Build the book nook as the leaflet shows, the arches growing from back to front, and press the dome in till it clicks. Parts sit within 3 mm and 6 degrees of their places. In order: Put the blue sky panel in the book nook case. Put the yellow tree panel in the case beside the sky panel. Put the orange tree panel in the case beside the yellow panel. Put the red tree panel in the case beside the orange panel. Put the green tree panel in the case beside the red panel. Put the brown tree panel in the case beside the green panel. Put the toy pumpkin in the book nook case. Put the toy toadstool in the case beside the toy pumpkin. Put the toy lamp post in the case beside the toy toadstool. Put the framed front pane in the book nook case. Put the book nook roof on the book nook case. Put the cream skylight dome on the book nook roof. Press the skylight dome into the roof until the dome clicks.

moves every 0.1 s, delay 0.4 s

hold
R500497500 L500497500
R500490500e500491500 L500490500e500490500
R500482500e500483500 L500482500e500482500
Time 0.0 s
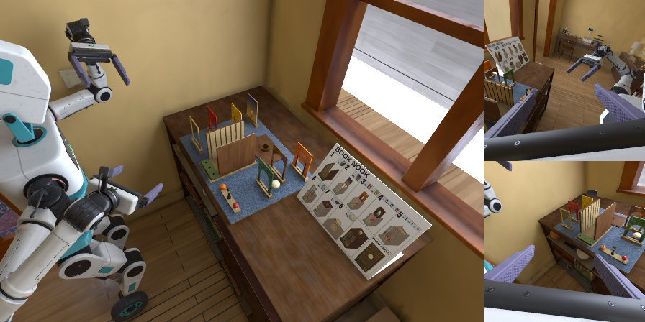C547 R418669389511555583591528469128e359665288 L382631464554538425435463434128e334679525

R500478500e502480500 L500477500e500478500
R500478500e501480500 L500478500e500478500
R500482500e500481500 L500482500e500482500
R500489500e497484500 L500489500e499489500
hold
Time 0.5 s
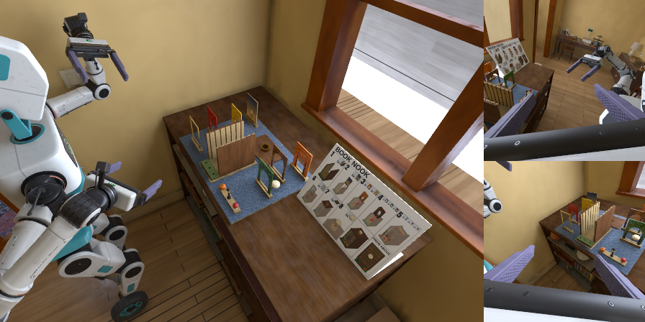C547 R418662389511555583591527469128e359659288 L382624464554538425435463434128e334671525

hold
hold
hold
hold
L498493500499500498500
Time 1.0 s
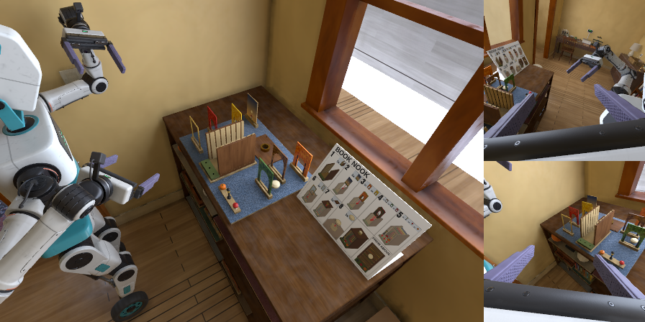C547 R418657389511555583591528469128e359653288 L382619464554538425435463434128e334666525

L492467500496500491500
L478431501491500480500
L463410500488500474500
L461421500489501477500
L475455500494501486500
L491485500
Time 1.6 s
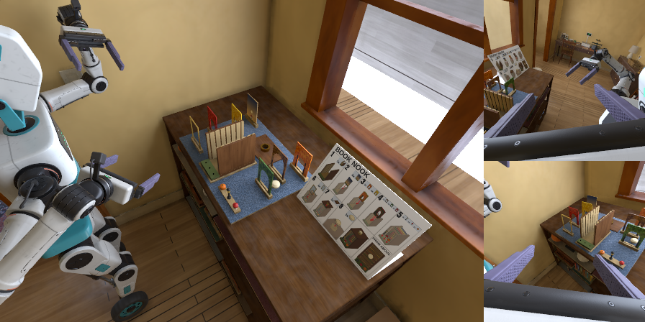C547 R418657389511555583591528469128e359653288 L380609464557530424431467436128e334661525

L499497500
L500500500499501499500
L500500500
L501500500500500500500
R503500501
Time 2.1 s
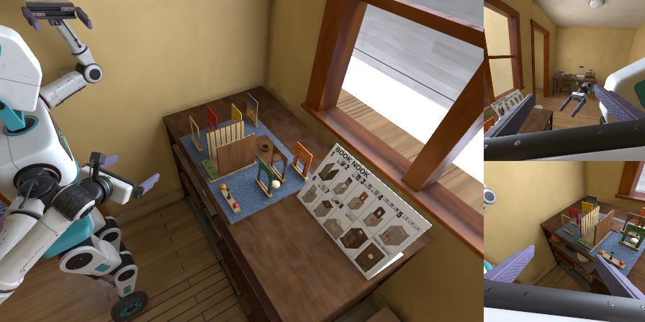C547 R418657389511555583591528469128e359653288 L367582464561504421423479439128e332653526

R508499503501499499500e512502501
R515499505502498498500e521506502
R521500507502497498500e526508502
R525501511501497497500e534508505
R529502515501496497500e539507508
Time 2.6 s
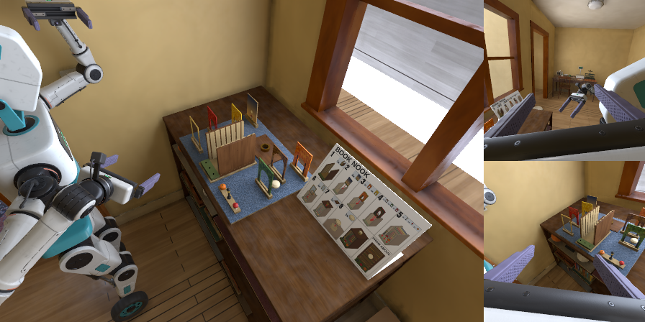C547 R418657389511555583591528469128e359653288 L367581464561503421423479440128e332654526

R533503520501496497500e544507512
R535505525500496496500e548506517
R535507530498496495500e548503521
R534509533497496495500e546500524
R532510536496496494500
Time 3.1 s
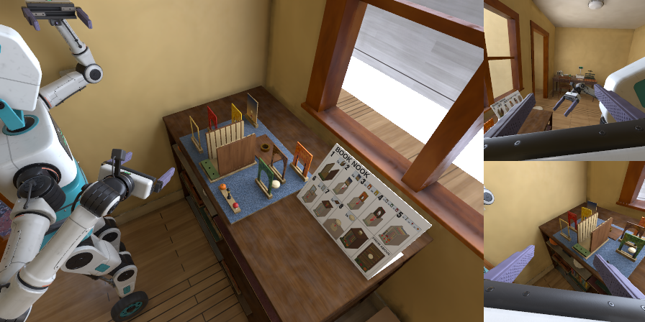C547 R432657395508552585594524477128e381658292 L367582464561503421423479440128e332654526

R529511538496496494500
R525511538495496494500e535496532
R521510535494496493500e530493531
R518508532495497493500e524492528
R514508527495498494500e519493524
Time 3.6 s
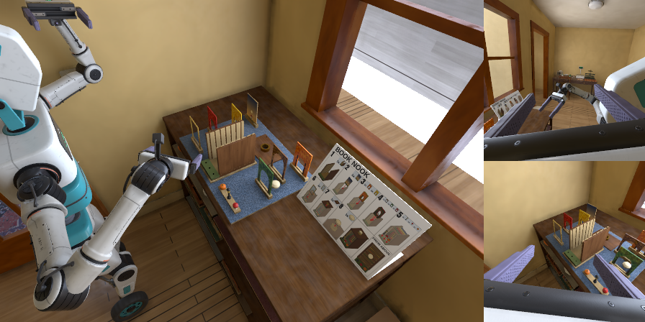C547 R450662412505555583598514485128e406658306 L367582464561503421423479440128e332654526

R510506521496499495500e513494518
R507504515498499497500
R504502508499500498500
hold
hold
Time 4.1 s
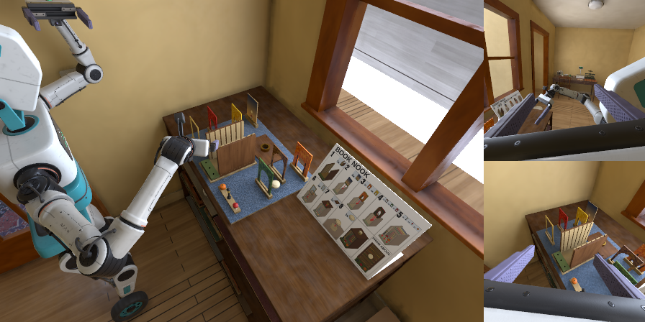C547 R460667430505563577600503491128e419654321 L367581464561503421423479440128e332654526

R500499500500500500500
B501500497
R500500500 B505500491
B509500482
B514500472
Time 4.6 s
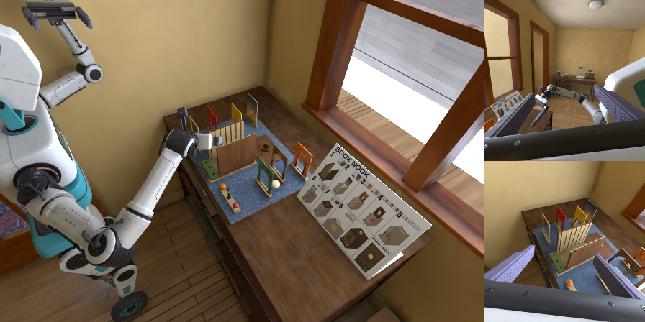C547 R462668433507564576600500491128e420654323 L367582464561503421423479440128e332654526

R501501499 B518499462
B523499454
B526499447
B529499441
R500500500 L501500499 B532498435
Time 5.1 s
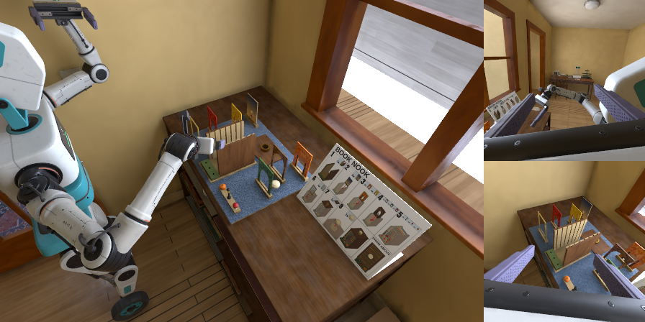C547 R465668427511564576599500486128e419654319 L372582463557503418420479444128e341654527

R500500499 B535497429
B537497425
B538497422
B538497420
R499500499 B539497420
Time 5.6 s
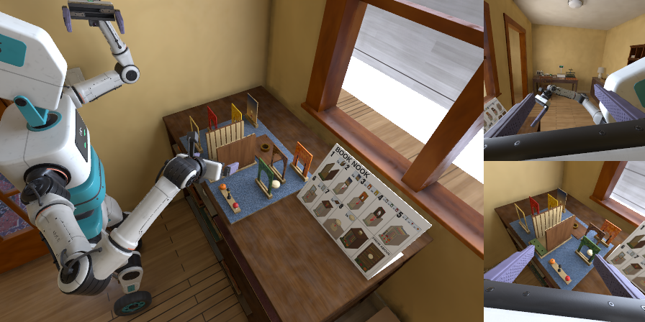C547 R479668402526564572594500466128e410654306 L395581456538503408410479462128e378654525

B539497420
B538497421
B537498424
B535498428
B533498432
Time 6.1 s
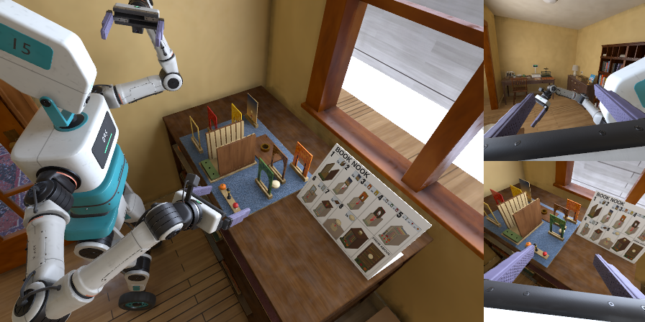C547 R488668361546564561580500440128e394654290 L425581438509503400403479490128e429654509

B531498438
R500500500 L499500500 B527499445
B523499452
R500499501 B519499460
R500499501 B516499468
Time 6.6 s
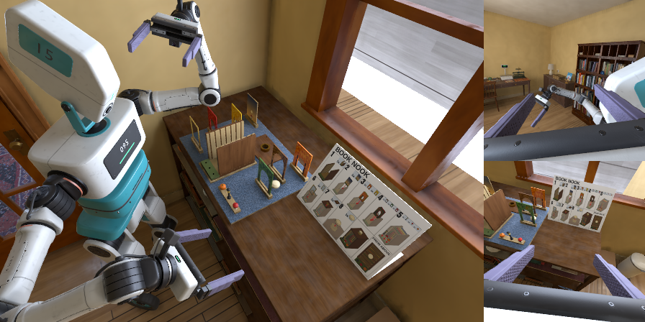C547 R485668319563564544558500418128e372654279 L448582411479503402404479520128e476654475

B511500477
L500500501 B506500487
R500499502
L499500502 B500500504
B500500511
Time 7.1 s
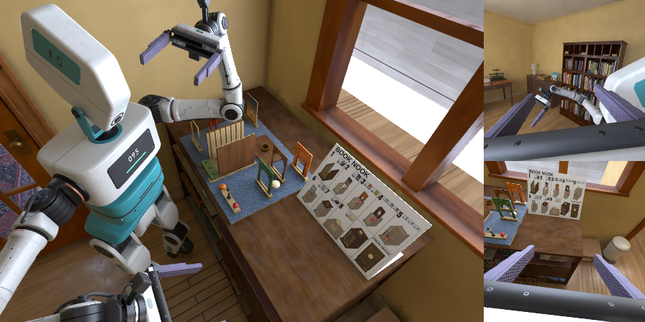C547 R479668298569564534544500410128e362654277 L457582395464503407409479535128e493654456

B501500518
B501500524
R501500501 B500500530
R501500501 L500500501 B500500536
B500500543
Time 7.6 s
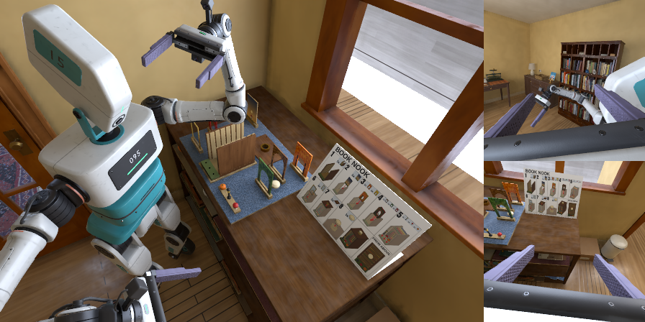C547 R480668298569564534544500410128e364654276 L457582395464503407409480535128e493654457

B500500549
B500500554
B500500558
B500500563
R500500501 B500500568
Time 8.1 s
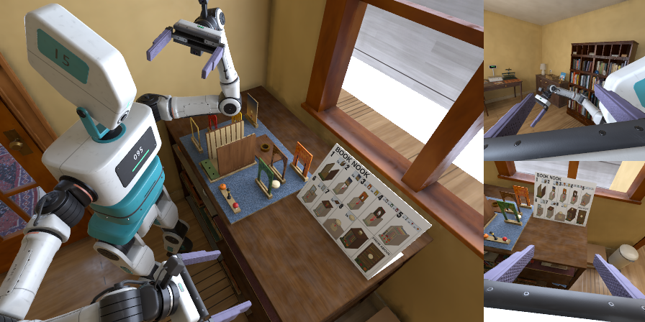C547 R496668314563564543557500418128e387654276 L459582406477503403405479521128e485654475

B500500572
L500500501 B500500575
R500500500500499500500 B500500577
B500500579
B500500582
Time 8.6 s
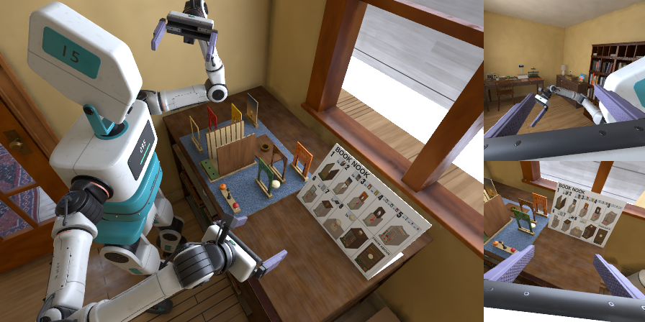C547 R514668340553564556573500431128e413654279 L459582423498503400402479501128e471654493

B500500583
B500500584
R500499500 B500500584
B500500584
B500500583
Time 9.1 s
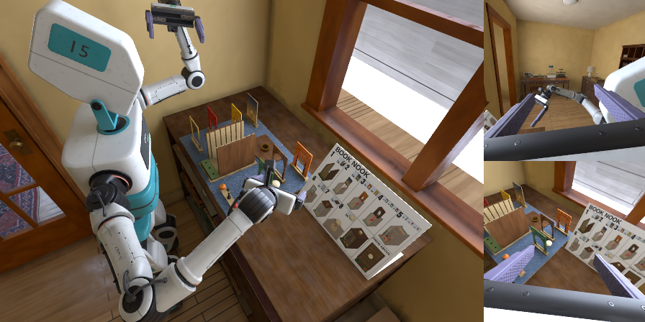C547 R530668383533564569590500457128e452654295 L453582446528503404406479472128e444654517

R500500500 B500500581
B500500579
B500500577
B500500574
B500500571
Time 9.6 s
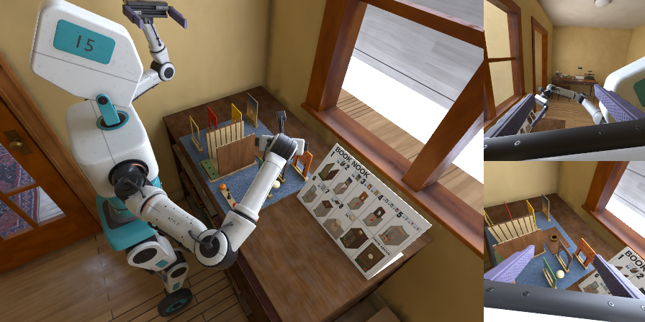C547 R531668437507564576600500491128e491654331 L437582470560503420422479441128e401654533

R500500499 B500500567
B500500562
B500500557
B500500553
B500500547
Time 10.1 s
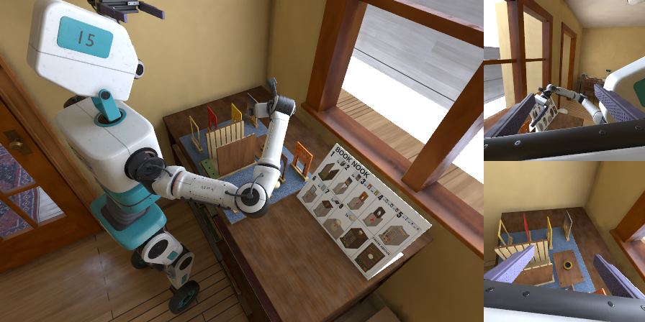C547 R520668475487564575599500516128e507654358 L421582482578503438439479423128e373654534

B500500541
R501500499 B500500535
B500500530
R501500499500501500500 L501500499 B500500523
B500500516
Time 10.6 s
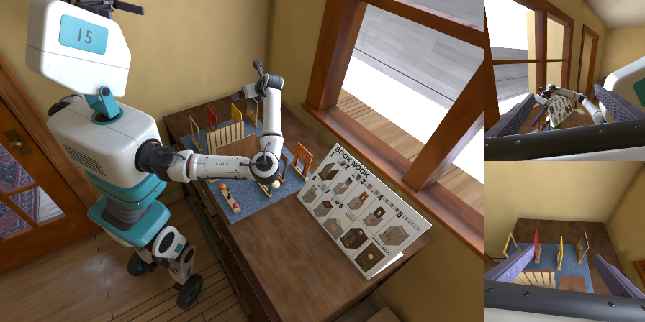C547 R504668503472564571593500537128e516654386 L406582489590503456457479412128e348654530

R501500499 B500500509
L501499500
hold
hold
hold
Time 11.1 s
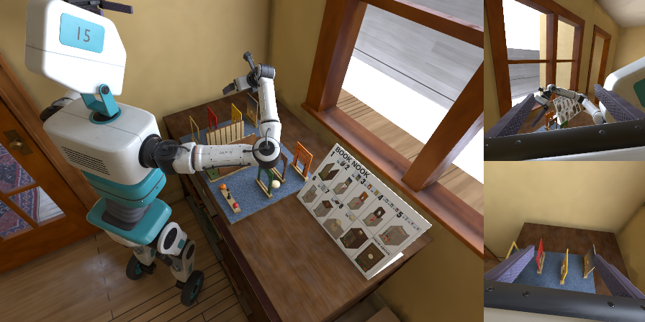C547 R495668515465565568589500545128e518654400 L398582491594503465466479408128e336654526

R503505506500500500460
R507511514500500500460
R513520525500499500460
R518527534
R520531539501500500460
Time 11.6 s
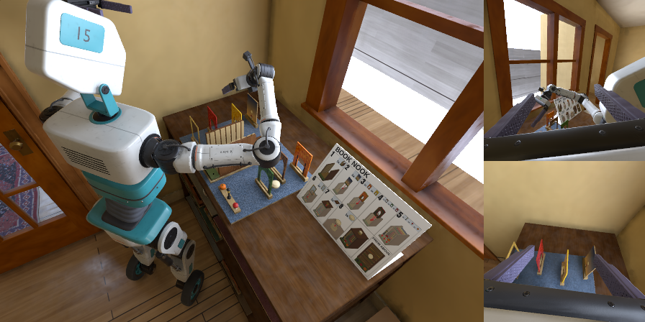C547 R494668516465564568589500546128e518654401 L398581492594503466467479408128e335654526

R521533541501500500460
R521534541501499500463
R521535540
R520536537
R516534532501500499500
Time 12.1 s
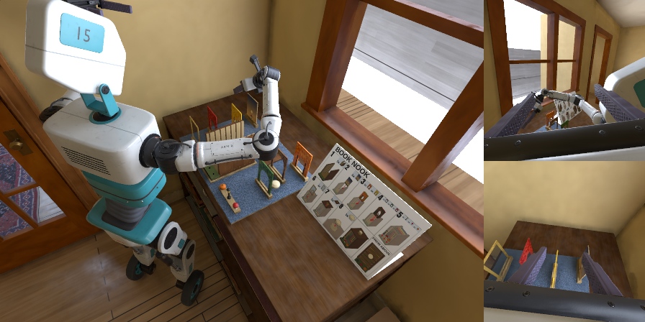C547 R502679530463564567588501547067e518656413 L398581492594503466467479408128e335654526

R512527523
R508519514
R504510506501501500500
R502503502
hold
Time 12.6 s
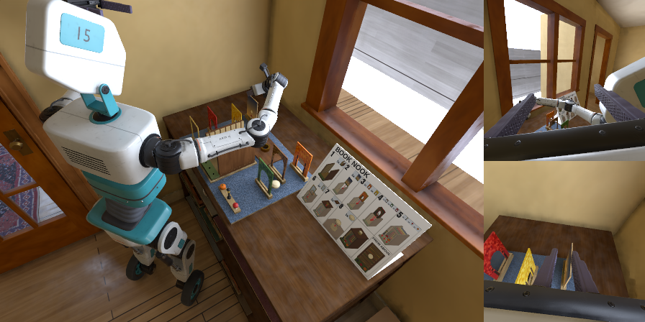C547 R513700551461563567587501550030e510664438 L398582492594503466467479408128e335654526

hold
hold
hold
R499505503
R498511505
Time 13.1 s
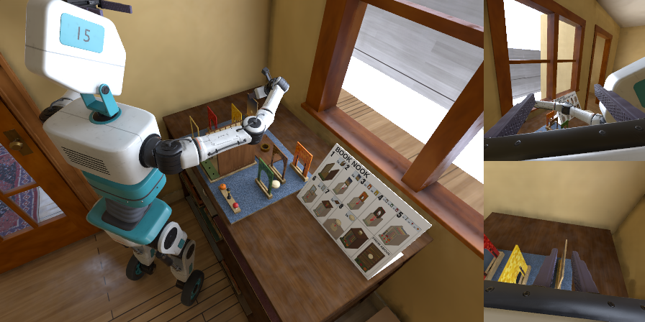C547 R514704554462563568587500549030e508665440 L398581492594503466467479408128e335654526

R496517508
R496520508
R496517507
R498511505
R499505502
hold
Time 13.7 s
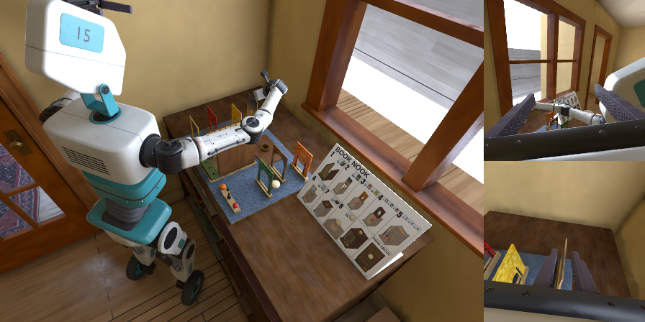C547 R513710557462563568587500549030e506668444 L398582492594503466467479408128e335654526

R500500500
R500500500500500500470
hold
hold
hold
hold
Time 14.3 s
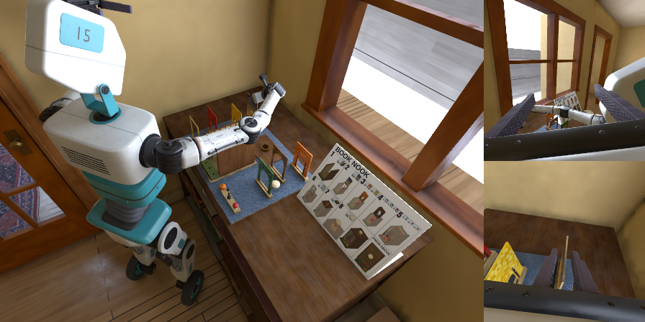C547 R512713558462563568587500549030e505669445 L398581491594503466467479408128e335654526

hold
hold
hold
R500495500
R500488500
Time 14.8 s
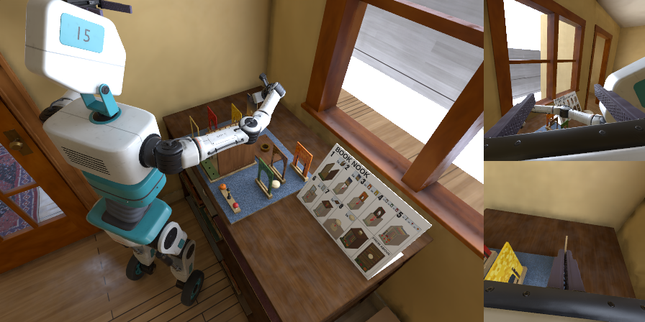C547 R512713558462563568587500549003e505669445 L398581492594503466467479408128e335654526

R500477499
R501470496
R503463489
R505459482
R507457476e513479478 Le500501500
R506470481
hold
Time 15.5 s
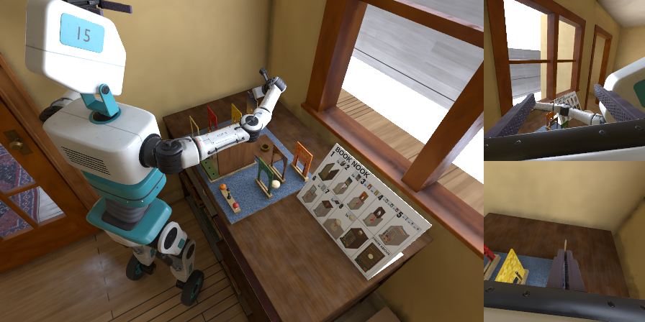C547 R512704558462563568587500549005e506665444 L398581492594503466467479408128e335654526

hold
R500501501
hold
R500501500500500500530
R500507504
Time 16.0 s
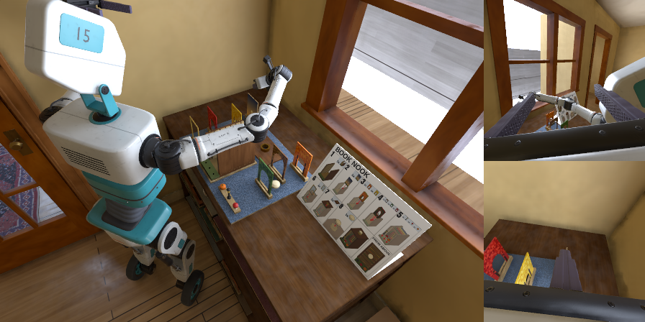C547 R515687549462563568587500549000e511658435 L398581491594503465467479408128e335654526

R499515508
R499526510
R499533511
R500529508
R499521505
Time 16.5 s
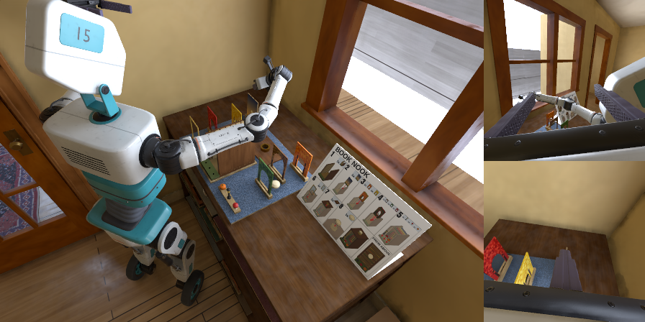C547 R515690550462563568587500549000e510659437 L398581491594503466467479408128e335654526

R500511502
hold
hold
hold
R499505502
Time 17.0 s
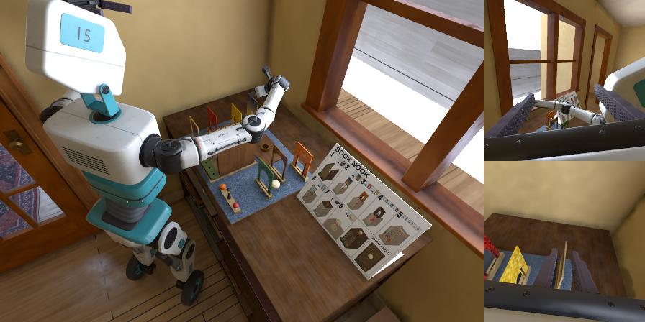C547 R515703554462563568587500549030e508665441 L398581492594503466467479408128e335654526

R497511504
R496517507
R496519508
R496516506
R498510504
R499505502
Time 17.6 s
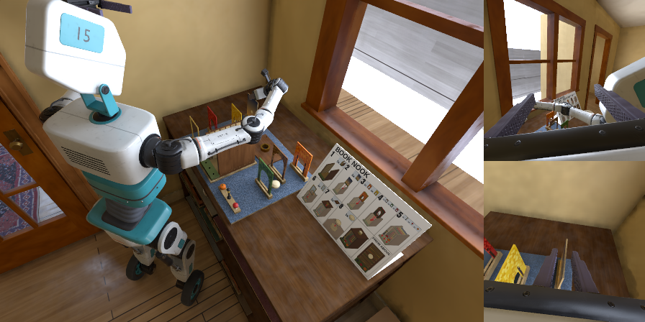C547 R514707555462563568587500549030e508666441 L398581492594503466467479408128e335654526

hold
hold
R500501500500500499470
hold
hold
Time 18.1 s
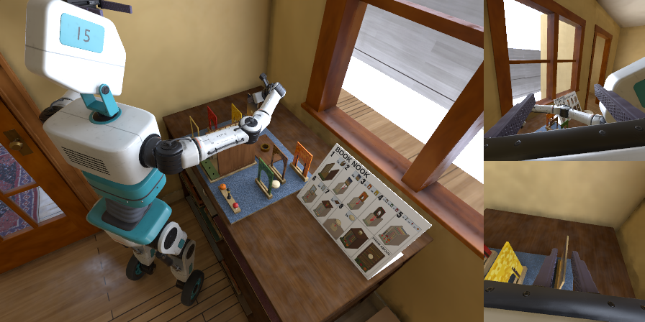C547 R513713558462563568587500549030e505669445 L398581492594503466467479408128e335654526

hold
hold
hold
hold
R501499500500500500500
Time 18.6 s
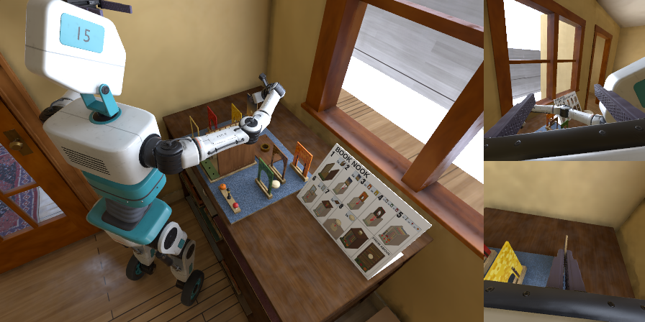C547 R512713558462563568587500549003e505669444 L398581492594503466467479408128e335654526

hold
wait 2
R500494500
R500488500
R501478498
R502469495
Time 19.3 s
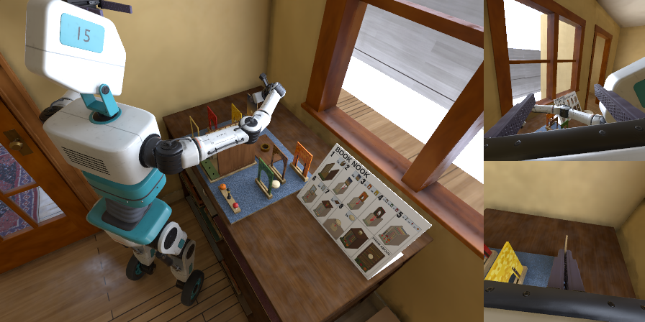C547 R512713558462563568587500549003e505669445 L398581492594503466467479408128e335654526

R504463489
R505459482
R507457476
R508456472
R509455471
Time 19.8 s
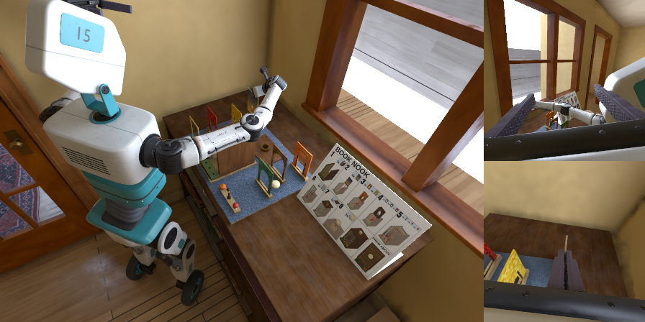C547 R513700556462563568587500549003e508663441 L398581492594503466467479408128e335654526

R509455471
R508456471
R508457471
R505462468
R499469465e506490472
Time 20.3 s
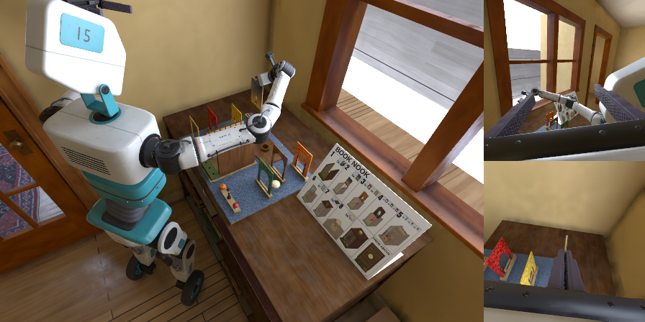C547 R518675541462563568587500549003e513654429 L398581492594503465467479408128e335654526

R490481460e508497461
R483491456
R479498453
R477501452500499501500
R477503453
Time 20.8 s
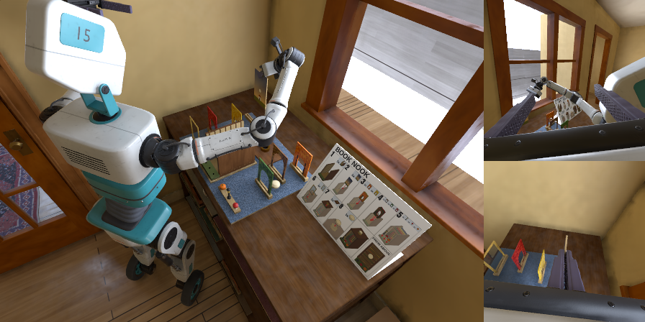C547 R518657522463563568587499548003e517648414 L398581492594503465467479408128e335654526

R479505456
R483509465
R488513476
R493513486
R497511493
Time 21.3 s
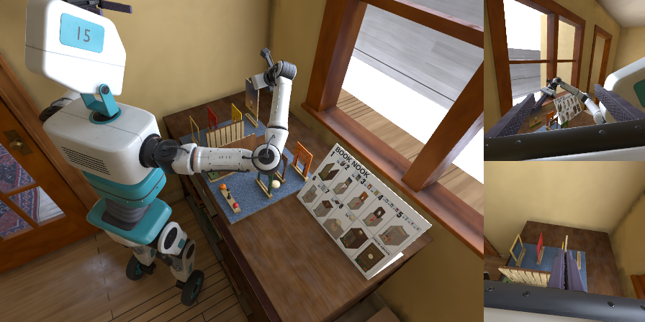C547 R508657499463563569588499548003e518653393 L398581491594503465467479408128e335654526

hold
R500502500
hold
hold
hold
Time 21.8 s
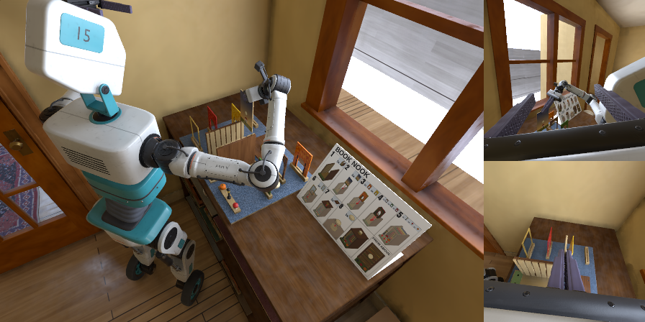C547 R503663489462563568587500549003e515657379 L398581492594503465467479408128e335654526

R499500500
R499501500499500500500
R499503500
R500505500
R500506500
R500505500
R500505500
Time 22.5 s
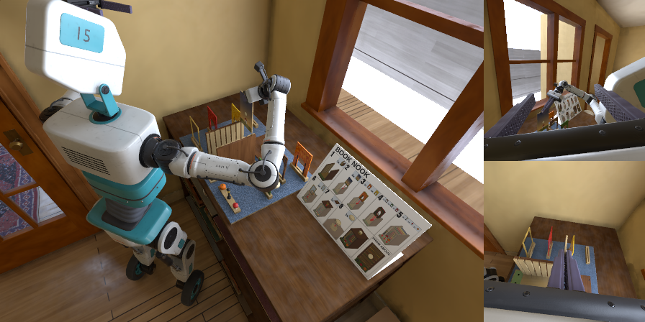C547 R503664489462563567587500549003e515657379 L398581492594503466467479408128e335654526

R500505500
R500504500
hold
hold
hold
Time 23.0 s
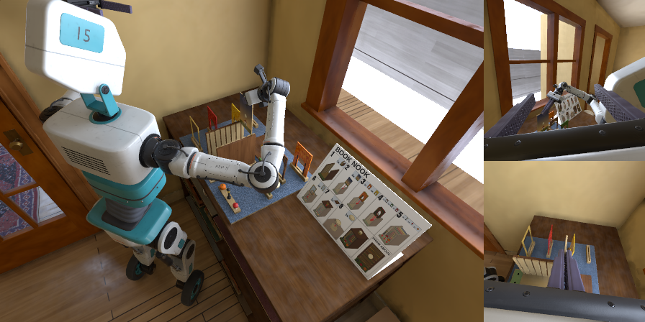C547 R503667490462563567587500549003e515657378 L398581492594503466467479408128e335654526

R500507500
R500517500
R500529500
R500538499
R500543499
R500544500
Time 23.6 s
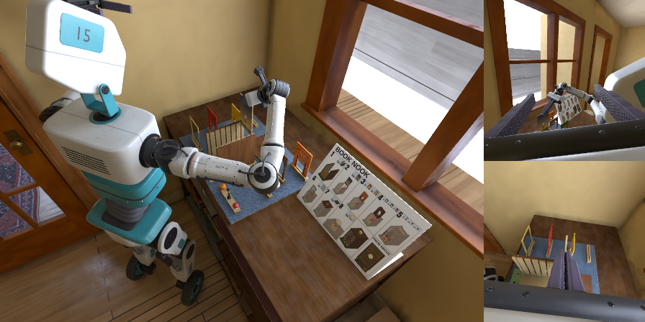C547 R503669490462564567587500549003e514658377 L398581492594503466467479408128e335654526

R500544500
R500543499
R500537499
R500529499
R500518500
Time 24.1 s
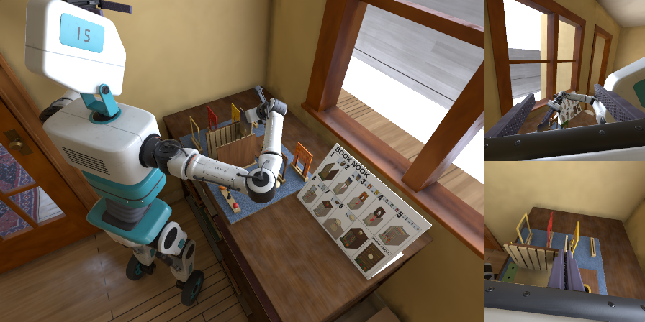C547 R503689490462563568587500549003e512659372 L398581492594503466467479408128e335654526

R500509500
R500503500
R500501500
hold
hold
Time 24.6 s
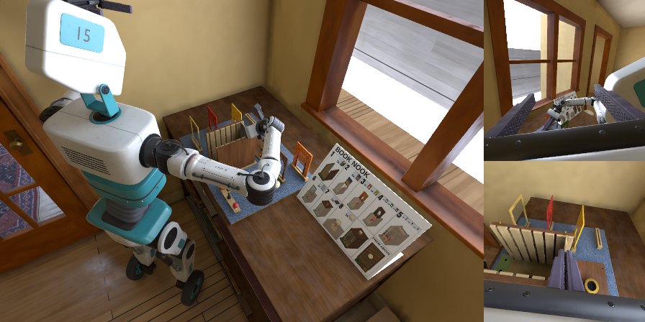C547 R503707489462563568587500549003e512659370 L398581492594503466467479408128e335654526

R500500500500500500513
hold
hold
hold
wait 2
R500496499
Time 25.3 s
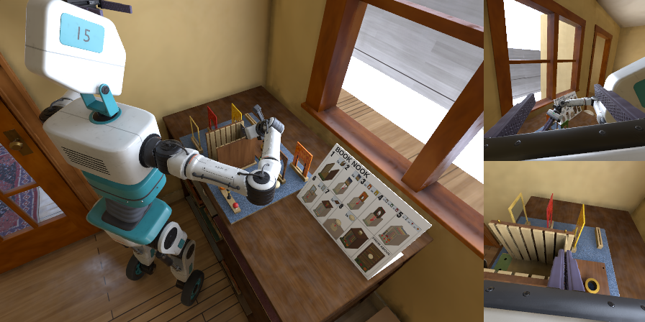C547 R503708489462563568587500549003e512660371 L398581492594503466467479408128e335654526

R501488498
R501478499
R501470503
R498471513499500500514
R494480528498500499500
R490490540498500499500
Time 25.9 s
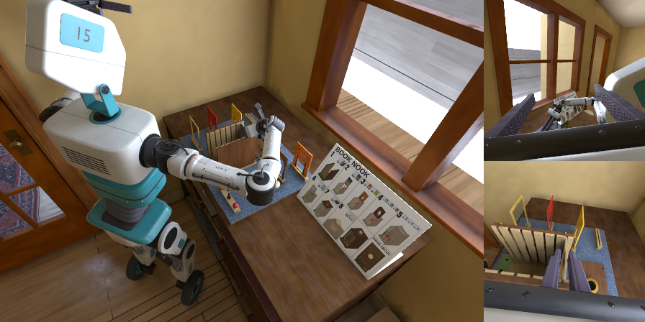C547 R503704489462563567587500549016e511659370 L398581492594503466467479408128e335654526

R488497548498500499500e512497547 Le500500499
R488500550498500498500e509494550
R488502550e505493550
R489510545499500499500e502498545
R491519539499501498500
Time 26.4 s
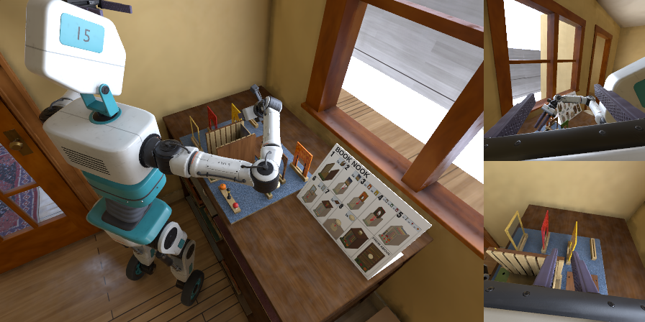C547 R500693503462565566587501549030e516660381 L398582492594503466467479408128e335654526

R493523530499501499500
R496520519
R499513509500500499500
R500506503
hold
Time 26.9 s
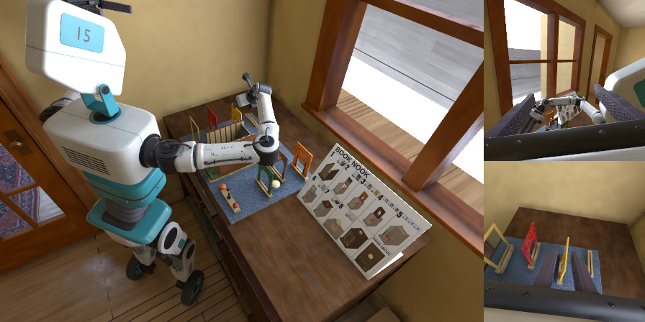C547 R494700528464569563587500549030e518658410 L398582492594503466467479408128e335654526

hold
R498506502
R497512505
R496517507
R496519507
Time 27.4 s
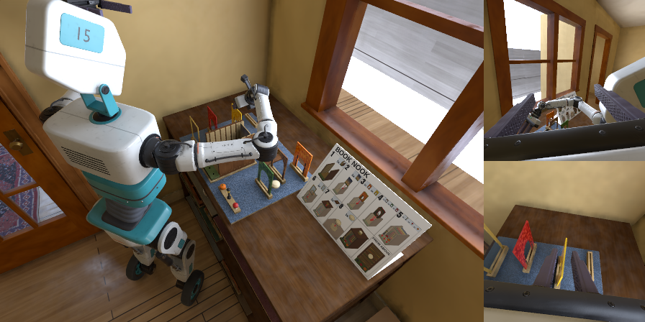C547 R493703531465569563587500549030e518659413 L398581492594503466467479408128e335654526

R497516506
R497511504
R499505502
hold
R500500500
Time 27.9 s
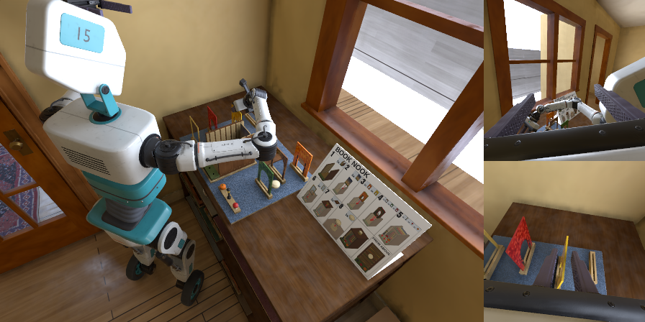C547 R492711534465569563587500549030e517661416 L398582492594503466467479408128e335654526

R500500500500501500470
hold
hold
hold
hold
hold
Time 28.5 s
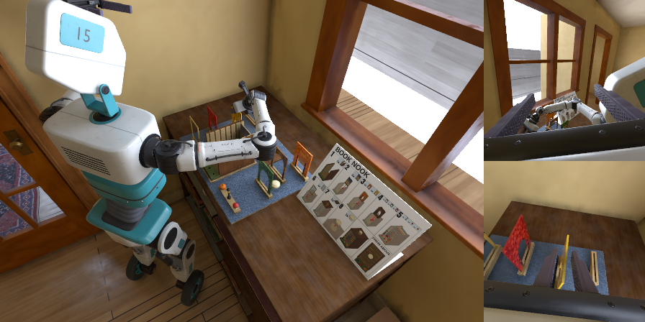C547 R491713534465569563587500549030e517662417 L398581492594503466467479408128e335654526

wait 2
R500495500
R500488500
R500478499
R500469498
R500461495
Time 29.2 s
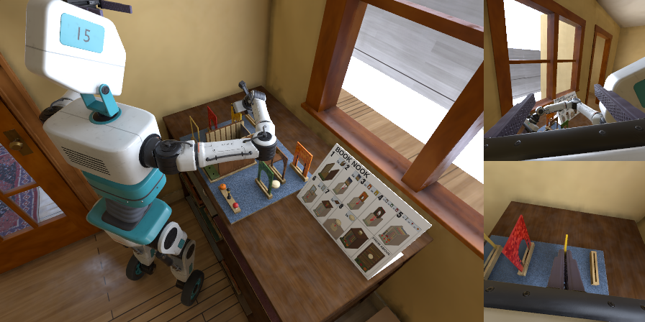C547 R491713534465569563587500549003e517662417 L398581492594503466467479408128e335654526

R499456492
R499452489e500481494
R499450487
R500449487
R499449487
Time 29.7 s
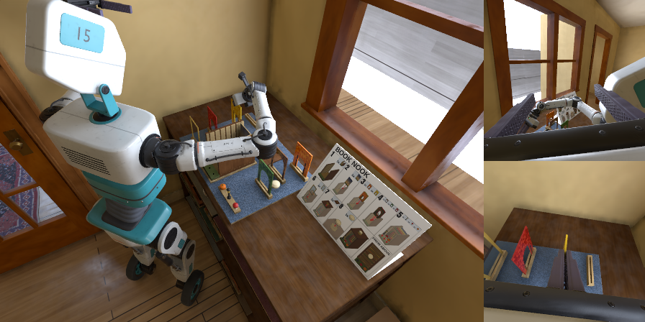C547 R491697533465569563587499548003e517657415 L398581492594503466467479408128e335654526

R500451485
R500456482
R503467474
R506480464
R508491456
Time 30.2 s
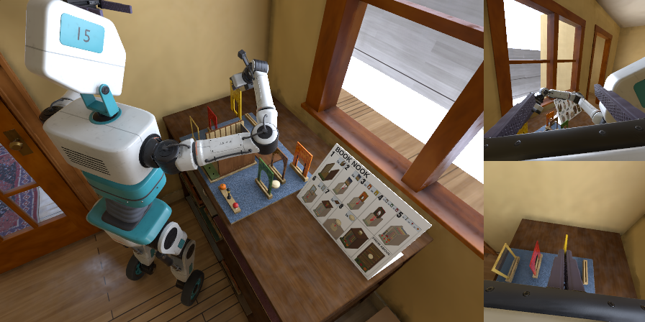C547 R491672526465569563587500548003e517649412 L398581492594503466467479408128e335654526

R508498451
R508502450
R508505454
R507510464
R505515475
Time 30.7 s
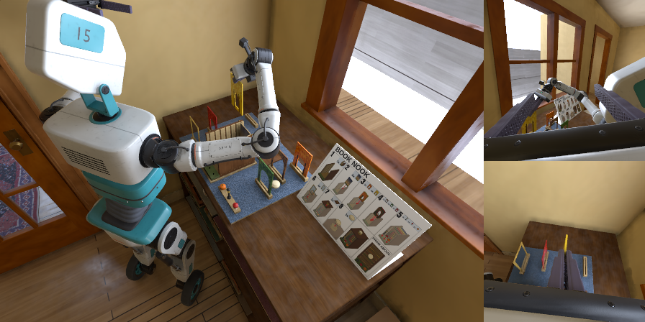C547 R493657507466569564588499548003e518649397 L398581492594503465467479408128e335654526

R503514485
R501510493
R500505498
hold
hold
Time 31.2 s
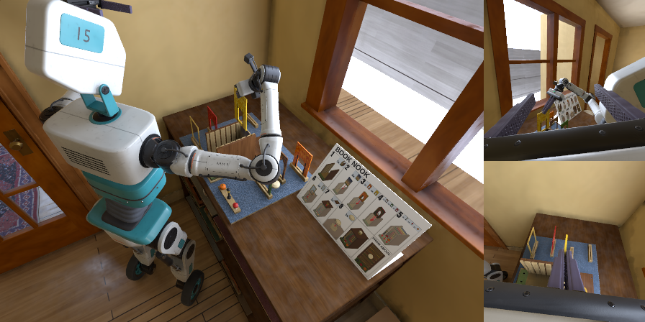C547 R497661488465569564587499548003e516655382 L398581491594503465467479408128e335654526

R500501500
R500503500
R500505499
R500505499
R500505500
R500506500
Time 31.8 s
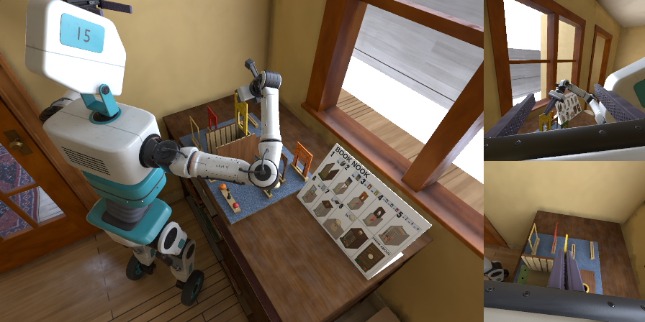C547 R497663486465569563587500549003e515656380 L398581492594503466467479408128e335654526

R500506500
hold
R500501500
hold
hold
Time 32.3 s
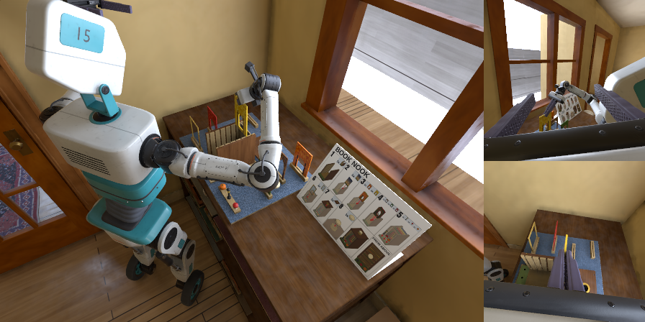C547 R497666486465569563587500549003e515657378 L398581492594503466467479408128e335654526

R500508500
R500517500
R500529500
R500538500
R500543499
R500544499
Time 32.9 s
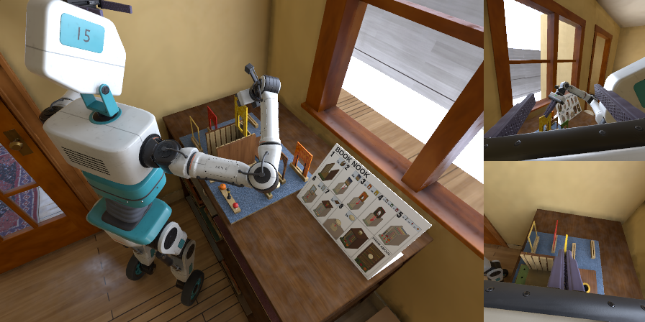C547 R497669486465569563587500549003e514657377 L398581492594503466467479408128e335654526

R500544500
R500542500
R500536500e498505496 Le500500501
R500529499
R500517500
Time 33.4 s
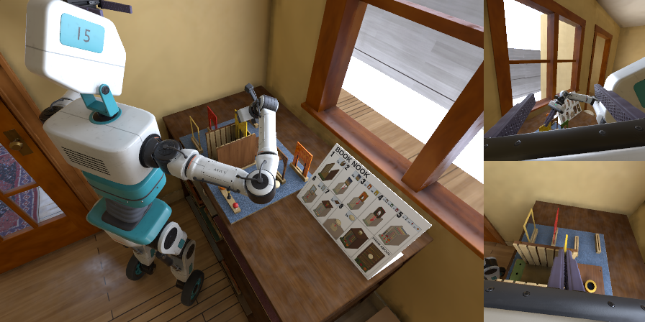C547 R497689486465569563587500549003e512660371 L398581492594503466467479408128e335654526

R500510500
R500504500
hold
hold
R500500500500500500513
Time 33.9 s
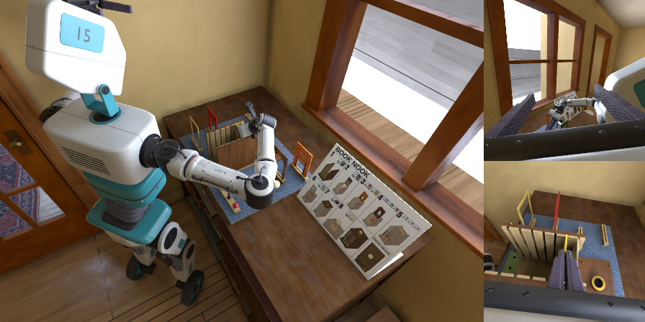C547 R497707486465569563587500549003e511661369 L398581492594503466467479408128e335654526

hold
hold
hold
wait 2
R501495499
R501488498
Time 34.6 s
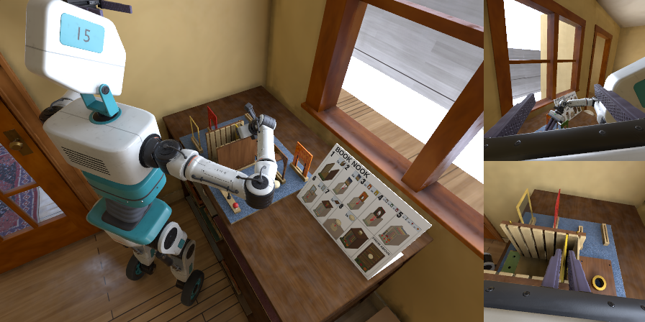C547 R497707486465569563587500549016e511661369 L398582492594503466467479408128e335654526

R505479496
R510470494499500500500
R521471490497500499514
R534481487496500498500
R544491485495500497500
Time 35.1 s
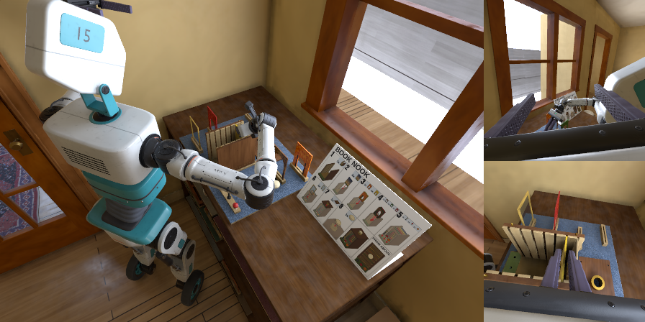C547 R498702485465569563587499549016e510661368 L398581492594503466467479408128e335654526

R550497483494500497500
R553500482494500497500
R553501482494500496500
R554502482493500496500
R554501483493500496500
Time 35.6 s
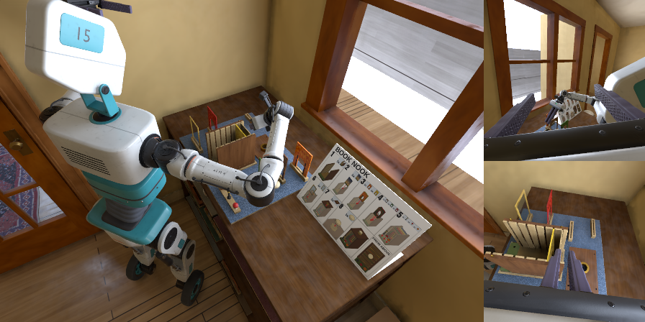C547 R514693479468574559587500549019e511661370 L398581492594503466467479408128e335654526

R553503483493500495500
R552504483493500495500
R549510483494500496500e505491529
R542519486495500496500e505492527
R532523489496501497500
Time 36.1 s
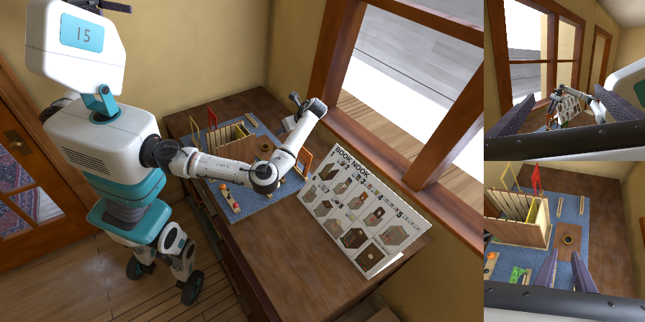C547 R543693469472582550587500549030e515658379 L398581492594503466467479408128e335654526

R522521493497501497500
R512515496
R505507498
hold
hold
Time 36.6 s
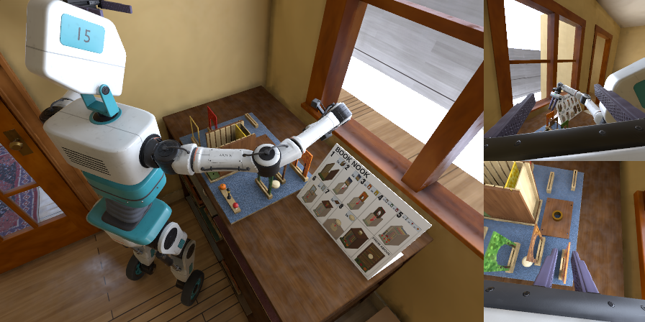C547 R565702461476587542587500549030e518655395 L398581492594503466467479408128e335654526

hold
R499505503
R498511505
R496517507
R496519508
R496516506
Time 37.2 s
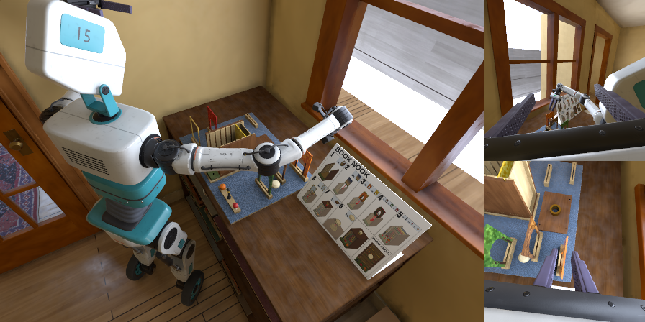C547 R567704460477588542587500549030e518656395 L398581492594503466467479408128e335654526

R497511504
hold
R500501501
hold
R500500500499500500470
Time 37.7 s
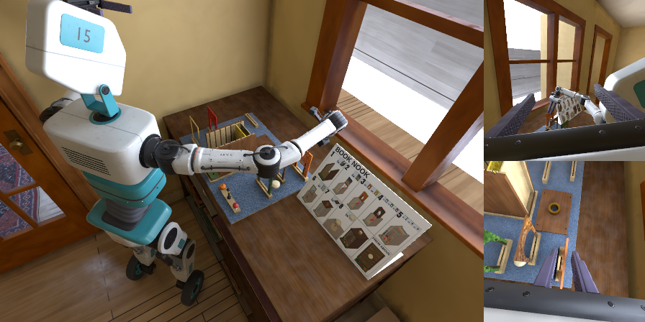C547 R565712464477588541587500549030e518658394 L398582492594503466467479408128e335654526

hold
R500500500500500500500
hold
hold
hold
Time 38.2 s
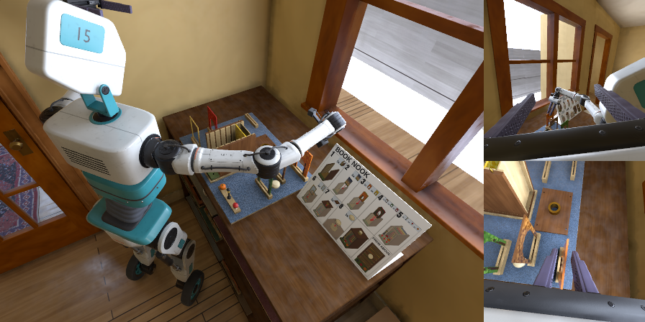C547 R565713464477588541587500549030e518658394 L398581492594503466467479408128e335654526

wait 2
R500495500
R500488500
R499478501
R497470503
R492463508
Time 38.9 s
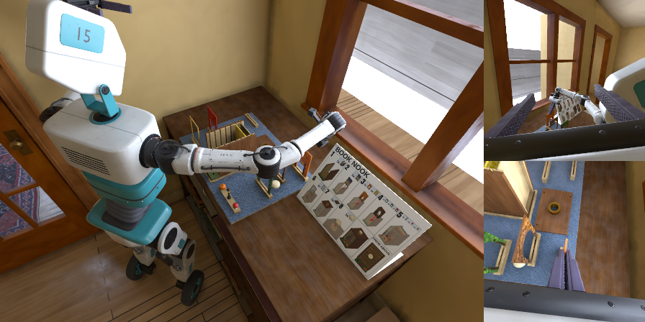C547 R565713464477588541587500549003e518658394 L398581492594503466467479408128e335654526

R488459514
R484457519
R481456522
R479456523
R479456523e497481518
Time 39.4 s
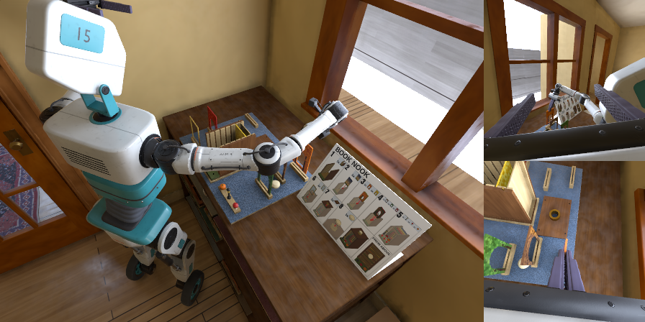C547 R563700466477588541587500549003e518655395 L398581491594503466467479408128e335654526

R480456523e495477520
R479457522
R475462520
R470469516
R461481509
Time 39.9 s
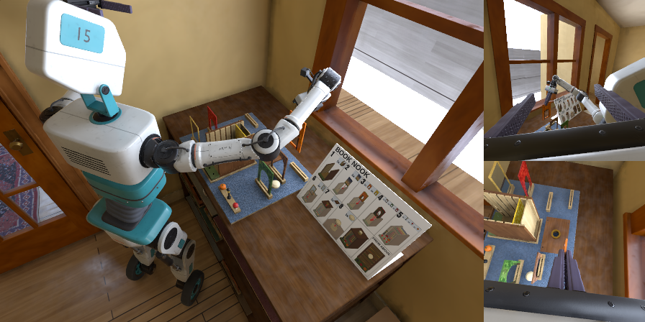C547 R553676477477588541587500549003e517647404 L398581492594503466467479408128e335654526

R454491503
R449497499
R446499498
R446501497
R446501497
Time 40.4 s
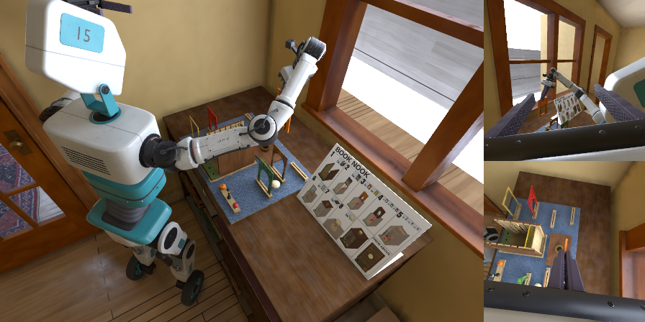C547 R537658487478589541587499549003e515639409 L398582492594503466467479408128e335654526

R448502497e500501490
R452505498
R461510499
R472513499
R484513499
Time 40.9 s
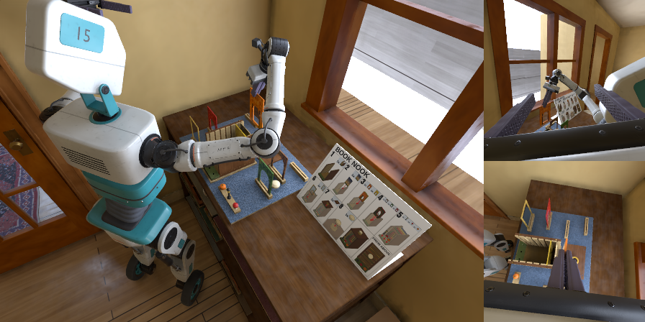C547 R506657486478589541587499548003e517643399 L398581492594503465467479408128e335654526

R493510500
R498506500
hold
hold
hold
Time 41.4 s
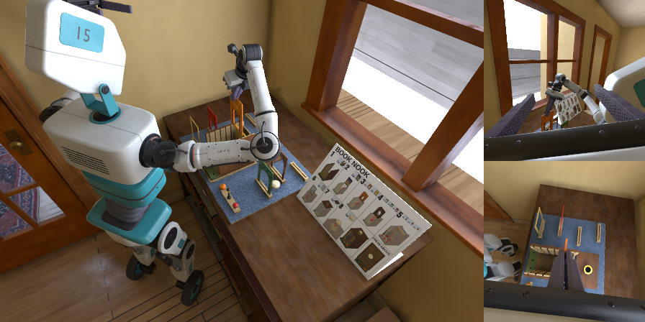C547 R490662485478588541587500549003e517645397 L398581492594503465467479408128e335654526

R500501500
R500503500
R500505499
R500506499
R500506500
R500506501
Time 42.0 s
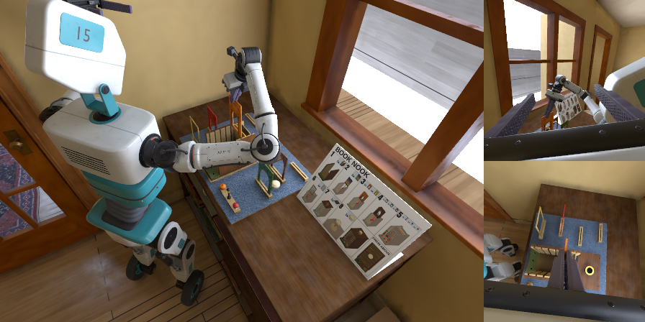C547 R490664485477588541587500549003e517646396 L398581492594503466467479408128e335654526

R500505500
hold
hold
R500508500
R500518500
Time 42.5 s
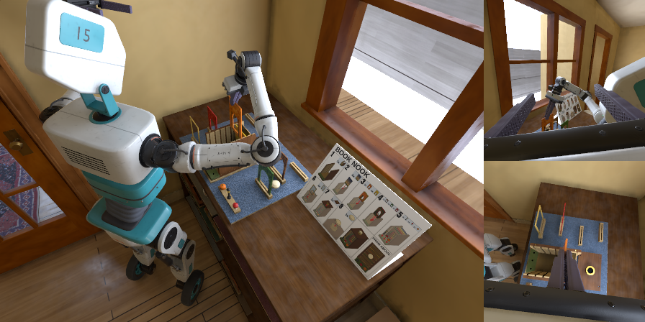C547 R490667485477588541587500549003e517647395 L398581492594503466467479408128e335654526

R500529500
R500538500
R500543500
R500544500
R500544499
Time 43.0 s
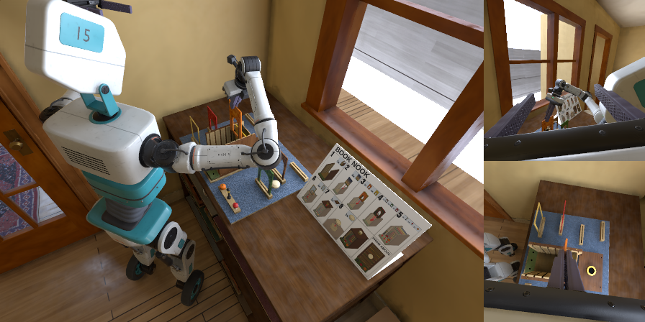C547 R490675485477588541587500549003e517650392 L398581492594503466467479408128e335654526

R500542499
R500536500
R500529500
R500518500
R500509500
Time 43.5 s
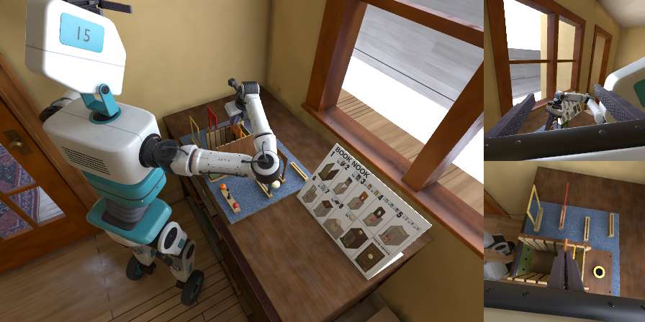C547 R490696485477588541587500549003e517655386 L398581492594503466467479408128e335654526

hold
R500501500
hold
hold
R500500500500500500513
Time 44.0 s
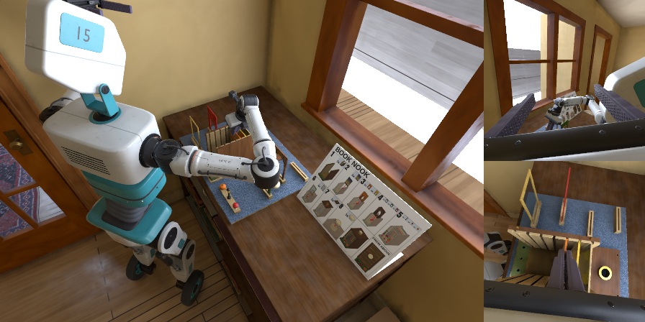C547 R490707485477588541587500549003e516658384 L398581492594503466467479408128e335654526

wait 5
R500496499
R500488499
R499478501
R496469505502500501500
R489472515504500502514
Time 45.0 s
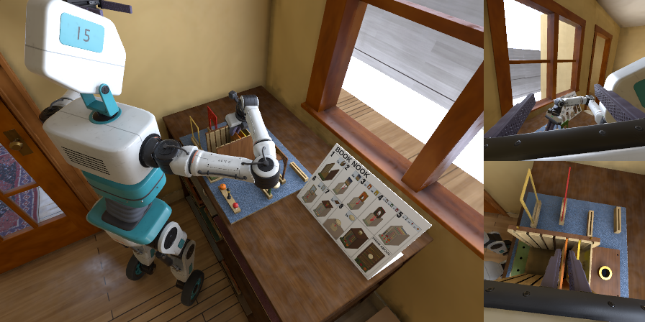C547 R490707485477588541587500549016e516658384 L398581492594503466467479408128e335654526

R481481528506500504500e502490518
R474490539508500505500
R469496545510500506500
R467501546511500506500
R468504546511500506500
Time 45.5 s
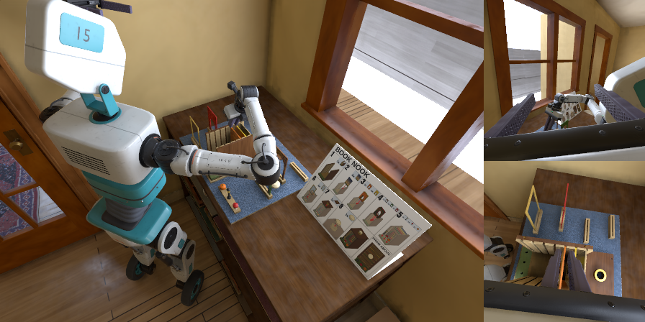C547 R487696488476587544587500549016e517656387 L398581491594503466467479408128e335654526

R471510543511500506500
R475519537510501505500
R481522527507501504500
R487519517505500502500
R494513509503500501500
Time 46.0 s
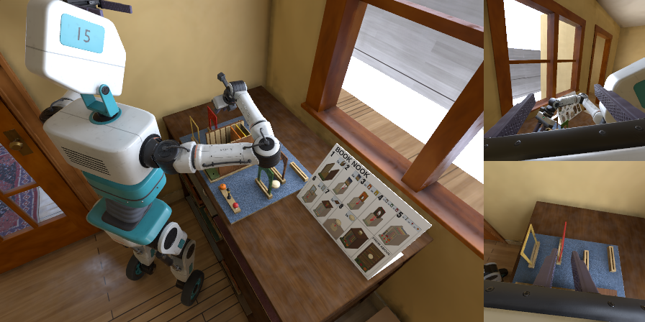C547 R471694511468575557587500549030e518653402 L398581491594503466467479408128e335654526

R498507503
R500502500
hold
hold
R499506502
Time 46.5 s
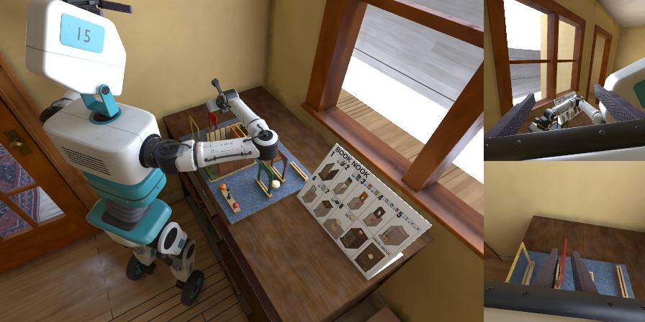C547 R462703525464567565587500549030e518657412 L398581492594503466467479408128e335654526

R498512505
R496517507
R495518508
R496515506e499500507
R498511504e499500506
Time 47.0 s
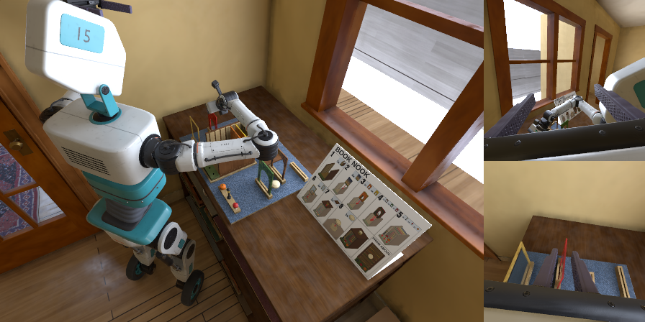C547 R462705525464566566587500549030e518657412 L398581491594503466467479408128e335654526

R499505502
hold
hold
R500500500500500500470
hold
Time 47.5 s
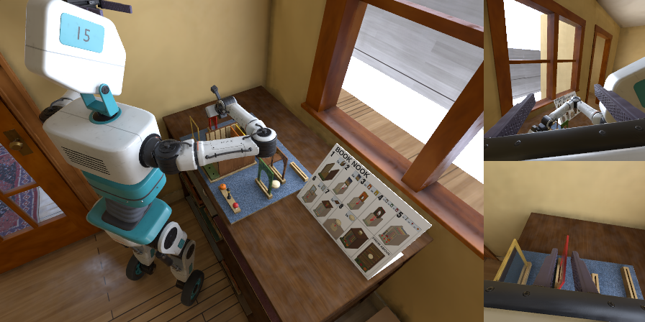C547 R460713528464566565587500549030e517659417 L398581491594503466467479408128e335654526

hold
hold
hold
hold
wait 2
R500495500
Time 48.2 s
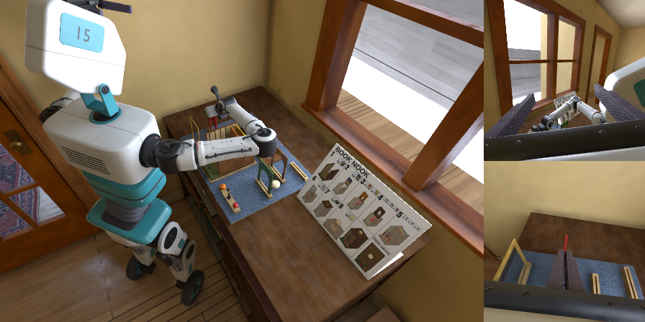C547 R460713529464566566587500549003e517659417 L398581492594503466467479408128e335654526

R500488500
R501477499
R502469497
R503462492
R505457488
R507454484
R508452482
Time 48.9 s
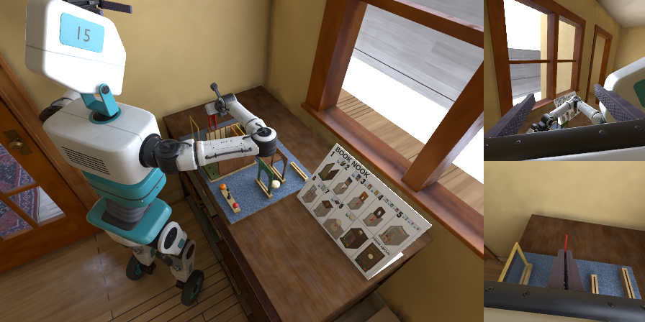C547 R460708528464566565587500549003e517657416 L398581492594503466467479408128e335654526

R508452480e500487483
R508452480e499486485
R509453480
R510456479
R513465474
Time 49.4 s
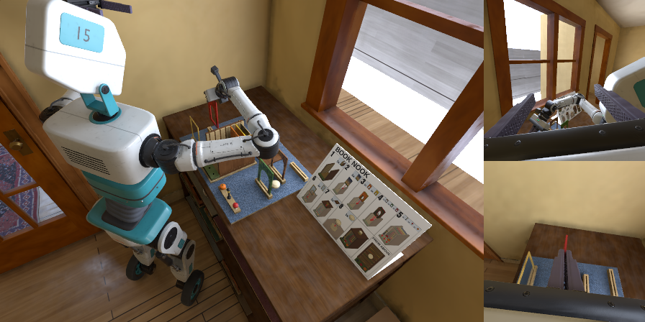C547 R463684521464566566588500548003e518652409 L398581492594503465467479408128e335654526

R517475468
R522487461
R525497457
R525503457
R523505459
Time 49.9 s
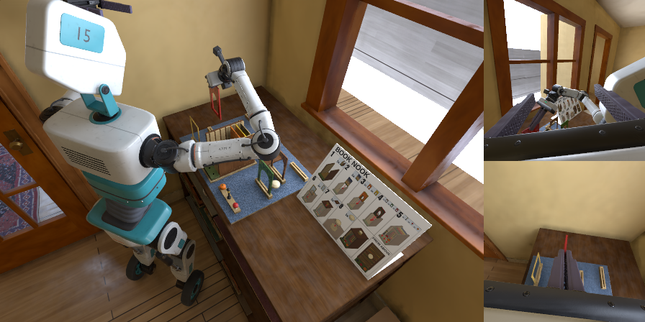C547 R469660509464566566587500548003e517647400 L398581492594503466467479408128e335654526

R518510468
R513514478
R508514487
R504511494
R502506498
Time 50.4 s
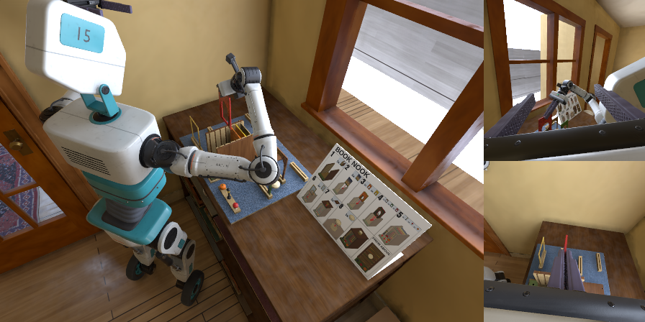C547 R481658486464566566587500548003e515655380 L398581492594503465467479408128e335654526

hold
hold
hold
R500501500
R500504500
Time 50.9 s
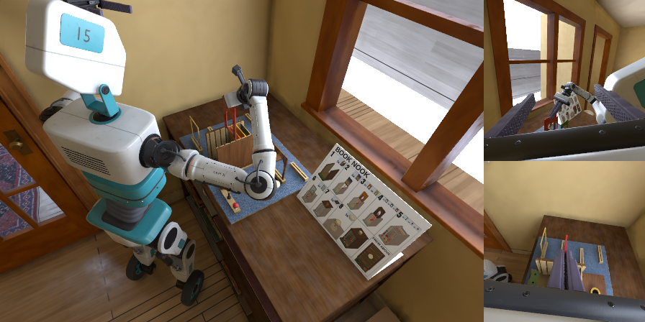C547 R485663479464566566587500549003e512659372 L398581492594503466467479408128e335654526

R500506500
R500506500
R500506500
R500506500
R500504500
hold
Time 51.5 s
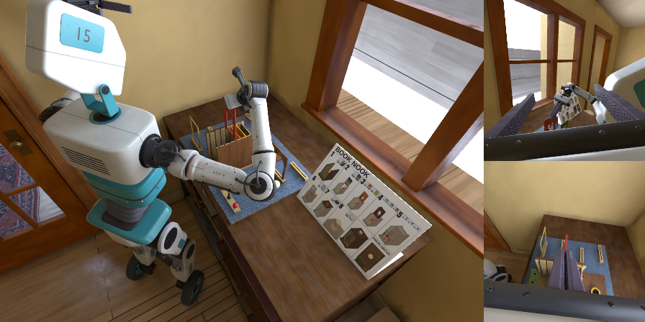C547 R485665479464566566587500549003e512660371 L398581492594503466467479408128e335654526

hold
R500508500
R500517500
R500529499
R500539499e492509486
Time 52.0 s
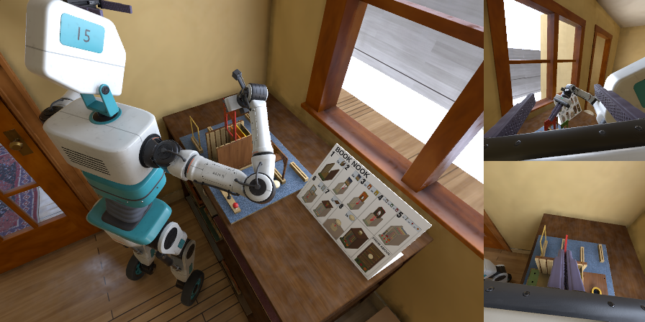C547 R485667479464566566587500549003e511660370 L398581492594503466467479408128e335654526

R500543500e492508487
R500544500e493505489
R500544499e493503489
R500543499e494503490
R500536500
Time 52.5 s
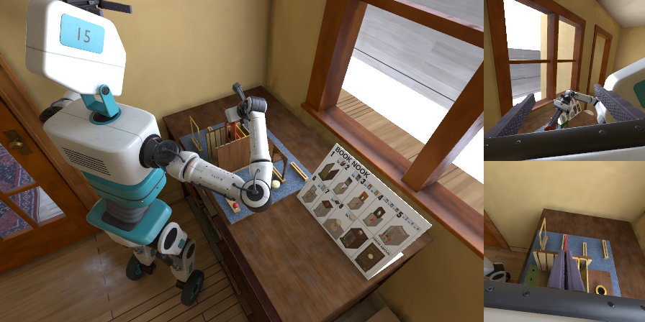C547 R485682479464566566587500549003e509663365 L398582492594503466467479408128e335654526

R500528500
R500518499
R500509499
R500504500
hold
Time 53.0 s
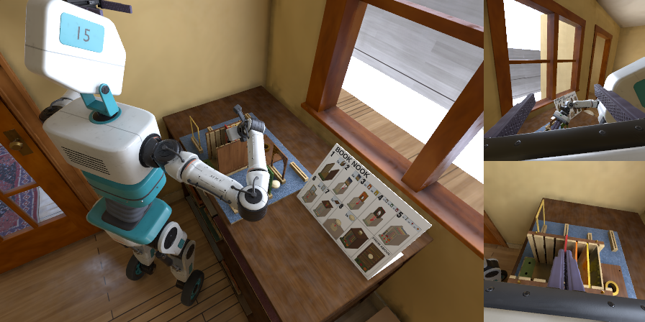C547 R485704479463566566587500549003e506665360 L398581491594503466467479408128e335654526

hold
R500500500500500500513
hold
hold
hold
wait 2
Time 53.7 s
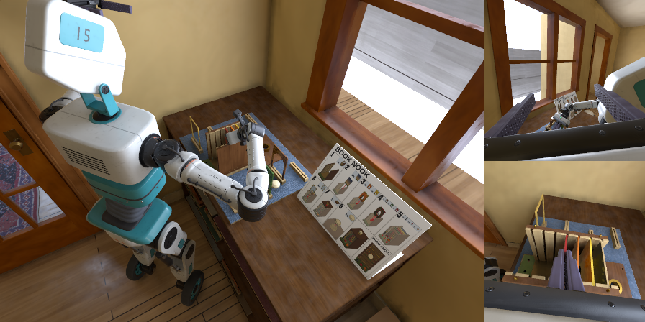C547 R485707479464566566587500549003e506664360 L398581492594503466467479408128e335654526

R500499500
R501494499
R502486498
R504476497500499500500
R509470497500497500514
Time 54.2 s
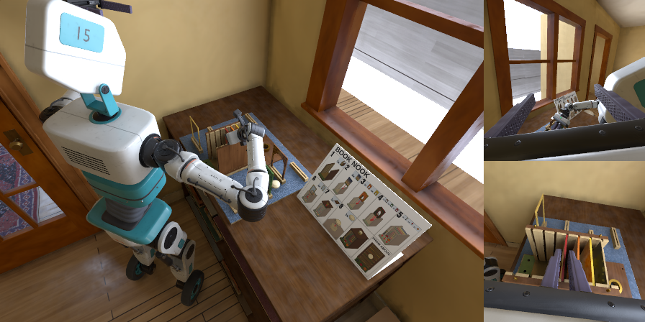C547 R485707479464566566587500549016e506664360 L398581492594503466467479408128e335654526

R519473500500492500500
R529480503500487501500
R537487506500484501500
R539493507500482500500
R531497505500485500500
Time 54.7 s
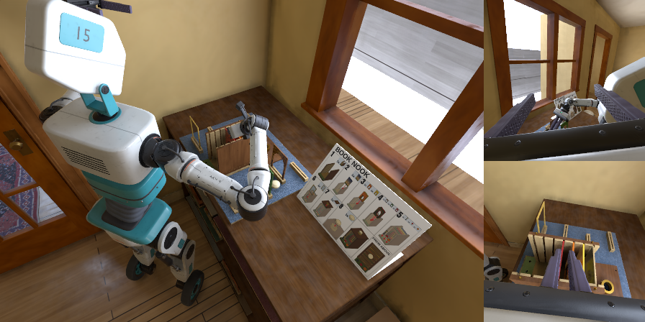C547 R488696478462566564586500552016e506664360 L398581491594503466467479408128e335654526

R521498503500491500500
R510499502500496500500
R503500501
R500501500500500499500
hold
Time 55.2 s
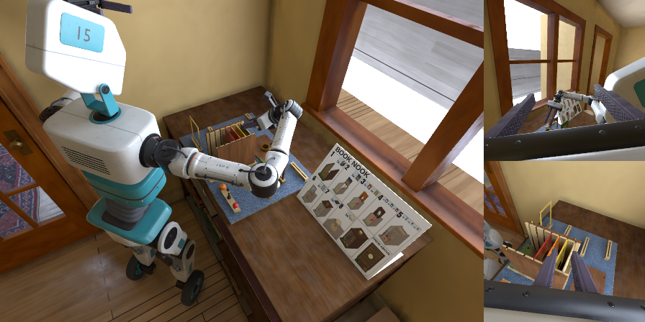C547 R506691481444565551568500574030e514659377 L398582492594503466467479408128e335654526

B500500499
B500500491
B500500475
R501500499 B500500458
R502501498 L502500499 B500500445
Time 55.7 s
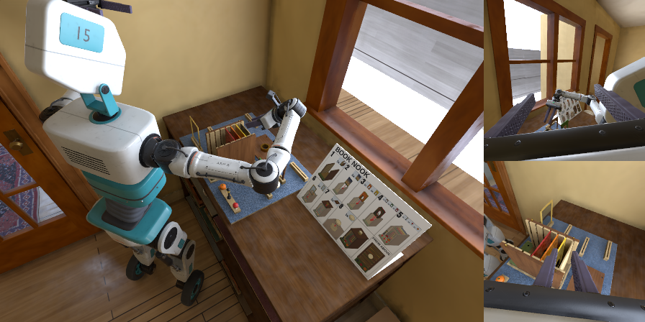C547 R508691481443565550566500575030e515658380 L398581492594503466467479408128e335654526

B500500437
R500500499 B500500435
B500500439
B500500448
B500500461
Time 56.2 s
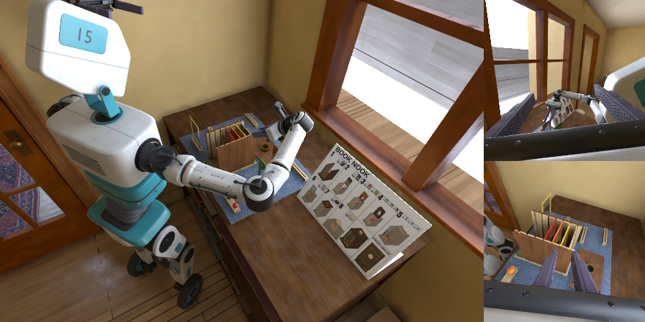C547 R516691462451566557576500565030e510658364 L408582488588503453454479413128e348654530

B500500477
R499500502
L499500501
hold
hold
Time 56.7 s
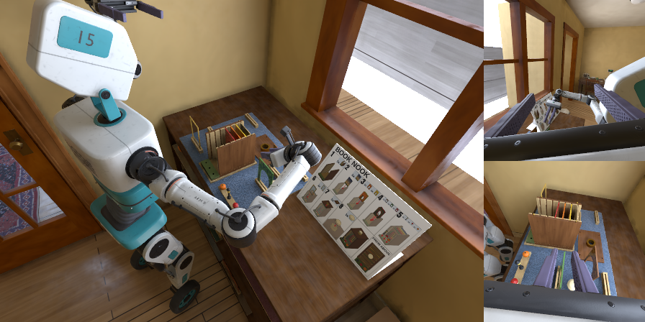C547 R523691434463565566587500549030e496659336 L423581481577503436438479424128e375654534

hold
R502505499
R503512499
R504521498
R504526498
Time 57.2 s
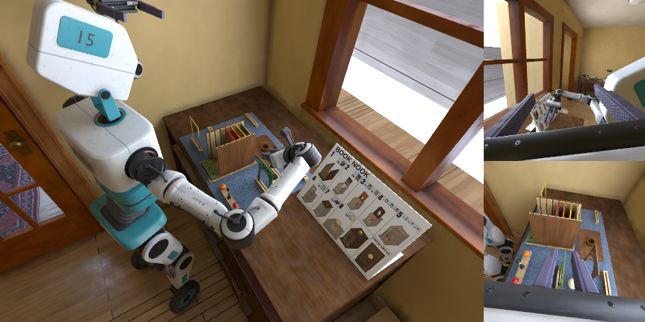C547 R523691434463566566587500549030e496658336 L423581481577503436438479424128e375654534

R503523499
R501516500
R500508500
hold
hold
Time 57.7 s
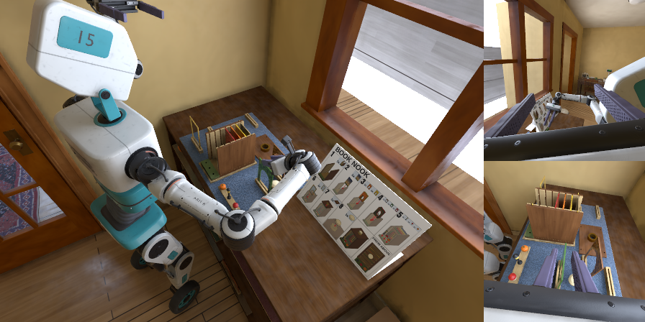C547 R524700434463565566587500549030e496659336 L423581481577503436438479424128e375654534

R499506502
R497512505
R496517507
R496518508
R496516507
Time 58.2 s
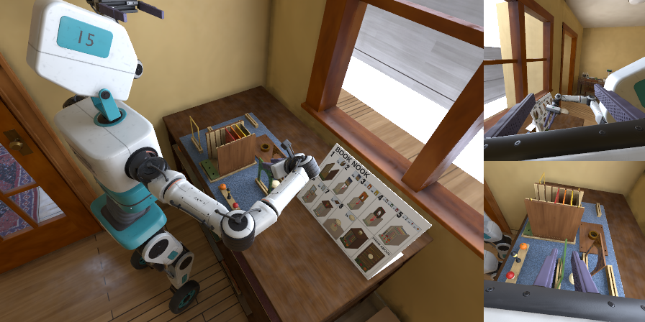C547 R525703434463565566587500549030e496660336 L423581481577503436438479424128e375654534

R497511504
R499506502
hold
hold
R500499500500500500470
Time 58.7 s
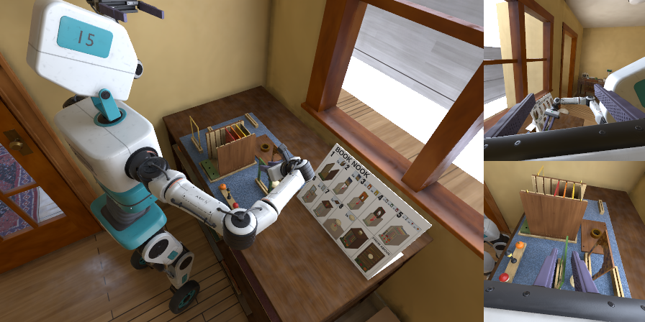C547 R522712437463566566587500549030e497660338 L423581481577503436438479424128e375654534

hold
hold
hold
hold
hold
hold
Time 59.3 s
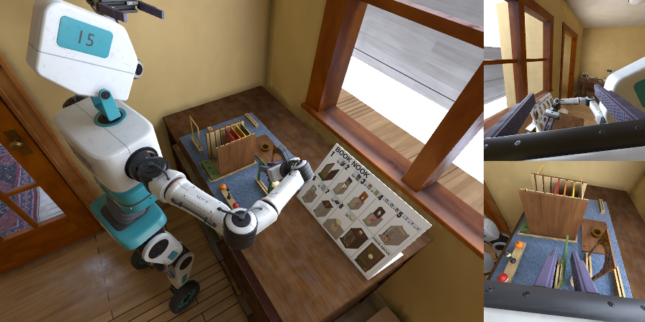C547 R522713438463566566587500549018e497660338 L423581481577503436438479424128e375654534

hold
R500495500
R500488500
R499477500
R498469502
R494462506
R489456510
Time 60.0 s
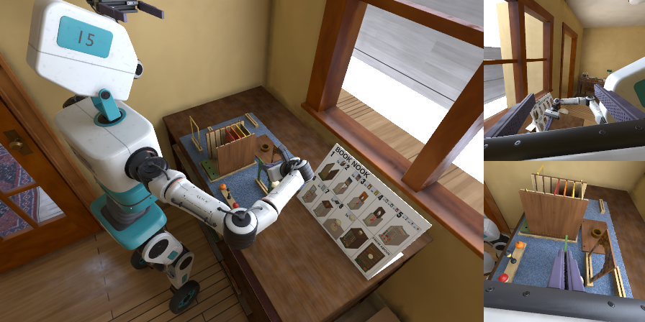C547 R522712438463565566587500549003e497660338 L423581481577503436438479424128e375654534

R486453513
R484452515
R483451516
R483451516e507487514
R482452517e507485514
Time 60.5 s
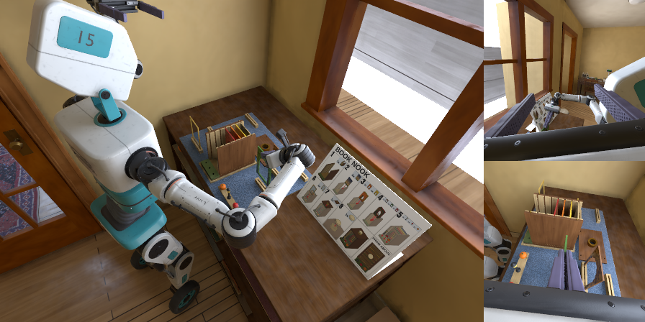C547 R520694440464566566587500549003e497659338 L423581481577503436438479424128e375654534

R480455518
R476466522
R470478526
R464489531
R461496534
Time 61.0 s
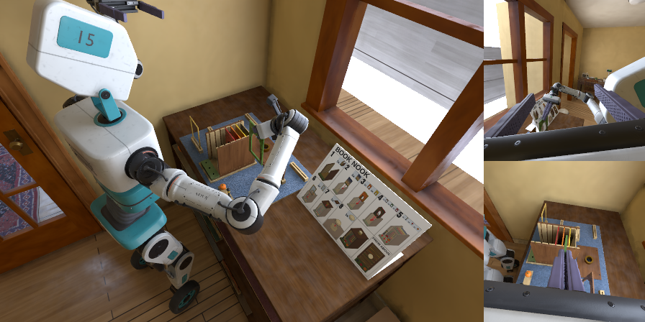C547 R511668449464566566587500549003e501653344 L423581481577503436438479424128e375654534

R461501534e505489518
R464504532e504489517
R471509525
R480513518
R489514510
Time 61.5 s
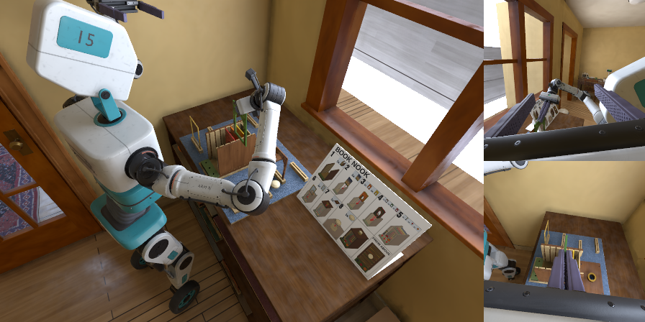C547 R493657464463566565587500549003e504647354 L423581481577503436438479424128e375654534

R495511505
R499505502501500500500
R500501500
hold
hold
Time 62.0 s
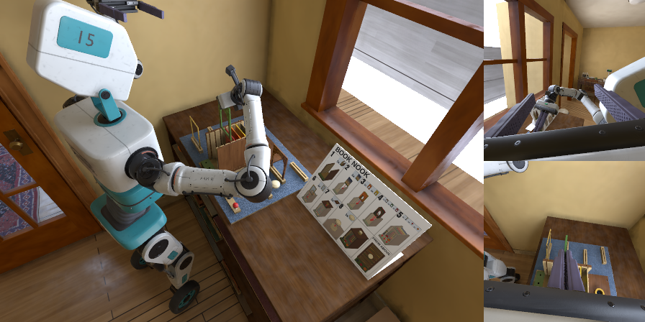C547 R479663476463566566587500549003e506644361 L423581481577503436438479424128e375654534

R500500500
hold
R500501499
R500503499
R500505499
R500506500
R500506500
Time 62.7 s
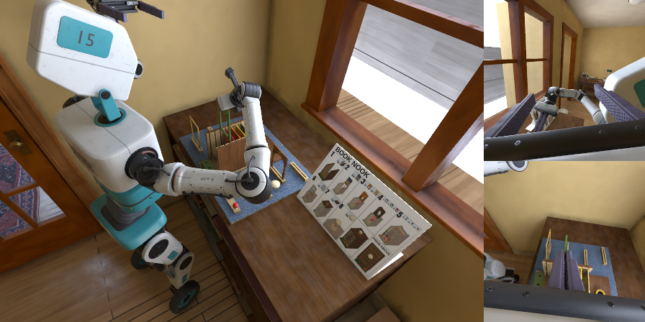C547 R479663476463565566587500549003e506644361 L423581481577503436438479424128e375654534

R499505500
R499504500
R500503500
hold
hold
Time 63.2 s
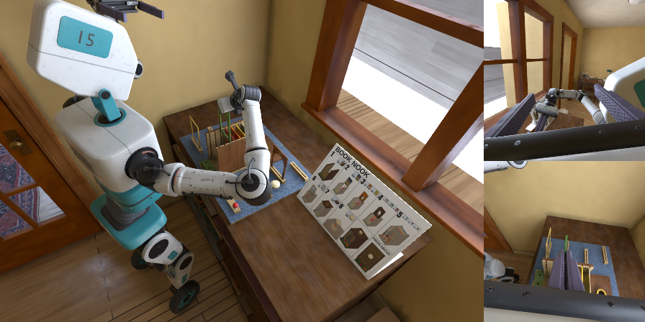C547 R479666476463565566587500549003e506645360 L423581481577503436438479424128e375654534

hold
R500508500
R500517500
R501529500
R500538500
R500543500e499509493
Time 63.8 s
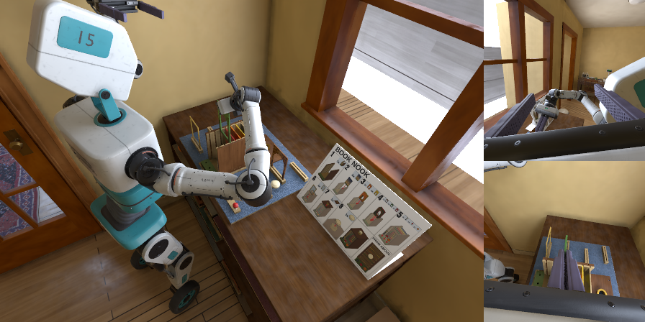C547 R479667476463565566587500549003e506646360 L423581481577503436438479424128e375654534

R500544500e499508494
R500544500e500510496
R500543499e501513500
R500536499e500509500
R500529499e500506500
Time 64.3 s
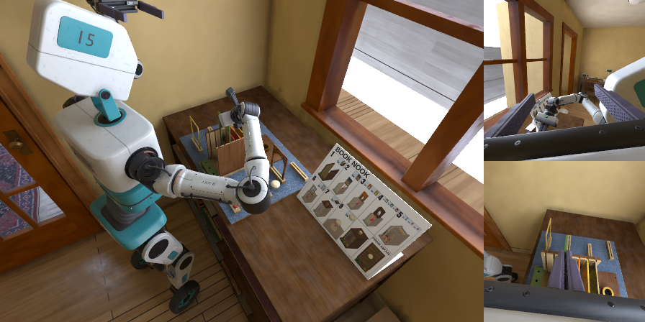C547 R479686476463565566587500549003e506652357 L423581481577503436438479424128e375654534

R500518500e501507502
R500509499e500501501
Re500499500
R501501499
hold
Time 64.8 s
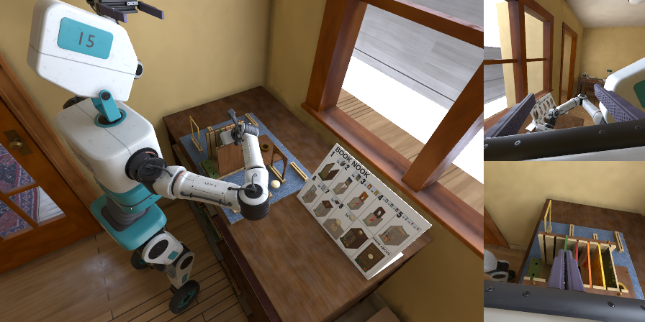C547 R479705476463565566587500549003e506656356 L423582481577503436438479424128e375654534

hold
R500500499499500500513
hold
hold
hold
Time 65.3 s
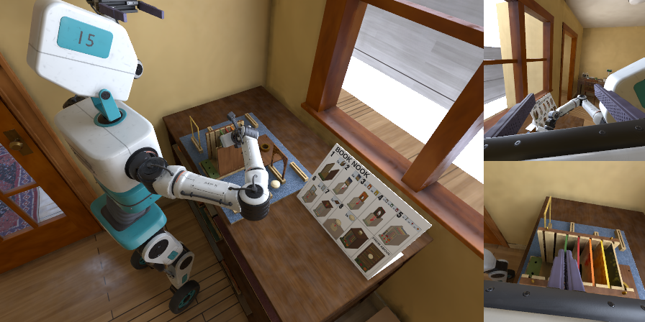C547 R479707476463565566587499549003e506657356 L423581481577503436438479424128e375654534

hold
hold
R500499501
R501492500
R502484498
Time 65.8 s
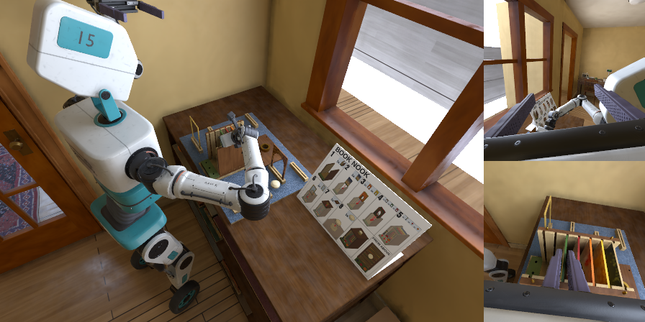C547 R479707476463566566587500549016e506657357 L423581481577503436438479424128e375654534

R506475495
R512469493501500500514
R523475490
R535485487
R543494486
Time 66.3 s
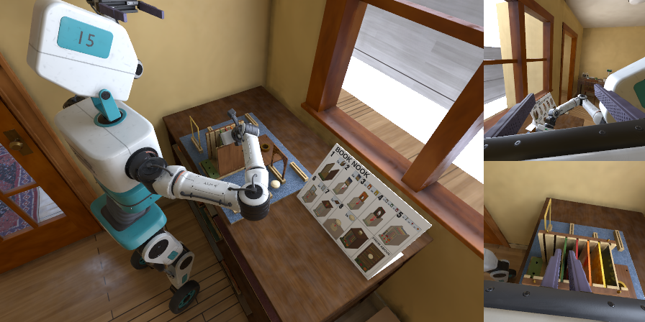C547 R480703475463566566587500549016e506656356 L423581481577503436438479424128e375654534

R547499486500500501500
R548500485
R548500485
R549500485
R548501485501500500500e503497508
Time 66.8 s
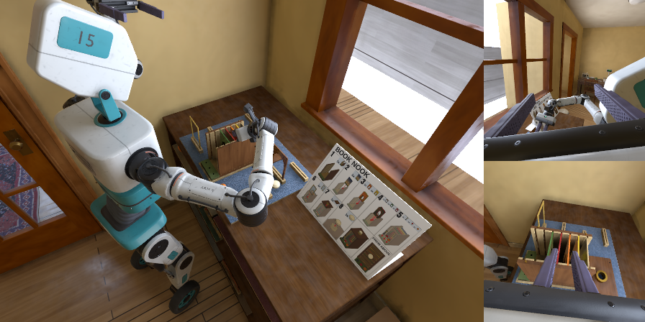C547 R497693469463565567587500549030e504656351 L423581481577503436438479424128e375654534

R547504485
R545507486
R539515488
R533521490
R523522493
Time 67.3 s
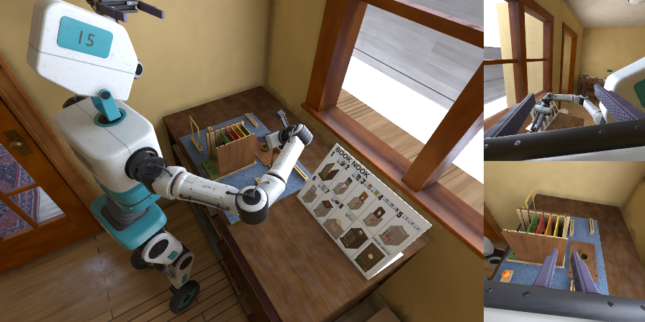C547 R526693459462563567587500549030e506656354 L423581481577503436438479424128e375654534

R514517496
R506509498
hold
hold
R499505503
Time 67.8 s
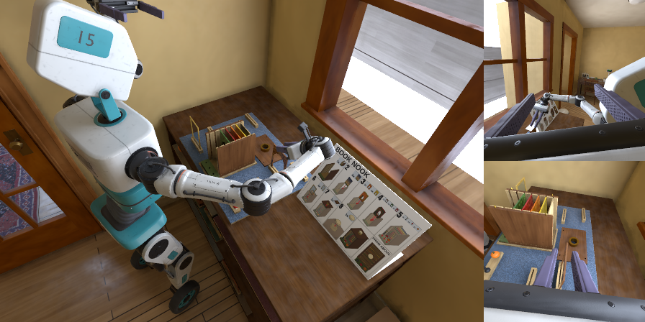C547 R541702455462563567587500549030e508658361 L423581481577503436438479424128e375654534

R497512505
R495517507
R495518508
R496515507
R497511505
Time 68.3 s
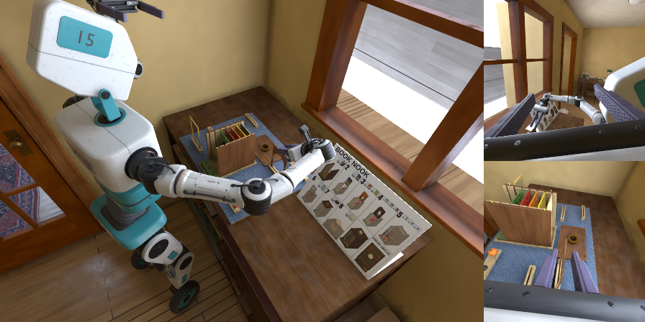C547 R541706455462564567587500549030e508659362 L423581481577503436438479424128e375654534

R499506503
hold
hold
R500499500500500500470
hold
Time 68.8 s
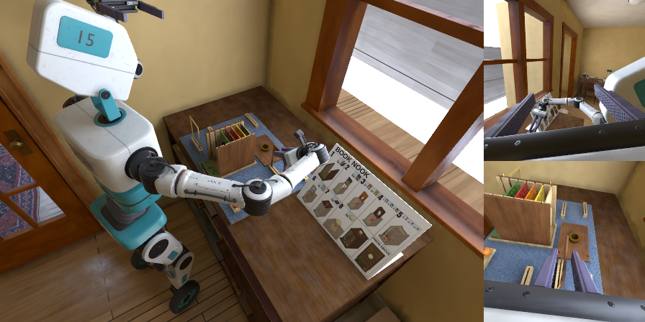C547 R539713458462564567587500549030e509662363 L423581481577503436438479424128e375654534

hold
hold
hold
hold
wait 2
R500495500
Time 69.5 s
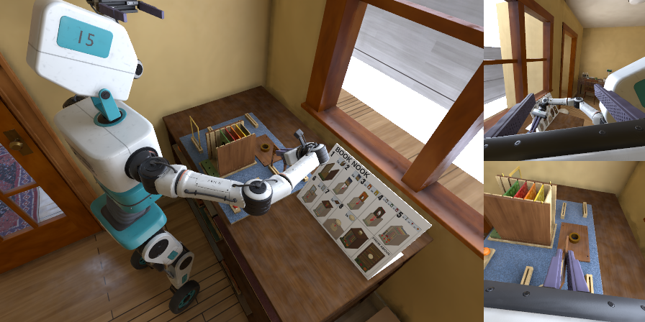C547 R539713459462564567587500549003e509662363 L423581481577503436438479424128e375654534

R500489500
R500479500
R499471500
R497463502e498487497
R494457504e499484499
R490453505e499484500
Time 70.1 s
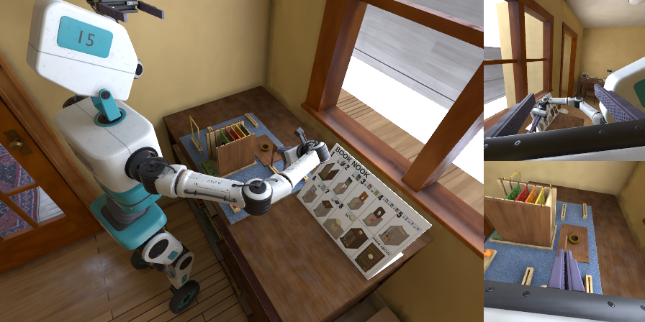C547 R539709459462564567587500549003e509661363 L423581481577503436438479424128e375654534

R489451506
R488451506
R488451507
R487452507
R485455506
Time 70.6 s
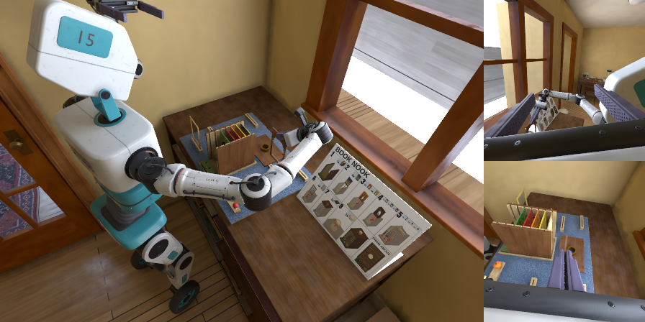C547 R536684460463564567587500549003e508653362 L423582481577503436438479424128e375654534

R478464507
R469475507
R459487508e495496485
R453496508
R450500507
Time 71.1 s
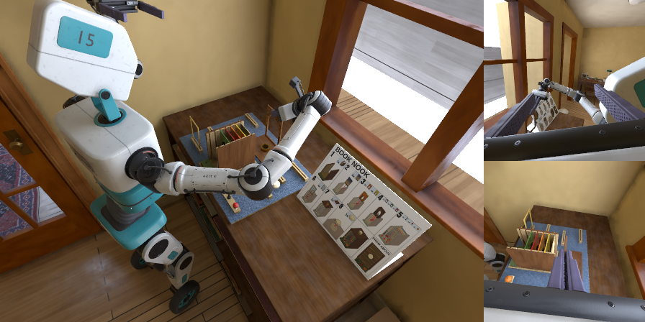C547 R527660464463564567587500549003e508645365 L423581481577503436438479424128e375654534

R450500507
R449500508
R449501508
R452502508
R456504507
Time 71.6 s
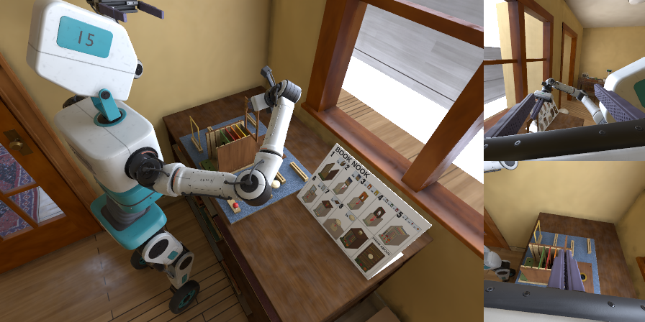C547 R504657468463564567588500548003e506645359 L423581481577503436438479424128e375654534

R465509505e499497498
R475513504
R486512502
R494510501
R498506500
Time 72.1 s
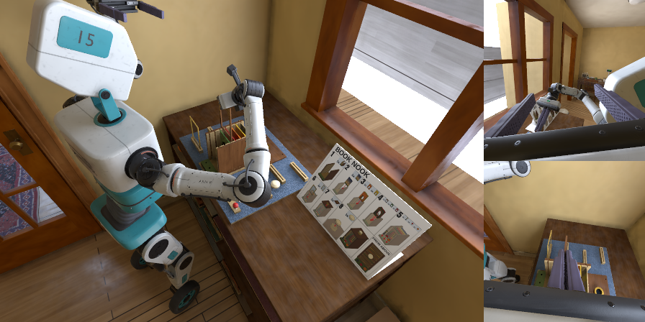C547 R479658472463564567587500549003e505644357 L423581481577503436438479424128e375654534

hold
hold
hold
R500502500
R500504500
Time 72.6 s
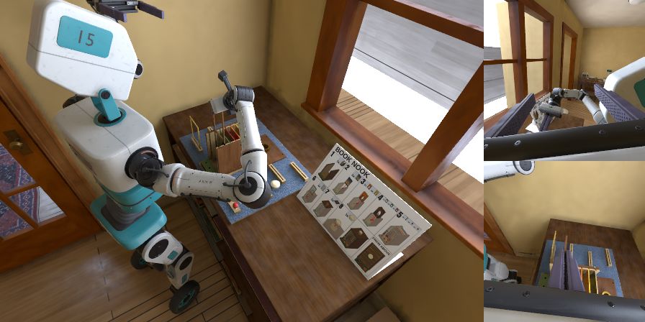C547 R473663473462564567587500549003e505644357 L423581481577503436438479424128e375654534

R500506500
R500506499
R500506499
R500505500
R500503500
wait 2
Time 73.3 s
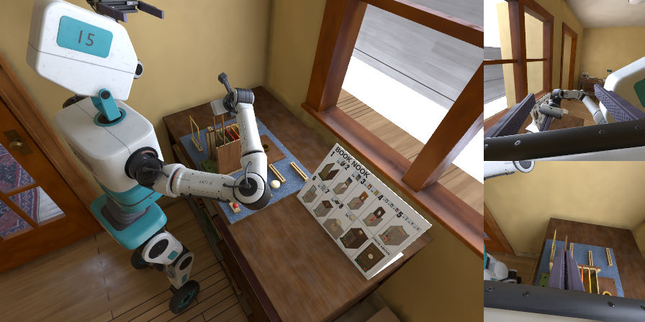C547 R473665473463564567587500549003e505645356 L423581481577503436438479424128e375654534

R500508500
R500518500
R500530500
R500538500
R500543500
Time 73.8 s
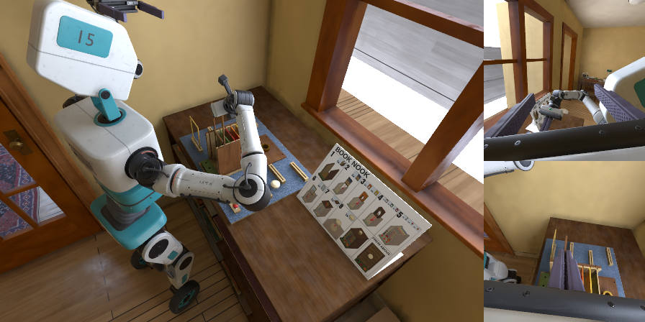C547 R473667473462564567587500549003e505646356 L423581481577503436438479424128e375654534

R500544500
R500544499e499508496
R500543499
R500536500
R500529500
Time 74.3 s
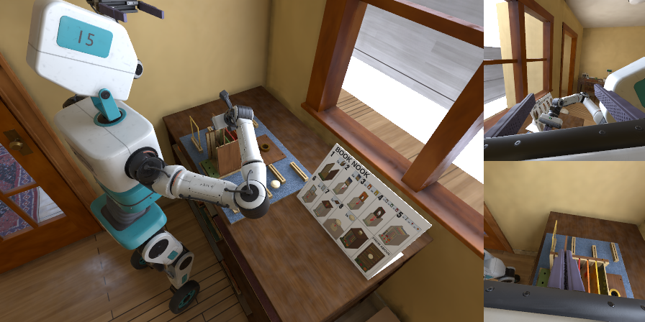C547 R473686473462564567587500549003e505653353 L423581481577503436438479424128e375654534

R500518499
R500509500
R500504500
hold
hold
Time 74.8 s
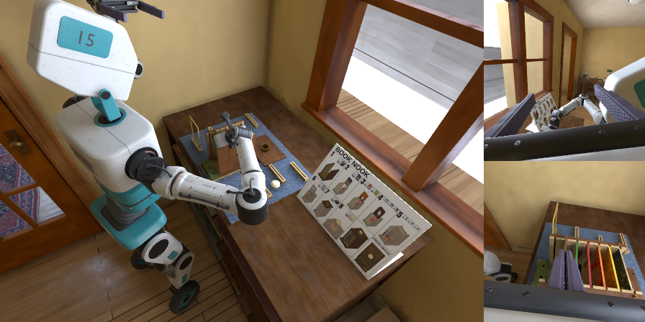C547 R473705473462564567587500549003e505656353 L423581481577503436438479424128e375654534

R500500500500501500513
hold
R500500500500500500500
hold
hold
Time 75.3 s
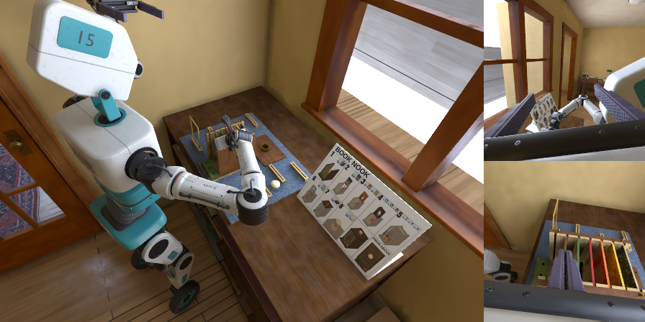C547 R473707473463564567587500549003e505657353 L423581481577503436438479424128e375654534

hold
R500498500
R501493499
R502487498
R503478497500501500500
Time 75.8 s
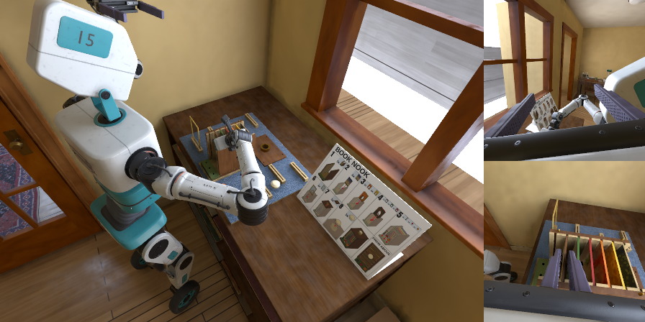C547 R473707473463564567588500548016e505657353 L423581481577503436438479424128e375654534

R506471498500503500500
R512474502499508500500
R519481508499513500530
R526490513499519501500
R532495517498524501500
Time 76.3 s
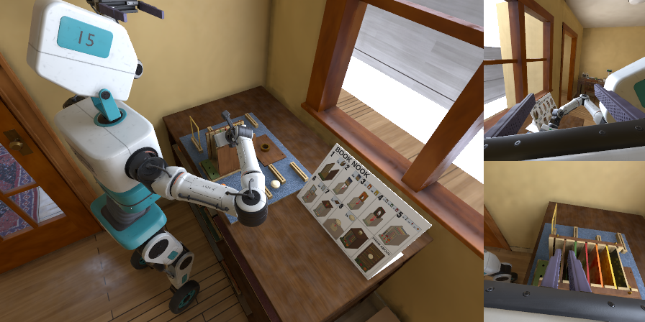C547 R474700472464564568588500547016e504656351 L423581481577503436438479424128e375654534

R534497518498527500500e504487512
R535498517498528500500
R535498516499529500500
R535499515499529500500
R535498515498529500500
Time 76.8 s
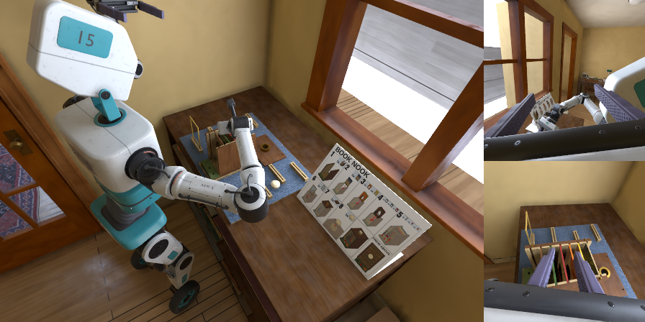C547 R488692478487566574599502516046e505652353 L423581481577503436438479424128e375654534

R535498515498529500500
R534499514498529500500e503483540
R533499512498528500500
R531497512499526500500
R528499511499523500500
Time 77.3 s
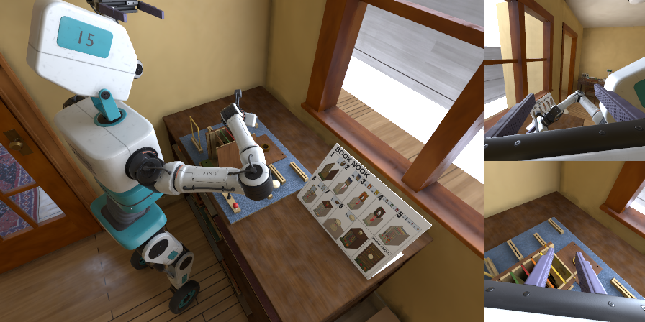C547 R507691487526568568593502463046e508645366 L423581481577503436438479424128e375654534

R522499508499518500500
R514499505499512500500
R506499502
hold
hold
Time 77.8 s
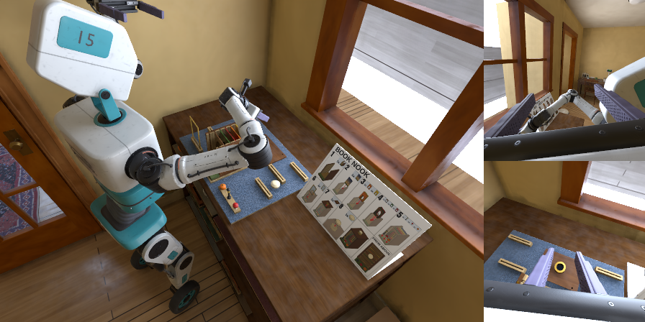C547 R523691493553570547566500425046e508639387 L423581481577503436438479424128e375654534

hold
hold
B495500501
B485500501
B474500502
B463500503
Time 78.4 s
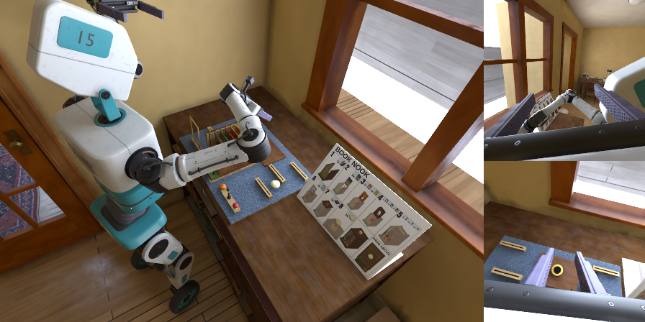C547 R526690494557571542560500420046e507638393 L423581481577503436438479424128e375654534

B455500503
B447500503
R500500499 B442500504
B437500505
B434499505
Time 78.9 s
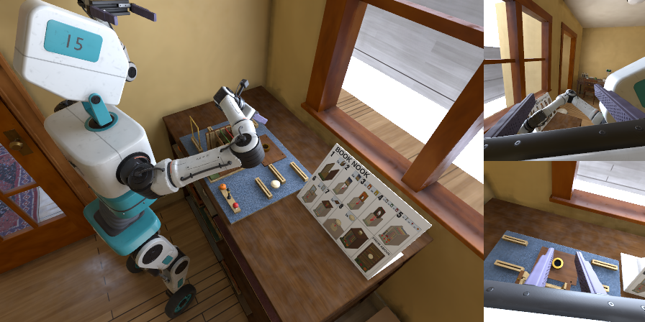C547 R519691487556571543561500420046e501638386 L416582474577503437438479424128e368654527

B433499505
B435500504
B438500504
B442500504
B448500504
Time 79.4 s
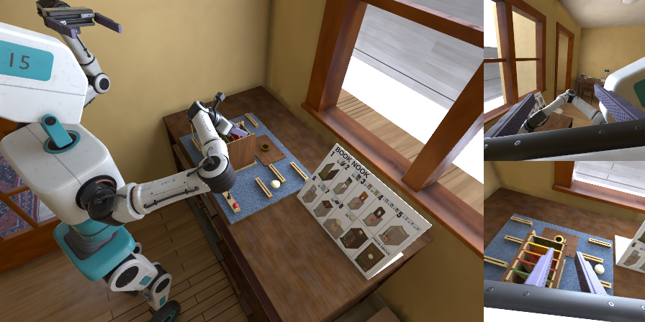C547 R496691465556571544562500421046e479638363 L393582450578503438440479423128e344654502

B455500503
B464500503
B473500502
B484500501
hold
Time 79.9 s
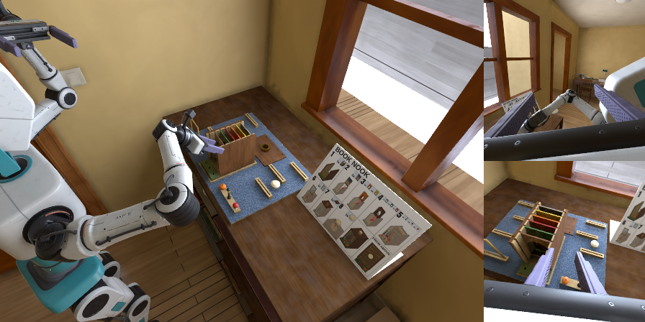C547 R473690442555570545563500422046e458638340 L370581425579503439441480422128e321654477

hold
hold
hold
hold
hold
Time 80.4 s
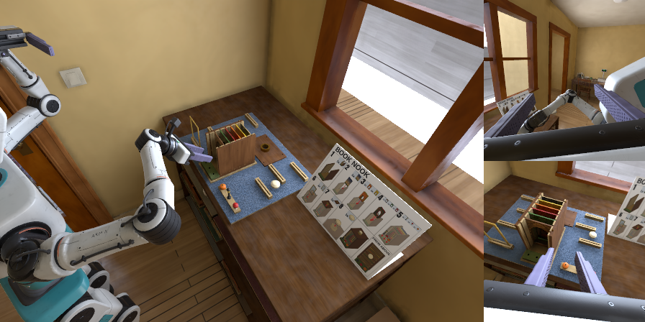C547 R464690433555570545564500423046e450638331 L361581415580503440442480421128e312654467

hold
R501509499
R502519498
R504534497500501500500
R505546496500502500500
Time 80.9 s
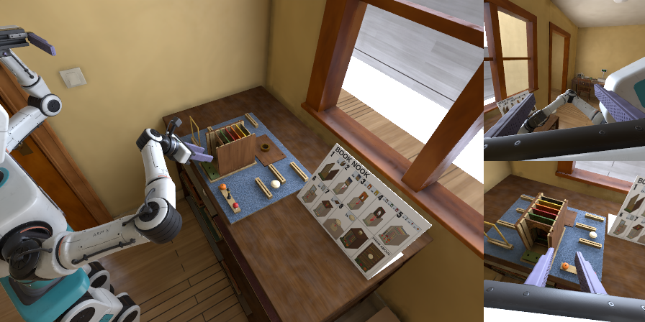C547 R465691433555571545564500423046e450638331 L362581416580503440441479422128e312654467

R506554495e504521502
R506555494500501500500e503521503
R507554496500502500500
R507550498
R506537500
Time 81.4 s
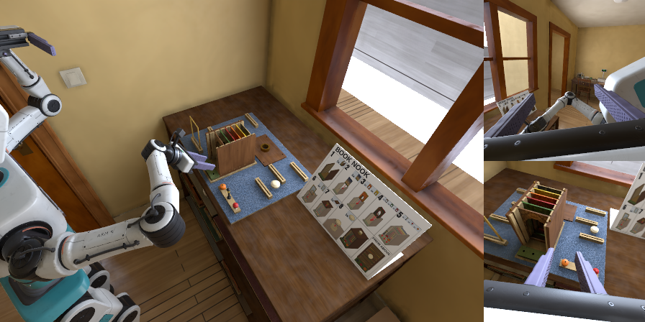C547 R466704432555571544562500422046e452645332 L362581416580503440441479422128e312654467

R504523500
R502511500
hold
hold
R500500500
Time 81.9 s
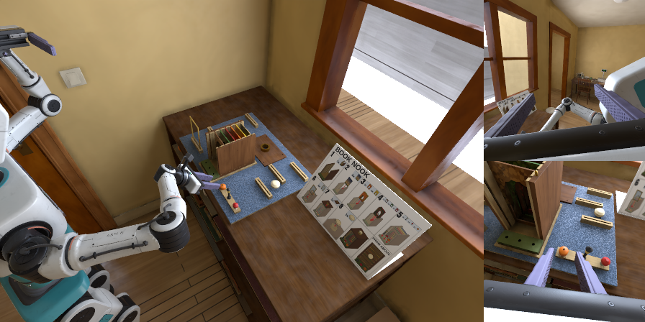C547 R470731431556571543561500420046e453657335 L362582416580503440441479422128e312654467

R501501501
R504504503
R507508506
R510513508e497503509
R512515509
R512515509
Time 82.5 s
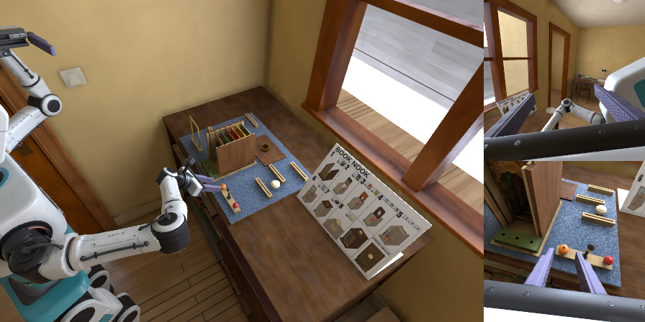C547 R471734431556571543561500420046e453659335 L362581416580503440441479422128e312654467

R510514508
R508510507
R506507505
R503504502
hold
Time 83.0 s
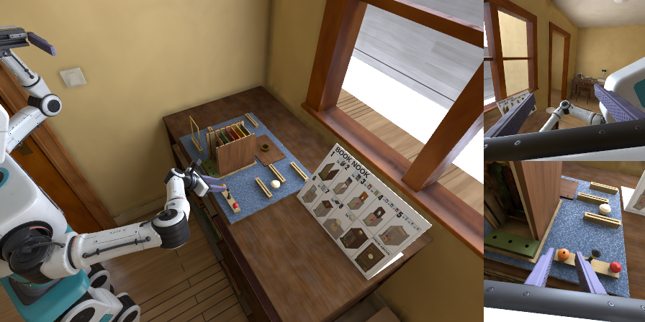C547 R476742435556571543561500420046e452662340 L362581416580503440441479422128e312654467

hold
R500500500500500500460
R500500500500500500460
R500500500500500500460
hold
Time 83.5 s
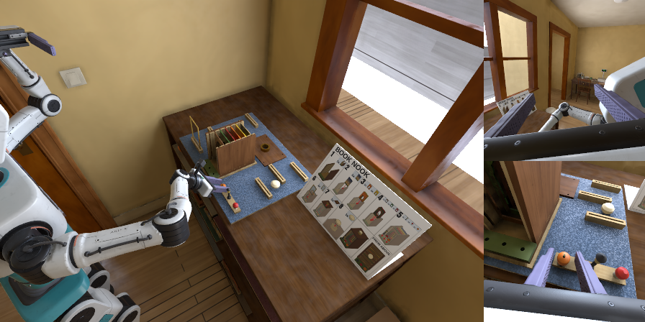C547 R479745437556571543561500420046e451664341 L362581416580503440441479422128e312654467

R500500500500500500460
R500500499500500500473
hold
hold
hold
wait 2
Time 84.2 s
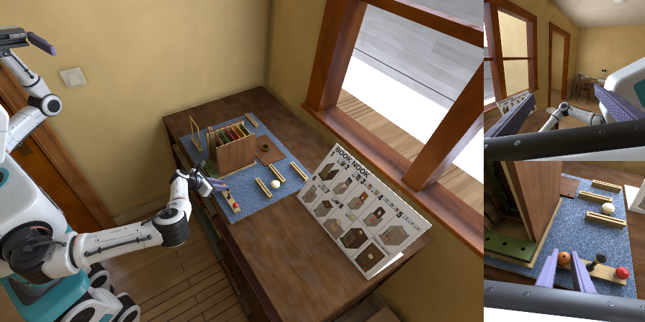C547 R478745437556571543561500421026e451664341 L362581416580503440441479422128e312654467

R501496500
R500492500
R495486499
R489483498
R479483498
R471487501e498491505
R469491514e494493518
R472496527e489499530
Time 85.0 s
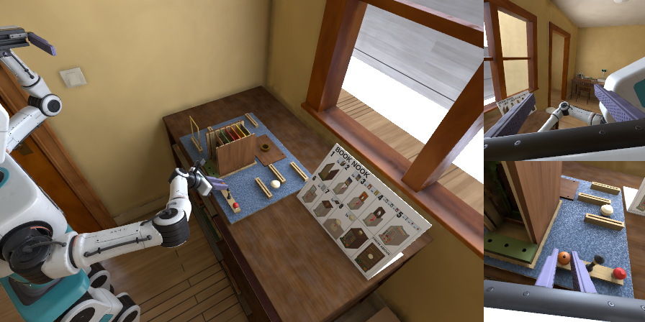C547 R478742437556571543561500420026e451662340 L362582416580503440441479422128e312654467

R483499534e487503532
R495500535e486503530
R506502529
R513505521
R512507512501499500500
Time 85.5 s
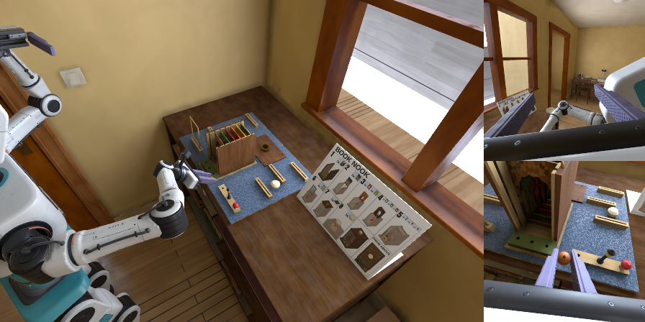C547 R463735444556571543561500421026e447660351 L362582416580503440441479422128e312654467

R506507505
R502504501
hold
hold
hold
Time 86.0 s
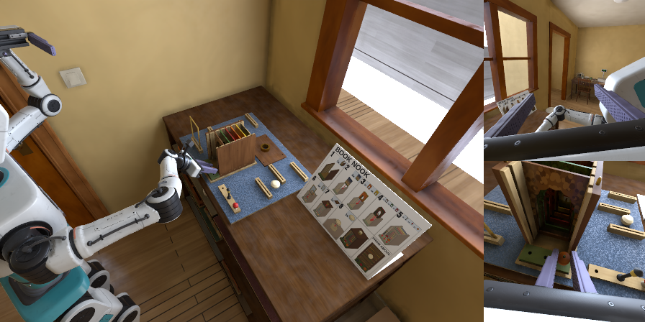C547 R467738456556571543561500421026e444663358 L362582416580503440441479422128e312654467

hold
R500500501499500501500
R500501501499500504500
R499503501499500504500
R500505501499500502500
R499506501
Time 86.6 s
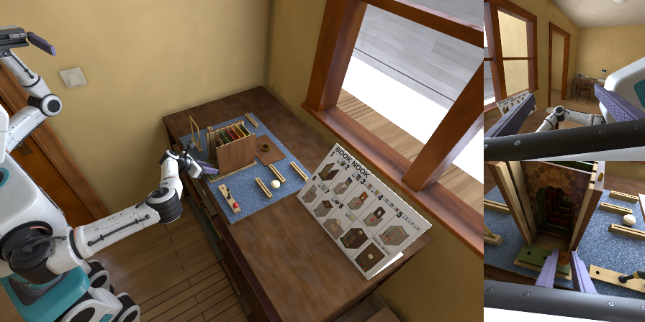C547 R467738456556571543561500421026e444663358 L362581416580503440441479422128e312654467

R500505500
R500507500
R501507500
R500505500
hold
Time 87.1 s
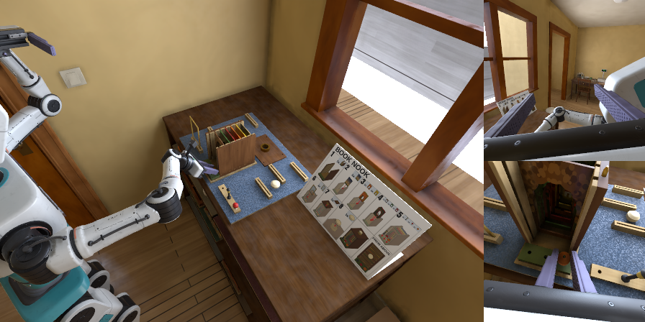C547 R467740456553574542561501421026e443663359 L362581416580503440441479422128e312654467

hold
R500501500500500500510
R500501500500500500506
hold
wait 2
R498497499
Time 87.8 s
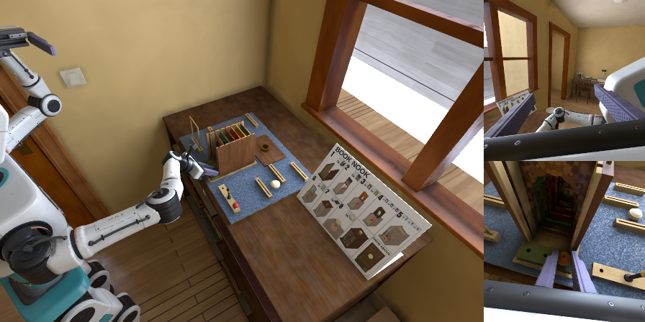C547 R467742456553574542561502421026e443665359 L362581416580503440441479422128e312654467

R495492496
R491485492
R488480487
R491481480
R499485474500500500510e511485478
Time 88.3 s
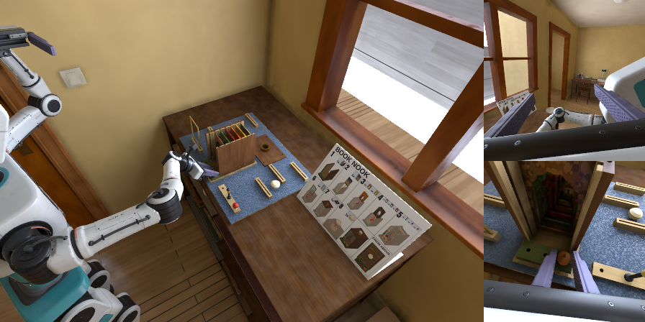C547 R466742456553574542561501421032e443664358 L362581416580503440441479422128e312654467

R510492467
R518497460500501499500
R523500457
R524501457500500499500
R525501457500500499500e508496456
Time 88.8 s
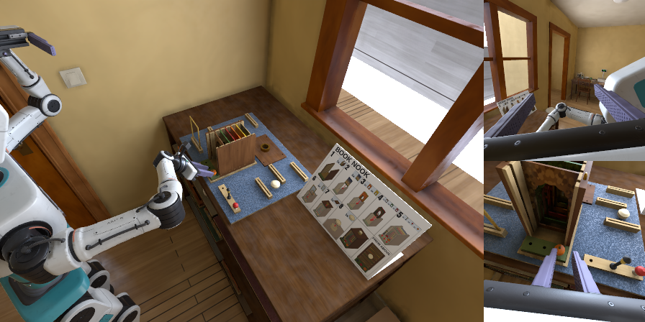C547 R462733447553573542561502421032e447658351 L362582416580503440441479422128e312654467

R525501456500500499500
R523500458500500499500
R522501460500500499500
R518501468
R512501478500501499500
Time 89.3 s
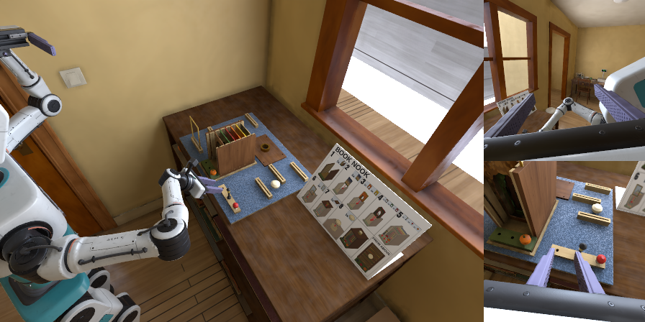C547 R475733422555572543561501421042e454656322 L362582416580503440441479422128e312654467

R507500489
hold
hold
R500500500
hold
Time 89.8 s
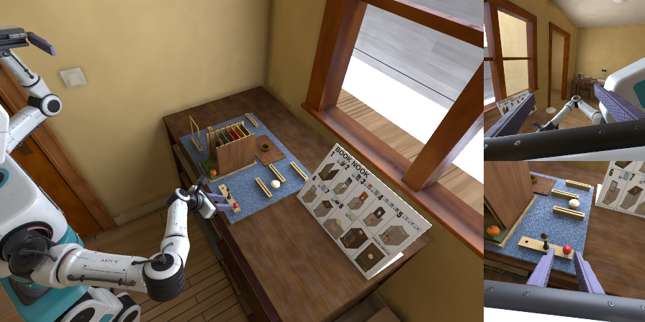C547 R484733406556571543561500421042e454658307 L362581416580503440441479422128e312654467

R501501501
R504505503
R507510506e501500510
R511514508
R512515509
R512515509
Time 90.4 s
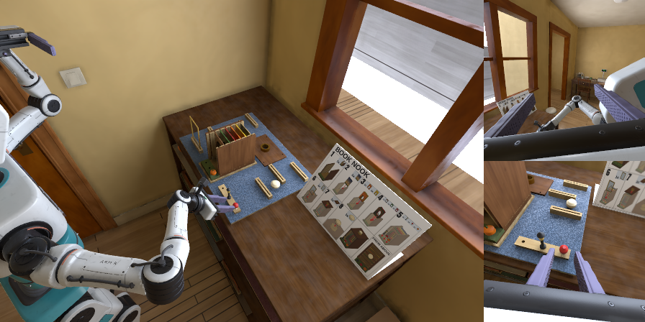C547 R485733405556571543560500420042e454658306 L362581416580503440441479422128e312654467

R511512508
R508509506
R505507504
hold
hold
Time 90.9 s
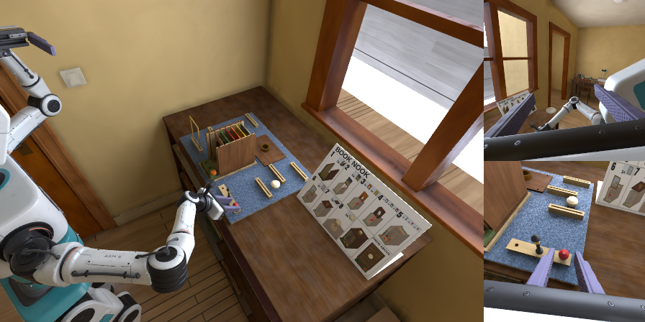C547 R492741410556571542560500420042e455660313 L362581416580503440441479422128e312654467

R500499500500500500460
R500500500500500500460
R500500500500500500460
hold
R500500500500500500472
hold
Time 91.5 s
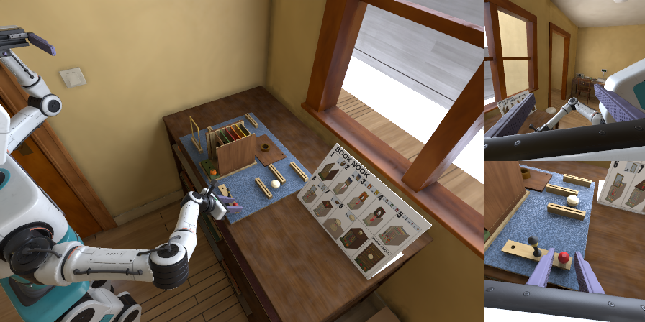C547 R493743411556571543560500420042e455661315 L362581416580503440441479422128e312654467

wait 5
R500496500
R499491500
R494486498
R486483498
R476484500
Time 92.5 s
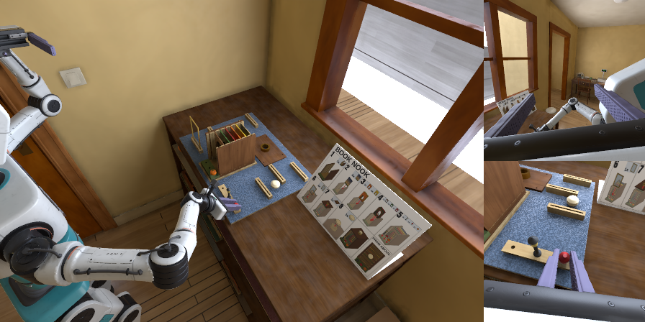C547 R493743411556571543560500420022e455661315 L362581416580503440441479422128e312654467

R469487505
R468492519e501495521
R470497534e500496539
R472500543e497499550
R472500547e493501552
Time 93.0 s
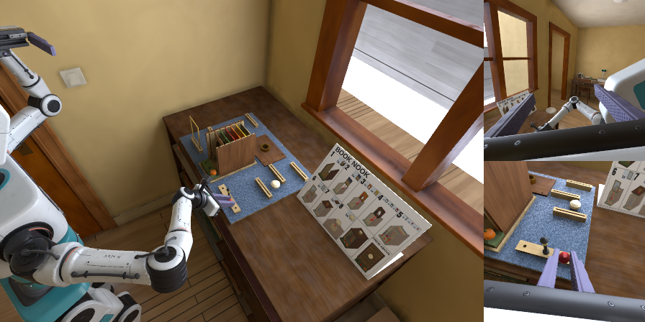C547 R483735411556571543560500420022e454659313 L362581416580503440441479422128e312654467

R473499548e490502550
R473499547e486503549
R473499547e483505547
R474501547e480507545
R482500545e479504539
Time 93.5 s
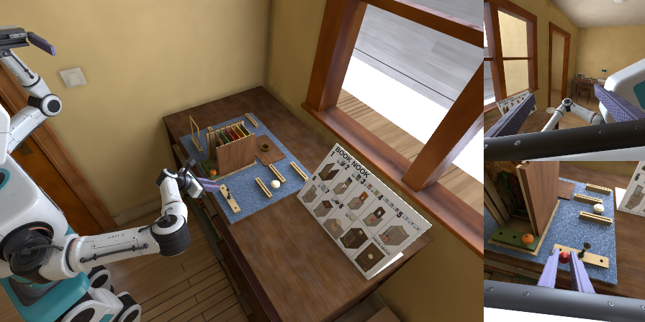C547 R469734431556571542560500420022e453658333 L362582416580503440441479422128e312654467

R492500540
R504502532
R513504524
R513506514
R508507505
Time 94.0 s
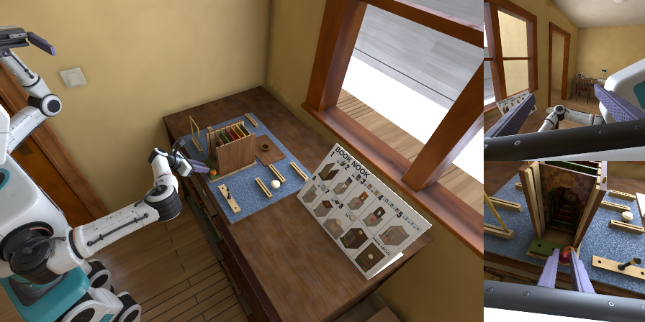C547 R457734456556571542560500420022e443660359 L362582416580503440441479422128e312654467

R504504501
hold
hold
hold
hold
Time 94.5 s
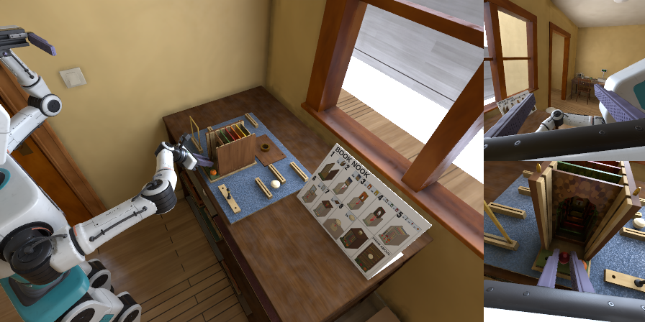C547 R462737465556571543560500420022e438665367 L362581416580503440441479422128e312654467

R499501500498500499500
R499502501497500499500
R499503501
R499505501
R500506500
R500506500
R500507500
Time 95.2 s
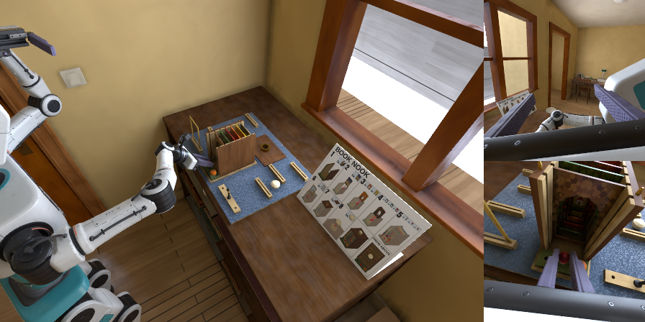C547 R462737465557571541560498420022e437665368 L362581416580503440441479422128e312654467

R500507501
hold
hold
hold
R500500500500500500510
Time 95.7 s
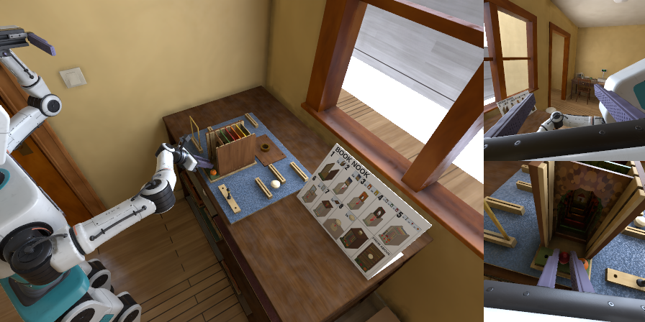C547 R461740465557572541560497420022e436666368 L362581416580503440441479422128e312654467

R500500500500500500506
hold
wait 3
R500500499
R497496497
R493490494
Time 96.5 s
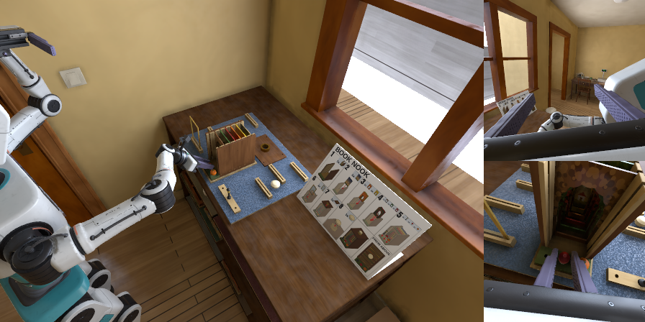C547 R461741466557571541560497420028e436667369 L362581416580503440441479422128e312654467

R488483489
R487480483500500500506
R495484474e515483480 Le500500500
R506490466
R517496458500500501500
R524501453501500501500
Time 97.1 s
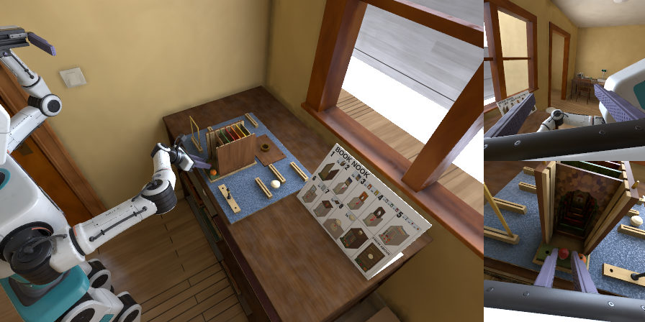C547 R457736462557571541560497420028e438664366 L362581416580503440441479422128e312654467

R527503451
R527504451e516495451
R526503453500500500500
R524502458
R518503468500500501500
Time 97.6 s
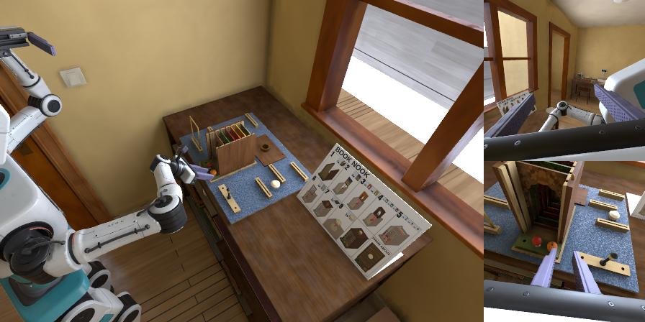C547 R464732440556571542561499420034e449658348 L362581416580503440441479422128e312654467

R512502479
R506501490500501500500
R502500497
hold
hold
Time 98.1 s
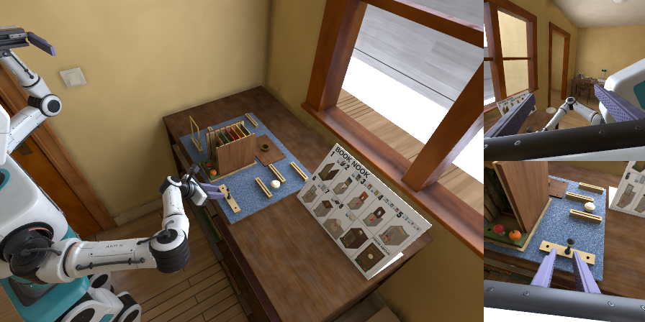C547 R476733419556571543561500421034e454658323 L362581416580503440441479422128e312654467

R503504503
R507509505
R510513508
R513515509e499504512
R512515509
R511513508
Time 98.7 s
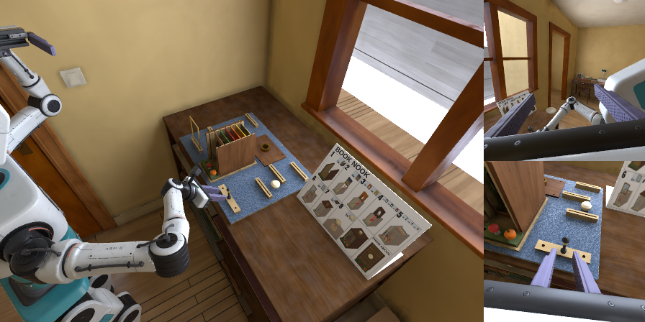C547 R478735418556571542560500420034e455659321 L362581416580503440441479422128e312654467

R508510506
R506507505
R503504503
hold
hold
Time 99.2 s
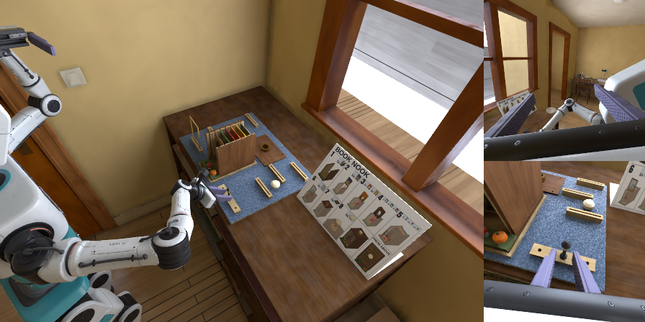C547 R484742422556571542560500420034e454661326 L362581416580503440441479422128e312654467

R500500500500500500466
hold
hold
hold
hold
hold
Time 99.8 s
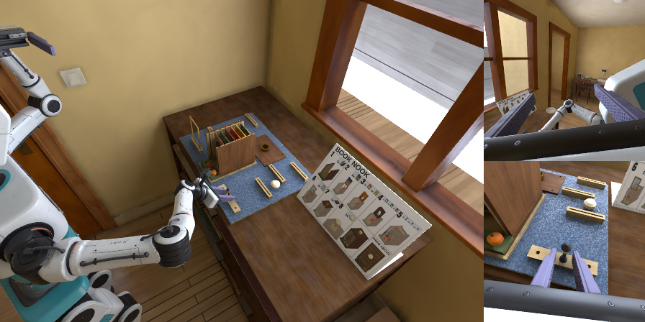C547 R485744423556571542560500420034e454663328 L362581416580503440441479422128e312654467

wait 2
R500497499
R499492499e499493499
R495486499e500490498
R489483499e500489498
R478483499
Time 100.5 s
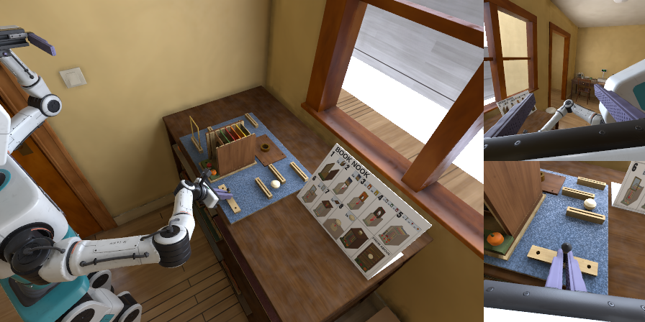C547 R485744424556571542560500420007e454662328 L362581416580503440441479422128e312654467

R471486501
R469491514
R471495529
R472499539e490500544
R474500544
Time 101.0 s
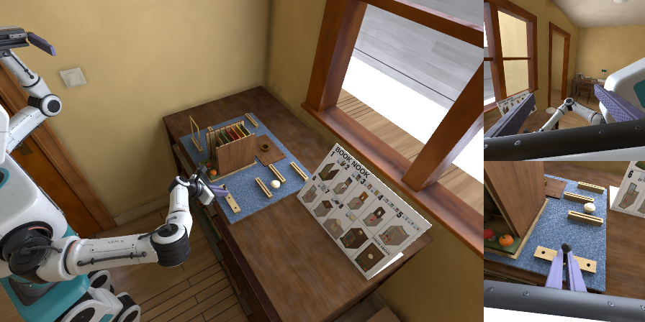C547 R480737423556571543560500420007e454658327 L362582416580503440441479422128e312654467

R474500546
R474500546
R474499545e477505542
R476499545e474504540
R485499542e475507534
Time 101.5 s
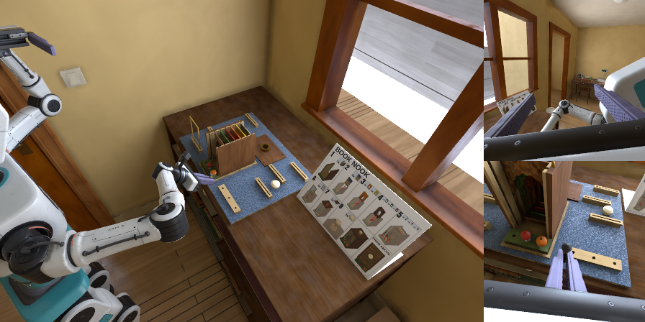C547 R464734439556571542560500420007e450658345 L362581416580503440441479422128e312654467

R495501538e477508527
R506503530e482507519
R514504522
R513506512
R507507505
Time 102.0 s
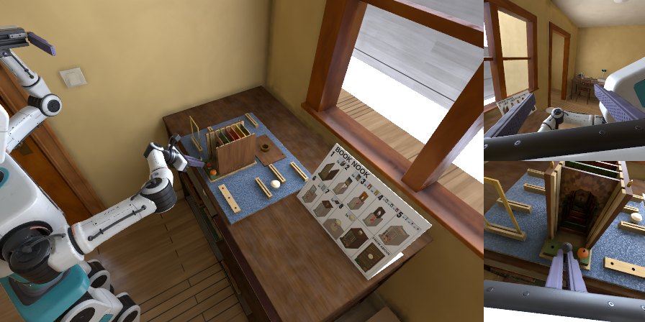C547 R452734463556571542560499420007e437662368 L362582416580503440441479422128e312654467

hold
hold
R501500499
hold
hold
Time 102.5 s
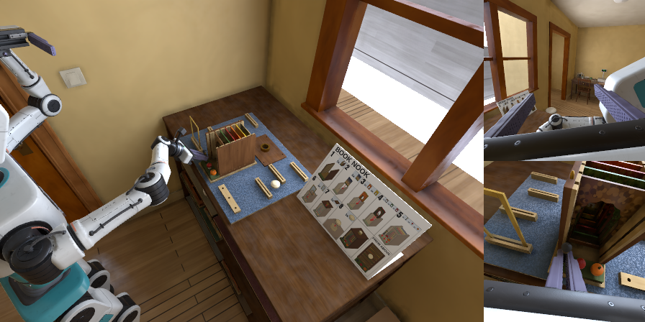C547 R456737474556571542560500420007e430666375 L362581416580503440441479422128e312654467

hold
R500501500
R499501501
R498502501
R499504500500500499500
R500506500
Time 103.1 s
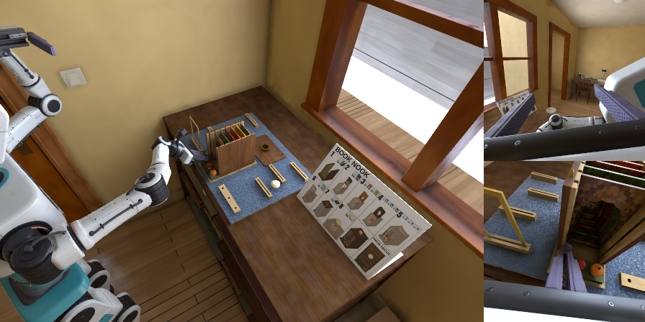C547 R456737474556571542560500420007e430666374 L362581416580503440441479422128e312654467

R500506500
R500505500
R500505500
R500505500
hold
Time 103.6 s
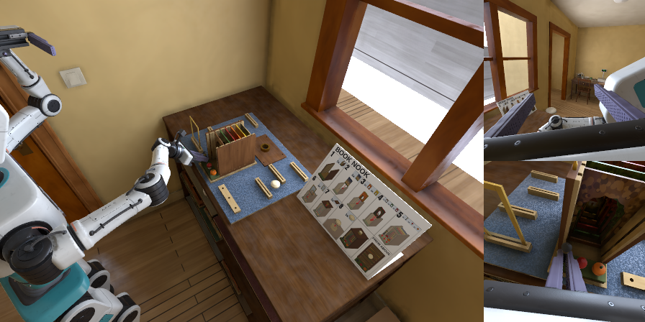C547 R456739474557571542560499420007e430667375 L362581416580503440441479422128e312654467

hold
R500501500500500500510
hold
hold
hold
hold
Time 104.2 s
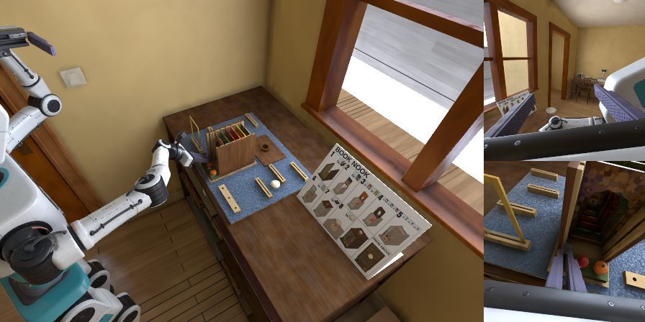C547 R456741474557570542560499420007e429668375 L362581416580503440441479422128e312654467

R498497498
R494492495
R488484491500499500500
R481478487500498500513
R474474486500494500500
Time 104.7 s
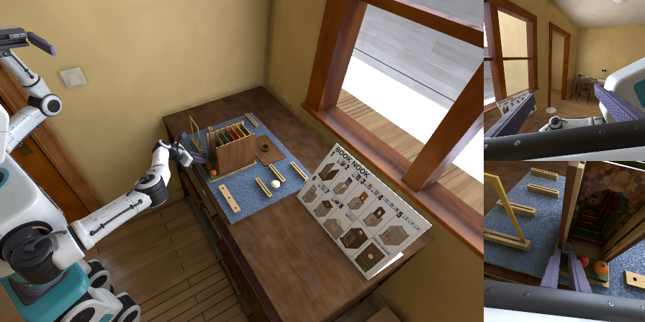C547 R456741474557571542560499420017e429669375 L362581416580503440441479422128e312654467

R467472486500488501500
R462472487500481501500e518476478
R459473487500476500500
R456474488500474500500
R455474488500473500500
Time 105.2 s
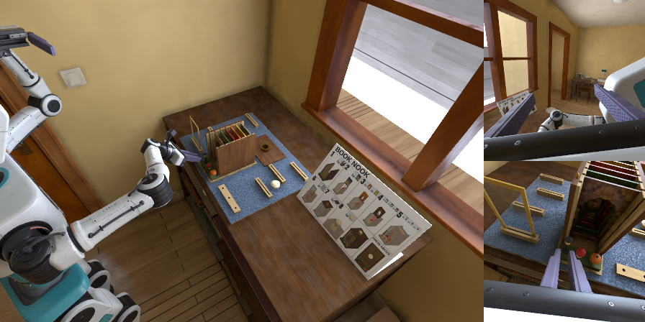C547 R446731468554570547566500425017e435662370 L362581416580503440441479422128e312654467

R454474487500472500500e513481473
R454473487501472501500e510481475
R454473486500472501500e508482477
R453473485500471500500e505482480
R453473485501471500500e503482482
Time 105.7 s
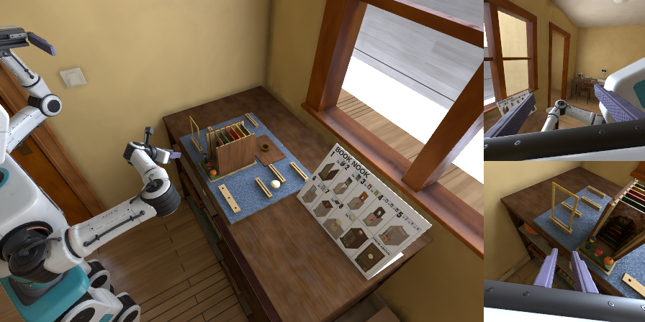C547 R423716461528570566592500462030e444651357 L362581416580503440441479422128e312654467

R454473485501472501500
R456474485500474501500
R457475484500475500500
R466479487501480500500
R477486492500487501500
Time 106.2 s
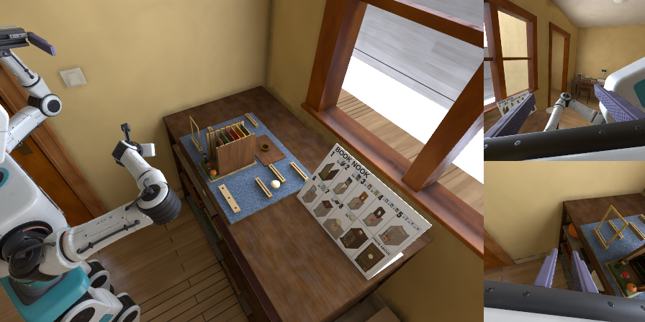C547 R398702453490569572599500513030e447641345 L362581416580503440441479422128e312654467

R488493496500493501500
R495498498500497500500
hold
R500500500
hold
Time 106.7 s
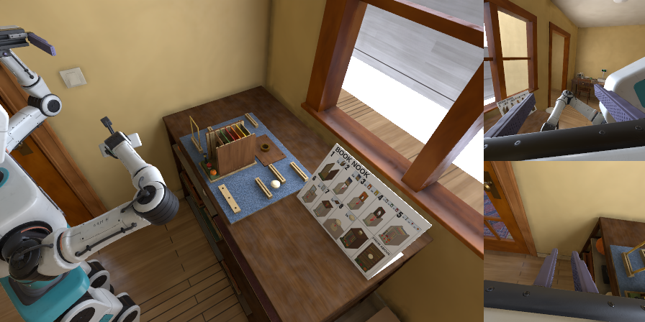C547 R380691446466568564588500547030e447637342 L362581416580503440441479422128e312654467

B504500498
B512500495
B523500490
B534500485
B544499481
B552499477
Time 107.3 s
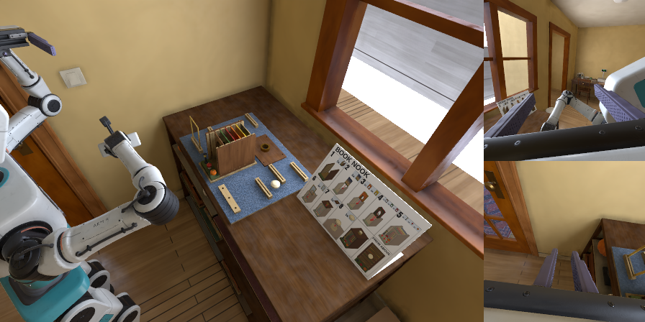C547 R380690446465568564588500548030e449637343 L362581416579503439441480422128e314654469

B557498474
B562498473
B565498472
B566499471
B565499470
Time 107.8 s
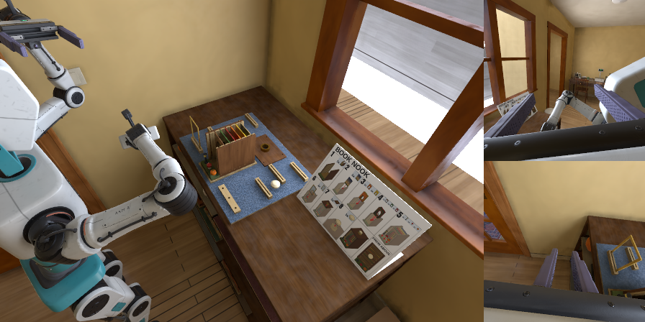C547 R399691457469568566591500542030e460637350 L379581429576503435437480425128e333654483

B562498472
B558498474
B552499477
B544499480
B535499485
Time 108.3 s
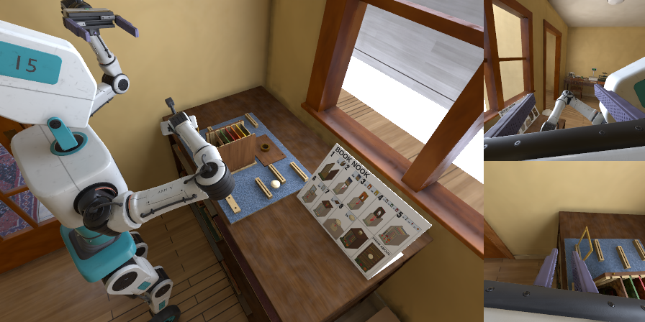C547 R434691475476568569595500532030e483637361 L412582448568503427429479433128e372654507

B525500489
B514500493
B504500501
B499500515
B499500532
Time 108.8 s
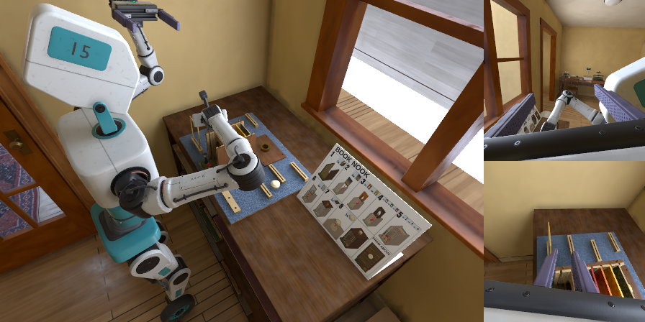C547 R463691485482568571597500525030e502637367 L438582461562503421424479439128e403654522

R499500502 L499500502 B500500548
B501500558
L499500501 B501500561
B501500557
B500500547
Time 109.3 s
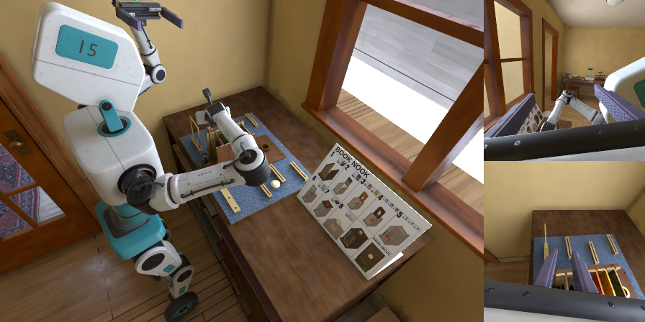C547 R462690489480568570596500528030e506637373 L438581463565503424426480436128e401654525

B500500532
R501500499 B500500514
L502500499
hold
hold
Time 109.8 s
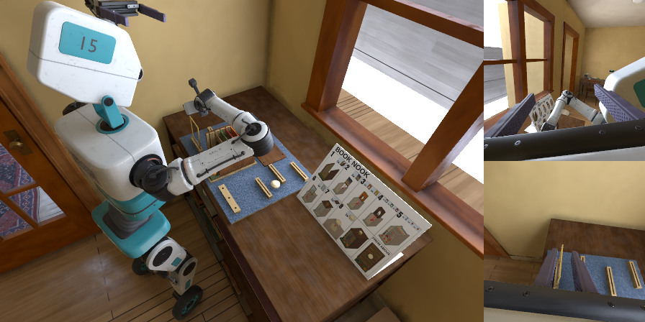C547 R441691505465568564587500549030e510637402 L424581475580503440442479421128e373654525

hold
R501506500
R502513500
R503521499500501500500
R503526500
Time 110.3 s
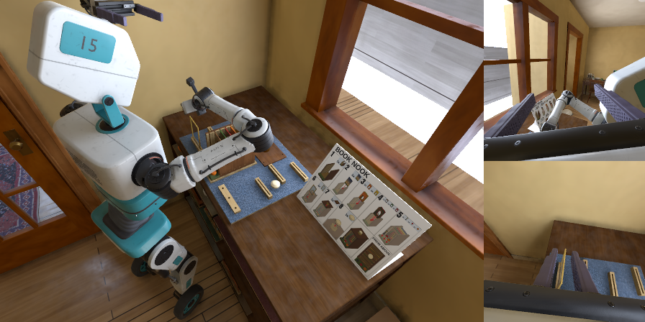C547 R441691505464568564587500549030e510637403 L424581475581503441443479421128e373654525

R502523500
R500516500
R500509499
hold
hold
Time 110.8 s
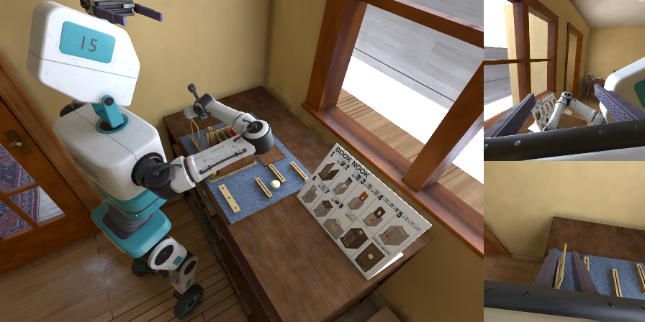C547 R442699505465568564587500549030e511641403 L423581475581503441443479421128e373654525

hold
R499505503
R497511506
R496517507e497507511
R496519508e497507511
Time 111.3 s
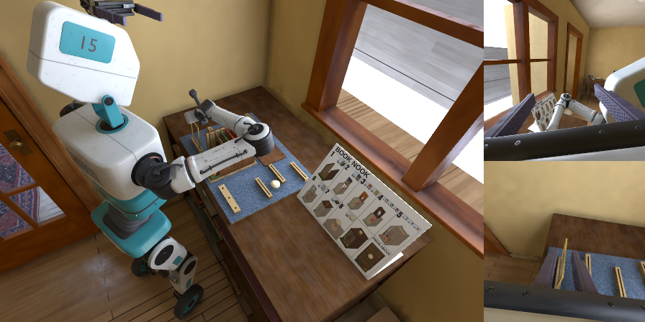C547 R442704505465568564587500549030e511643404 L423581475581503441443479421128e373654525

R496516506
R497511505
R499506502
hold
hold
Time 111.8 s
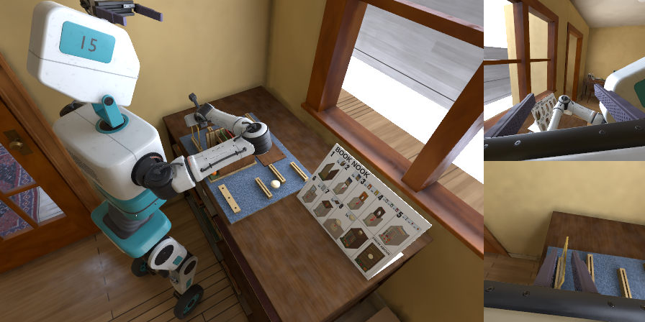C547 R440712508464568564587500549030e510647409 L423582475581503441443479421128e373654525

R500500500500500501470
hold
R500500500500500500500
R500500500
hold
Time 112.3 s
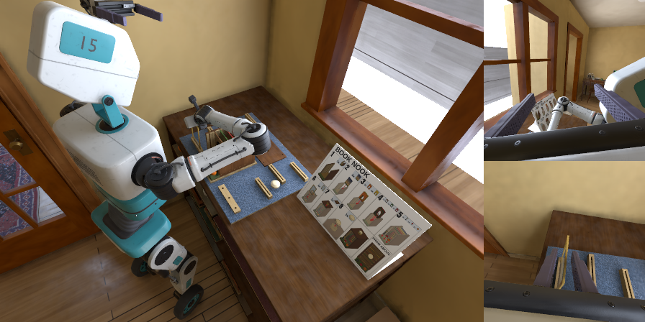C547 R439713509464568564587500549030e510648410 L423581475581503441443479421128e373654525

hold
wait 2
R500495500
R500488500
R500478500
R501469499
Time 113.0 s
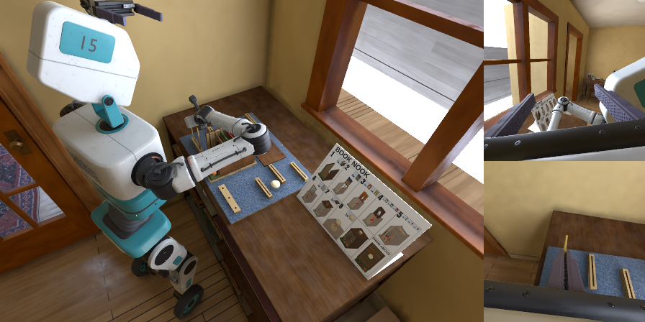C547 R439713509464568564587500549003e510648410 L423581475581503441443479421128e373654525

R504462497e500479489
R506456495e500477485
R509453493
R511451491
R512450491
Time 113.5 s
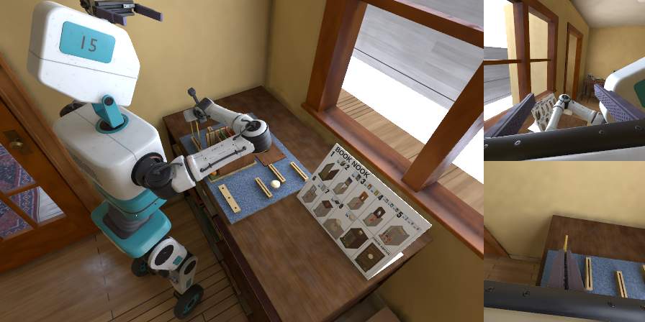C547 R440702509464568564587500549003e510644408 L423581475581503441443479421128e373654525

R511451491
R512452490
R513455488
R516465480
R519477472e505498469
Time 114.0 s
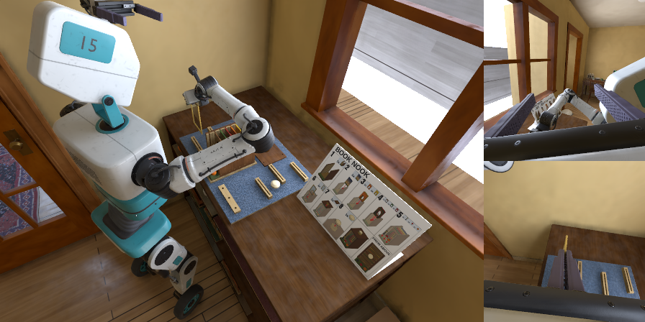C547 R445676504464568564587500549003e510634399 L424581475581503441443479421128e373654525

R522489464
R525498458
R525502458
R523505461
R518511469
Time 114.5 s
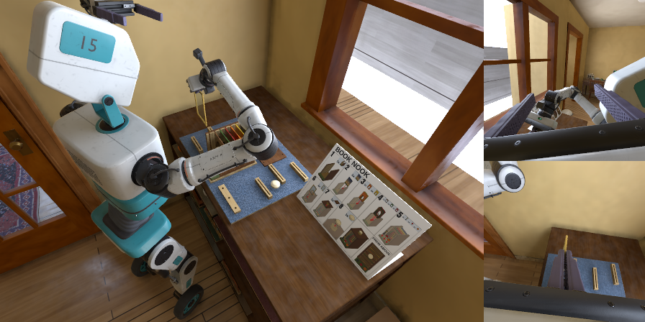C547 R454657493464568564587500549003e511630387 L423581475581503441443479421128e373654525

R512515478
R507514488
R504510495
R502506498
hold
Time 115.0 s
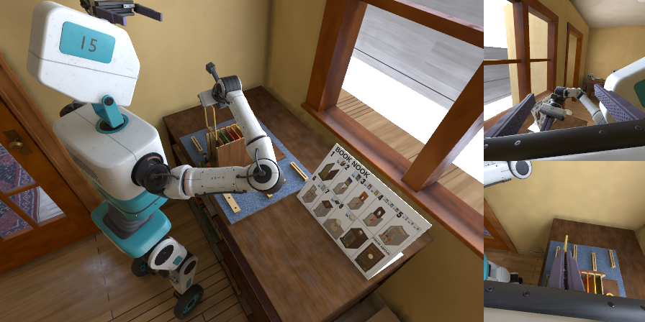C547 R466660473464568564587500549003e514640365 L423581475581503441443479421128e373654525

hold
hold
R500501500
R499503500
R499505499
R500505499
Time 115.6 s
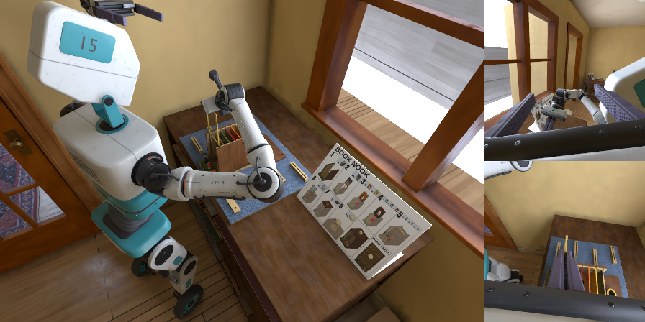C547 R467664470464568564587500549003e514643360 L424581475581503441443479421128e373654525

R500505500
R500506500
R500505500
hold
hold
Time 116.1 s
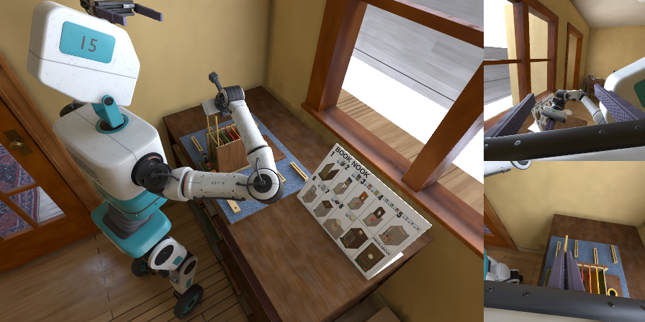C547 R467666470464568564587500549003e514644359 L424581475581503441443479421128e373654525

hold
R500507500
R500517500
R500529500e500508494
R500538500e500510492
R500543499e500513493
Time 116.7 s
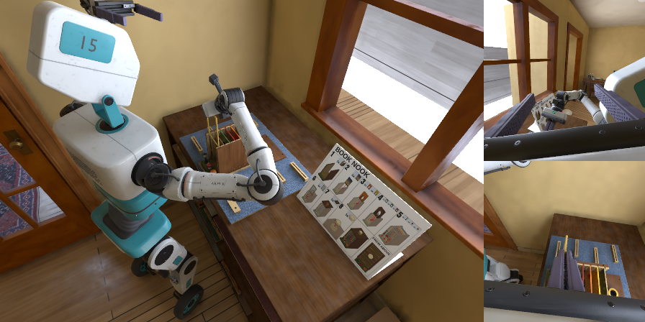C547 R467667470464568564587500549003e514645359 L423581475581503441443479421128e373654525

R500545499e500513495
R500544500
R499542500
R500536500
R500529499
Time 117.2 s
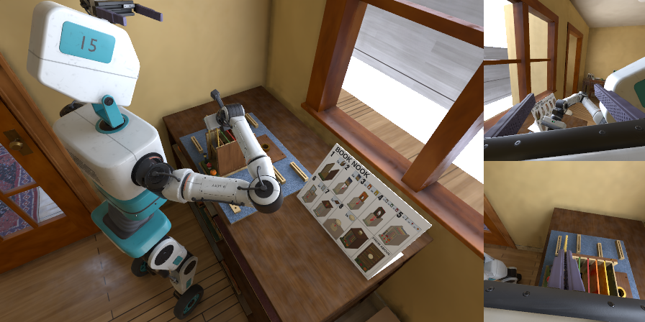C547 R467687470464568564587500549003e514651356 L424581475581503441443479421128e373654525

R500518500
R499509500
hold
R500501499
hold
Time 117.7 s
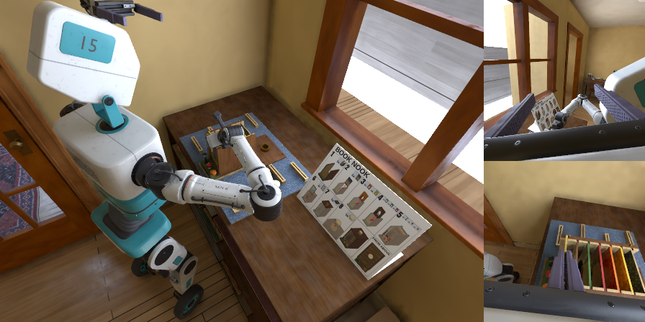C547 R467706470464568564587500549003e515656355 L424581475581503441443479421128e373654525

hold
R499500500500500500513
hold
hold
hold
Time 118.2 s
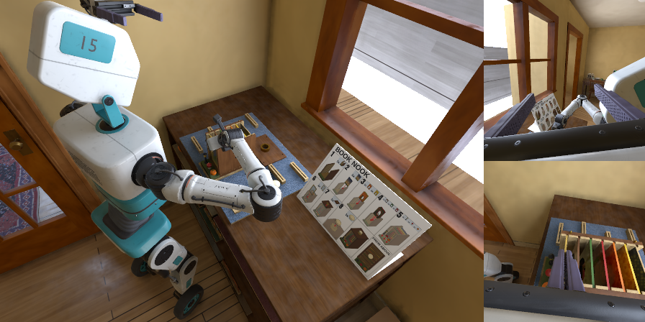C547 R467708470464568564587500549003e515657355 L424581475581503441443479421128e373654525

hold
R501500500
R501499500
R501492499
R503483498
R507474499
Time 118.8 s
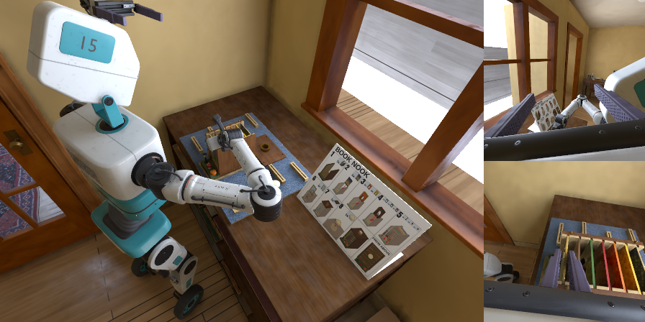C547 R467708470464568564587500549016e515657356 L423581475581503441443479421128e373654525

R514469502499500500540
R526475509499499500540
R537486516500498500540e502493511
R544495520500498500540e504497515
R549498522500498499522e505501521
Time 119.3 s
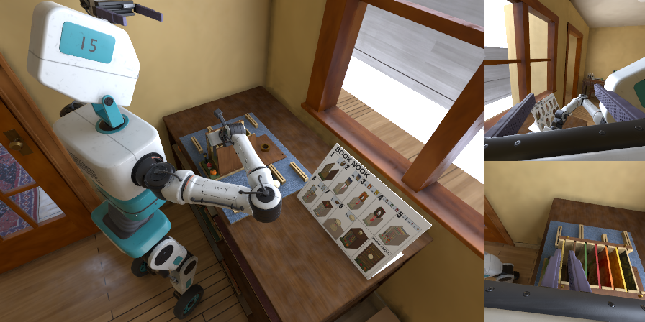C547 R469699470464568564587500549016e514655354 L423581475581503441443479421128e373654525

R550501523e505500524
R550501524500499500500
R550501523500499500500
R550501523500498499500
R551500524
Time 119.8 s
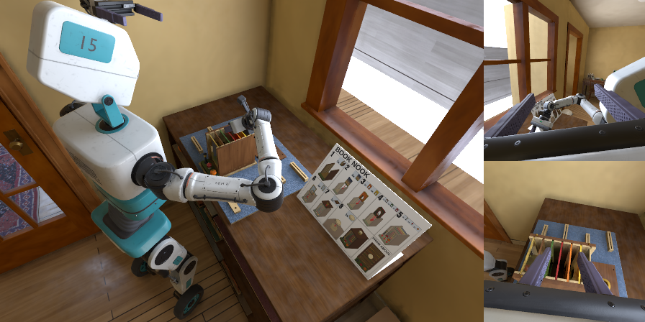C547 R491693479462569562585500552068e516653361 L423582475581503441443479421128e373654525

R550502523499499499500
R543508520
R534518516500500499500
R521532510
R510544504
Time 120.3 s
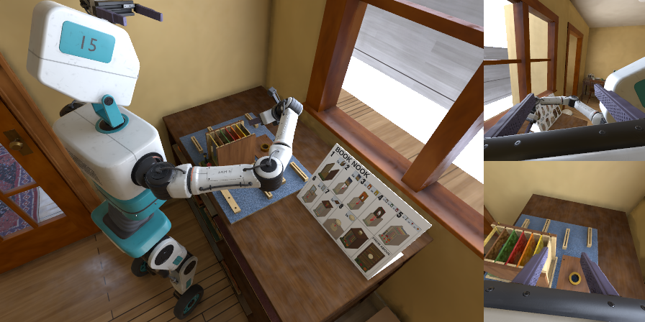C547 R519693492459569560583501555070e518654379 L424581475581503441443479421128e373654525

R503552500
R500554499500500499500e499519500
R498553498e498521500
R498548499e497523503
R498537499e497517503
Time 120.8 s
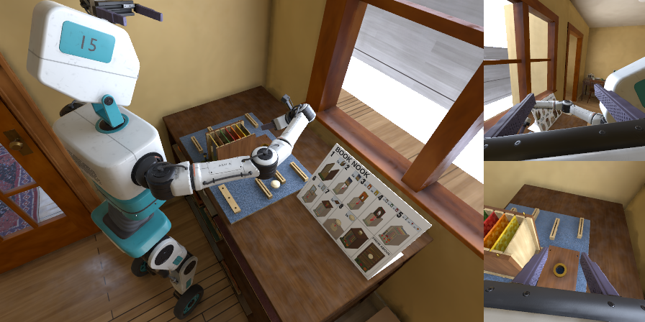C547 R531709497459569559583501556070e516660395 L423581475581503441443479421128e373654525

R499524499
R500512499
hold
hold
hold
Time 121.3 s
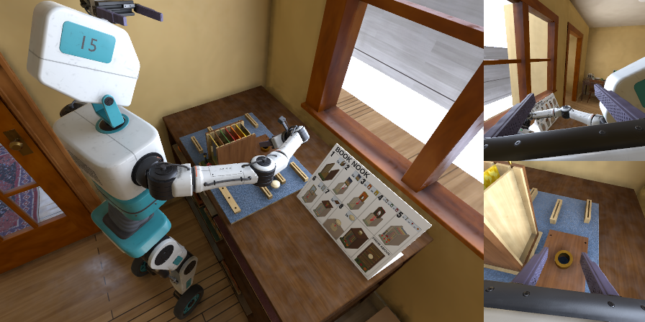C547 R530734497459569559582500557070e515672397 L424581475581503441443479421128e373654525

R499505503
R497511506
R495517509
R495519509
R495516507
R498511505
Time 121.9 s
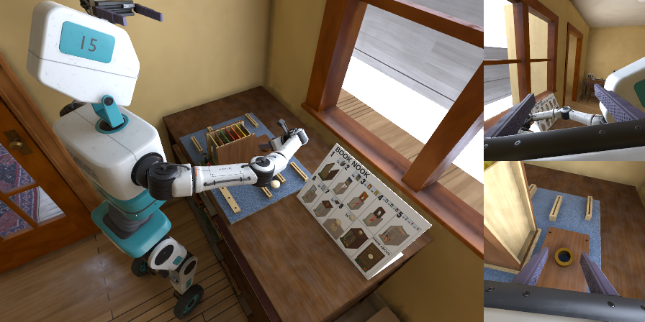C547 R530737497459569559583500556070e514674397 L423581475581503441443479421128e373654525

R500506503
hold
hold
R500500499500500500460
R500500499500500500460
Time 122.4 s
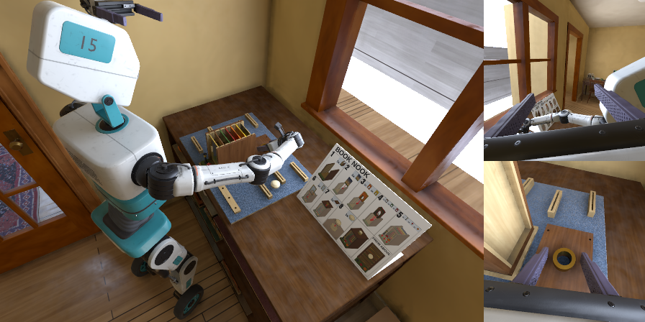C547 R528745501459569559583500556070e511678403 L424581475581503441443479421128e373654525

R500500500500500500460
hold
hold
R500500500500500500460
R500499500500500500490
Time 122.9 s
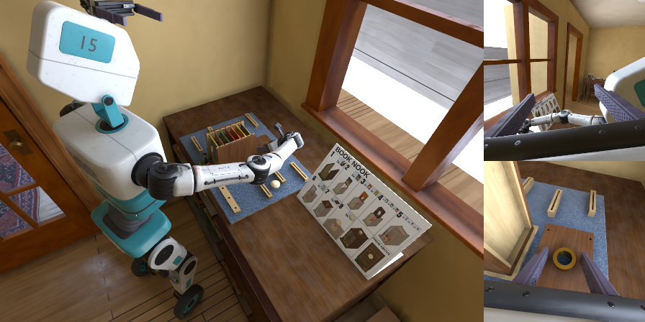C547 R528745501459569560583500556070e511678403 L423581475581503441443479421128e373654525

R500499500500500500490
R500499500500500500490
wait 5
R500495501
R501488501
R502477501
R502466501
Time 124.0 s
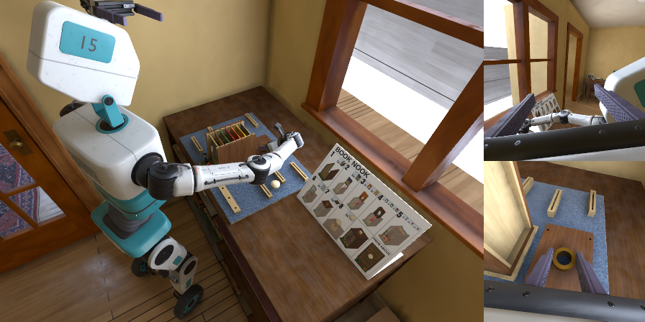C547 R528745501459569559583500556047e511678403 L424581475581503441443479421128e373654525

R502457501
R500452500
R499449500
R498447499
R499446499
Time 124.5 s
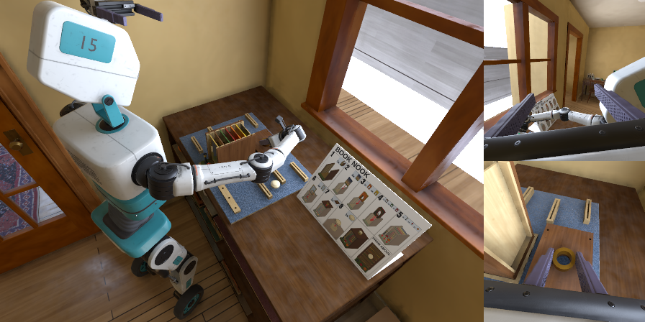C547 R528734502459569559583500556047e513674402 L424581475581503441443479421128e373654525

R498447499e500473496
R496451499500502501500
R494458497500505500500
R490471495500511500500
R485485494500516500500
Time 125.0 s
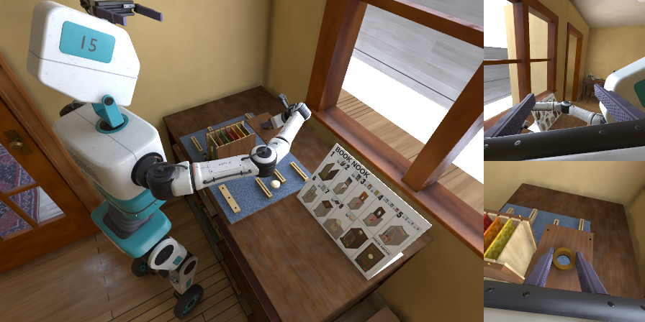C547 R528703501459569559583500556047e515658397 L424581475581503441443479421128e373654525

R481494492501520500500
R479498491501523501500
R478499490500524501500
R477500490500524501500
R477500490500524501500
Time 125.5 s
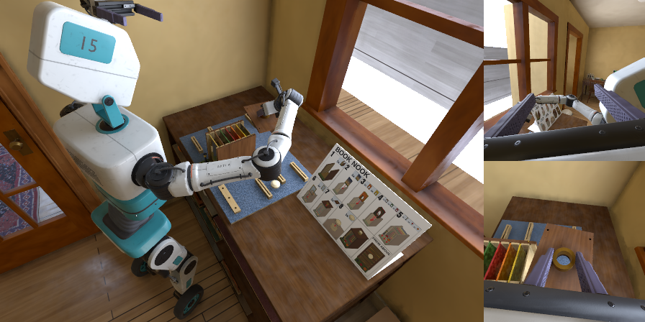C547 R523689499473570566592500538047e517651386 L424581475581503441443479421128e373654525

R478500489500524502500
R479500489499525502500e495479506
R480500488499526501500
R480499488500526500500
R480499488501526500500
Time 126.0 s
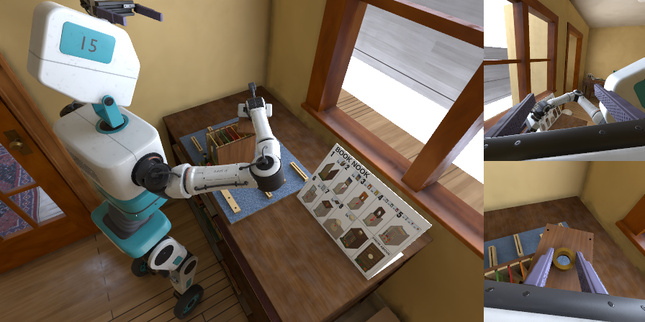C547 R511689494505569572600499493047e516643371 L424581475581503441443479421128e373654525

R480499487501525501500
R479500487500525501500
R478500487500524500500e482478546
R479502487500522500500e479480544
R483506488500517501500
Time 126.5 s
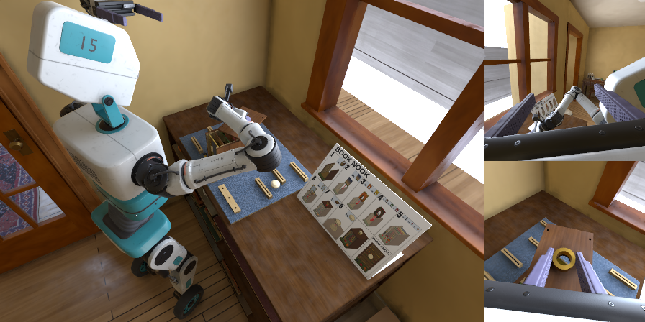C547 R499689486540569560583500444047e512631384 L424581475581503441443479421128e373654525

R487509491500511501500
R493510495500506500500
R496508498
R499505499
hold
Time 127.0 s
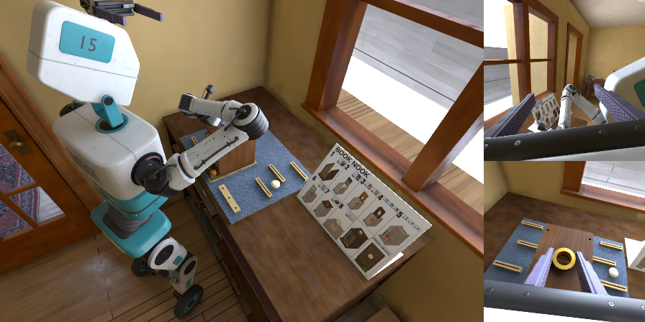C547 R489691480558569543559501419047e505624402 L423581475581503441443479421128e373654525

hold
hold
hold
R500501500
R500504500
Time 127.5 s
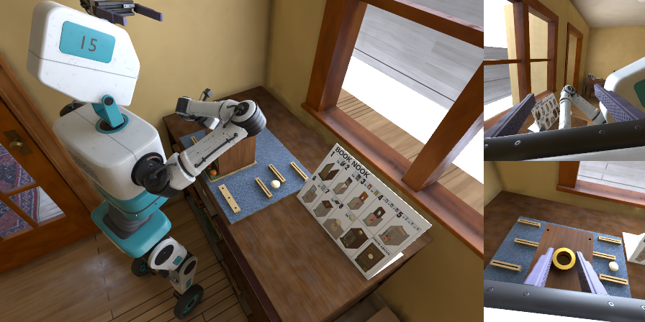C547 R488694479559569541556500417047e503624406 L424581475581503441443479421128e373654525

R500505500
R500505500
R500506500
R500506500
R500504500
R500502500
hold
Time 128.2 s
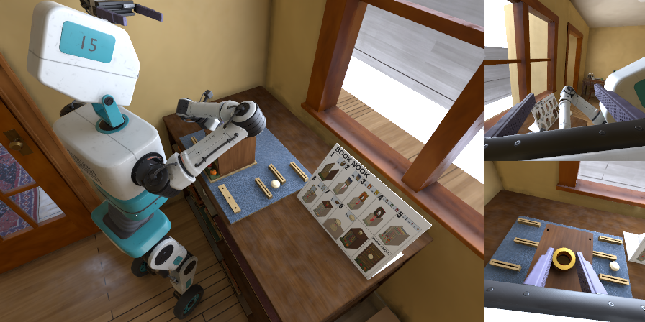C547 R488696480559569541556500417047e503625407 L424581475581503441443479421128e373654525

hold
R500501500500500500513
hold
hold
R500500500
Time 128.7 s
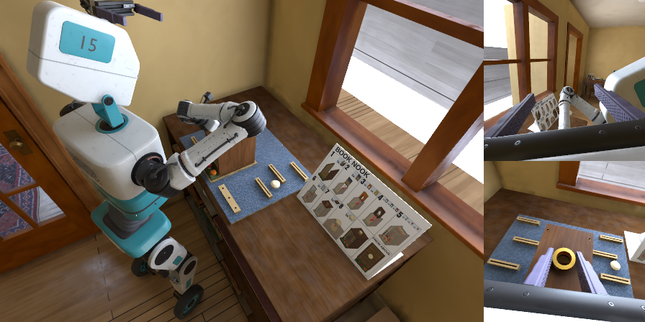C547 R488698480560569541556500417047e503626408 L423581475581503441443479421128e373654525

R499497499
R497491498
R498485495500499500500
R504480490500497500500
R513481484500494501500e512495459
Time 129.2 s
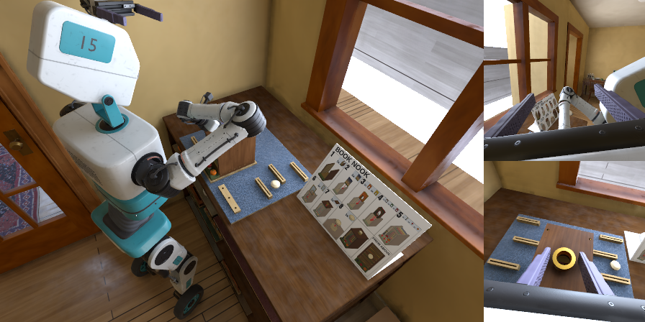C547 R488698479560569541556500417060e503626408 L424581475581503441443479421128e373654525

R526489478499489501500e520506438
R536498474498486501500
R541502473498485501500
R541506473498486501500
R539511474499487501500
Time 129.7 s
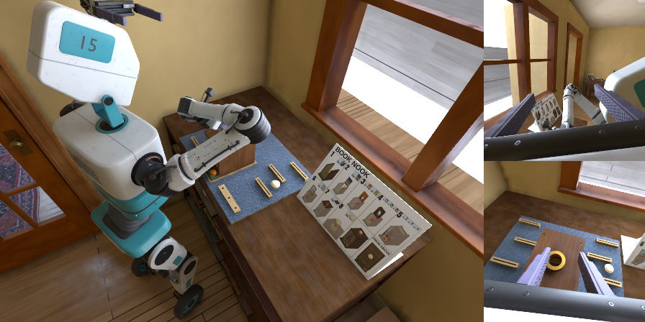C547 R491690474556570545562500422060e506624398 L423582475581503441443479421128e373654525

R535520475499490501500
R530531477499493501500
R526539480499496500500
R524543481500498499500
R523545481500498500500
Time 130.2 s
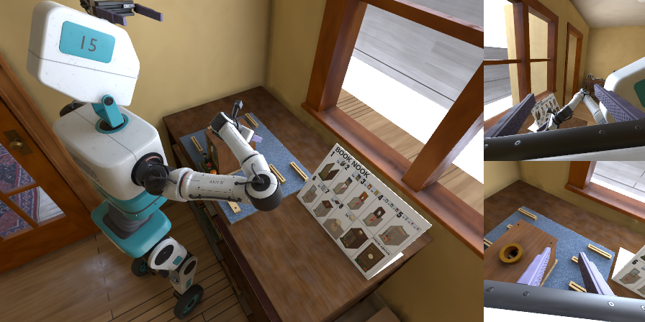C547 R512693459541572556580500441060e512642355 L423581475581503441443479421128e373654525

R523545481
R523545482500499500500
R521543483499498500500
R519538484
R514528488500499500500
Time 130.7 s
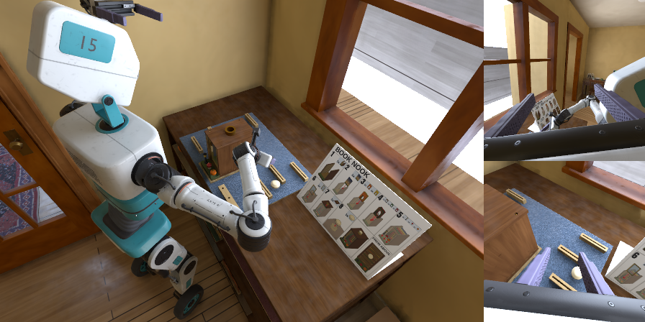C547 R526716448536573558584500446060e506659336 L423581475581503441443479421128e373654525

R508517492
R504507497
hold
R500500500
hold
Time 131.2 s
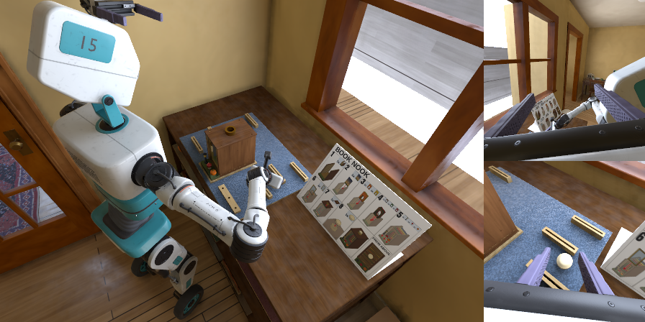C547 R536736440535573559586500449060e502662330 L424581475581503441443479421128e373654525

R500501500
R502507502
R503514504
R503520506
R503521506
R502517505
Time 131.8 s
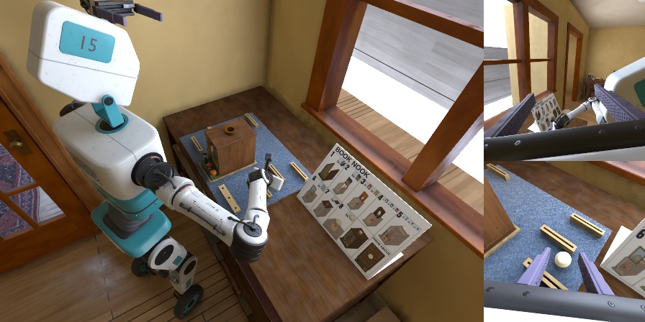C547 R537737440535573559586500449060e502662331 L423581475581503441443479421128e373654525

R501511503e504503507
R500505501e501503502
Re499501500
hold
R500500499500500500460
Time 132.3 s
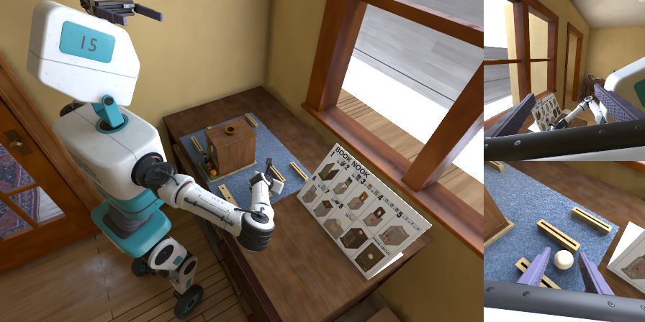C547 R538746443535573558586500449060e507662337 L424581475581503441443479421128e373654525

R501500500500500500460
R500500500500500500460
R500500501500499500460
R500500500500500500490
R500500500500500500490
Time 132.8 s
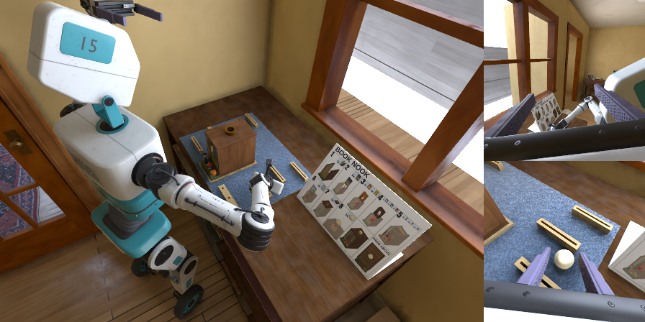C547 R538747443535573559586500449059e507662337 L423581475581503441443479421128e373654525

R500500500500500500490
R500500500
hold
hold
hold
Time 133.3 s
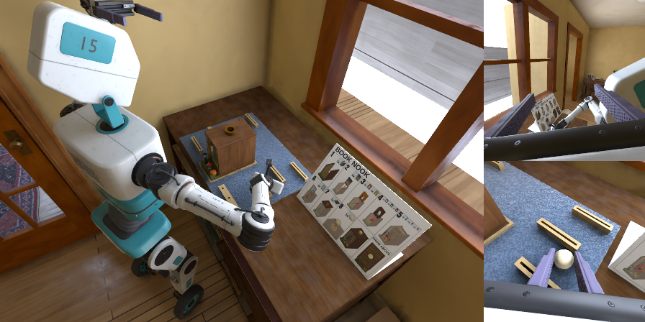C547 R538747443534573559586500449040e507662338 L423581475581503441443479421128e373654525

hold
R500494500
R500487501
R497477502500499500500
R493468505500498500500
R488460509500496500500
R483456513500494500500
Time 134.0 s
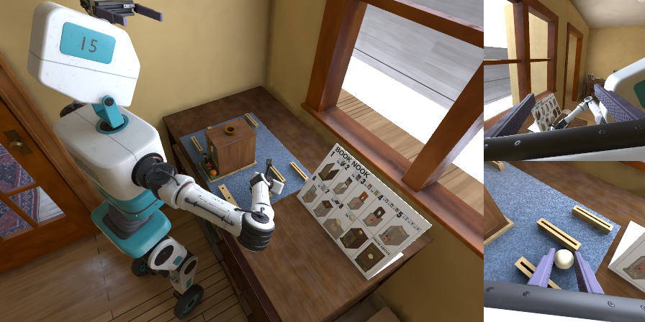C547 R538746443535573559586500449040e507662337 L424581475581503441443479421128e373654525

R480453515500493500500
R478452516500493500500
R478452516500492500500
R478453516500492500500
R478453517500493501500
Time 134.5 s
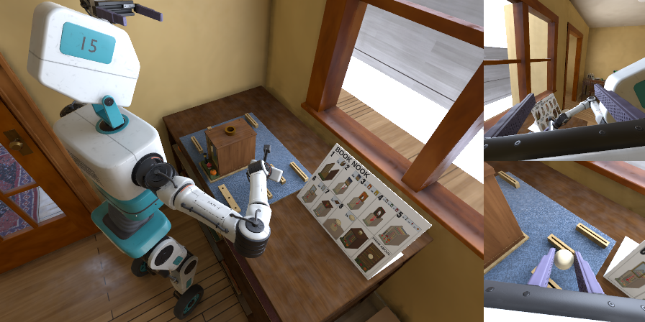C547 R533728447531573561589500454040e504662333 L423581475581503441443479421128e373654525

R477454517500492501500
R474460519500489500500
R469469523500486500500
R463482527501482500500
R457492531501478500500
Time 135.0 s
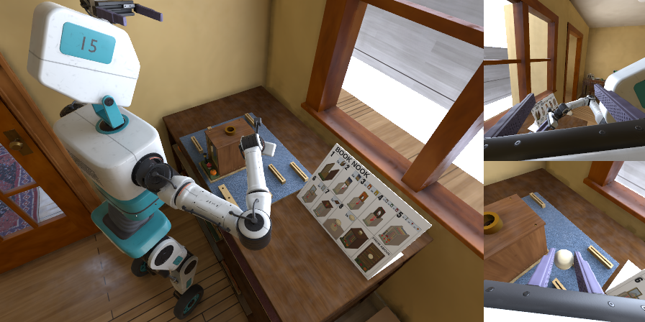C547 R520699456521573564595500468040e508656339 L424581475581503441443479421128e373654525

R455499531501476500500
R457502530500477500500e509489532
R465505524500482501500e506490528
R475508517501488501500e504497520
R486509509501494500500
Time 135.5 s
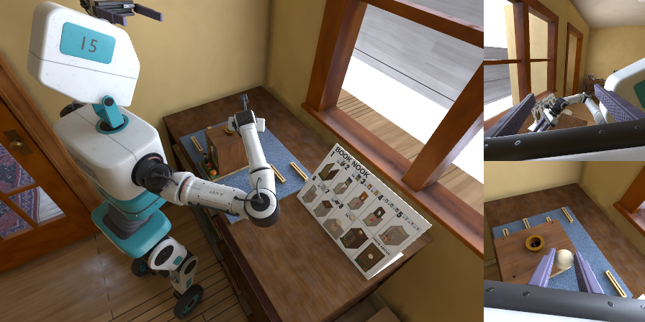C547 R500687471499573568600500501040e513650353 L424581475581503441443479421128e373654525

R494508504
hold
hold
R500500500
hold
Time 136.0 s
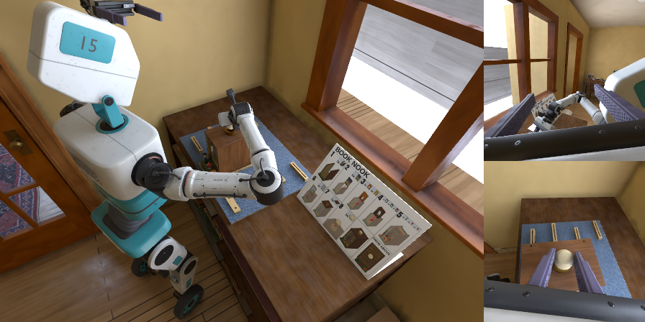C547 R486690480483573566597500525040e515648363 L424581475581503441443479421128e373654525

hold
R500502500
R500504500500500501500
R500505500
R501505500
R500505500
R500505500
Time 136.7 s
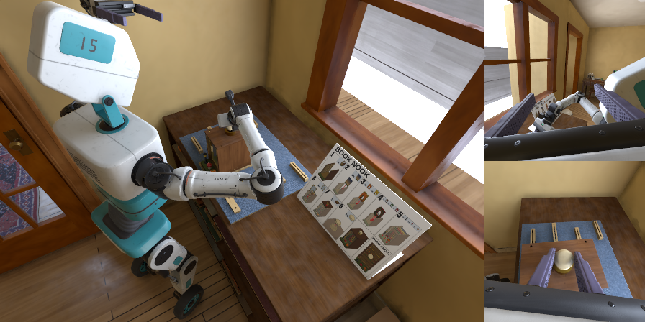C547 R485692481482573566597501525040e516648363 L423581475581503441443479421128e373654525

R500503500
hold
hold
R500500500499500500512
hold
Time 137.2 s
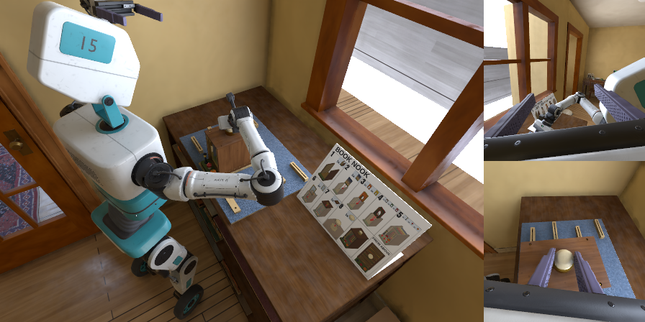C547 R486695481482573566597501525040e516649363 L424581475581503441443479421128e373654525

R500500500500500500500
hold
hold
hold
R500497500
R500490500
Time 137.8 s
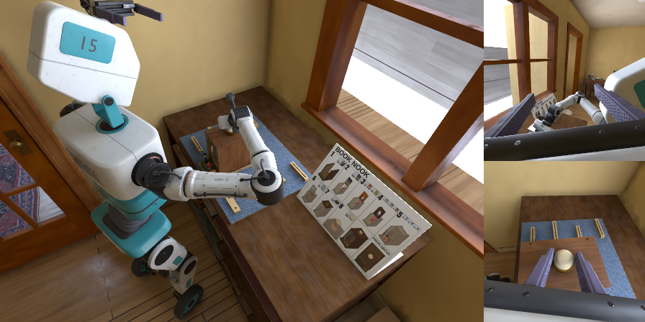C547 R486695481482573566597501525053e516649363 L423581475581503441443479421128e373654525

R500485500500500500460
R499485500500500500460
R500489500500500500460
R500495499
R500498500500500500460
R500500500500500500475
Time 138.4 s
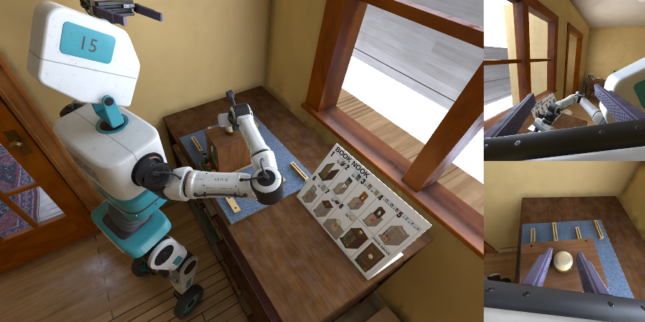C547 R485690481482573566597501525052e516648364 L423581475581503441443479421128e373654525

hold
hold
hold
hold
hold
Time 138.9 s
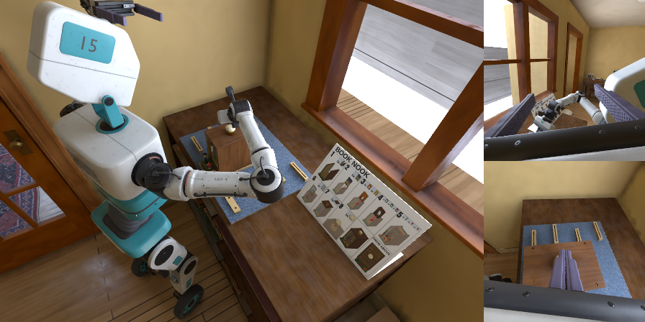C547 R485688480482573566597501525000e516647364 L423581475581503441443479421128e373654525

R500501500
R500503500
R500505500
R500506500
R500506500
R500507500
R500510500
R500512500499500500500
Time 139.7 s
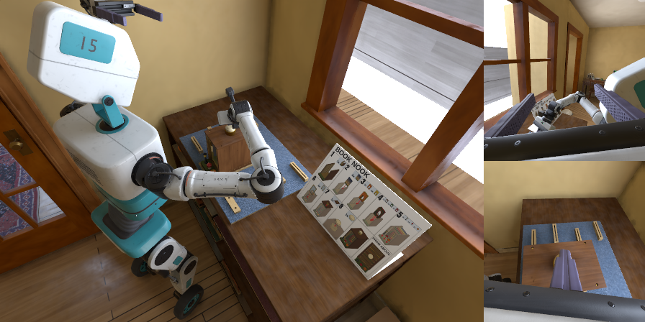C547 R485689480482573566597501525000e516648364 L423581475581503441443479421128e373654525

R500514500
R500517500
R501500501498500500500
hold
R500501502
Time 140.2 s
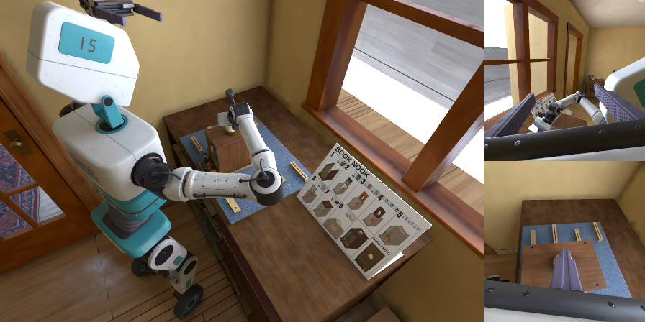C547 R485690480483572567597500525000e516649362 L423581475581503441443480421128e373654525

hold
hold
hold
R500495499499500500500
R500487498
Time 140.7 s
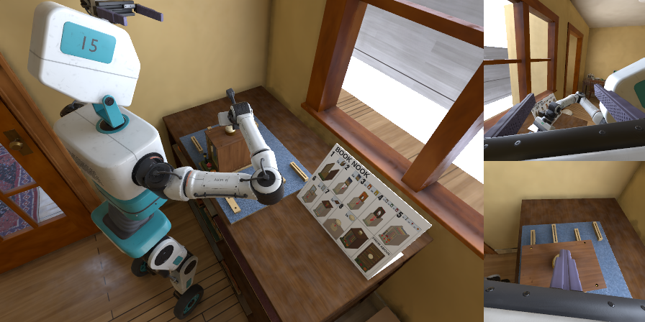C547 R486690481482573566597501525000e516649363 L424582475581503441443479421128e373654525

R501477496
R502472492500500500540
R504468487500500500540
R505469483500500500540
R505471482500500500540
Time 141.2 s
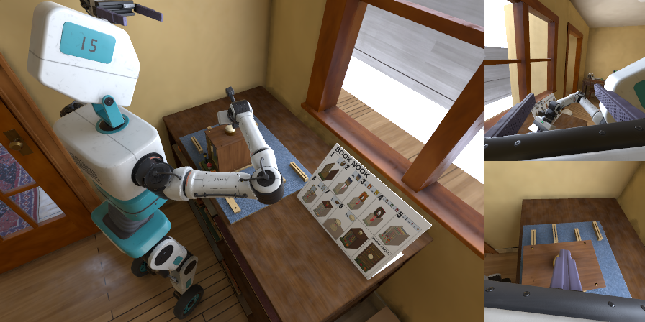C547 R485686480482573566597501525000e515647363 L424581475581503441443479421128e373654525

R505474483500500500540
R503480487500500501540
R502487492500500501540
R501494496499500500540
R500498499499500500533
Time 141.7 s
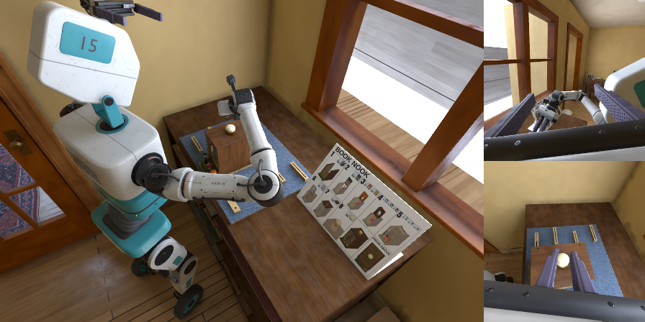C547 R488671473483573566597501525036e514645358 L423581475581503441443479421128e373654525

hold
hold
hold
hold
hold
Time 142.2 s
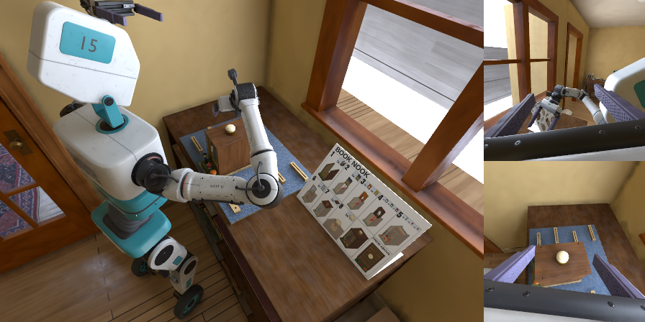C547 R488665469482573566597502524128e513644356 L423581475581503441443479421128e373654525

hold
hold
hold
hold
hold
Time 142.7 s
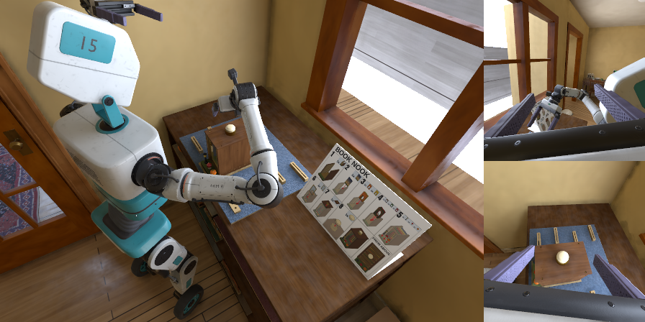C547 R488665469482573566597502524128e513644356 L423581475581503441443479421128e373654525

hold
hold
hold
hold
hold
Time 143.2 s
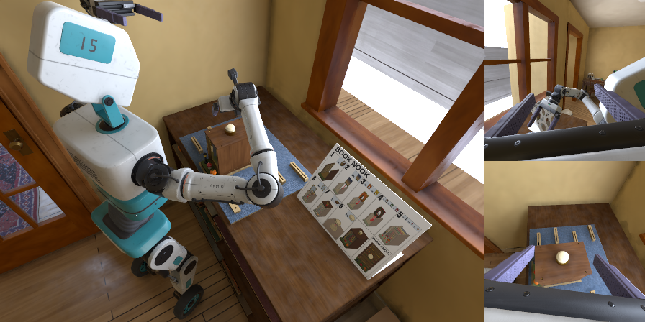C547 R488665469482573566597502524128e513644356 L423581475581503441443479421128e373654525

done
